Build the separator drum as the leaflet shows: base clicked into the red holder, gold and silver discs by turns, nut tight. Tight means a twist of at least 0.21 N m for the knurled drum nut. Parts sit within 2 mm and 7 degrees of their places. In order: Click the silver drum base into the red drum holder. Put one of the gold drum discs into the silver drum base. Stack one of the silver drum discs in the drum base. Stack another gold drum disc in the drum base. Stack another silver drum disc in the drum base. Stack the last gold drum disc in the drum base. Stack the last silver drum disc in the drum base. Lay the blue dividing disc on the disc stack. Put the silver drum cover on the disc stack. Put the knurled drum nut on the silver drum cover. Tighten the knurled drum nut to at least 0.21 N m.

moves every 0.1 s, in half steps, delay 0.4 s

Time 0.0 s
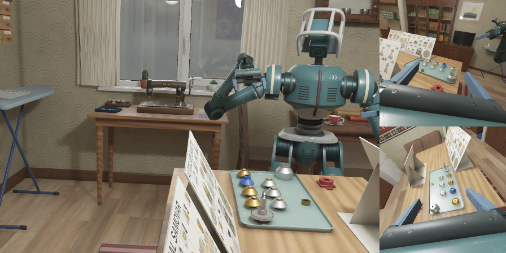C512 R568548672503553415401510503110e535582746 L686563642405506469470509595110e743615711

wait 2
B501498499
B502495498
B503493498
B504491497
B505489496
B505487496
B506485495
B507482494
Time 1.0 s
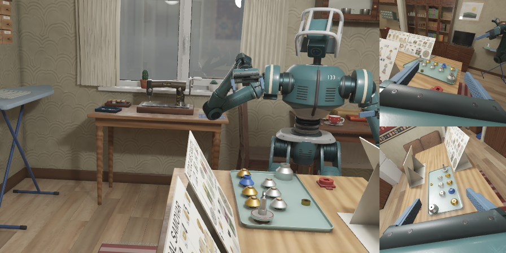C512 R565548672503553415401510503110e533582746 L683563642405506470471509595110e741615711

B508480493
B509479493
B510477493
B510475492
B511473491
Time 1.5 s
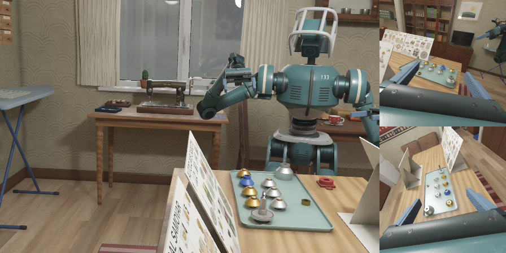C512 R556548672501553415401510505110e526582747 L673563640404506472472509596110e733615708

B512471490
B512469490
B513468489
B513467489
B514466489
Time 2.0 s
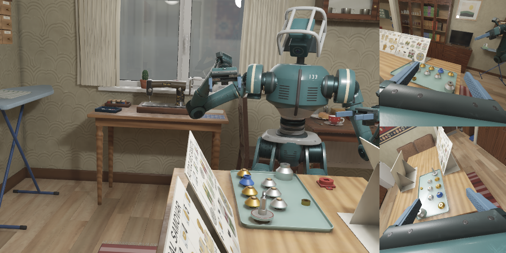C512 R539548673499553415401510508110e512582748 L655563637403506475475509596110e718615703

B514465488
B515463488
B516462487
B516461487
B516460487
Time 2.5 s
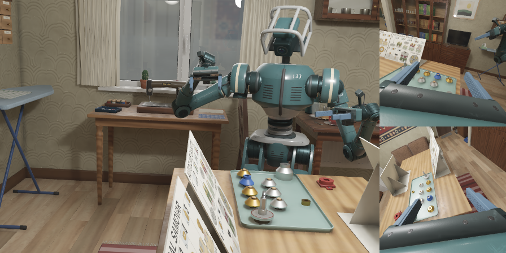C512 R517548674495553415401510512110e494582750 L632563634403506479479509597110e697615698

B516460487
B516460486
B516459486
B517458486
B517458486
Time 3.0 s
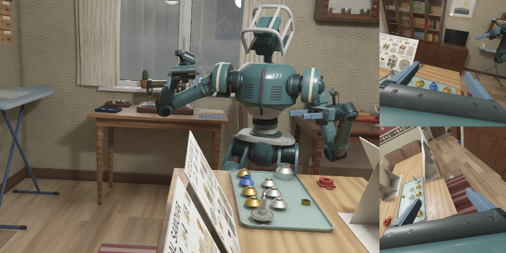C512 R492548677491553416402510517110e472582754 L604563631402506483484509598110e673615692

B517458486
B517459487
B517459486
B517459486
B516459486
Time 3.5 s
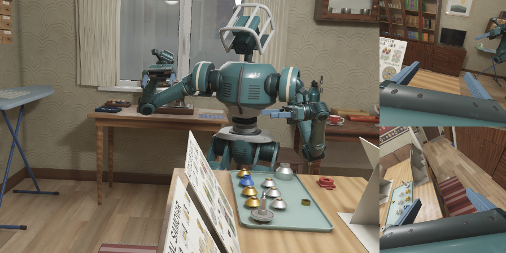C512 R464548682487553416403510522110e449582760 L574563630401506488489509599110e646615687

B516459487
B516460487
B516461487
B515462487
B515463488
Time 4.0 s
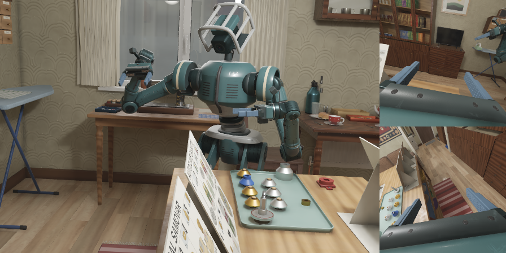C512 R438548687483553417404510527110e426582766 L545563630400506494494509599110e620615684

B515464488
B514466489
B513467489
B513468489
B513470490
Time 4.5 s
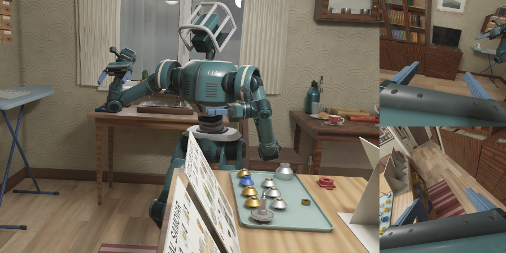C512 R413548694479553418406510531110e405582774 L518563632400506498499509600110e595615682

B512471491
B511473491
B510475491
B510477492
B509478493
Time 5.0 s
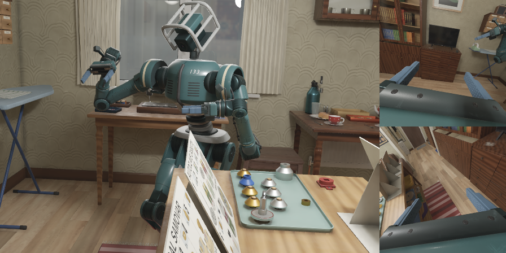C512 R393549700476553419407510535110e387582780 L495563634400506502503509600110e573615681

B508480494
B507483494
B506485495
B505487495
B505489496
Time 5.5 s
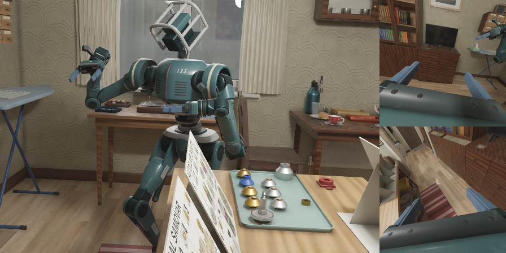C512 R378548706473553420408510538110e374582786 L478563637400506505506509599110e557615681

B504491497
B503493498
B502495499
hold
hold
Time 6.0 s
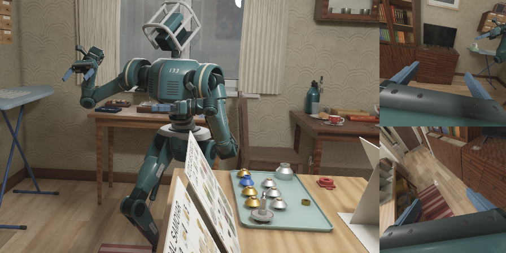C512 R369548709472553420409510539110e367582790 L468563638400506507507509599110e547615681

hold
hold
hold
L519508483503494497460
L540518461504486493460
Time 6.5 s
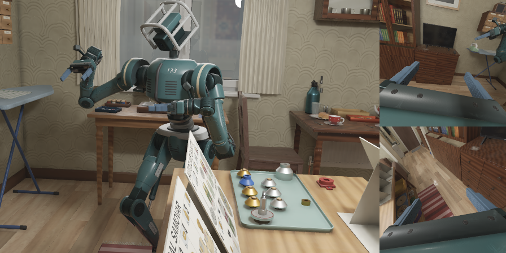C512 R368548710471553420409510539110e365582791 L466563639400506507508509599110e545615681

L563530441507480490460
L576536429508476489460
L582538423508474486500e537488505
L583538422508474486500e533486501
L585538421510474484500e532486498
L585538421510474484500
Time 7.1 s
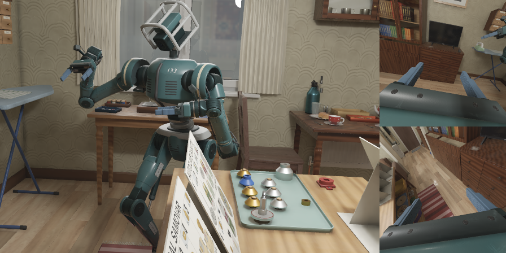C512 R368548710471553420409510539110e365582791 L474567631401510499499506600086e550614682

L585538423508472486500
L585538423508472486500
L586538422510472487500
L585538423510474487500
L586538425508474486500e521478481
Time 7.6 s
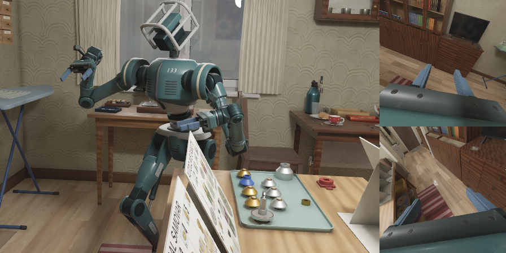C512 R368548710472553420409510539110e365582791 L496577611406524477476499597055e559610682

L586536425508472486500e517478477
L588538423508472486500e518474476
L588538423510472484500e518470473
L586538425510472484500
L586538425508472486500
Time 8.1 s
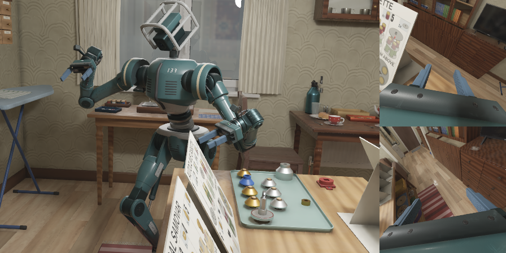C512 R368548710471553420409510539110e365582791 L519587591417537458453495588055e566604679

L588538426508474486500
L589538425508474486500
L589536425508472486500e498456453
L586536428508472486500e491454449
L571530441507478487500e491458455
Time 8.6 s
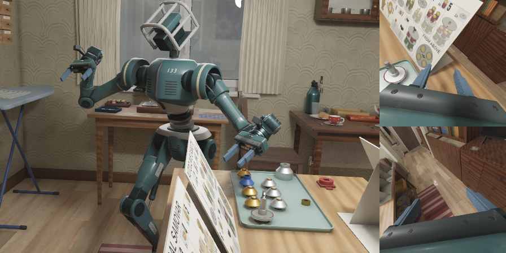C512 R368548710471553420409510539110e365582791 L543597571435551444432495573055e571596672

L553522457504484490500e491466463
L529510475503490494500
hold
hold
hold
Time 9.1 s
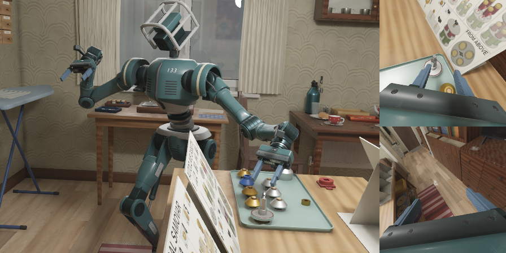C512 R368548710471553420409510539110e365582791 L565607552455562436417499556055e571584660

hold
L500500500
L494510492500500500485
L484526479
L475538468
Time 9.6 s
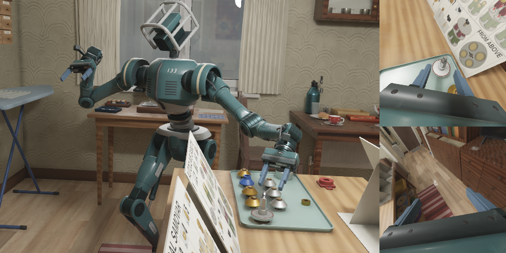C512 R368548710471553420409510539110e365582791 L569608549460564435415500553055e570581657

L475542462500498500500
L478538465
L481534468
L487524476
hold
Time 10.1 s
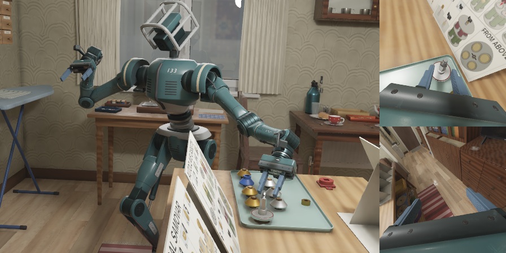C512 R368548710471553420409510539110e365582791 L565614544459564435415500553040e566580653

hold
hold
L500500500500500500460
hold
hold
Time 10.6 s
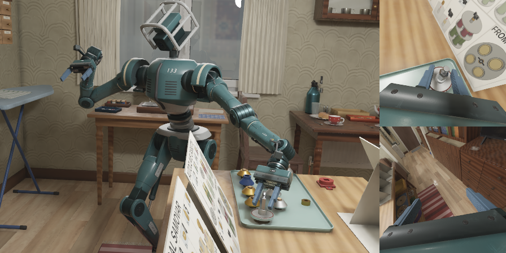C512 R368548710471553420409510539110e365582791 L561620538460564435415500552040e557569643

hold
hold
hold
hold
hold
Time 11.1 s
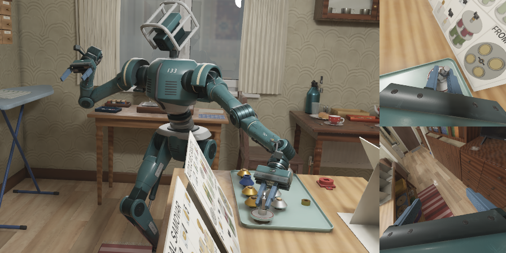C512 R368548710471553420409510539110e365582791 L561620538460564435415500552018e557570643

L500474500
L504450504
L520438522
L539442546e556540551
L558456567
L568470579
L571482585
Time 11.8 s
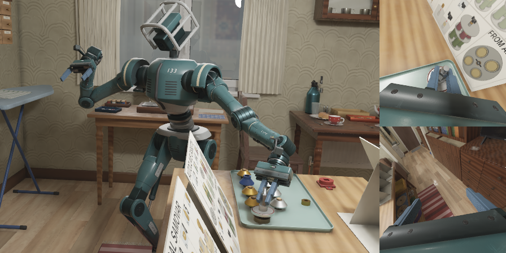C512 R368548710471553420409510539110e365582791 L562615539460565435415500552017e559573646

L575488586e549524570
L577494588e537526566
L578500586e529522562
L578502586e527518559
L578502586e522514555
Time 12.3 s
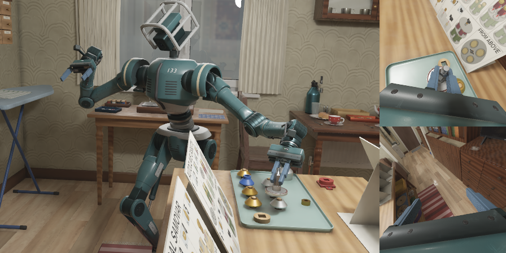C512 R368548710472553420409510539110e365582791 L576605556460564434415500552017e576582663

L577502588e519512552
L578502586e518508548
L578504586
L578504586
L577502588
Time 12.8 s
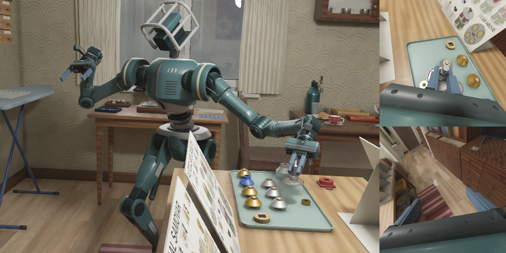C512 R368548710472553420409510539110e365582791 L596605579460564434415500552017e584588680

L577504588
L578504586
L579504588e520478525
L578506586500500500500e522472521
L577508588e523466519
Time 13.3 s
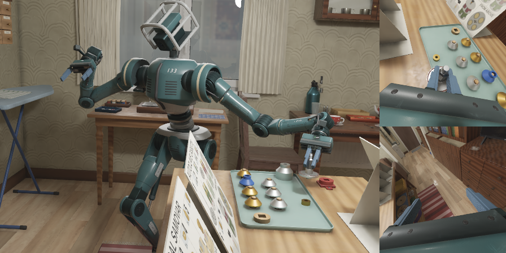C512 R368548710472553420409510539110e365582791 L616606602460564435415500552017e589588692

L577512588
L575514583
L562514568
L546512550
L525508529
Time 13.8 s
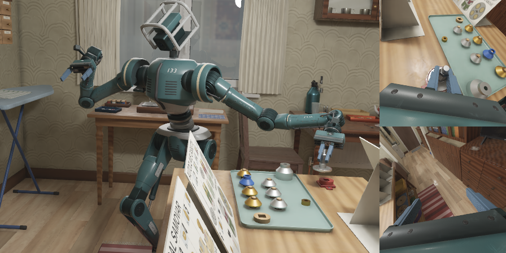C512 R368548710471553420409510539110e365582791 L637607625460564435415500552017e595581699

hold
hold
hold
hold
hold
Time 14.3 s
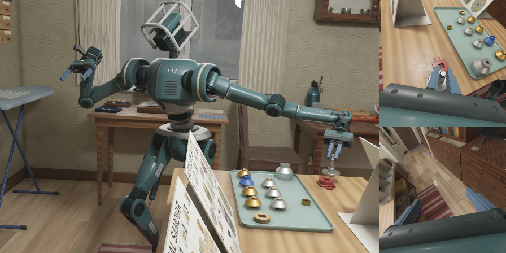C512 R368548710471553420409510539110e365582791 L650610641460564435415500553004e601565697

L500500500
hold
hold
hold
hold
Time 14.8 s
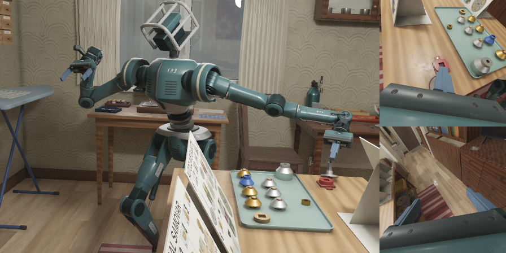C512 R368548710471553420409510539110e365582791 L650610641460564435415500552000e601565698

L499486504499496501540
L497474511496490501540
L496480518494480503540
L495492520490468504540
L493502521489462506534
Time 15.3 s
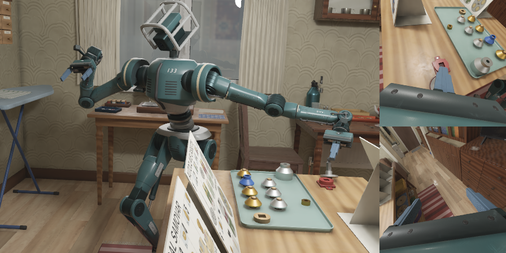C512 R368548710471553420409510539110e365582791 L650610641460564435415500552000e601566698

L493506527489462506500
L495508528489464506500e448572539
L495508528489464506500
L495508528489464506500
L496508530489464506500
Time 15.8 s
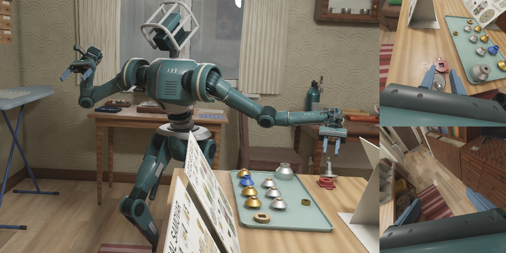C512 R368548710471553420409510539110e365582791 L649607646474559424405500532039e594584714

L496508530487462504500
L496508530487462504500
L496508533489464506500e437544508
L496510533489464506500
L498508526492470506500
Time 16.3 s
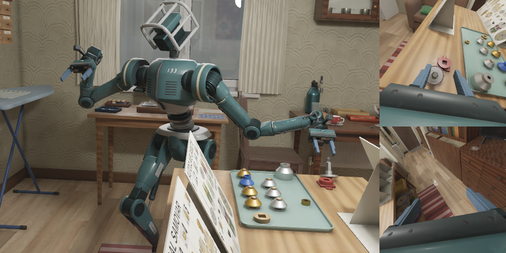C512 R368548710471553420409510539110e364582791 L648609653499551414400496499055e580600723

L498506520494478503500
L499502510497488500500
hold
hold
hold
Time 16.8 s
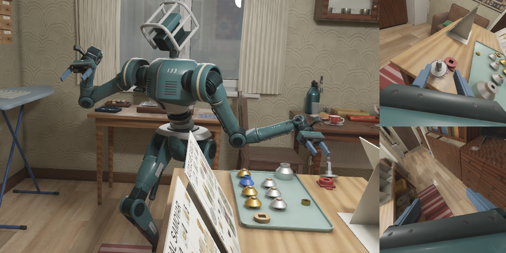C512 R368548710471553420409510539110e365582791 L647611661525543413406489467055e564611726

L510518481497494506485
L516534463496488513500
L520540450495488514500
L520538450495488511500e505504455
L519530454e506500459
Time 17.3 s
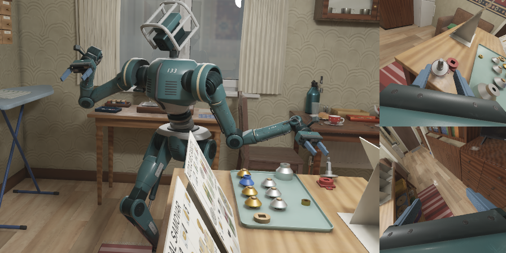C512 R368548710471553420409510539110e365582791 L647612663530542414408489462055e561613726

L516522460500498503500e511498469
L511512477e510498484
L504504493e501500496
Le499500501
L499500501500500500460
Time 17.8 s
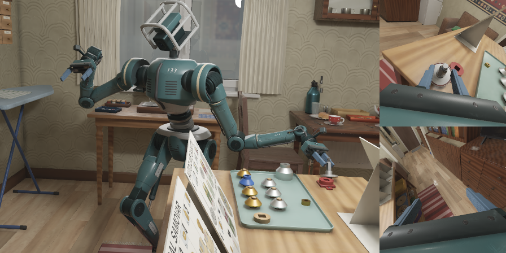C512 R368548710472553420409510539110e365582791 L652621650534541415413478455040e563614716

hold
L500500500
hold
hold
hold
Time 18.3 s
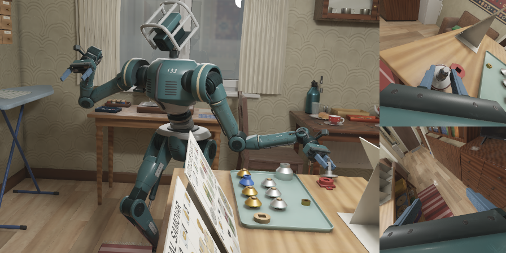C512 R368548710471553420409510539110e364582791 L653622648533542415413478455032e564613714

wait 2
L500476500
L499454499
L489444495507500498500
L476454491518500498500
L461468482527502498500
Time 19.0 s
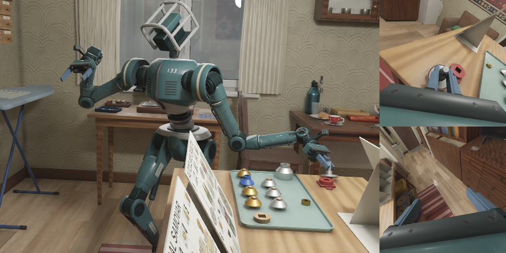C512 R368548710471553420409510539110e364582791 L653622648533542415413478455017e564613714

L451484478532504498500e507494504
L452494481535504498500e511492500
L457496484535504498500
L467498488528502499500
L476500491520502500500
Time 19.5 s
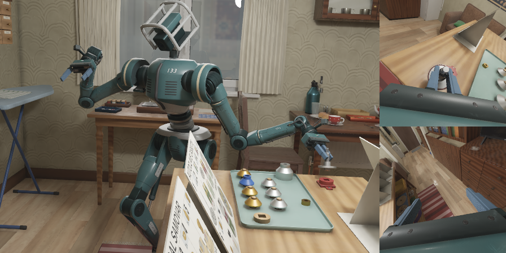C512 R368548710471553420409510539110e364582791 L648612646533552421413484453017e567612717

L486500495511502500500
hold
hold
hold
L511500480
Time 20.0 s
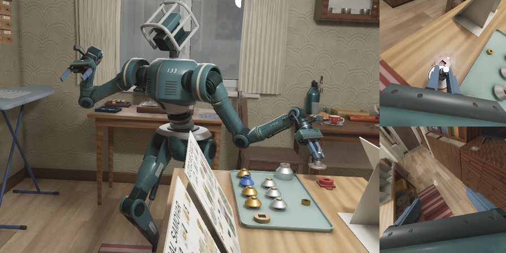C512 R368548710471553420409510539110e365582791 L638611642532571437412499453017e570609718

L522502457
L530508443
L530512443
L522518460
L511524480e495502482
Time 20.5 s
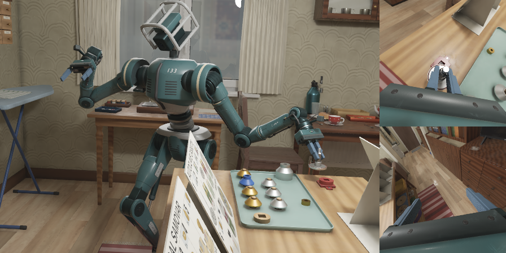C512 R368548710471553420409510539110e365582791 L639611639532572439412499453017e571608717

L503526494
L500522500
L500524503
L500528500
L500530500
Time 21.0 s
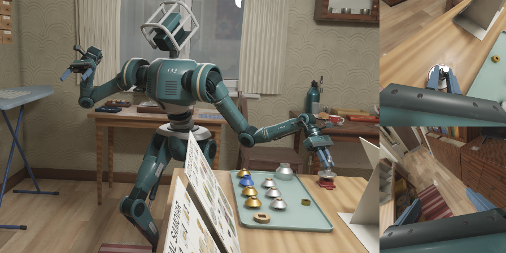C512 R368548710471553420409510539110e365582791 L645616629532572438411499453017e576605708

L501536501
L501538501
L501536501
L501526501506498503500
L501514501
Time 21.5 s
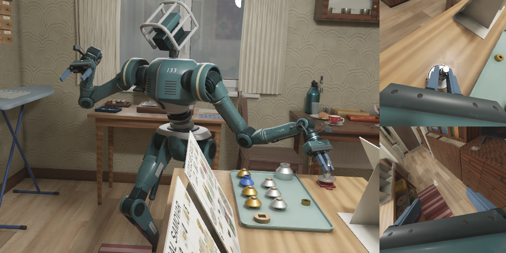C512 R367549710472553420409510539110e365582791 L645619629533571437411500453018e574607709

L500502500
L500492500
L500490500
hold
hold
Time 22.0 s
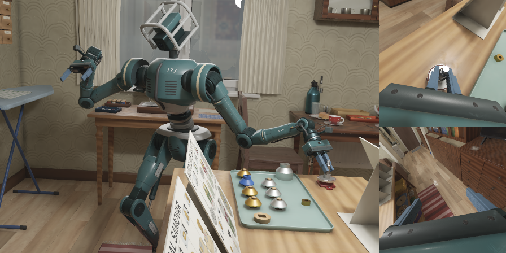C512 R367549710472553420409510539110e365582791 L645620629532571437412499453018e573607709

L500494500501500499522
L500498500
hold
hold
L500504500500500500500
hold
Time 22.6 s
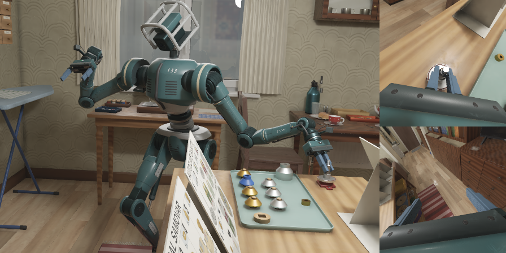C512 R368548710471553420409510539110e365582791 L645619629532572438412499453021e574606709

L500502500
hold
L500498503500500500536
L495482511500502500500
L485462522500506500500e503498511
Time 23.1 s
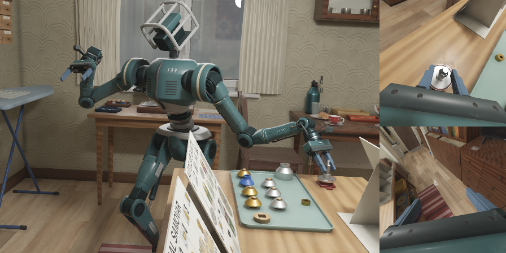C512 R368548710471553420409510539110e365582791 L645619629532572439412500453040e574606709

L471450536501518501500e505496524
L457450542503530500500e508494535
L440464520503536500500e503496528
L423482487503538500500e499500510
L413498458503538500500
L408504445503538500500
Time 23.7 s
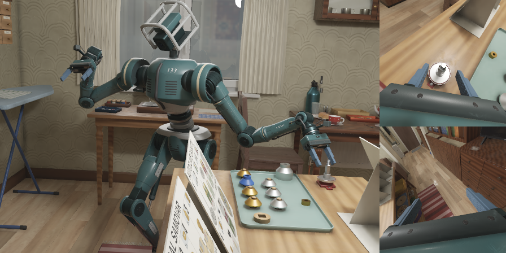C512 R368548710471553420409510539110e365582791 L642613633529572437409500458071e575606712

L407504441501536501500
L408504442501536501500e498502473
L408506442501536501500e499502469
L408506442503538500500e501498467
L408506445503538500500e505496466
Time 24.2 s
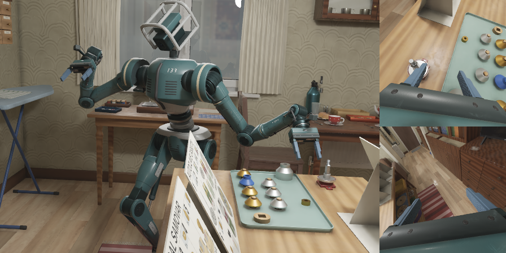C512 R368548710471553420409510539110e365582791 L622608629507573433400501491076e575606714

L408504445501536501500e505494463
L410506444501536501500e503492459
L411506445501536501500e502490455
L414514448503536500500e502490455
L417524451501536499500e498492456
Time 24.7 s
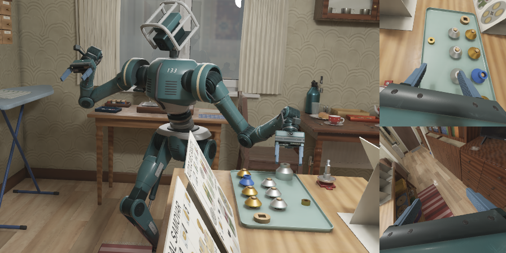C512 R368548710471553420409510539110e365582791 L597609613485575435403501524076e575606706

L421536455500536500500e494494458
L428544459501534501500e492494459
L444542469501528501500e491496466
L460534478500520500500
L480520489500512500500
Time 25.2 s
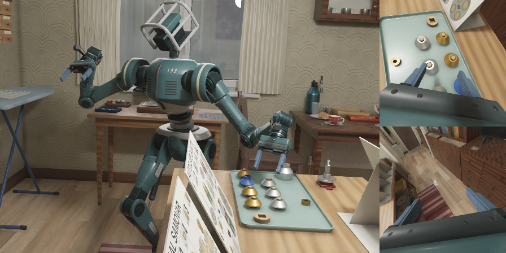C512 R368548710471553420409510539110e365582791 L574612599465576445416501555076e576603695

L494506497500504500500
hold
hold
L496520496500498500496
L493536490
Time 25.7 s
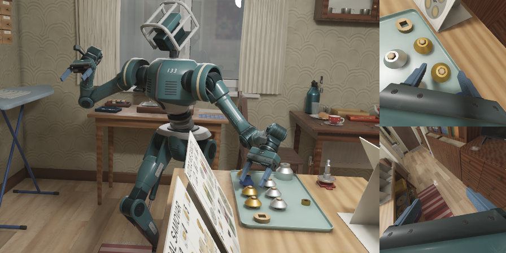C512 R368548710471553420409510539110e365582791 L561621591454576455431500572076e574602687

L493540493
L497530497
L500520500
hold
hold
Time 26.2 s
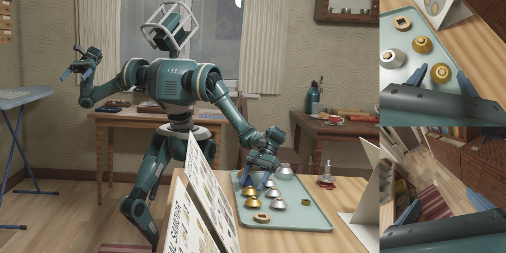C512 R368548710471553420409510539110e365582791 L560625590454576455430500572072e573603687

L500500500501498501481
hold
L500500500500500500500
hold
hold
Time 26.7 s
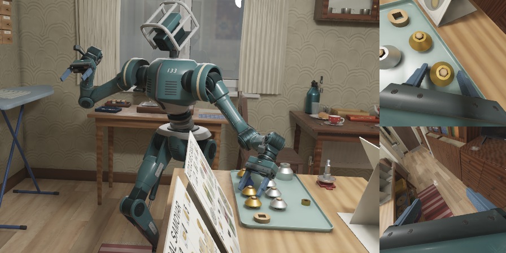C512 R368548710471553420409510539110e365582791 L560630590454576455430500572072e572604687

hold
L500474500
L504448501500498500500e507492493
L520428508500490500500
L541424518500482500500
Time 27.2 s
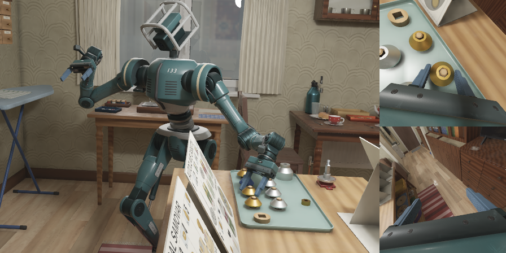C512 R368548710471553420409510539110e365582791 L560630590454576455430500571056e572604687

L564424528500474500500
L578432534500470500500
L593452539500468500500e513498527
L603472543500468500500
L607488547500468500500
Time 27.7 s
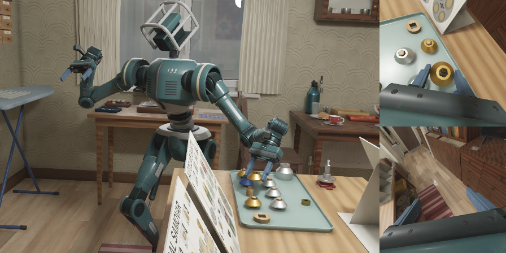C512 R368548710471553420409510539110e365582791 L566614593458576450423500564056e575602688

L608494549501468499500
L606498549501470499500
L607498550500470500500e506498525
L608496549499468499500e507496521
L608496549500468497500e512492520
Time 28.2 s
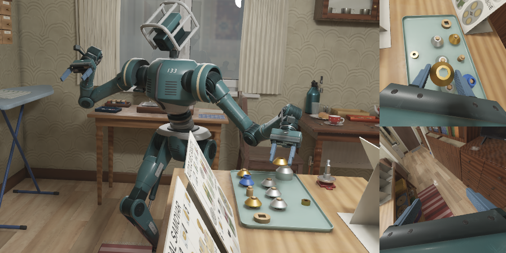C512 R368548710472553420409510539110e364582791 L592605604474576440408500539056e579601696

L608496549501470499500e514488517
L607496550500470500500e517484514
L604496547500470500500e517482511
L596498545500472497500e516484510
L567512531500480497500
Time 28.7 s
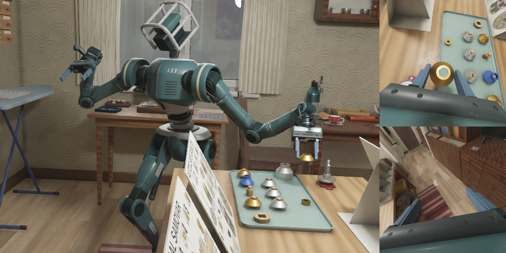C512 R368548710472553420409510539110e365582791 L620604618492576436401500512056e582599703

L534530516500490500500
L514540505500496500500
L504540501
L500526500
hold
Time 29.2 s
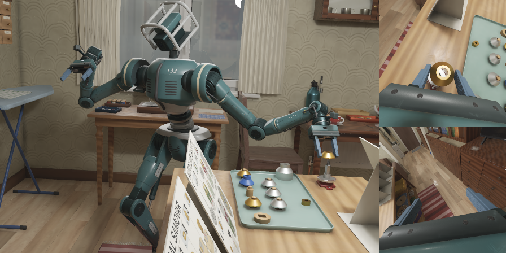C512 R368548710471553420409510539110e364582791 L643606629506576436400500490056e586595706

hold
hold
L500510500
L500522500
L500530500
L500528500
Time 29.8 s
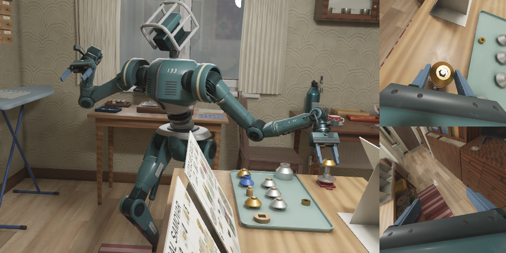C512 R368548710471553420409510539110e364582791 L644612629507576436401500489056e584597707

L500528500
L500530500e490510496
L501534501e487510496
L501534501500500500512
L500522500
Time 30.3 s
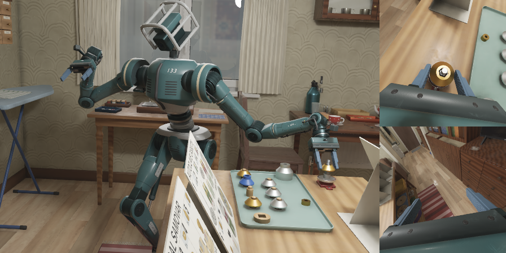C512 R368548710471553420409510539110e364582791 L644618629507576436401500489056e583599707

hold
hold
hold
hold
L499482510500500500508
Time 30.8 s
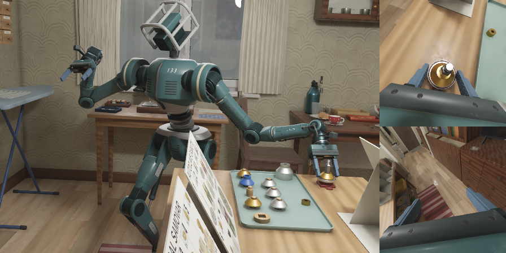C512 R368548710471553420409510539110e365582791 L644625629507576435401500489068e581601707

L496458524500502500500
L494432541500508500500
L488422550500512500500e515486525
L475424534500516500500e512488517
L458436506500518500500e510490504
L446462464500518500500e505496486
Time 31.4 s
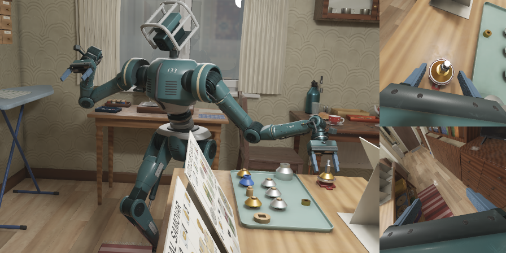C512 R368548710471553420409510539110e365582791 L643619632506576435400500490076e581600709

L438488432499516501500e498502468
L432502415499516501500e494504461
L433502414499514501500e495502459
L435502415499514501500e496500458
L433502416500514500500e496498455
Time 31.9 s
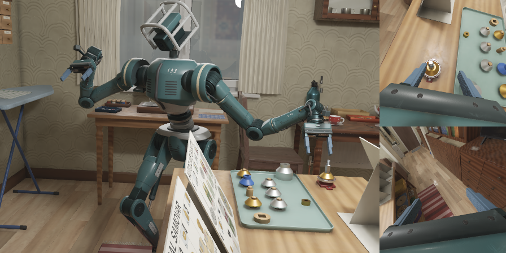C512 R368548710471553420409510539110e364582791 L634604633497576435400500505076e584598712

L433502416499514499500
L435502415497514500500
L435502415499516501500
L433502416499516501500
L433504416499514501500e490486444
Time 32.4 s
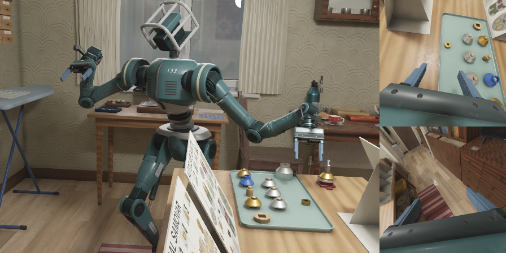C512 R368548710471553420409510539110e365582791 L616605611488576436402500518076e583598701

L433508416499514501500e488484441
L438518418499514499500e488484444
L441532423497514500500e483486448
L445550430499514501500e478490451
L451562439499514501500e474494455
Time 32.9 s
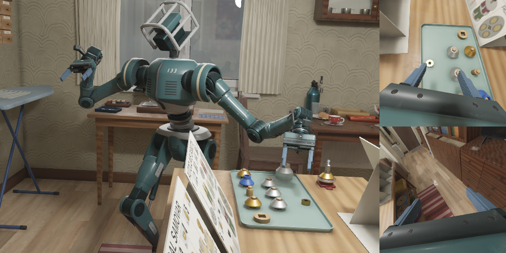C512 R368548710471553420409510539110e365582791 L598605588479575437405499531076e582594687

L464562454499512501500
L477548469497510500500
L488526486
L496510496
hold
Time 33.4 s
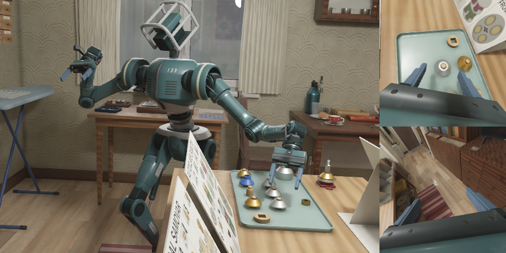C512 R368548710471553420409510539110e365582791 L584616569471574440410500543076e577591673

hold
L496518493500502500496
L491534486
L493540487501504501500
L497532494
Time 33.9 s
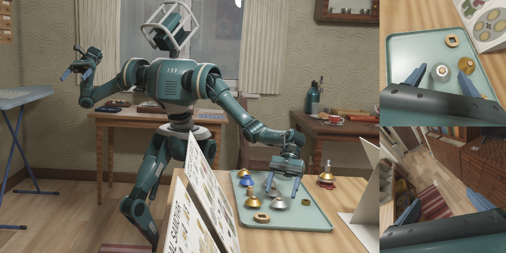C512 R368548710471553420409510539110e365582791 L582621566469574440411500546076e575591670

L501518499500502500500
hold
hold
L500500500500500500481
L500500500
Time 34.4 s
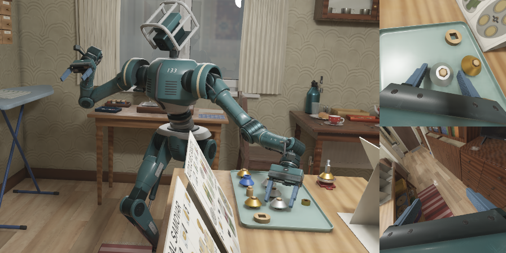C512 R368548710471553420409510539110e365582791 L580629564467574441413499548072e572590667

hold
hold
hold
hold
hold
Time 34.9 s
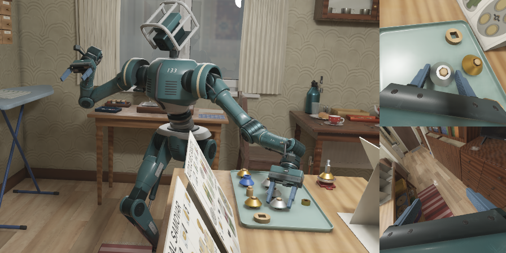C512 R368548710471553420409510539110e365582791 L580629564467574441413500549057e572590667

hold
L500478500
L501454501
L513434512500494500500e517496514
L527428526500488500500e523500525
L540428542500484500500e529502536
L551432551500484500500e530502540
L562448562501482499500e525508546
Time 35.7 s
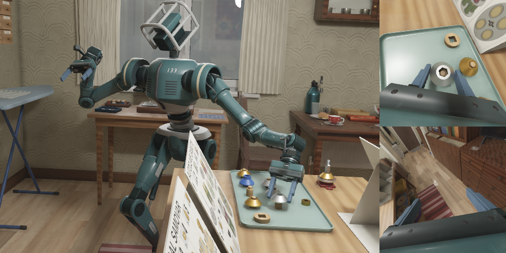C512 R368548710471553420409510539110e365582791 L581623564467574441412500548057e574589667

L569466569501480499500
L574482574500480500500
L576494576501480501500
L578498578501480501500
L576498576500480500500e504516545
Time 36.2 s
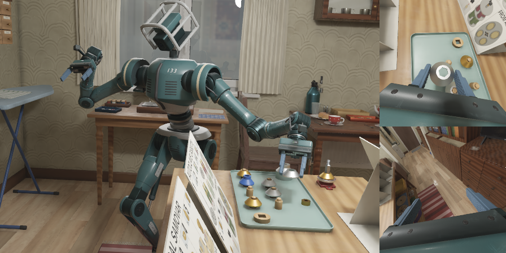C512 R368548710472553420409510539110e365582791 L594606578477574437406500534057e580590677

L575498578500480500500e501516542
L575498578501480499500e504510540
L578498578501482499500
L578498578500482500500
L577498579500480500500
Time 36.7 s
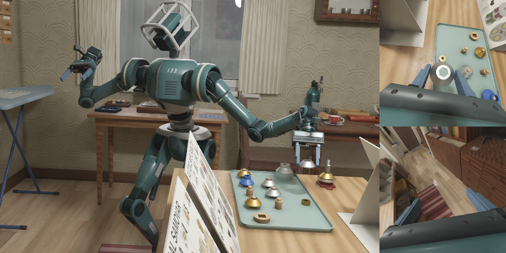C512 R368548710471553420409510539110e365582791 L614604598489574433401500516057e583595691

L574498576500480500500e506500531
L566500567501482499500e505498524
L553508554501486499500e503498520
L535522533500492500500
L514536514
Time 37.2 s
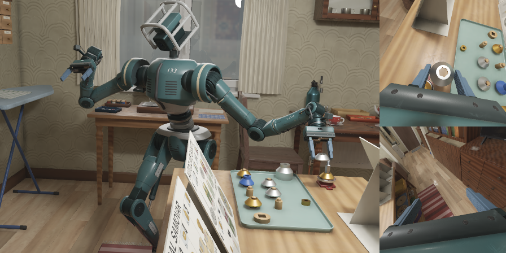C512 R368548710471553420409510539110e365582791 L634603619501574433400500498057e585596702

L504542504
L500538500
L500522500
hold
L500500500
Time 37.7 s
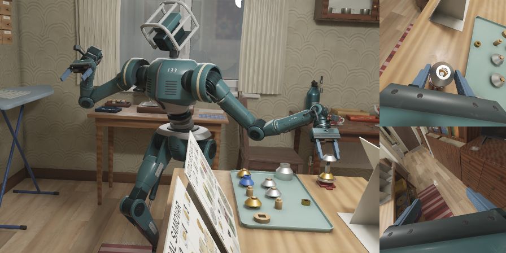C512 R368548710471553420409510539110e365582791 L644609629506574433400500490057e585596707

hold
L500502500
L500510500
L499520499
L499524499
L500524500
L501524501
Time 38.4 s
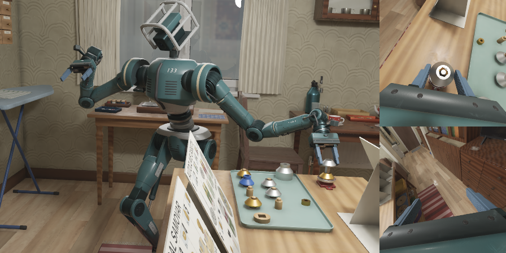C512 R368548710471553420409510539110e365582791 L644613629506574433400500490057e584598707

L501528501
L500530500e490512496
L500530500500500500512e489512495
L500520500
hold
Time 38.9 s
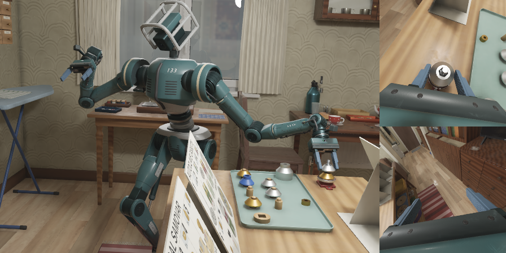C512 R368548710471553420409510539110e365582791 L644619629506574433400500490057e582599708

hold
hold
hold
L499478513500502500507
L498454526500504500500
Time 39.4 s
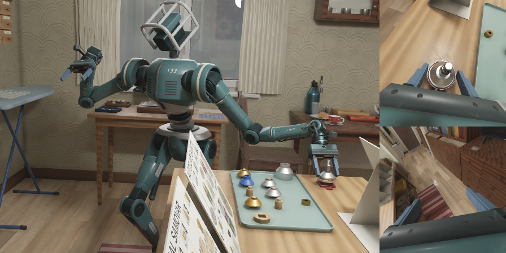C512 R368548710471553420409510539110e364582791 L644624629506574433400500490069e580601707

L494432544500512500500
L485424553501520499500
L467430535501526499500e514482517
L446444504501528501500e508490500
L431468465501528501500e502498483
L424492438500526500500e497504472
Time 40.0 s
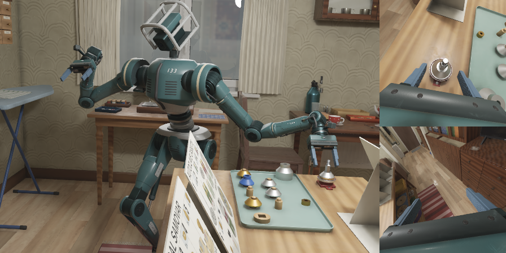C512 R368548710471553420409510539110e364582791 L643614636502574433400500496076e582599711

L421502424499524501500e494506466
L419504422500522503500e494504463
L421502424500522500500e496502460
L421502424500524500500e496500458
L419502425500524500500e498496456
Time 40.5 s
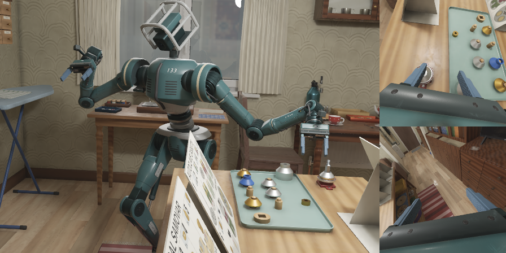C512 R368548710471553420409510539110e365582791 L627604630487574434402501520076e584597710

L419502425500522500500e496492455
L421502427500522500500e496490452
L422502425499522501500e498488448
L422502425499522501500e498484445
L422502425500522500500e495480442
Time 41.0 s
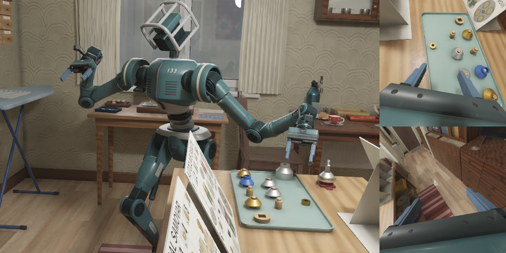C512 R368548710471553420409510539110e364582791 L606605609474575439408500540076e583598700

L421504427500522500500e492476439
L421508427500522500500e490474438
L424518429500524500500e485474438
L429532432499524501500e478478437
L435550438499524501500e469484440
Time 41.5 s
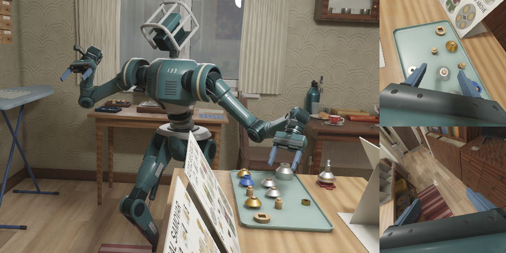C512 R368548710471553420409510539110e365582791 L585605589462575446418500558076e582594686

L444562446500522500500e464488443
L455560460500518500500e462492453
L470548474499514501500
L484528488
L496510496
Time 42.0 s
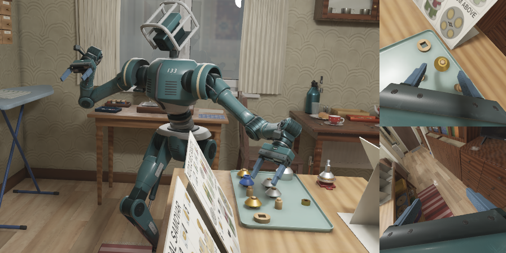C512 R368548710471553420409510539110e365582791 L566613571451575456433500574076e577587669

hold
hold
L494518494500500500496
L489532492500502500500
L490536493
L496530496500502500500
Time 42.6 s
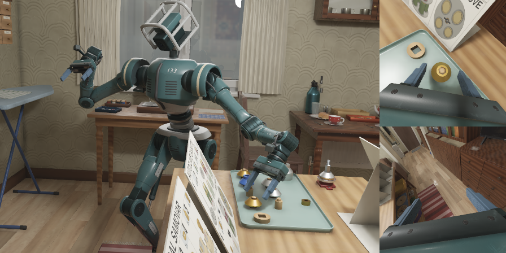C512 R368548710471553420409510539110e365582791 L560621566447575460439500580076e571586662

L499520499
hold
hold
L500498500500500500481
hold
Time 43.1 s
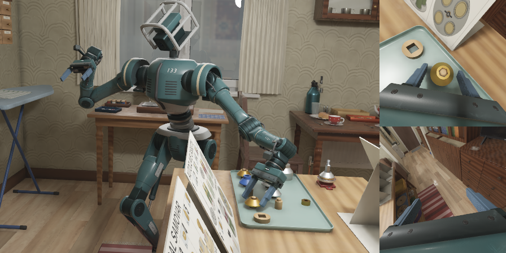C512 R368548710471553420409510539110e365582791 L559628565446575461441500580072e568586660

hold
L500500500
hold
hold
hold
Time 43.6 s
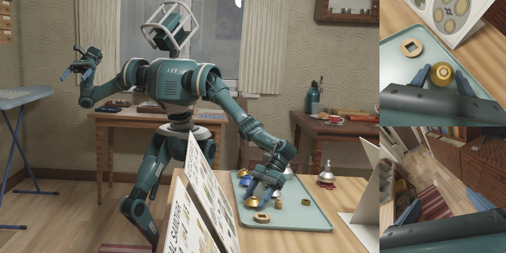C512 R368548710471553420409510539110e365582791 L558629565446575461441500581057e568586659

hold
L500478500
L501452501500498500500
L514432511500492500500
L533428523500484500500e536504537
L549426536500476500500e541510550
L562432545500472500500e541510556
L573448554500470500500e537514560
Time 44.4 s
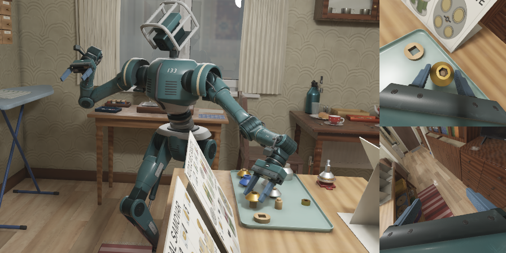C512 R368548710471553420409510539110e365582791 L559623565447575460440500580057e570586660

L583468561500470500500e528520563
L588486565500470500500e520524563
L590494565500470500500e512524559
L590498565500470500500e508522555
L589500566500470500500e507518551
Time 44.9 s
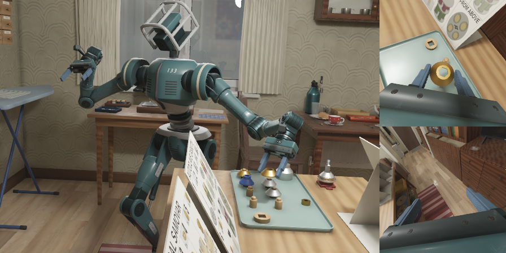C512 R368548710472553420409510539110e365582791 L575606577458574448422500563057e580588673

L590500568501470499500e505516549
L590500568501470499500
L592498566500472500500
L592498566500472500500
L590498568500470500500
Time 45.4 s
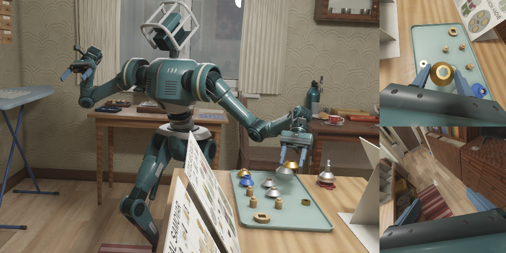C512 R368548710471553420409510539110e365582791 L598604594474574438408500540057e583594689

L590498568500470500500e503504531
L590498568500470500500e503500525
L589498566500470500500e506496525
L580502561501474499500e508494524
L566506550501478499500e505498518
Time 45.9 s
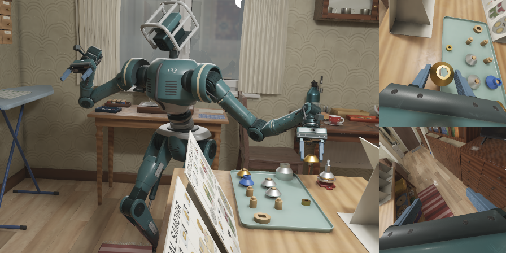C512 R368548710471553420409510539110e365582791 L622603613491574433401500514057e585596701

L542522532501486499500
L517534514500494500500
L504542504
L500538500
L500524500
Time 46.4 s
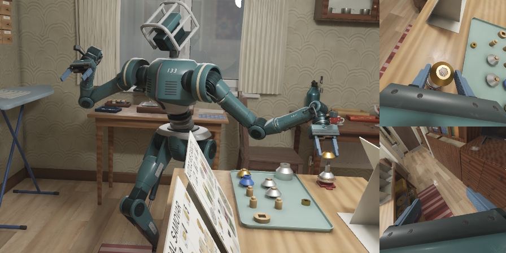C512 R368548710471553420409510539110e365582791 L643604628506574433400500491057e586595707

hold
hold
hold
L500512500
L500526500
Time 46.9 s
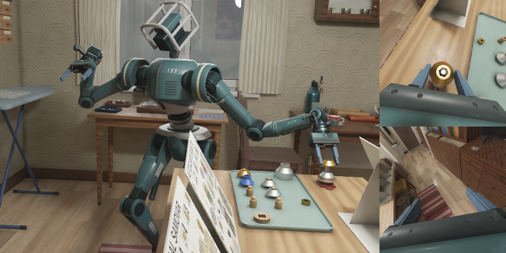C512 R368548710471553420409510539110e364582791 L644613629507574434401500490057e584598709

L500532500
L500528500
L500532500
L500534500500498500512e487512496
L500524500
hold
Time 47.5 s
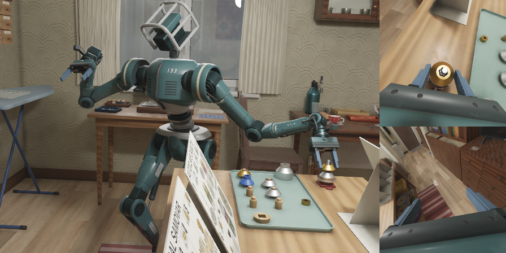C512 R368548710471553420409510539110e364582791 L644618629507575434401500490057e583599709

hold
L500500500
hold
hold
L497478511500502500507
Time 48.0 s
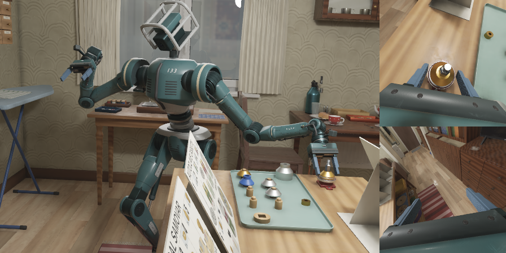C512 R368548710471553420409510539110e365582791 L644623629507575434401500489069e581601709

L498454526
L494432547500502500500
L487426557500504500500e508492532
L465434533500506500500e500498520
L441452495501508501500e493506504
L423476459e487514490
L418494438501506501500e484518479
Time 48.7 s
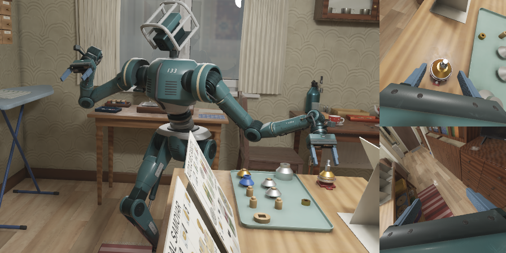C512 R368548710471553420409510539110e365582791 L643613636507574434400500490076e582599712

L417502428500506500500e482516472
L415502427500506500500e485514469
L415502427500506500500e487512468
L415502427500506500500e488508463
L417502428501506501500e489506462
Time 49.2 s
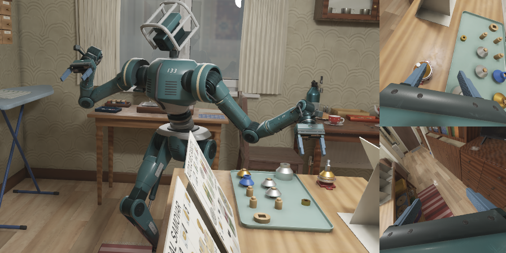C512 R368548710471553420409510539110e365582791 L626604630503575434400500496076e580601713

L418506429
L418518429500504500500
L421532432499506501500
L428550439499506501500
L440562447500506500500e470516479
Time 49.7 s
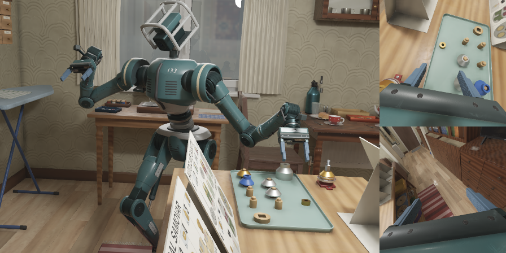C512 R368548710471553420409510539110e365582791 L604605610500576435400500501076e577604704

L454562461
L468550475500504500500
L484528488
hold
L500500500
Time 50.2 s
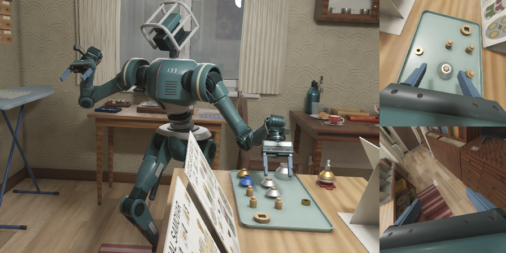C512 R368548710471553420409510539110e365582791 L585616593497576435400500505076e572607696

hold
L500502500500500500496
L503514494500498500500
L503526489
L501530490500496503500
L501526493
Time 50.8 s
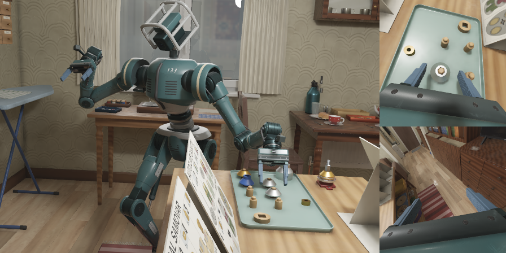C512 R368548710471553420409510539110e365582791 L582621591496576435400500506076e569608695

L500524497500498500500
L501520499500498500500
L500512500500498500500
L500504500
L500500500
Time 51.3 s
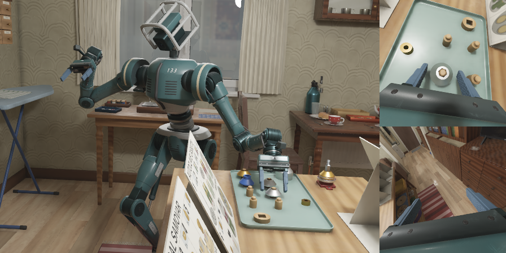C512 R368548710471553420409510539110e365582791 L582627589497576435400499504072e568609695

L500500500500500500481
hold
hold
hold
hold
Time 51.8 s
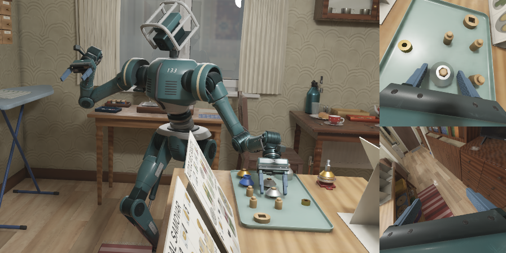C512 R368548710471553420409510539110e365582791 L582629589498576435400499503071e567610695

hold
L500476500
L504450501
L520430511500498500500e518486490
L536424523500496500500e523484494
L554424536500496500500e528480502
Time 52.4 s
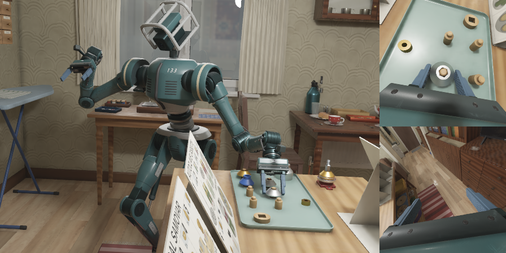C512 R368548710471553420409510539110e365582791 L582629589497576435400499503056e567610695

L569432544500494500500e533478509
L582450551500494500500e529482516
L590470556500494500500e525486524
L595484560501494499500e522488526
L596492562501494499500e519488527
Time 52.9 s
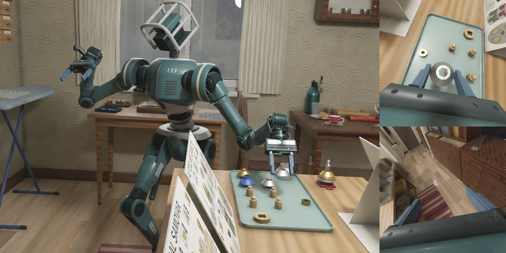C512 R368548710471553420409510539110e365582791 L591610595499575434400499500056e572606694

L596496562500494500500e520486525
L596496562500494500500e522484524
L595494560500494500500e523482519
L593494559501494499500e523478517
L587498556501494499500e523476514
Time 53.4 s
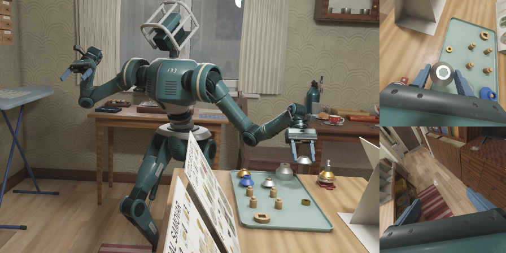C512 R368548710472553420409510539110e365582791 L615604610503576435400499495056e579602700

L574504547500494500500e519480512
L549520530e507494510
L523534514e496506507
L507542504e489512506
L501540501e487514504
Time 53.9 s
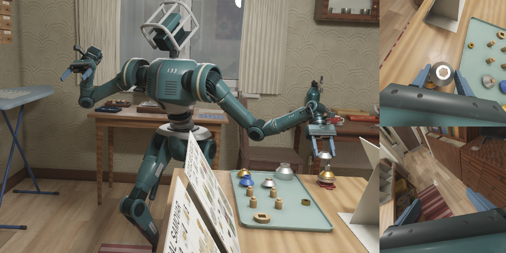C512 R368548710471553420409510539110e365582791 L639604626506576435400499490056e585596705

L499526501
hold
hold
hold
L499512499
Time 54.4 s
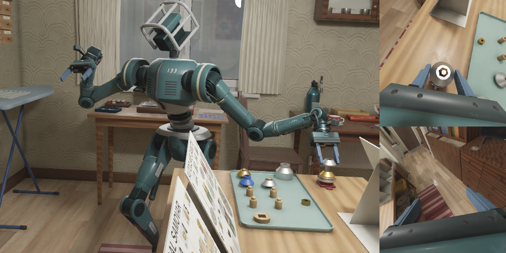C512 R368548710471553420409510539110e364582791 L644613629506576435401499489056e584597707

L500522497
L501528499
L500526500
L499530501
L500530500500500500512
L500518500
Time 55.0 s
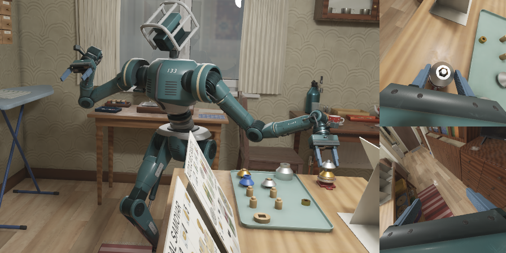C512 R368548710471553420409510539110e364582791 L644615629506576435401499489056e583598707

L500506500
hold
hold
hold
hold
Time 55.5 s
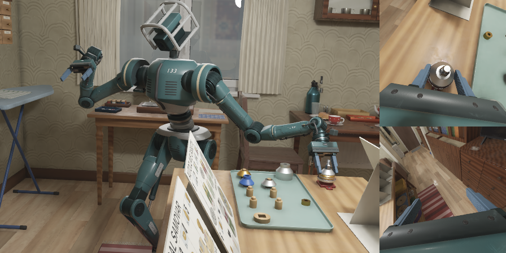C512 R368548710471553420409510539110e364582791 L644622629506576435401499489056e582600708

hold
hold
hold
L499480513501500499507
L493460527501502499500
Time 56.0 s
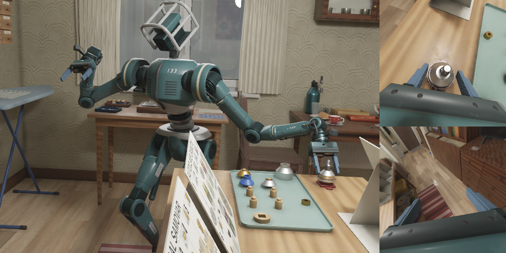C512 R368548710471553420409510539110e364582791 L644622629506576435401499489068e582600708

L474452544500508500500e495504528
L450456552500514500500e484514537
L422476538501516499500e471524539
L400492518501516501500e460532533
L388504504501516501500e452536526
L387504502501516501500e452534524
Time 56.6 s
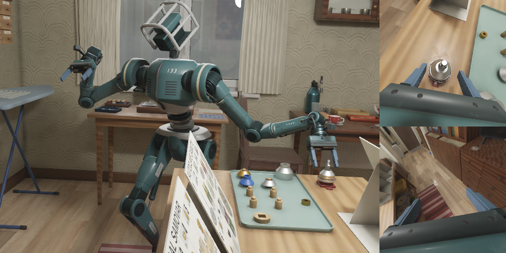C512 R368548710471553420409510539110e364582791 L641616634505576435400500491075e582600711

L385504504501516501500e452530524
L385504504501516501500e452526524
L387504502501516501500e452524521
L387504502501516501500e454522519
L387510502501516501500e451522522
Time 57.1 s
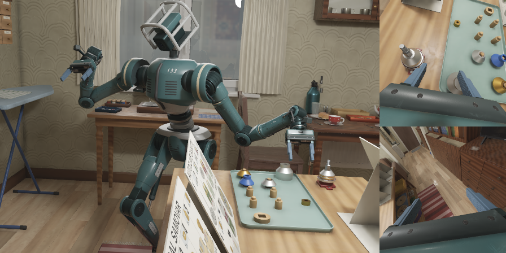C512 R368548710471553420409510540110e365582791 L617613640497577436400501505075e571608720

L388516504501516501500e448520522
L391526504501516501500e442518525
L398532505500514500500e441514527
L419532503500512500500e448510525
L442528503501510501500
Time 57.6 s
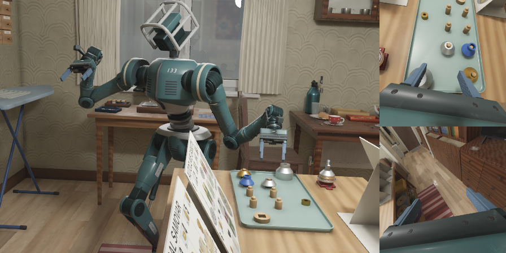C512 R368548710471553420409510539110e365582791 L587614641489577438402501518075e559614726

L470516499
L490506502
hold
L500500500
L500502497500500500496
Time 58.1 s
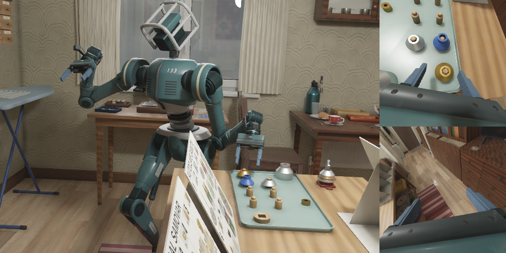C512 R368548710471553420409510539110e365582791 L564621641482578440404501529075e545617732

L500514494499502501500
L498524490
L497528492499502501500
L497526494500504500500
L499524496
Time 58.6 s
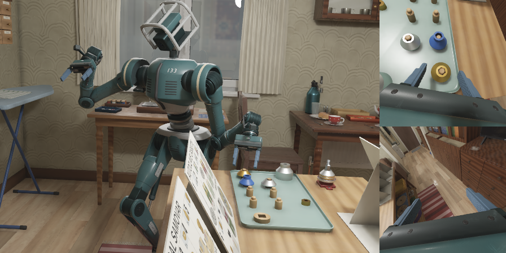C512 R368548710471553420409510539110e365582791 L562622641482578440405501530072e544617732

L500520497500502500500
L500512500
hold
hold
L500500500500500500481
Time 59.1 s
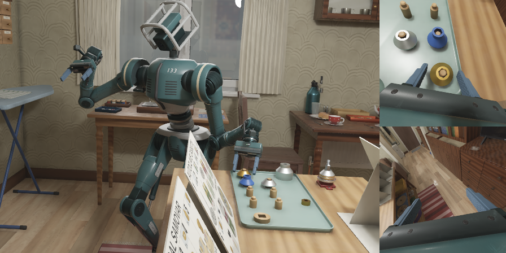C512 R368548710471553420409510539110e365582791 L562628639479578440406500533071e543618733

hold
hold
hold
hold
hold
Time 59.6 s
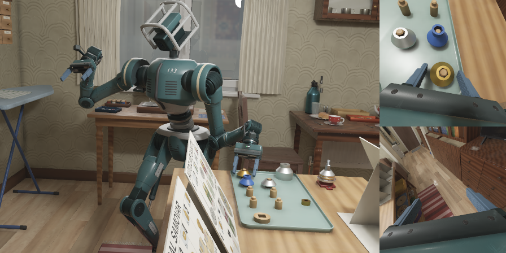C512 R368548710471553420409510539110e365582791 L562630639479578440406500533068e542618734

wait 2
L500478500
L503454500e518502481
L520434497500496500500
L541426492500492500500
L562424490500488500500e579482467
L576430490500484500500e587470476
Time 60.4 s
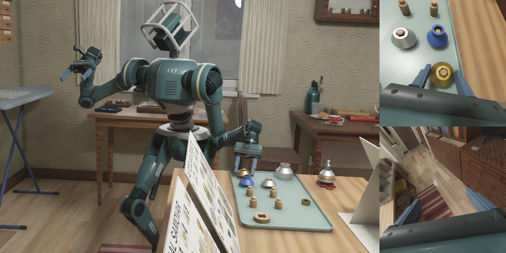C512 R368548710471553420409510539110e365582791 L562628639479577440406500533056e543617733

L590448487500484500500
L602464484500482500500
L609482485500482500500
L611492485499484499500
L611496485499484499500e538478475
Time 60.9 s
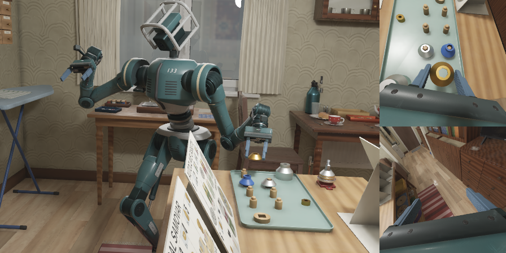C512 R368548710471553420409510539110e365582791 L574610638484578439403500525056e559614725

L611496485500484497500e538476472
L611496485500484497500e539472471
L614496485500482497500e539468471
L613498486501482499500e539464471
L610498487501484499500e539462471
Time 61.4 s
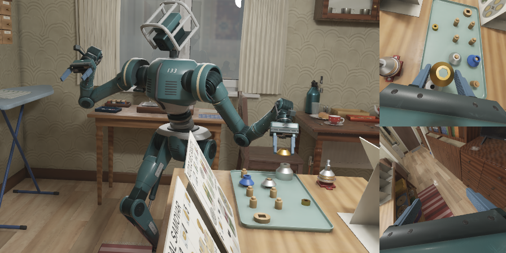C512 R368548710472553420409510539110e365582791 L602605634492577437401499510056e573607718

L600502488500484497500e533464471
L585508490499486499500
L555522495
L525538500
L507544501
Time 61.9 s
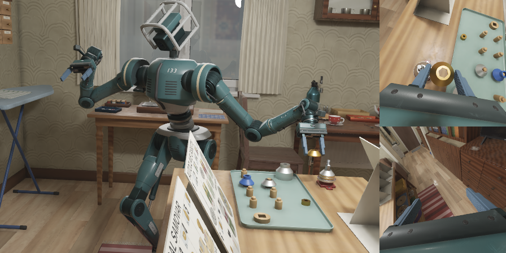C512 R368548710472553420409510539110e365582791 L632604630502578437400499496056e584598710

L501540501
L500524500
hold
hold
hold
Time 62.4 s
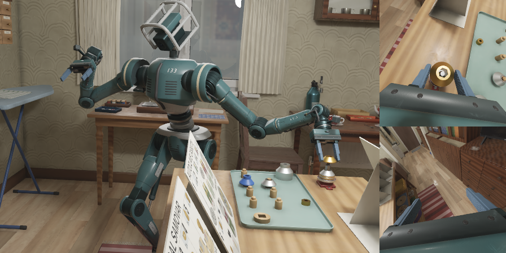C512 R368548710472553420409510539110e365582791 L644610629506577437401499490056e586595707

L499512501
L499522501500498500500
L500526500
L500524500
L500526500e490512496
L500526500500500500512
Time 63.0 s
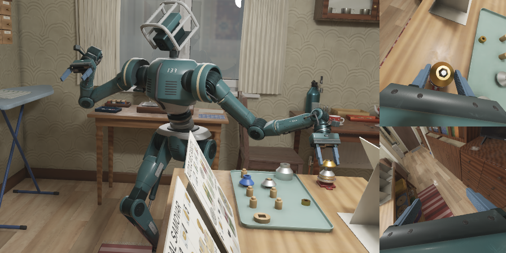C512 R368548710471553420409510539110e365582791 L644614629506577437400499490056e585596708

L500516500
hold
hold
hold
hold
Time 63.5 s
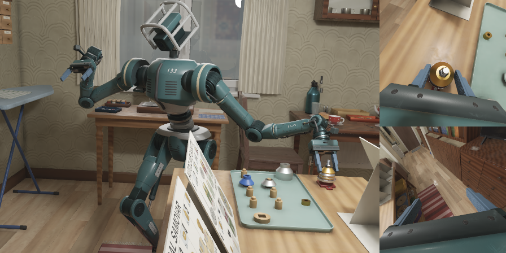C512 R368548710471553420409510539110e364582791 L644621629506577437401499489061e583599708

L497480511501502499507
L496458524501506499500
L492440545500512500500
L486434558499520501500
L461442543500528500500e506490525
L435458518500530500500e496502513
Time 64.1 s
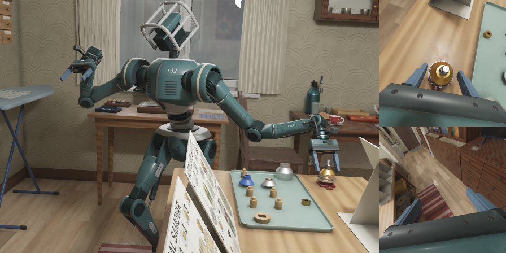C512 R368548710471553420409510539110e364582791 L643619630506578437400500490076e583599708

L416480486501530501500e487512502
L406498465501528501500e484518493
L401506452501526501500e481520488
L401506452500524500500e483520486
L401506452499526501500e484518485
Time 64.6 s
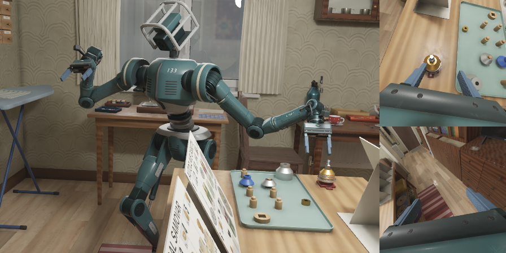C512 R368548710471553420409510539110e365582791 L634605640494577437401500511075e585596715

L402512455500526503500e484516482
L406524457501526501500e483516483
L412536459500526500500e481516485
L420552465499526501500e477518489
L432562470499526501500e477518492
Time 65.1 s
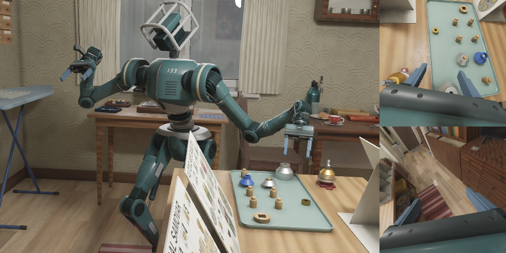C512 R368548710471553420409510539110e364582791 L608606627479577440406500534075e581601712

L449558478500520500500
L464544485500514500500
L483524492
hold
L500500500
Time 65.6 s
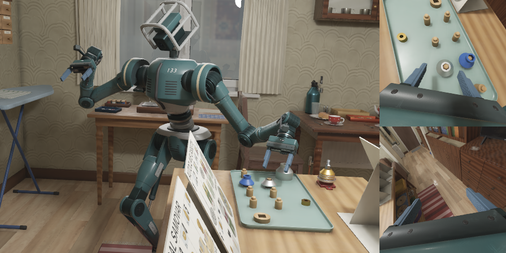C512 R368548710471553420409510539110e365582791 L587618618466578447416500555075e576605709

hold
L500502500500500500496
L496516493500502500500
L491532489
L493536490500502503500
L496530496
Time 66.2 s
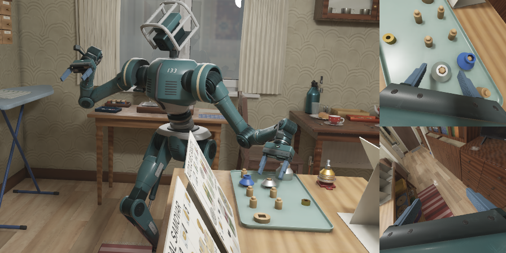C512 R368548710471553420409510539110e365582791 L583622616463578449419500558075e574607708

L499518499
hold
hold
L500500500500500500481
hold
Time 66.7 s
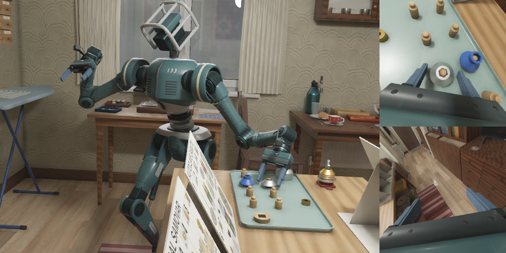C512 R368548710471553420409510539110e365582791 L582630614462577449420499560071e573608708

hold
hold
hold
hold
hold
hold
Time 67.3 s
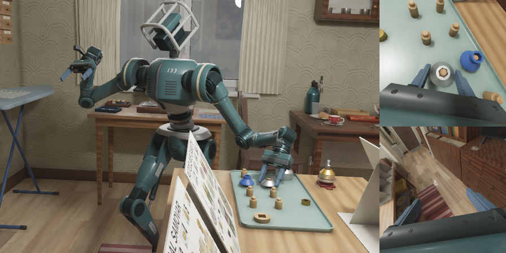C512 R368548710471553420409510539110e365582791 L582630614462577449420499560057e572608708

L500476500
L504450501e510492490
L521430504501490499500e515488490
L544422506500478500500e521484493
L567422511500470500500e525480497
L584430517499466499500e525478497
L597450521499464499500e521480501
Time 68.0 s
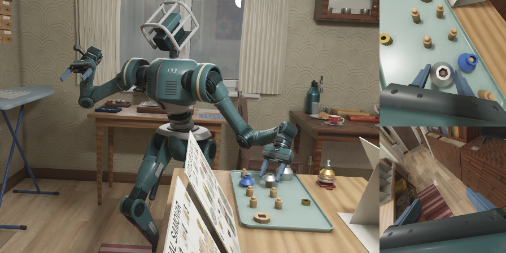C512 R368548710471553420409510539110e365582791 L583623614462577449419499559057e573607707

L607470525500464500500e520482502
L612484525500464500500
L616490526501464499500
L615494527500464497500
L615494527500464497500
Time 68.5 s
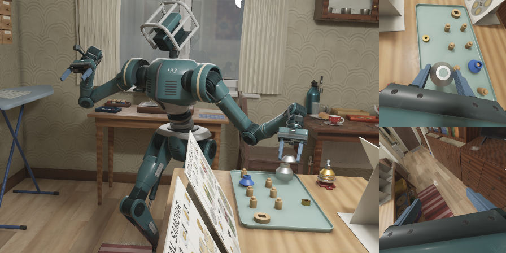C512 R368548710471553420409510539110e365582791 L603606619479577440406500533057e579602706

L605498526501468499500
L591502521501472499500e514482491
L557520513499482499500
L526536505499492499500
L509544503
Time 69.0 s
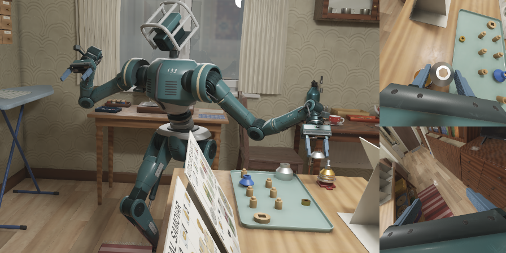C512 R368548710472553420409510539110e365582791 L634604626499577437400499501057e585596707

L503540500
L500524500
hold
hold
hold
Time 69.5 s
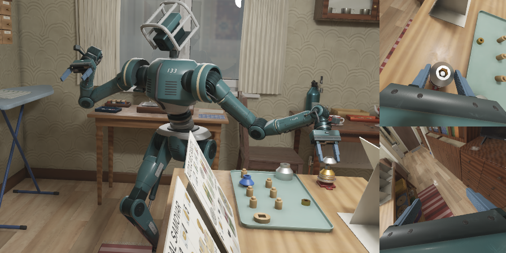C512 R368548710472553420409510539110e365582791 L644611629506577437400500490057e586595706

L499510501
L499520501
L499526501
L500524500
L500522500
L500520500500498500512
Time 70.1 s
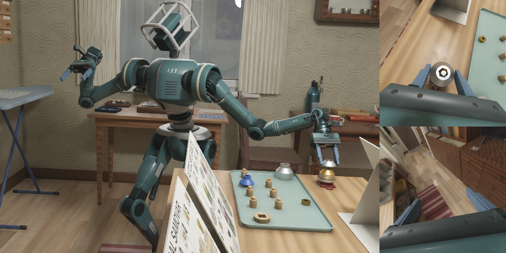C512 R368548710471553420409510539110e364582791 L644614629506577437400500491057e585596707

L500514500
L500506500500500500500
hold
hold
hold
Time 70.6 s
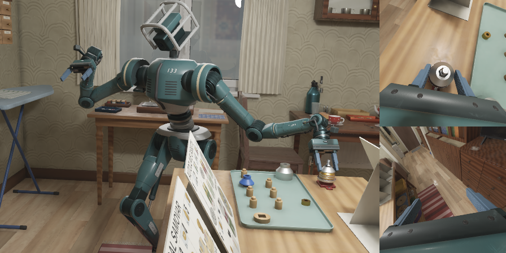C512 R368548710471553420409510539110e364582791 L644620629506577437400500490061e583598708

L497478511500502500507e500500503
L495458526e503496511
L487446546500508500500e505496527
L471446556500514500500e501498537
L440462534500516500500e486512531
L411482497503516500500e475524517
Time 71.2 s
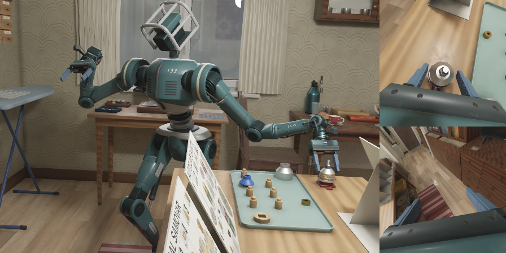C512 R368548710471553420409510539110e364582791 L644619630506577437400500491069e583598708

L396498475501516501500e469530506
L396502469501516501500e468530502
L396504469500514500500
L395504468499514501500
L395502468500516503500
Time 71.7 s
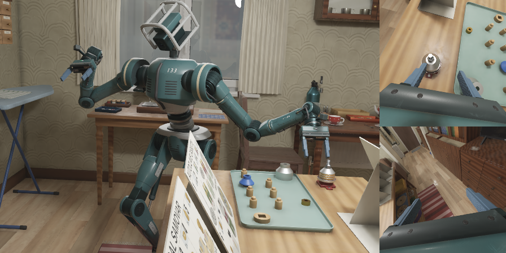C512 R368548710471553420409510539110e365582791 L632608638500578437400500501076e581600715

L396502467501516501500
L398502468500514500500e474518486
L398506471499514501500e473520485
L398512471500514503500e474518486
L400520471501516501500e474516489
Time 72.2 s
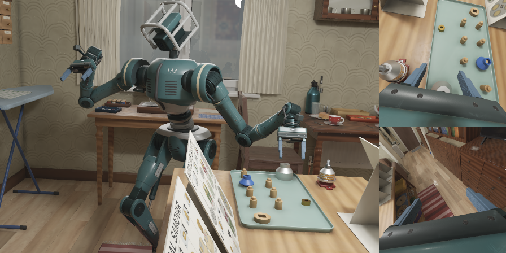C512 R368548710471553420409510539110e365582791 L604608630491578438401500514076e573607715

L405534472500516500500
L413544475500514500500
L433542480499512501500
L454534487499508501500
L476520493
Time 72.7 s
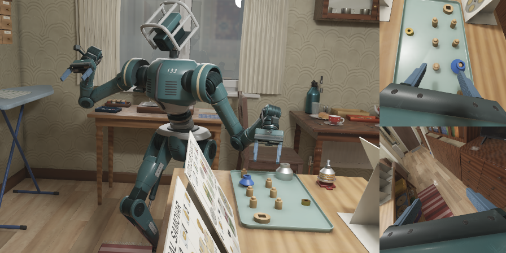C512 R368548710471553420409510539110e364582791 L577611621483578440404500527076e567612712

L493506499500502500500
L500500500
hold
L501502499500500500496
L500516494
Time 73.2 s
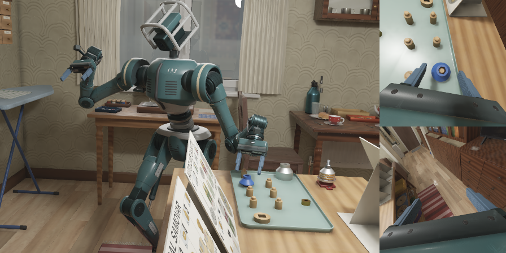C512 R368548710471553420409510539110e365582791 L562620617478578441406500535076e561615713

L498530490
L497534492
L497532492501502501500
L499528496e487506502
L499524499
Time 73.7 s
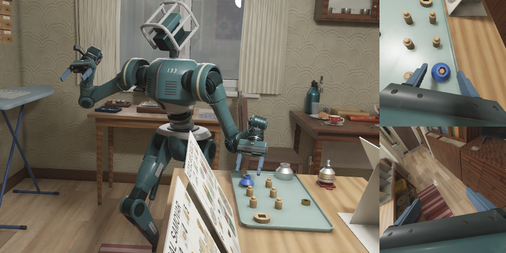C512 R368548710471553420409510539110e365582791 L562621616478578441407500536072e560615713

L500514500
hold
hold
L500500500500500500481
hold
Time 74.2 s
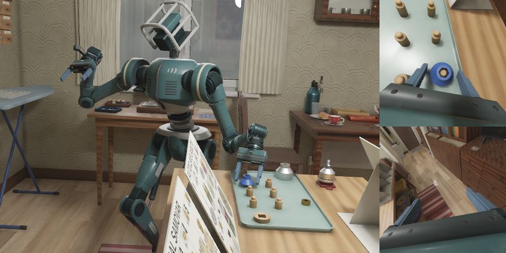C512 R368548710471553420409510539110e365582791 L561629614477578442407499537072e558616714

hold
hold
hold
hold
L500476500
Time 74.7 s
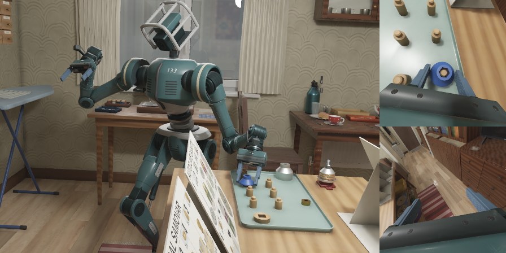C512 R368548710471553420409510539110e365582791 L561630614477578442407499537057e558616714

L504450501
L521430504500496500500
L544424506500494500500
L567422509500492500500e539480474
L582430513500490500500e538478475
L596450515500488500500
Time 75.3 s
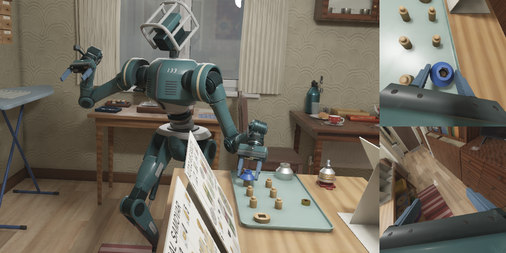C512 R368548710471553420409510539110e365582791 L562623615477578442407500536057e560615712

L606472516501488499500
L612486519500488500500
L615492519499488499500
L615494519499488499500e530476498
L613496518501488499500e530474492
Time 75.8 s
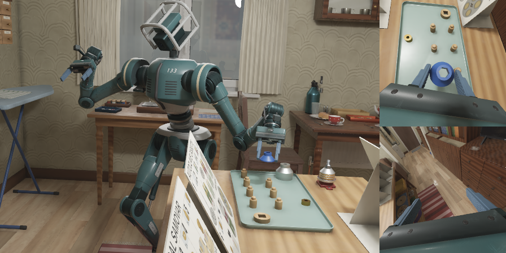C512 R368548710472553420409510539110e365582791 L583606618482578440404499528057e570610707

L613496518501488499500
L615496519500488497500
L616496520500488497500
L612496519500488497500
L595504517501490499500
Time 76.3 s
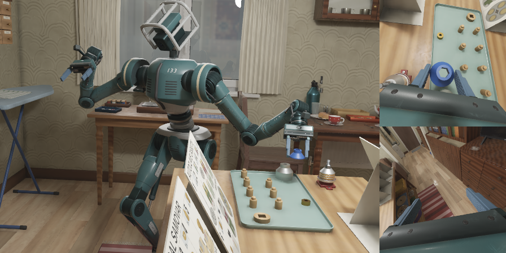C512 R368548710472553420409510539110e365582791 L613604623488578438402499518057e578603706

L572514511501492499500
L541528506e503496491
L517540502
L503546500
L500542500
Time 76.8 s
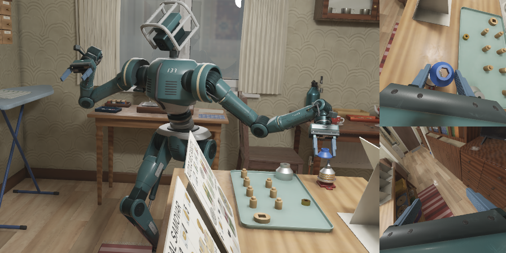C512 R368548710472553420409510539110e365582791 L640604628493578438400499509057e588592704

L499526501
hold
hold
hold
L500510500
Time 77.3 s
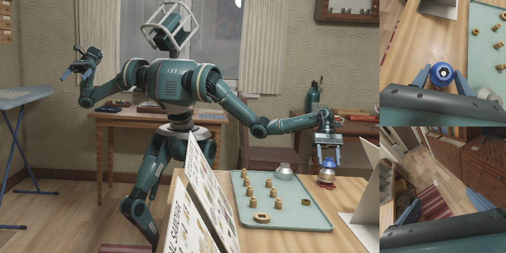C512 R368548710472553420409510539110e364582791 L644614629495578438400500508057e588593704

L500518500
L501524501
L501520501499498499512
L500514500500498500500
hold
L500500500
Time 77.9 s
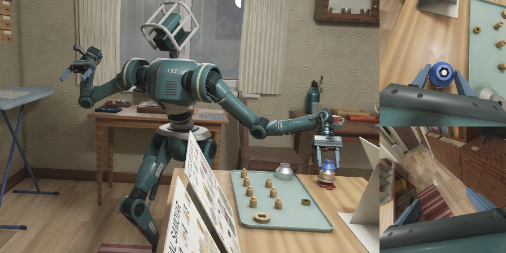C512 R368548710471553420409510539110e364582791 L643617629495578438400500508057e587594704

hold
hold
hold
L500480514500498500525
L499460530500494500500
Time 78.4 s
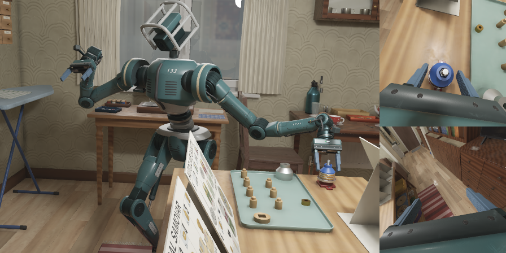C512 R368548710471553420409510539110e364582791 L643619629495578438400500507069e586595704

L484452548499484499500e481522534
L463460559499474499500e460542545
L435478551500470500500e441556546
L412494534499472501500e430562541
L397508523499472501500e420560534
L396514522499472501500e411554531
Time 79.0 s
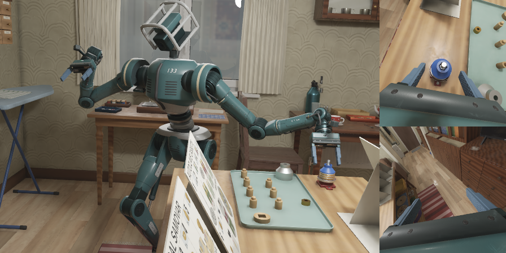C512 R368548710471553420409510539110e364582791 L642613635499578437400500502087e585596709

L399524522500472500500e404548530
L406534520500474500500e402542527
L424536516499478501500
L446530512499484501500
L472518506
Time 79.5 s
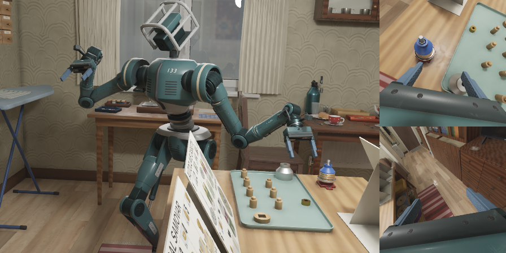C512 R368548710471553420409510540110e365582791 L620611644516577439403500475094e566612719

L490506502501498501500
hold
L500500500500500500500
hold
hold
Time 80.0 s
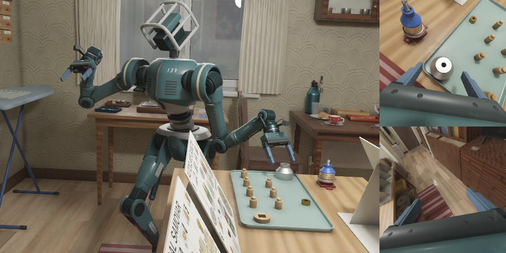C512 R368548710471553420409510539110e365582791 L603618648527577442409500458094e546619725

L505514489500500500492
L512530479
L512538476
L511536480
L507532487
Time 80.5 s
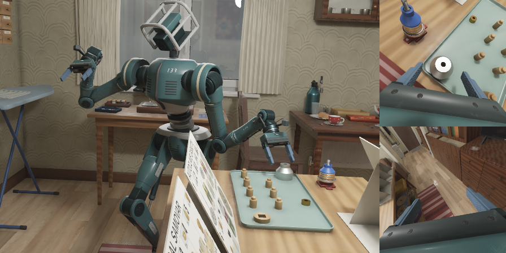C512 R368548710471553420409510539110e365582791 L603618648527577443409500458094e546619725

L503526494
L500514500
hold
hold
L500500500500500500476
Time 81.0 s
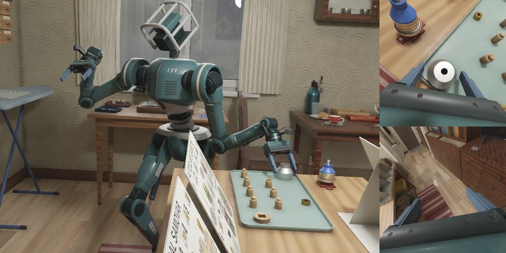C512 R368548710471553420409510539110e365582791 L605627643527578443409500458086e545619723

hold
hold
hold
hold
hold
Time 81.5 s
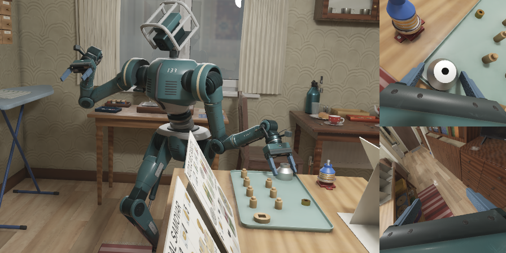C512 R368548710471553420409510539110e365582791 L605629643527578443409500458084e544619724

hold
L500500500500500500504
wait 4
L501478499
L504454499e525498483
L514434494500506500500e548490474
L528424488500512500500e570480468
L542418482500516500500e599462478
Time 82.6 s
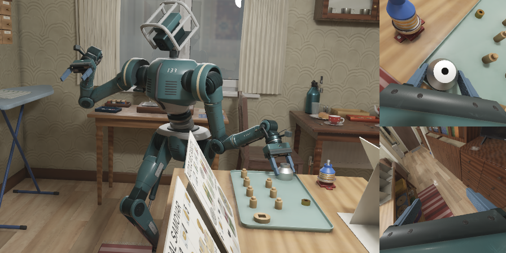C512 R368548710471553420409510539110e365582791 L605629643527578443409500458069e544619724

L552418478500518500500e610448487
L567430473500520500500
L580446469500520500500
L591466466500520500500
L594482466499518499500
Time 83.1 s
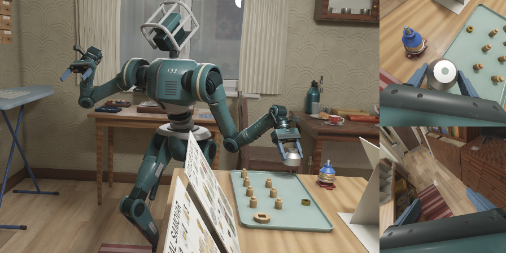C512 R368548710472553420409510539110e365582791 L613610640521578441406500466069e559615718

L590494467499518499500e550448459
L580504472499514499500e540454461
L551530482501508499500e518478478
L523554494e494506497
L506562500
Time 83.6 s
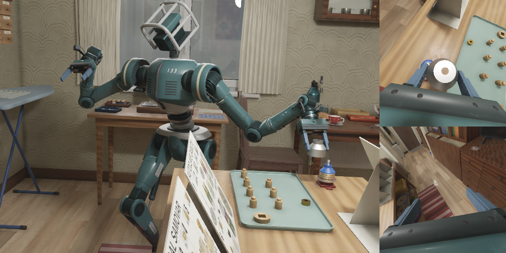C512 R368548710472553420409510539110e365582791 L635600632509578438401499484069e582599710

L501556501
L500546503
L500534503
L499520501
hold
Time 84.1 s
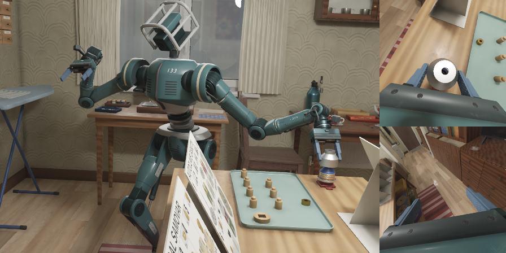C512 R368548710471553420409510539110e364582791 L644610629506578438401500490069e586595705

L500500500
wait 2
L500504500
L500510500
L500516500
L500518500
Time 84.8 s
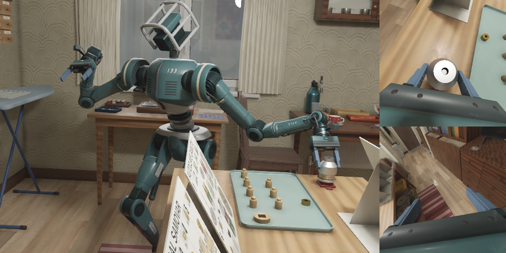C512 R368548710471553420409510539110e364582791 L644616629506578438401500490069e584598707

L500522500
L500524500500500500512
L500516500
hold
hold
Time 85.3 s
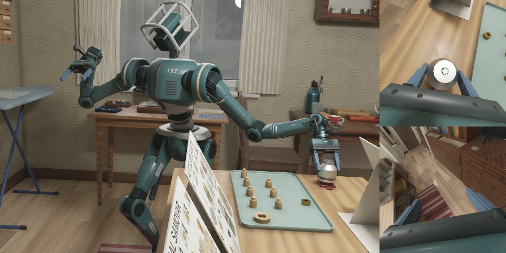C512 R368548710471553420409510539110e364582791 L644620629506578438401500490069e583598707

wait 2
L500478511e499500501
L498456526500502500500
L494438544497504500500
L490434554497504500500
L476442525499506501500
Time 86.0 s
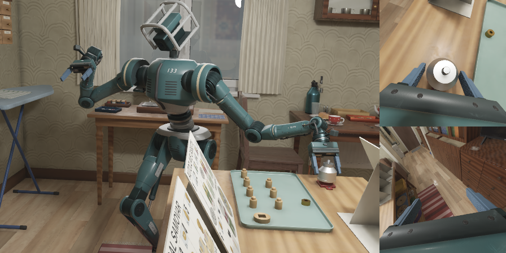C512 R368548710471553420409510539110e364582791 L644623629506578438401500490081e583599707

L461456482499508501500e501498490
L452478440497508500500e497504469
L452498417497506500500e495504459
L452506406e496502455
L452506406500504500460e496498452
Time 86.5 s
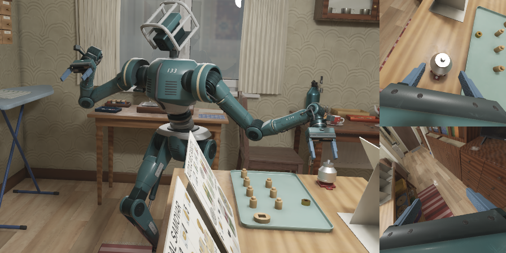C512 R368548710471553420409510539110e365582791 L641608638505577436400500492081e584598713

L450508408497506500460e493498452
L450508408497506500460e493494452
L452510406497506500468e495492451
L453512408497506500500e493490449
L454522412497506500500e489492451
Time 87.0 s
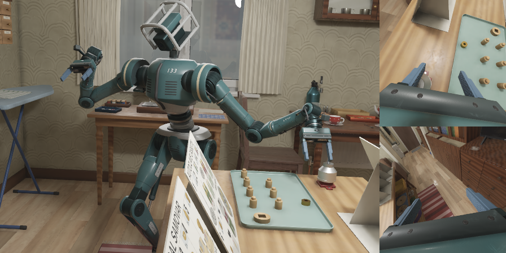C512 R368548710471553420409510539110e364582791 L629606617501576435400500498078e583598702

L456536416497506500500e486496454
L460554423497504500500e482500458
L465564433497504500500e479502464
L474558450497504500500e481502471
L484544468e484504479
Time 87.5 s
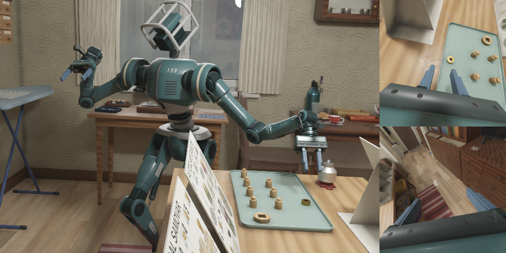C512 R368548710471553420409510539110e365582791 L616609592498575434400500503037e581596689

L491526483
L496510496500502500500
hold
hold
L501504499503508500500
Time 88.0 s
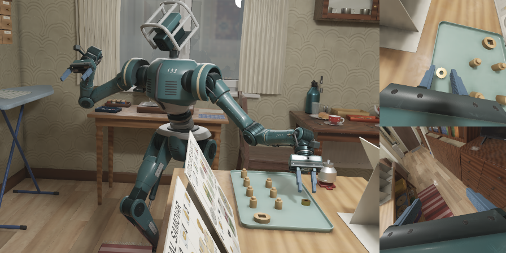C512 R368548710471553420409510539110e365582791 L608623576495574433400500507037e577596680

L501510496504518499500
L500514494508528497500
L500518494511534497500
L500518497513536496500
L499520501513536496500
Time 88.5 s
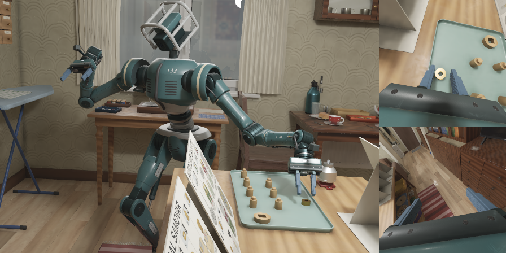C512 R368548710471553420409510539110e365582791 L607624576493574433400500510037e577595679

L500516503510530498500
L500512503507522498500
L500506503504512499500
hold
hold
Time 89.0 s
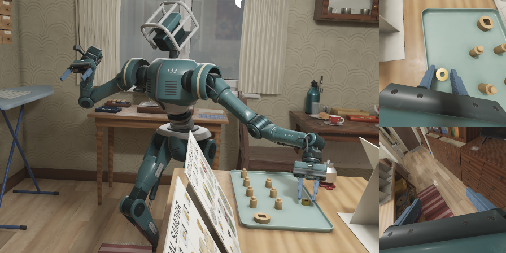C512 R368548710471553420409510539110e365582791 L607629575477580445408501539037e580584669

L500500500500500500482
hold
hold
hold
hold
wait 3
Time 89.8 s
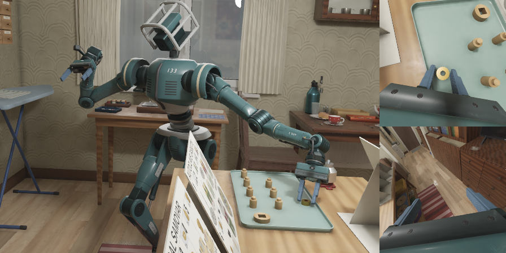C512 R368548710471553420409510539110e365582791 L607631575472582450413500549037e579579664

hold
hold
L500480500
L501456504
L509434514500494500500e516508527
L517424525500486500500
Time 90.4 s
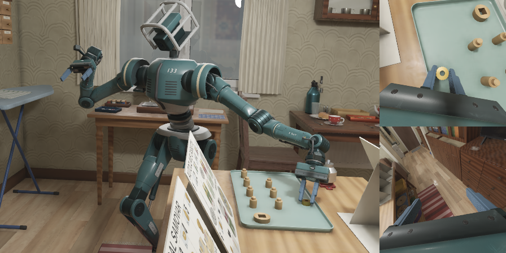C512 R368548710471553420409510539110e365582791 L607630575472582450413500549029e579579664

L526420536500480500500
L533420549500476500500
L542434563500474500500
L551450574500474500500e511524546
L557470580501474501500
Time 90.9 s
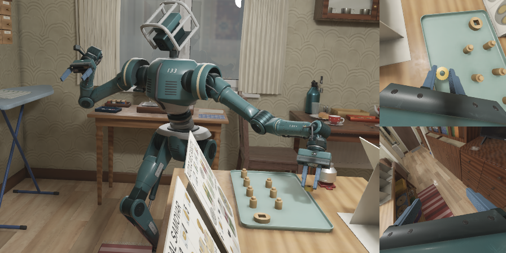C512 R368548710471553420409510539110e365582791 L610616579476582448409500542029e583580670

L558486584501474501500
L560494588500476500500
L561496589500476500500
L560496588500476500500e499520541
L560498585500476500500e498516537
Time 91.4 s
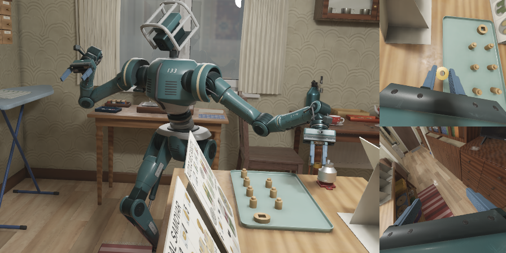C512 R368548710471553420409510539110e365582791 L622602597489582444402500520029e587585683

L554500580500478500500e499512535
L548504568501480501500e501508531
L531514546501486501500
L515522522501494499500
L504516507
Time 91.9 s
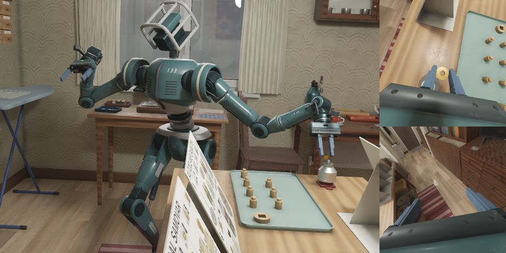C512 R368548710471553420409510539110e365582791 L638601621501582443400500498029e588591695

L501506501500500500500
hold
hold
L499504499
L499508496
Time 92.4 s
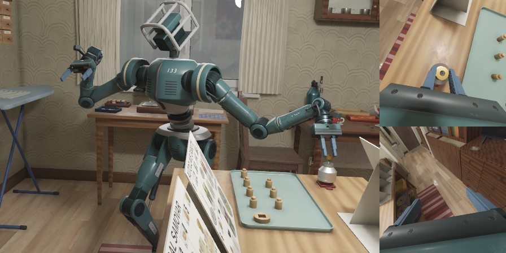C512 R368548710471553420409510539110e365582791 L644604629506582444401500490029e587593701

L500512497
L500512500
L499514501
L499520501
hold
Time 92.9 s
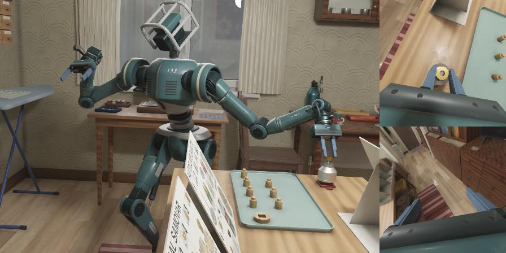C512 R368548710471553420409510539110e365582791 L644605629506582444401500490029e587593701

L500520503
hold
hold
L499506499503500500519
hold
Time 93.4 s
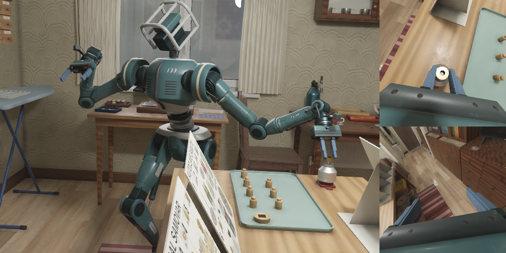C512 R367549710472553420409510539110e365582791 L644606629507581442401501490029e586594701

L500502500500500500500
hold
L500500500500498500500
L501500501508488500500
L500500503516476501500
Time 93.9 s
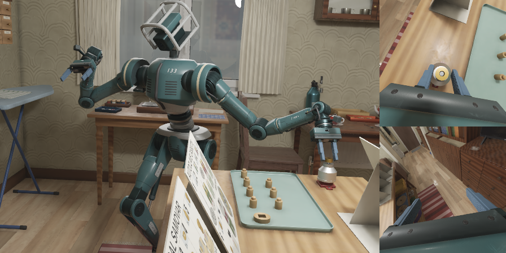C512 R368548710471553420409510539110e365582791 L644608629506583444401500490047e586594701

L501498504518470504500
L500498503520470505500e518478501
L500498503520470505500e524468507
L499498504520470508500e524466504
L499498504519470510500e524464498
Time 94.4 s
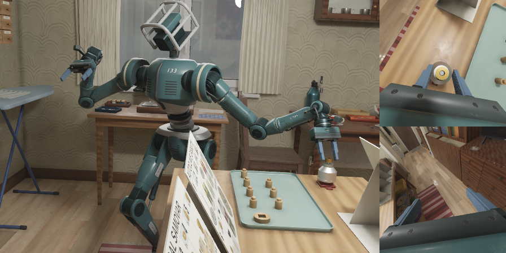C512 R368548710471553420409510539110e365582791 L644608629511586451402500478048e586594701

L499498504519470510500e523462494
L500498503519470510500e521460490
L499498501517470511500e520458485
L499498501516470512500e518458484
L500498500514470511500
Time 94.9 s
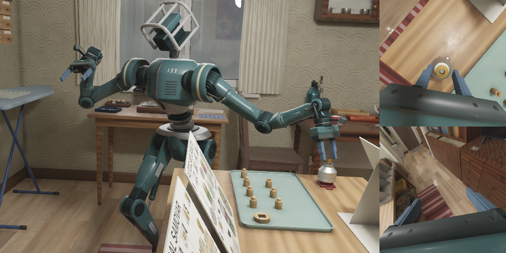C512 R368548710471553420409510539110e365582791 L644608630516594471412500452048e592586701

L500498500514470514500e508466469
L500500500513470515500
L500500500513470515500
L500500500512472514500
L500498500507482510500
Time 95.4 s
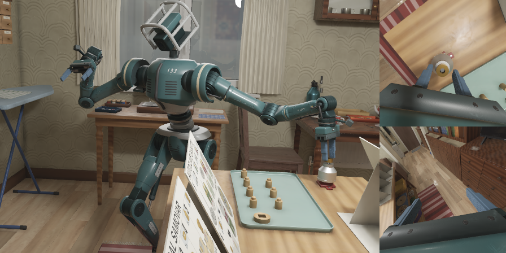C512 R368548710471553420409510539110e365582791 L643607631510599489429500430048e597576697

L500500500503494503500
hold
hold
L501508499499500499492
L503514500499500499471
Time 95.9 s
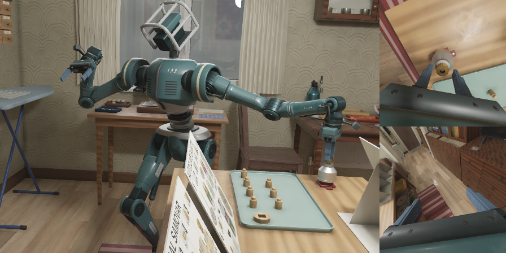C512 R368548710471553420409510539110e365582791 L643607631499600500446500416048e597568688

L501512501
hold
hold
hold
hold
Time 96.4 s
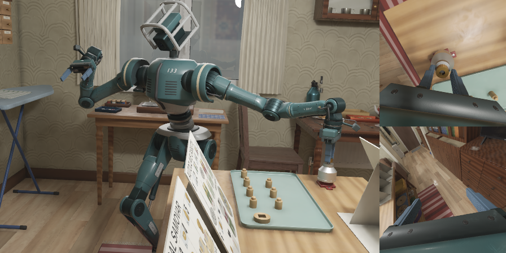C512 R368548710471553420409510539110e365582791 L644609631501600500446500416034e597569688

L500502500501544501500
L500502500501588501500
L500502500501606501500
L500502500501608501500
L500502500501608501500
L500502500501606501500
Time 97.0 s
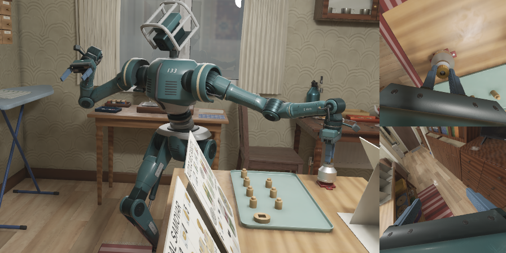C512 R368548710471553420409510539110e365582791 L644609631500600500436500423029e597569688

L500502500501606501500
L500502500503608500500
L500502500503608500500e501494501
L500500500501608501500
L501500499501608501500e499502499
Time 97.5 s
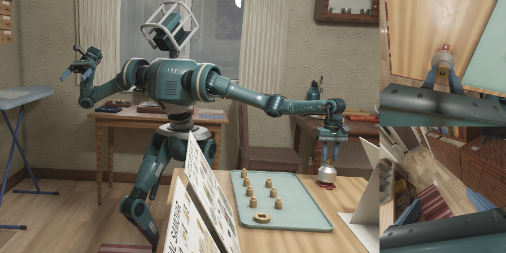C512 R368548710471553420409510539110e365582791 L644609631500600500400500510029e599565691

L501500499501608501500
L501500499501608501500
L501500499503608500500e499500496
L501500499503608500500
L501500499503602500500e499500496
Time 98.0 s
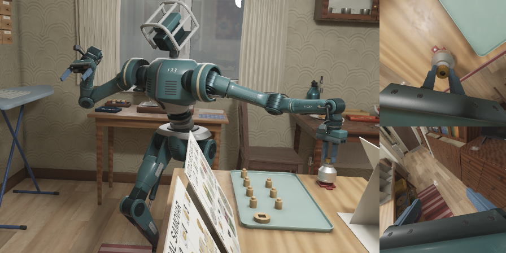C512 R368548710471553420409510539110e365582791 L643609631501600500453501588029e600564692

L501500499501580499500
L501500499500552500510
L501500499500526500509
L501500499501510499500
hold
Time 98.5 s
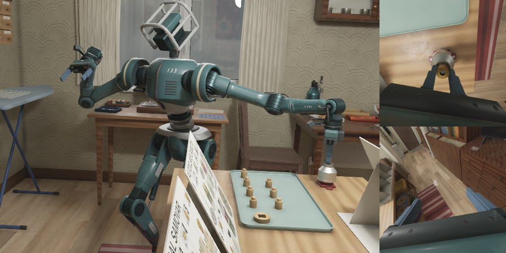C512 R368548710471553420409510539110e365582791 L643609631500600500547500588028e600564692

hold
hold
L500500500500454500500
L500500500499410499500
L500500500499390499500
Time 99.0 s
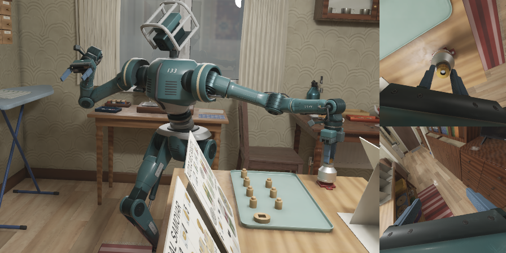C512 R368548710471553420409510539110e365582791 L644609631501600500567500574037e600563691

L500500500497388500500
L500500500497390500500e494516492
L500500500499390499500
L500500500500390500500
L500500500500390500500
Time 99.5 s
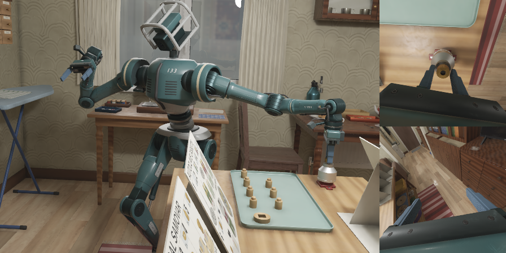C512 R368548710471553420409510539110e365582791 L644609631501600500512500599037e600564691

L500500500499390499500
L500500500499390499500e493516493
L500500500499390499500
L500500500499390499500e499504499
L500500500499390499500
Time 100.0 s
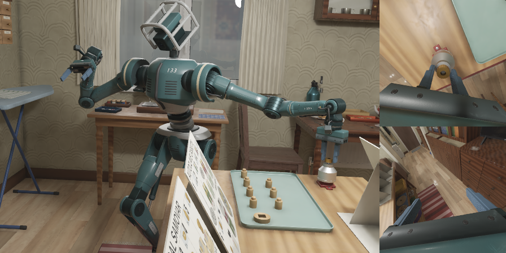C512 R368548710471553420409510539110e365582791 L644609631500600500422500562037e598567689

L501500501499390499500e500500503
L500500500499388499500
L500500500499388499500e500500503
L499500499497390500500
L500500500499390499500e500500500
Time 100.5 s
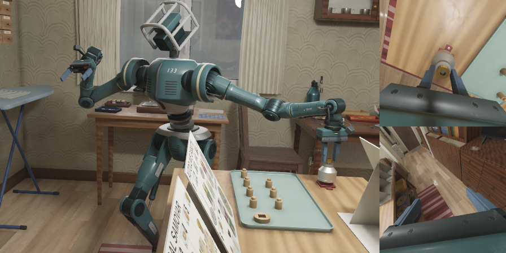C512 R368548710471553420409510539110e365582791 L644609631500600500405500468037e597569688

L500500500500390500500e500496500
L500500500499390499500
L500500500499390499500e501498501
L500500500497390500500
L500500500499390499500e501498501
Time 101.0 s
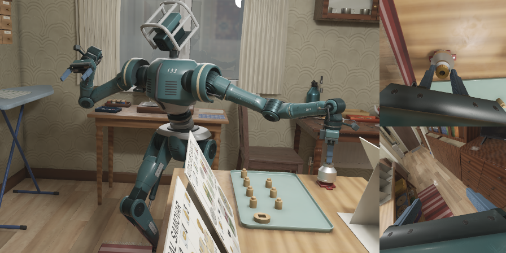C512 R368548710471553420409510539110e365582791 L644609631501600500478500402037e597570688

L500500500500388500500
L500500500500390500500e499498499
L500500500497390500500e501498504
L501500501499390499500
L500500500499394499500
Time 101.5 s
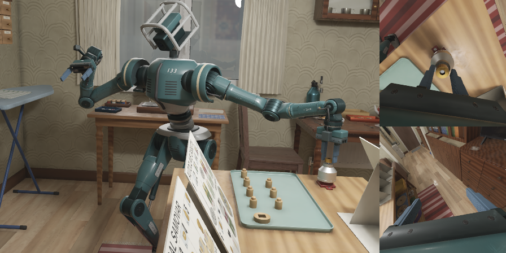C512 R368548710471553420409510539110e365582791 L644609631501600500571499429037e597569688

L499502499499418499500
L500502500499446501500
L500502500500474500500
L500500500500492500500
hold
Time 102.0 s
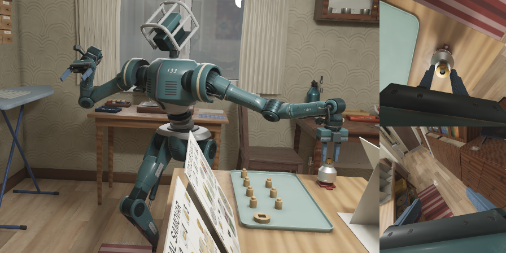C512 R368548710471553420409510539110e364582791 L644609631501600500598499519037e597570688

L500500500500500500481
hold
hold
hold
hold
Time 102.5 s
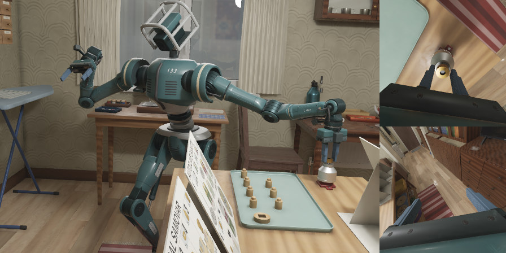C512 R368548710471553420409510539110e364582791 L644610631500600500593500536037e596571687

hold
L500500500500546500500
L500500500501590501500
L500500500501608501500
L500500500501610501500
L501500501501610501500
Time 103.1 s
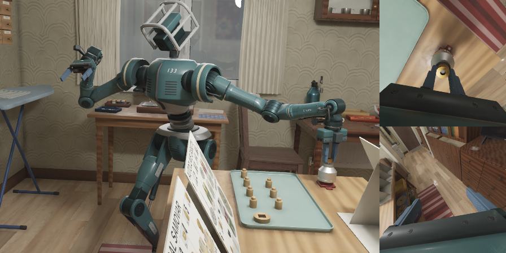C512 R368548710471553420409510539110e364582791 L644610631500600500594500533029e596571687

L501500501501610501500
L501500501503610500500
L503500500503610500500
L503500500503610500500
L503500500501610499500
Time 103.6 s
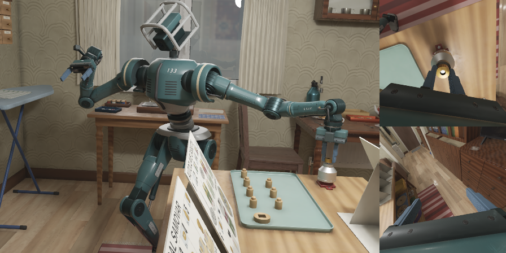C512 R368548710471553420409510539110e364582791 L643610631500600499579500439029e598568689

L501500499500610500500
L501500499503610500500
L501498499503610500500e497504494
L501498499500610500500
L503498497500610500500
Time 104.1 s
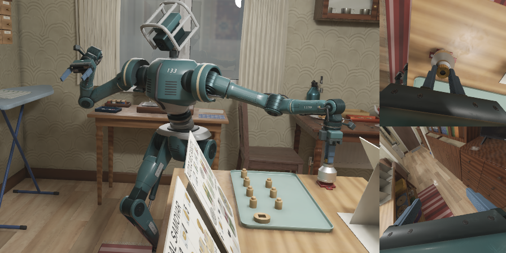C512 R368548710471553420409510539110e364582791 L643610631500600499491499400028e600564691

L503498497501610499500e499500496
L503498497500610500500
L500498497500612500500
L500498497500610500500e500502497
L500498497501610501500
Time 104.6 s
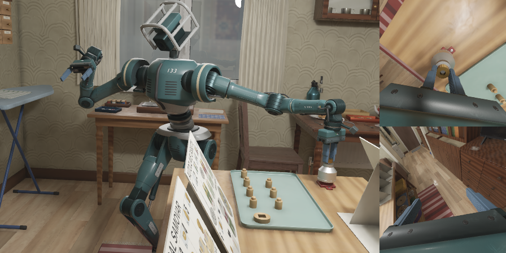C512 R368548710471553420409510539110e364582791 L644610631500600500411500454028e600564692

L500498497501610501500e500496497
L500498497501610501500e499500496
L500498497501610501500e497504494
L500498497501610501500
L499498499501612501500
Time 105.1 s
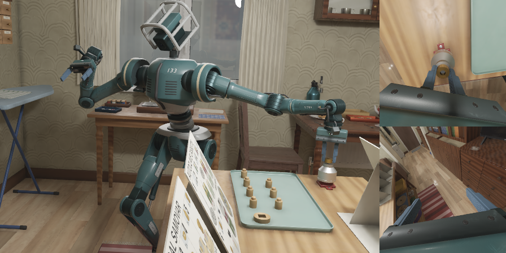C512 R368548710471553420409510539110e365582791 L644610631500600500414500551028e600564692

L499498499501610501500e497502500
L499498499501610501500
L499498499503606500500
L499498499503582500500
L500498500503554500510
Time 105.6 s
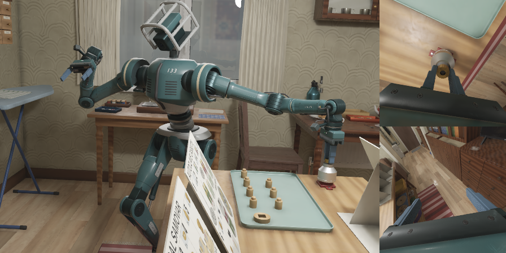C512 R368548710471553420409510539110e365582791 L644610631500600499497501600028e600563692

L500498500500528500500
hold
hold
hold
hold
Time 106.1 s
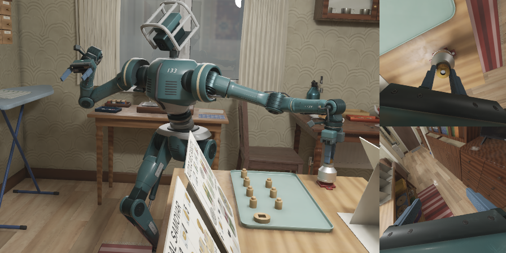C512 R368548710471553420409510539110e365582791 L644610630500600500565500576037e600562692

L500500500500454500500e497510494
L500500500500410500500
L500500500499392499500
L500500500499392499500
L500500500499390499500
L500500500500390500500e491514492
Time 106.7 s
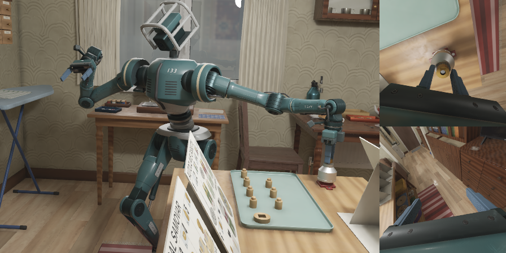C512 R368548710471553420409510539110e365582791 L644610631500600499548500588038e600563692

L500500500499390499500
L500500500499390499500
L501500501499390499500
L500500500497390500500
L500500500499390499500
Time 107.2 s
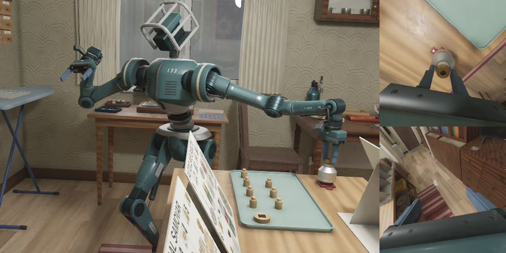C512 R368548710471553420409510539110e364582791 L644609631500600500452500588038e599566690

L500500500500390500500
L500500500499392499500
L500500500499390499500e499504499
L500500500499390499500e503496503
L500500500499390499500
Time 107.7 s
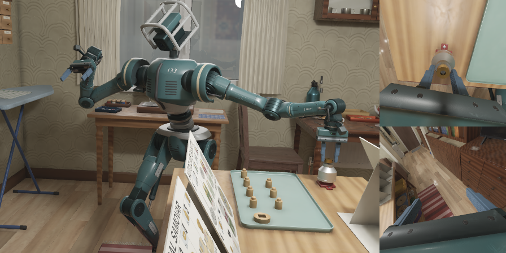C512 R368548710471553420409510539110e365582791 L644610631501600500400501506038e598569689

L500500500499390499500e500500500
L500500500497390500500
L500500500499390499500e501498501
L500500500499390499500
L500500500499390499500e503498497
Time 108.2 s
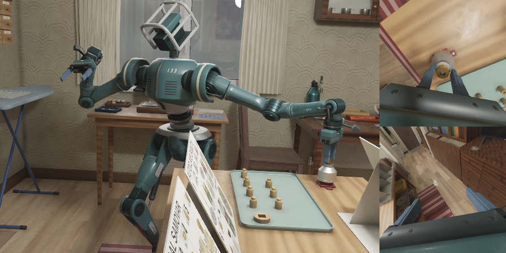C512 R368548710471553420409510539110e365582791 L644610631501600500441500419038e597569688

L499500499497390500500e501498501
L500500500500390500500
L500500500497392500500e501500499
L500500500499390499500
L501500501499390499500e500502500
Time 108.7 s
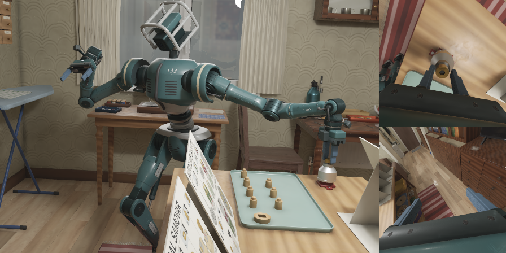C512 R368548710471553420409510539110e365582791 L644610631501600500537499407038e597570688

L500500500499390499500e501498501
L500500500499396501500
L500502500499420501500
L500502500500448500500
L499502501500474500500
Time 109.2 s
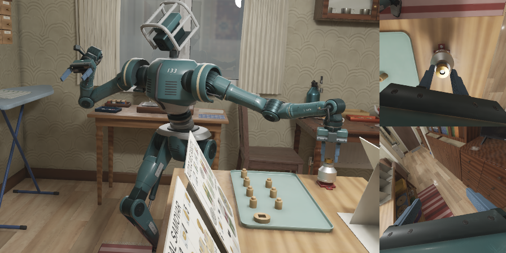C512 R368548710471553420409510539110e365582791 L644610631501600500598499482038e597570688

L500500500500490500500
L500500500
L500500500500500500480
hold
L500500500
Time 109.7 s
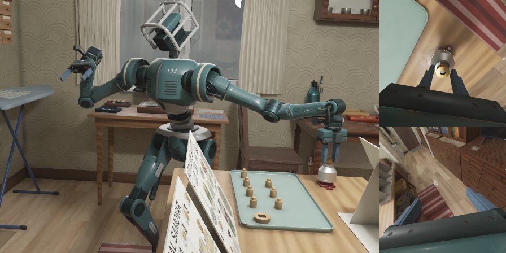C512 R368548710471553420409510539110e365582791 L644610631500600500594500534038e597570687

hold
hold
hold
L500500500500546500500
L500500500500590500500
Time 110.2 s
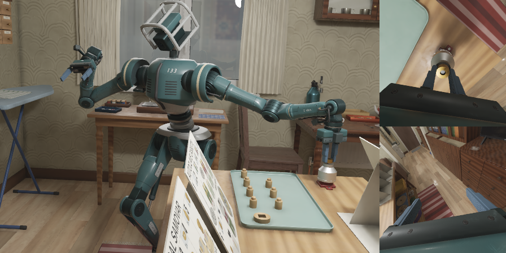C512 R368548710471553420409510539110e365582791 L644610631500600500594500535029e597570687

L500500500500608500500
L500500500503610500500
L500500500503610500500
L500500500501610501500
L501500499501610501500
L501500499501610501500
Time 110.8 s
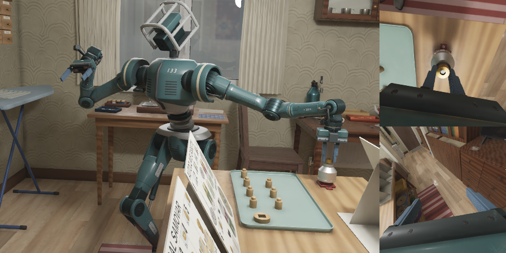C512 R368548710471553420409510539110e365582791 L644610631500600499597500474029e598569689

L501500499503610500500
L501500499503610500500
L501500499503610500500
L501500499500608500500e501500499
L501500499500610500500e499506499
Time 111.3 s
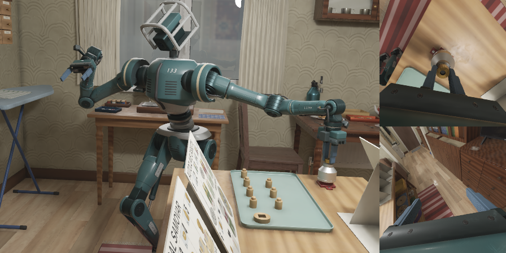C512 R368548710471553420409510539110e365582791 L643610631500600499530499405029e599565691

L501500499503610500500
L501498499503610500500e499500496
L501498499500610500500
L501498499500610500500e500500500
L500498497500610500500
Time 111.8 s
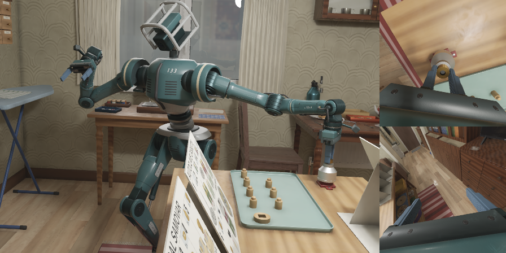C512 R368548710471553420409510539110e365582791 L644610631500600499435500424029e600564692

L500498497501610501500e497504494
L500498497501610501500
L500498497501610501500
L500498497500610500500e499502499
L500498497501610501500
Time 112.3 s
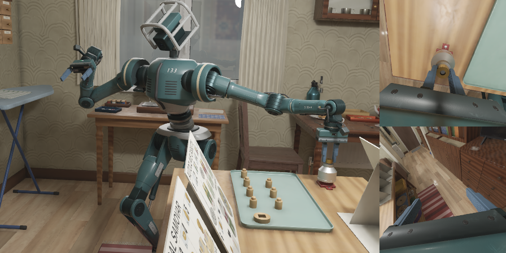C512 R368548710471553420409510539110e365582791 L644610631500600500401500514028e600564692

L500498497501610501500
L499498499501610501500e500502497
L499498499501610501500
L499498499501610501500
L499498499503606500500
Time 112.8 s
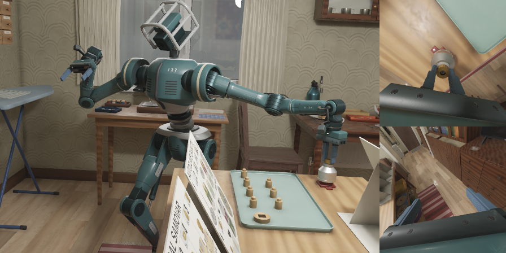C512 R368548710471553420409510539110e365582791 L644610631500600500459500591028e600564691

L500498500503582500500e500496497
L500498500503554500510
L500498500500526500500
hold
hold
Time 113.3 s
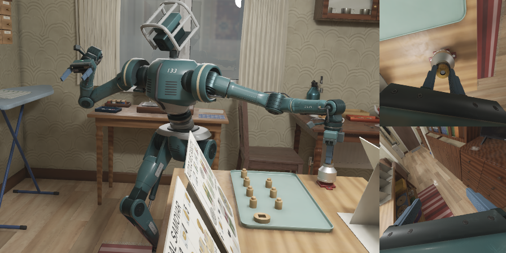C512 R368548710471553420409510539110e364582791 L644610631500600499552500585028e600563692

hold
L500500500
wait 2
L500500500500456500500
L500500500500412500500
L500500500499392499500
L500500500499390499500
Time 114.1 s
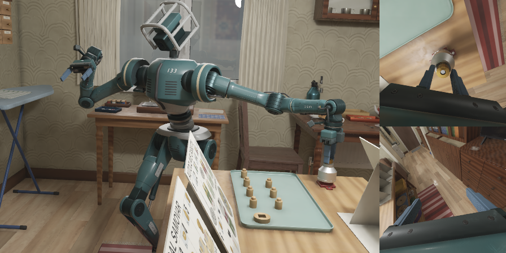C512 R368548710471553420409510539110e364582791 L644610631500600499566500576038e600563692

L500500500499390499500
L500500500499390499500e494514492
L500500500499390499500
L500500500497390500500
L500500500497390500500
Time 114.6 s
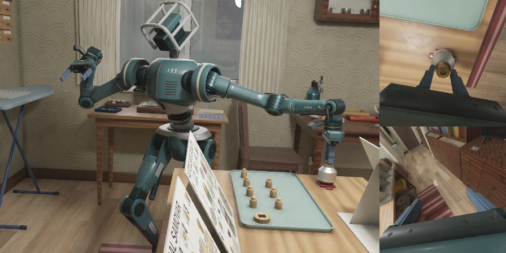C512 R368548710471553420409510539110e364582791 L644610631501600500500500600038e600564691

L500500500500390500500
L500500500500390500500e493512490
L500500500499390499500
L500500500499390499500
L500500500499390499500e499504499
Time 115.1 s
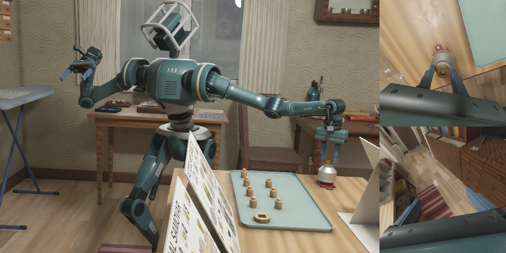C512 R368548710471553420409510539110e365582791 L644610631501600499416501554038e598567690

L500500500499390499500e503498500
L501500501499392499500
L500500500499390499500e500500500
L500500500499390499500e503496503
L500500500500390500500
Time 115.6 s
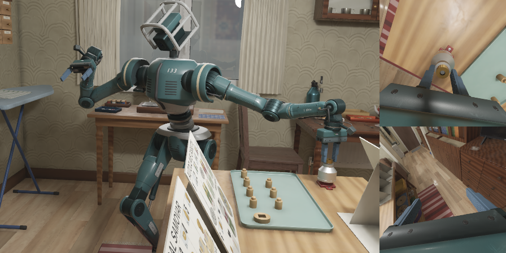C512 R368548710471553420409510539110e365582791 L644610630500600500410500457038e597570688

L500500500497392500500e501500499
L500500500497390500500
L501500501499390499500e499502499
L499500499500390500500e500496500
L499500499500390500500
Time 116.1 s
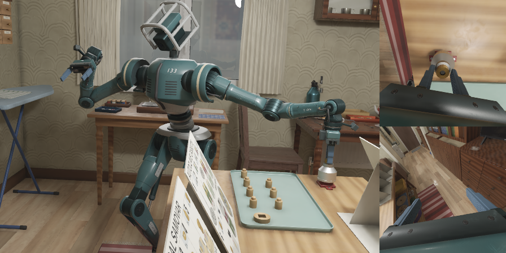C512 R368548710471553420409510539110e365582791 L644610631501600500487500401038e597569688

L500500500499390499500e501498501
L500500500499390499500
L501500501499390499500
L500500500497396500500
L500502500499418501500
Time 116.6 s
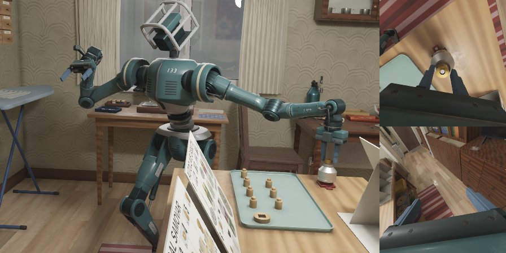C512 R368548710471553420409510539110e365582791 L644610631500600500577500436038e597570688

L500502500500446500500
L500502500500474500500
hold
L500500500
L500500500500500500480
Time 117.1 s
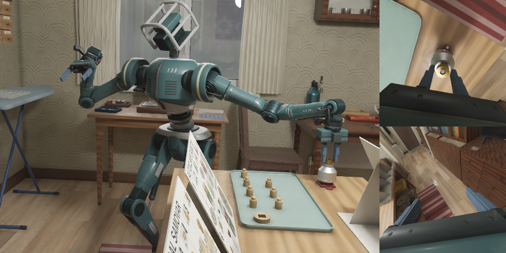C512 R368548710471553420409510539110e365582791 L644610631500600499597500523038e596571687

hold
L500500500
hold
hold
hold
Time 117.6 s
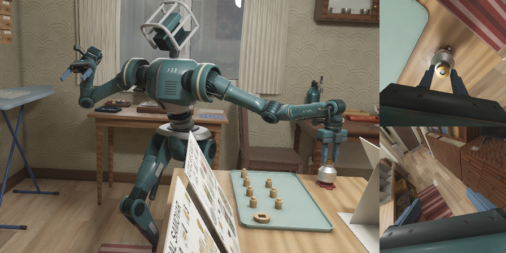C512 R368548710471553420409510539110e365582791 L644610631500600500594500534038e596571686

L500500500501546499500
L500500500501590499500
L500500500501608501500
L500500500503610500500
L500500500501610499500
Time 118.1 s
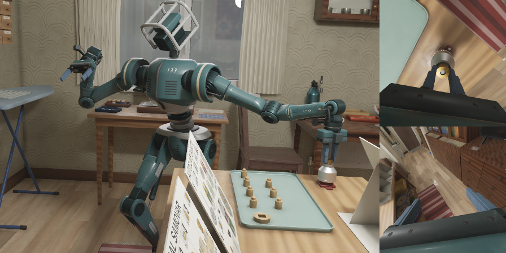C512 R368548710471553420409510539110e365582791 L644610631500600500595500531029e596571686

L501500499501610501500
L503500500501608501500
L501500499501608501500
L501500499500610500500
L501498499500610500500
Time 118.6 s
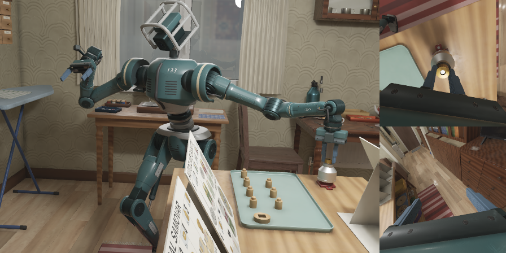C512 R368548710471553420409510539110e365582791 L643610631501600500578499438029e598568689

L501498499503610500500
L501498499503610500500
L501498499501610499500e503494503
L501498499500608500500e497508497
L501498499500608500500
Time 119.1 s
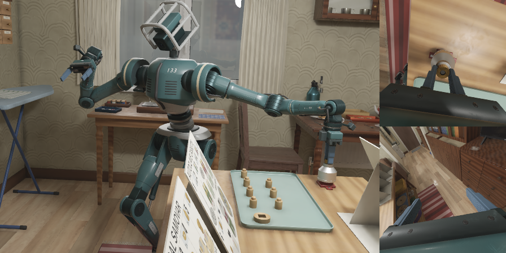C512 R368548710471553420409510539110e365582791 L643610631500600499491499400028e599565691

L501498499501610499500
L501498499501610499500e500502497
L501498499500610500500
L500498497500610500500
L500498497501610501500e497500497
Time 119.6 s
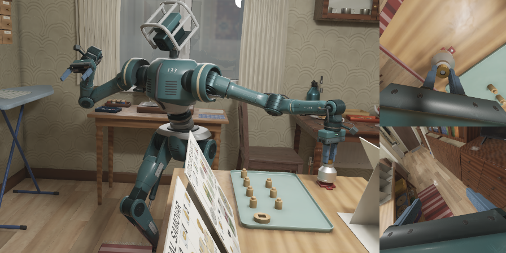C512 R368548710471553420409510539110e365582791 L644610631500600500411500454028e600564691

L500498497501610501500
L500498497501610501500e499500496
L500498497500610500500
L500498497501610501500e497502497
L499498499501610501500
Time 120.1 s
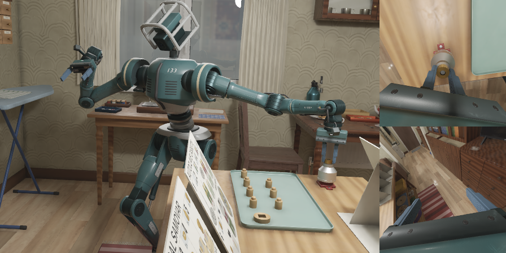C512 R368548710471553420409510539110e365582791 L644610631500600500414500550028e600564692

L499498499501610501500
L499498499501610501500e499502496
L500498500503604500500
L500498500503582500500
L500498500501554499510
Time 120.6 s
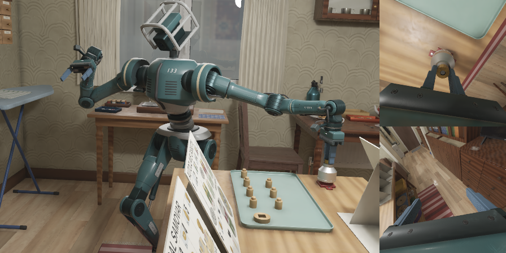C512 R368548710471553420409510539110e365582791 L644610631500600499496501600028e600564692

L500498500500526500500
L500498500
hold
hold
hold
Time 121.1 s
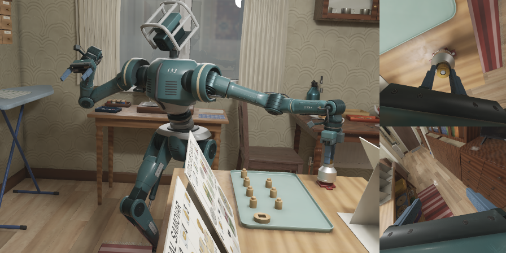C512 R368548710471553420409510539110e365582791 L644610631501600499564500577037e600563692

L500500500500458500500
L500500500500414500500e494512494
L500500500499394499500
L500500500499394499500
L501500501499394499500
L501500501500394500500
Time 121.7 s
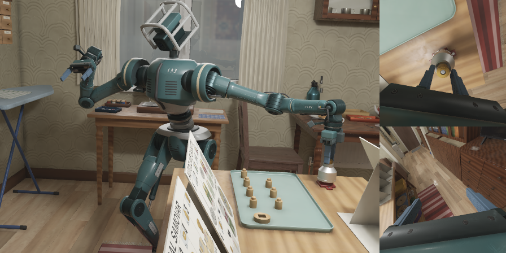C512 R368548710471553420409510539110e365582791 L644610631500600499556500583038e600563691

L500500500500394500500e491514492
L500500500499394499500
L500500500499394499500
L500500500499394499500
L500500500499394499500
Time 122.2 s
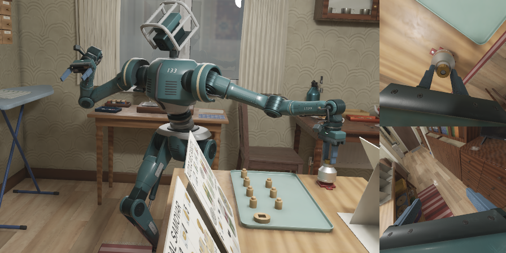C512 R368548710471553420409510539110e365582791 L644610631500600500463500593038e599566690

L500502500499394499500
L500500500499394499500
L500500500499394499500e503496503
L500500500497394500500
L500500500499392499500e501496501
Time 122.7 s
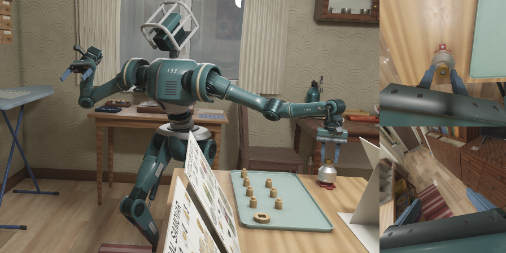C512 R368548710471553420409510539110e365582791 L644610631501600500402501522038e597569688

L499500499499394499500
L500500500499394499500
L500500500497394500500e503498503
L500500500499394501500
L500500500500394500500e501494501
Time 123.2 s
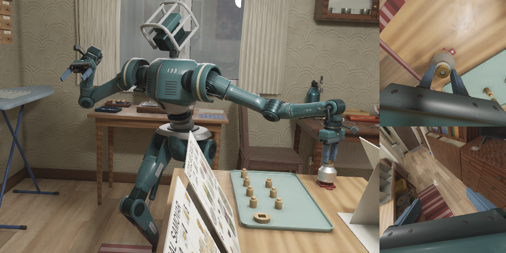C512 R368548710471553420409510539110e365582791 L644610631501600500428500431038e597570688

L499500499499394499500
L500500500499394499500
L500500500497394500500e501498501
L500500500500394500500
L501500501500394500500e500498500
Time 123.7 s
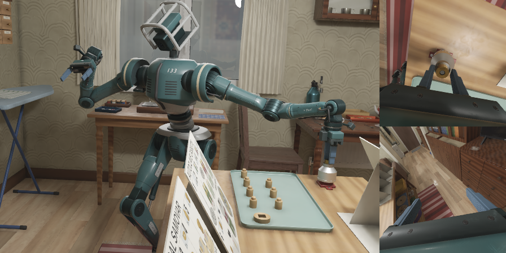C512 R368548710471553420409510539110e365582791 L644610631500600500516500401038e597569688

L500500500499394499500
L500500500499398499500
L500500500499420499500
L500502500500448500500
L500502500500474500500
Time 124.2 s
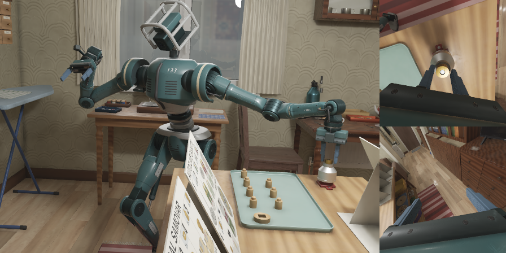C512 R368548710471553420409510539110e365582791 L644610631500600500591500457038e597569688

hold
hold
L500500500500500500481
hold
hold
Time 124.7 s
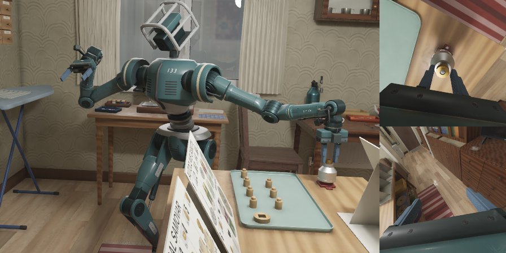C512 R368548710471553420409510539110e364582791 L644610631501600500598499518038e596571687

hold
hold
hold
L500500500500546500500
L500500500501592501500
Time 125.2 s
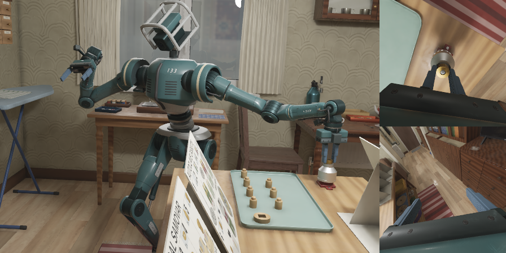C512 R368548710471553420409510539110e365582791 L644610631501600500598499519029e596571687

L500500500501612501500
L501500501501612501500
L501500501501612501500
L501500501501612501500
L503500500503612500500
L503500500503614500500
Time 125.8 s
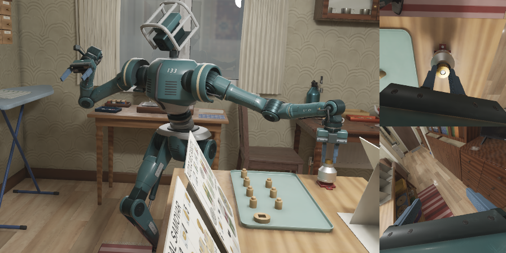C512 R368548710471553420409510539110e365582791 L643610631501600500594499467029e597570688

L503500500503612500500
L501500499501612501500
L501500499503612500500
L501500499501612499500e503496500
L501500499501612499500e499504499
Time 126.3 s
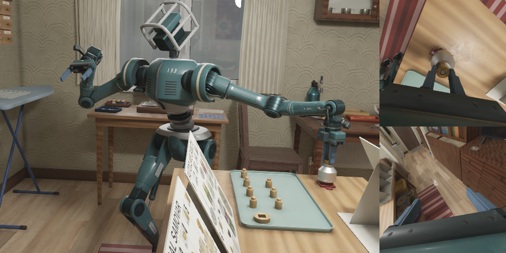C512 R367548710472553420409510539110e364582791 L643610631500600500520500402029e599566691

L501500499501614501500
L503500497501614501500e499498496
L501500499501612499500
L500500497500612500500e501500499
L500500497500612500500
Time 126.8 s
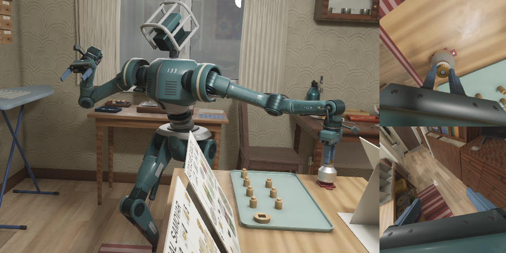C512 R368548710472553420409510539110e365582791 L643611631500600500427500432029e600564692

L500498497500614500500e500504494
L500498497501612501500
L500498497501612501500
L500498497501612501500e499500496
L500498497501614501500
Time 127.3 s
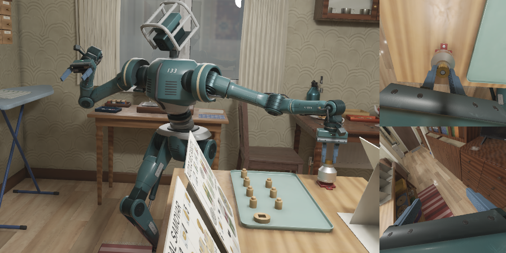C512 R368548710471553420409510539110e365582790 L644611631500600500404500528029e600564692

L499498499501608501500
L499498499501584501500e500498497
L499498499501556501500e494510492
L499498499500528500500
hold
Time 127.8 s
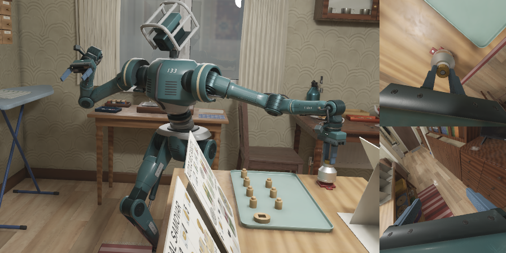C512 R368548710471553420409510539110e364582791 L644611631501600500474501597029e600564692

hold
L501498499500502500513
hold
hold
hold
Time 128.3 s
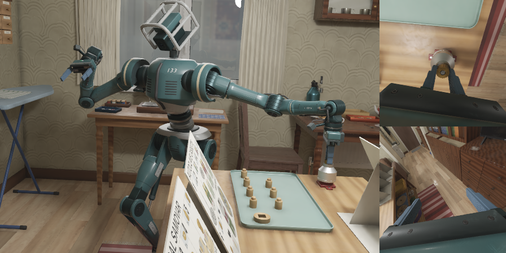C512 R368548710471553420409510539110e365582791 L644611631500600500518500598028e599565691

L499498501500500500518
L499476501
L496454501499500499500
L489442506493500490500
L482442513488500480500
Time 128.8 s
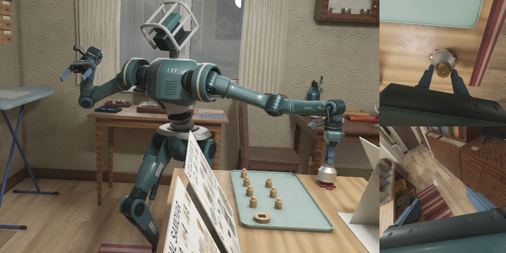C512 R368548710471553420409510539110e365582791 L644610630500600499518500598041e599565691

L476446519484500473500
L471452519481500473500
L475464517483500478500e495532551
L482474513488500483500
L489488506494500492500
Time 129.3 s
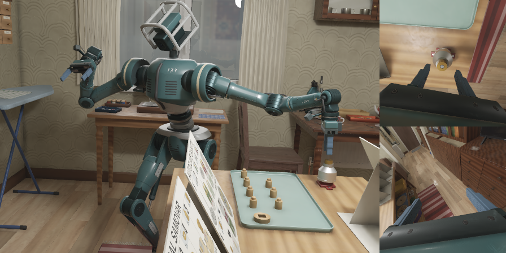C512 R368548710471553420409510539110e365582791 L642599632508600495518504598059e601565697

hold
hold
hold
hold
hold
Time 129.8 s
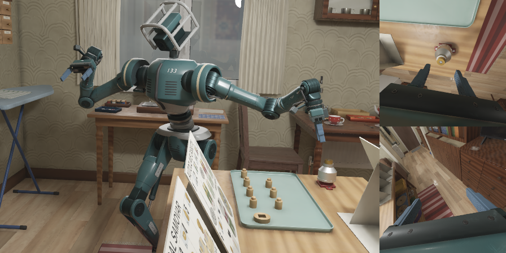C512 R368548710471553420409510539110e364582791 L636590636526595482520513597059e600571709

hold
hold
hold
hold
hold
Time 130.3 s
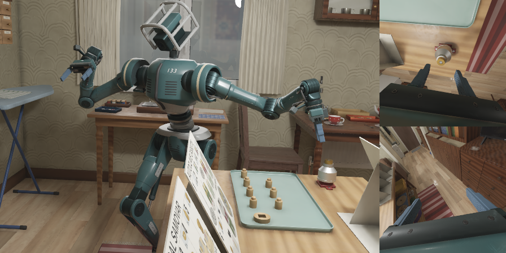C512 R368548710471553420409510539110e364582791 L636590636526595482520513597059e600571709

hold
hold
hold
hold
hold
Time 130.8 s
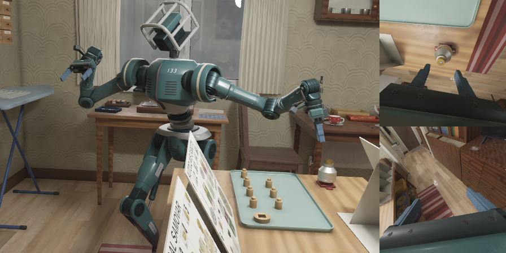C512 R368548710471553420409510539110e364582791 L636590636526595482520513597059e600571709

done
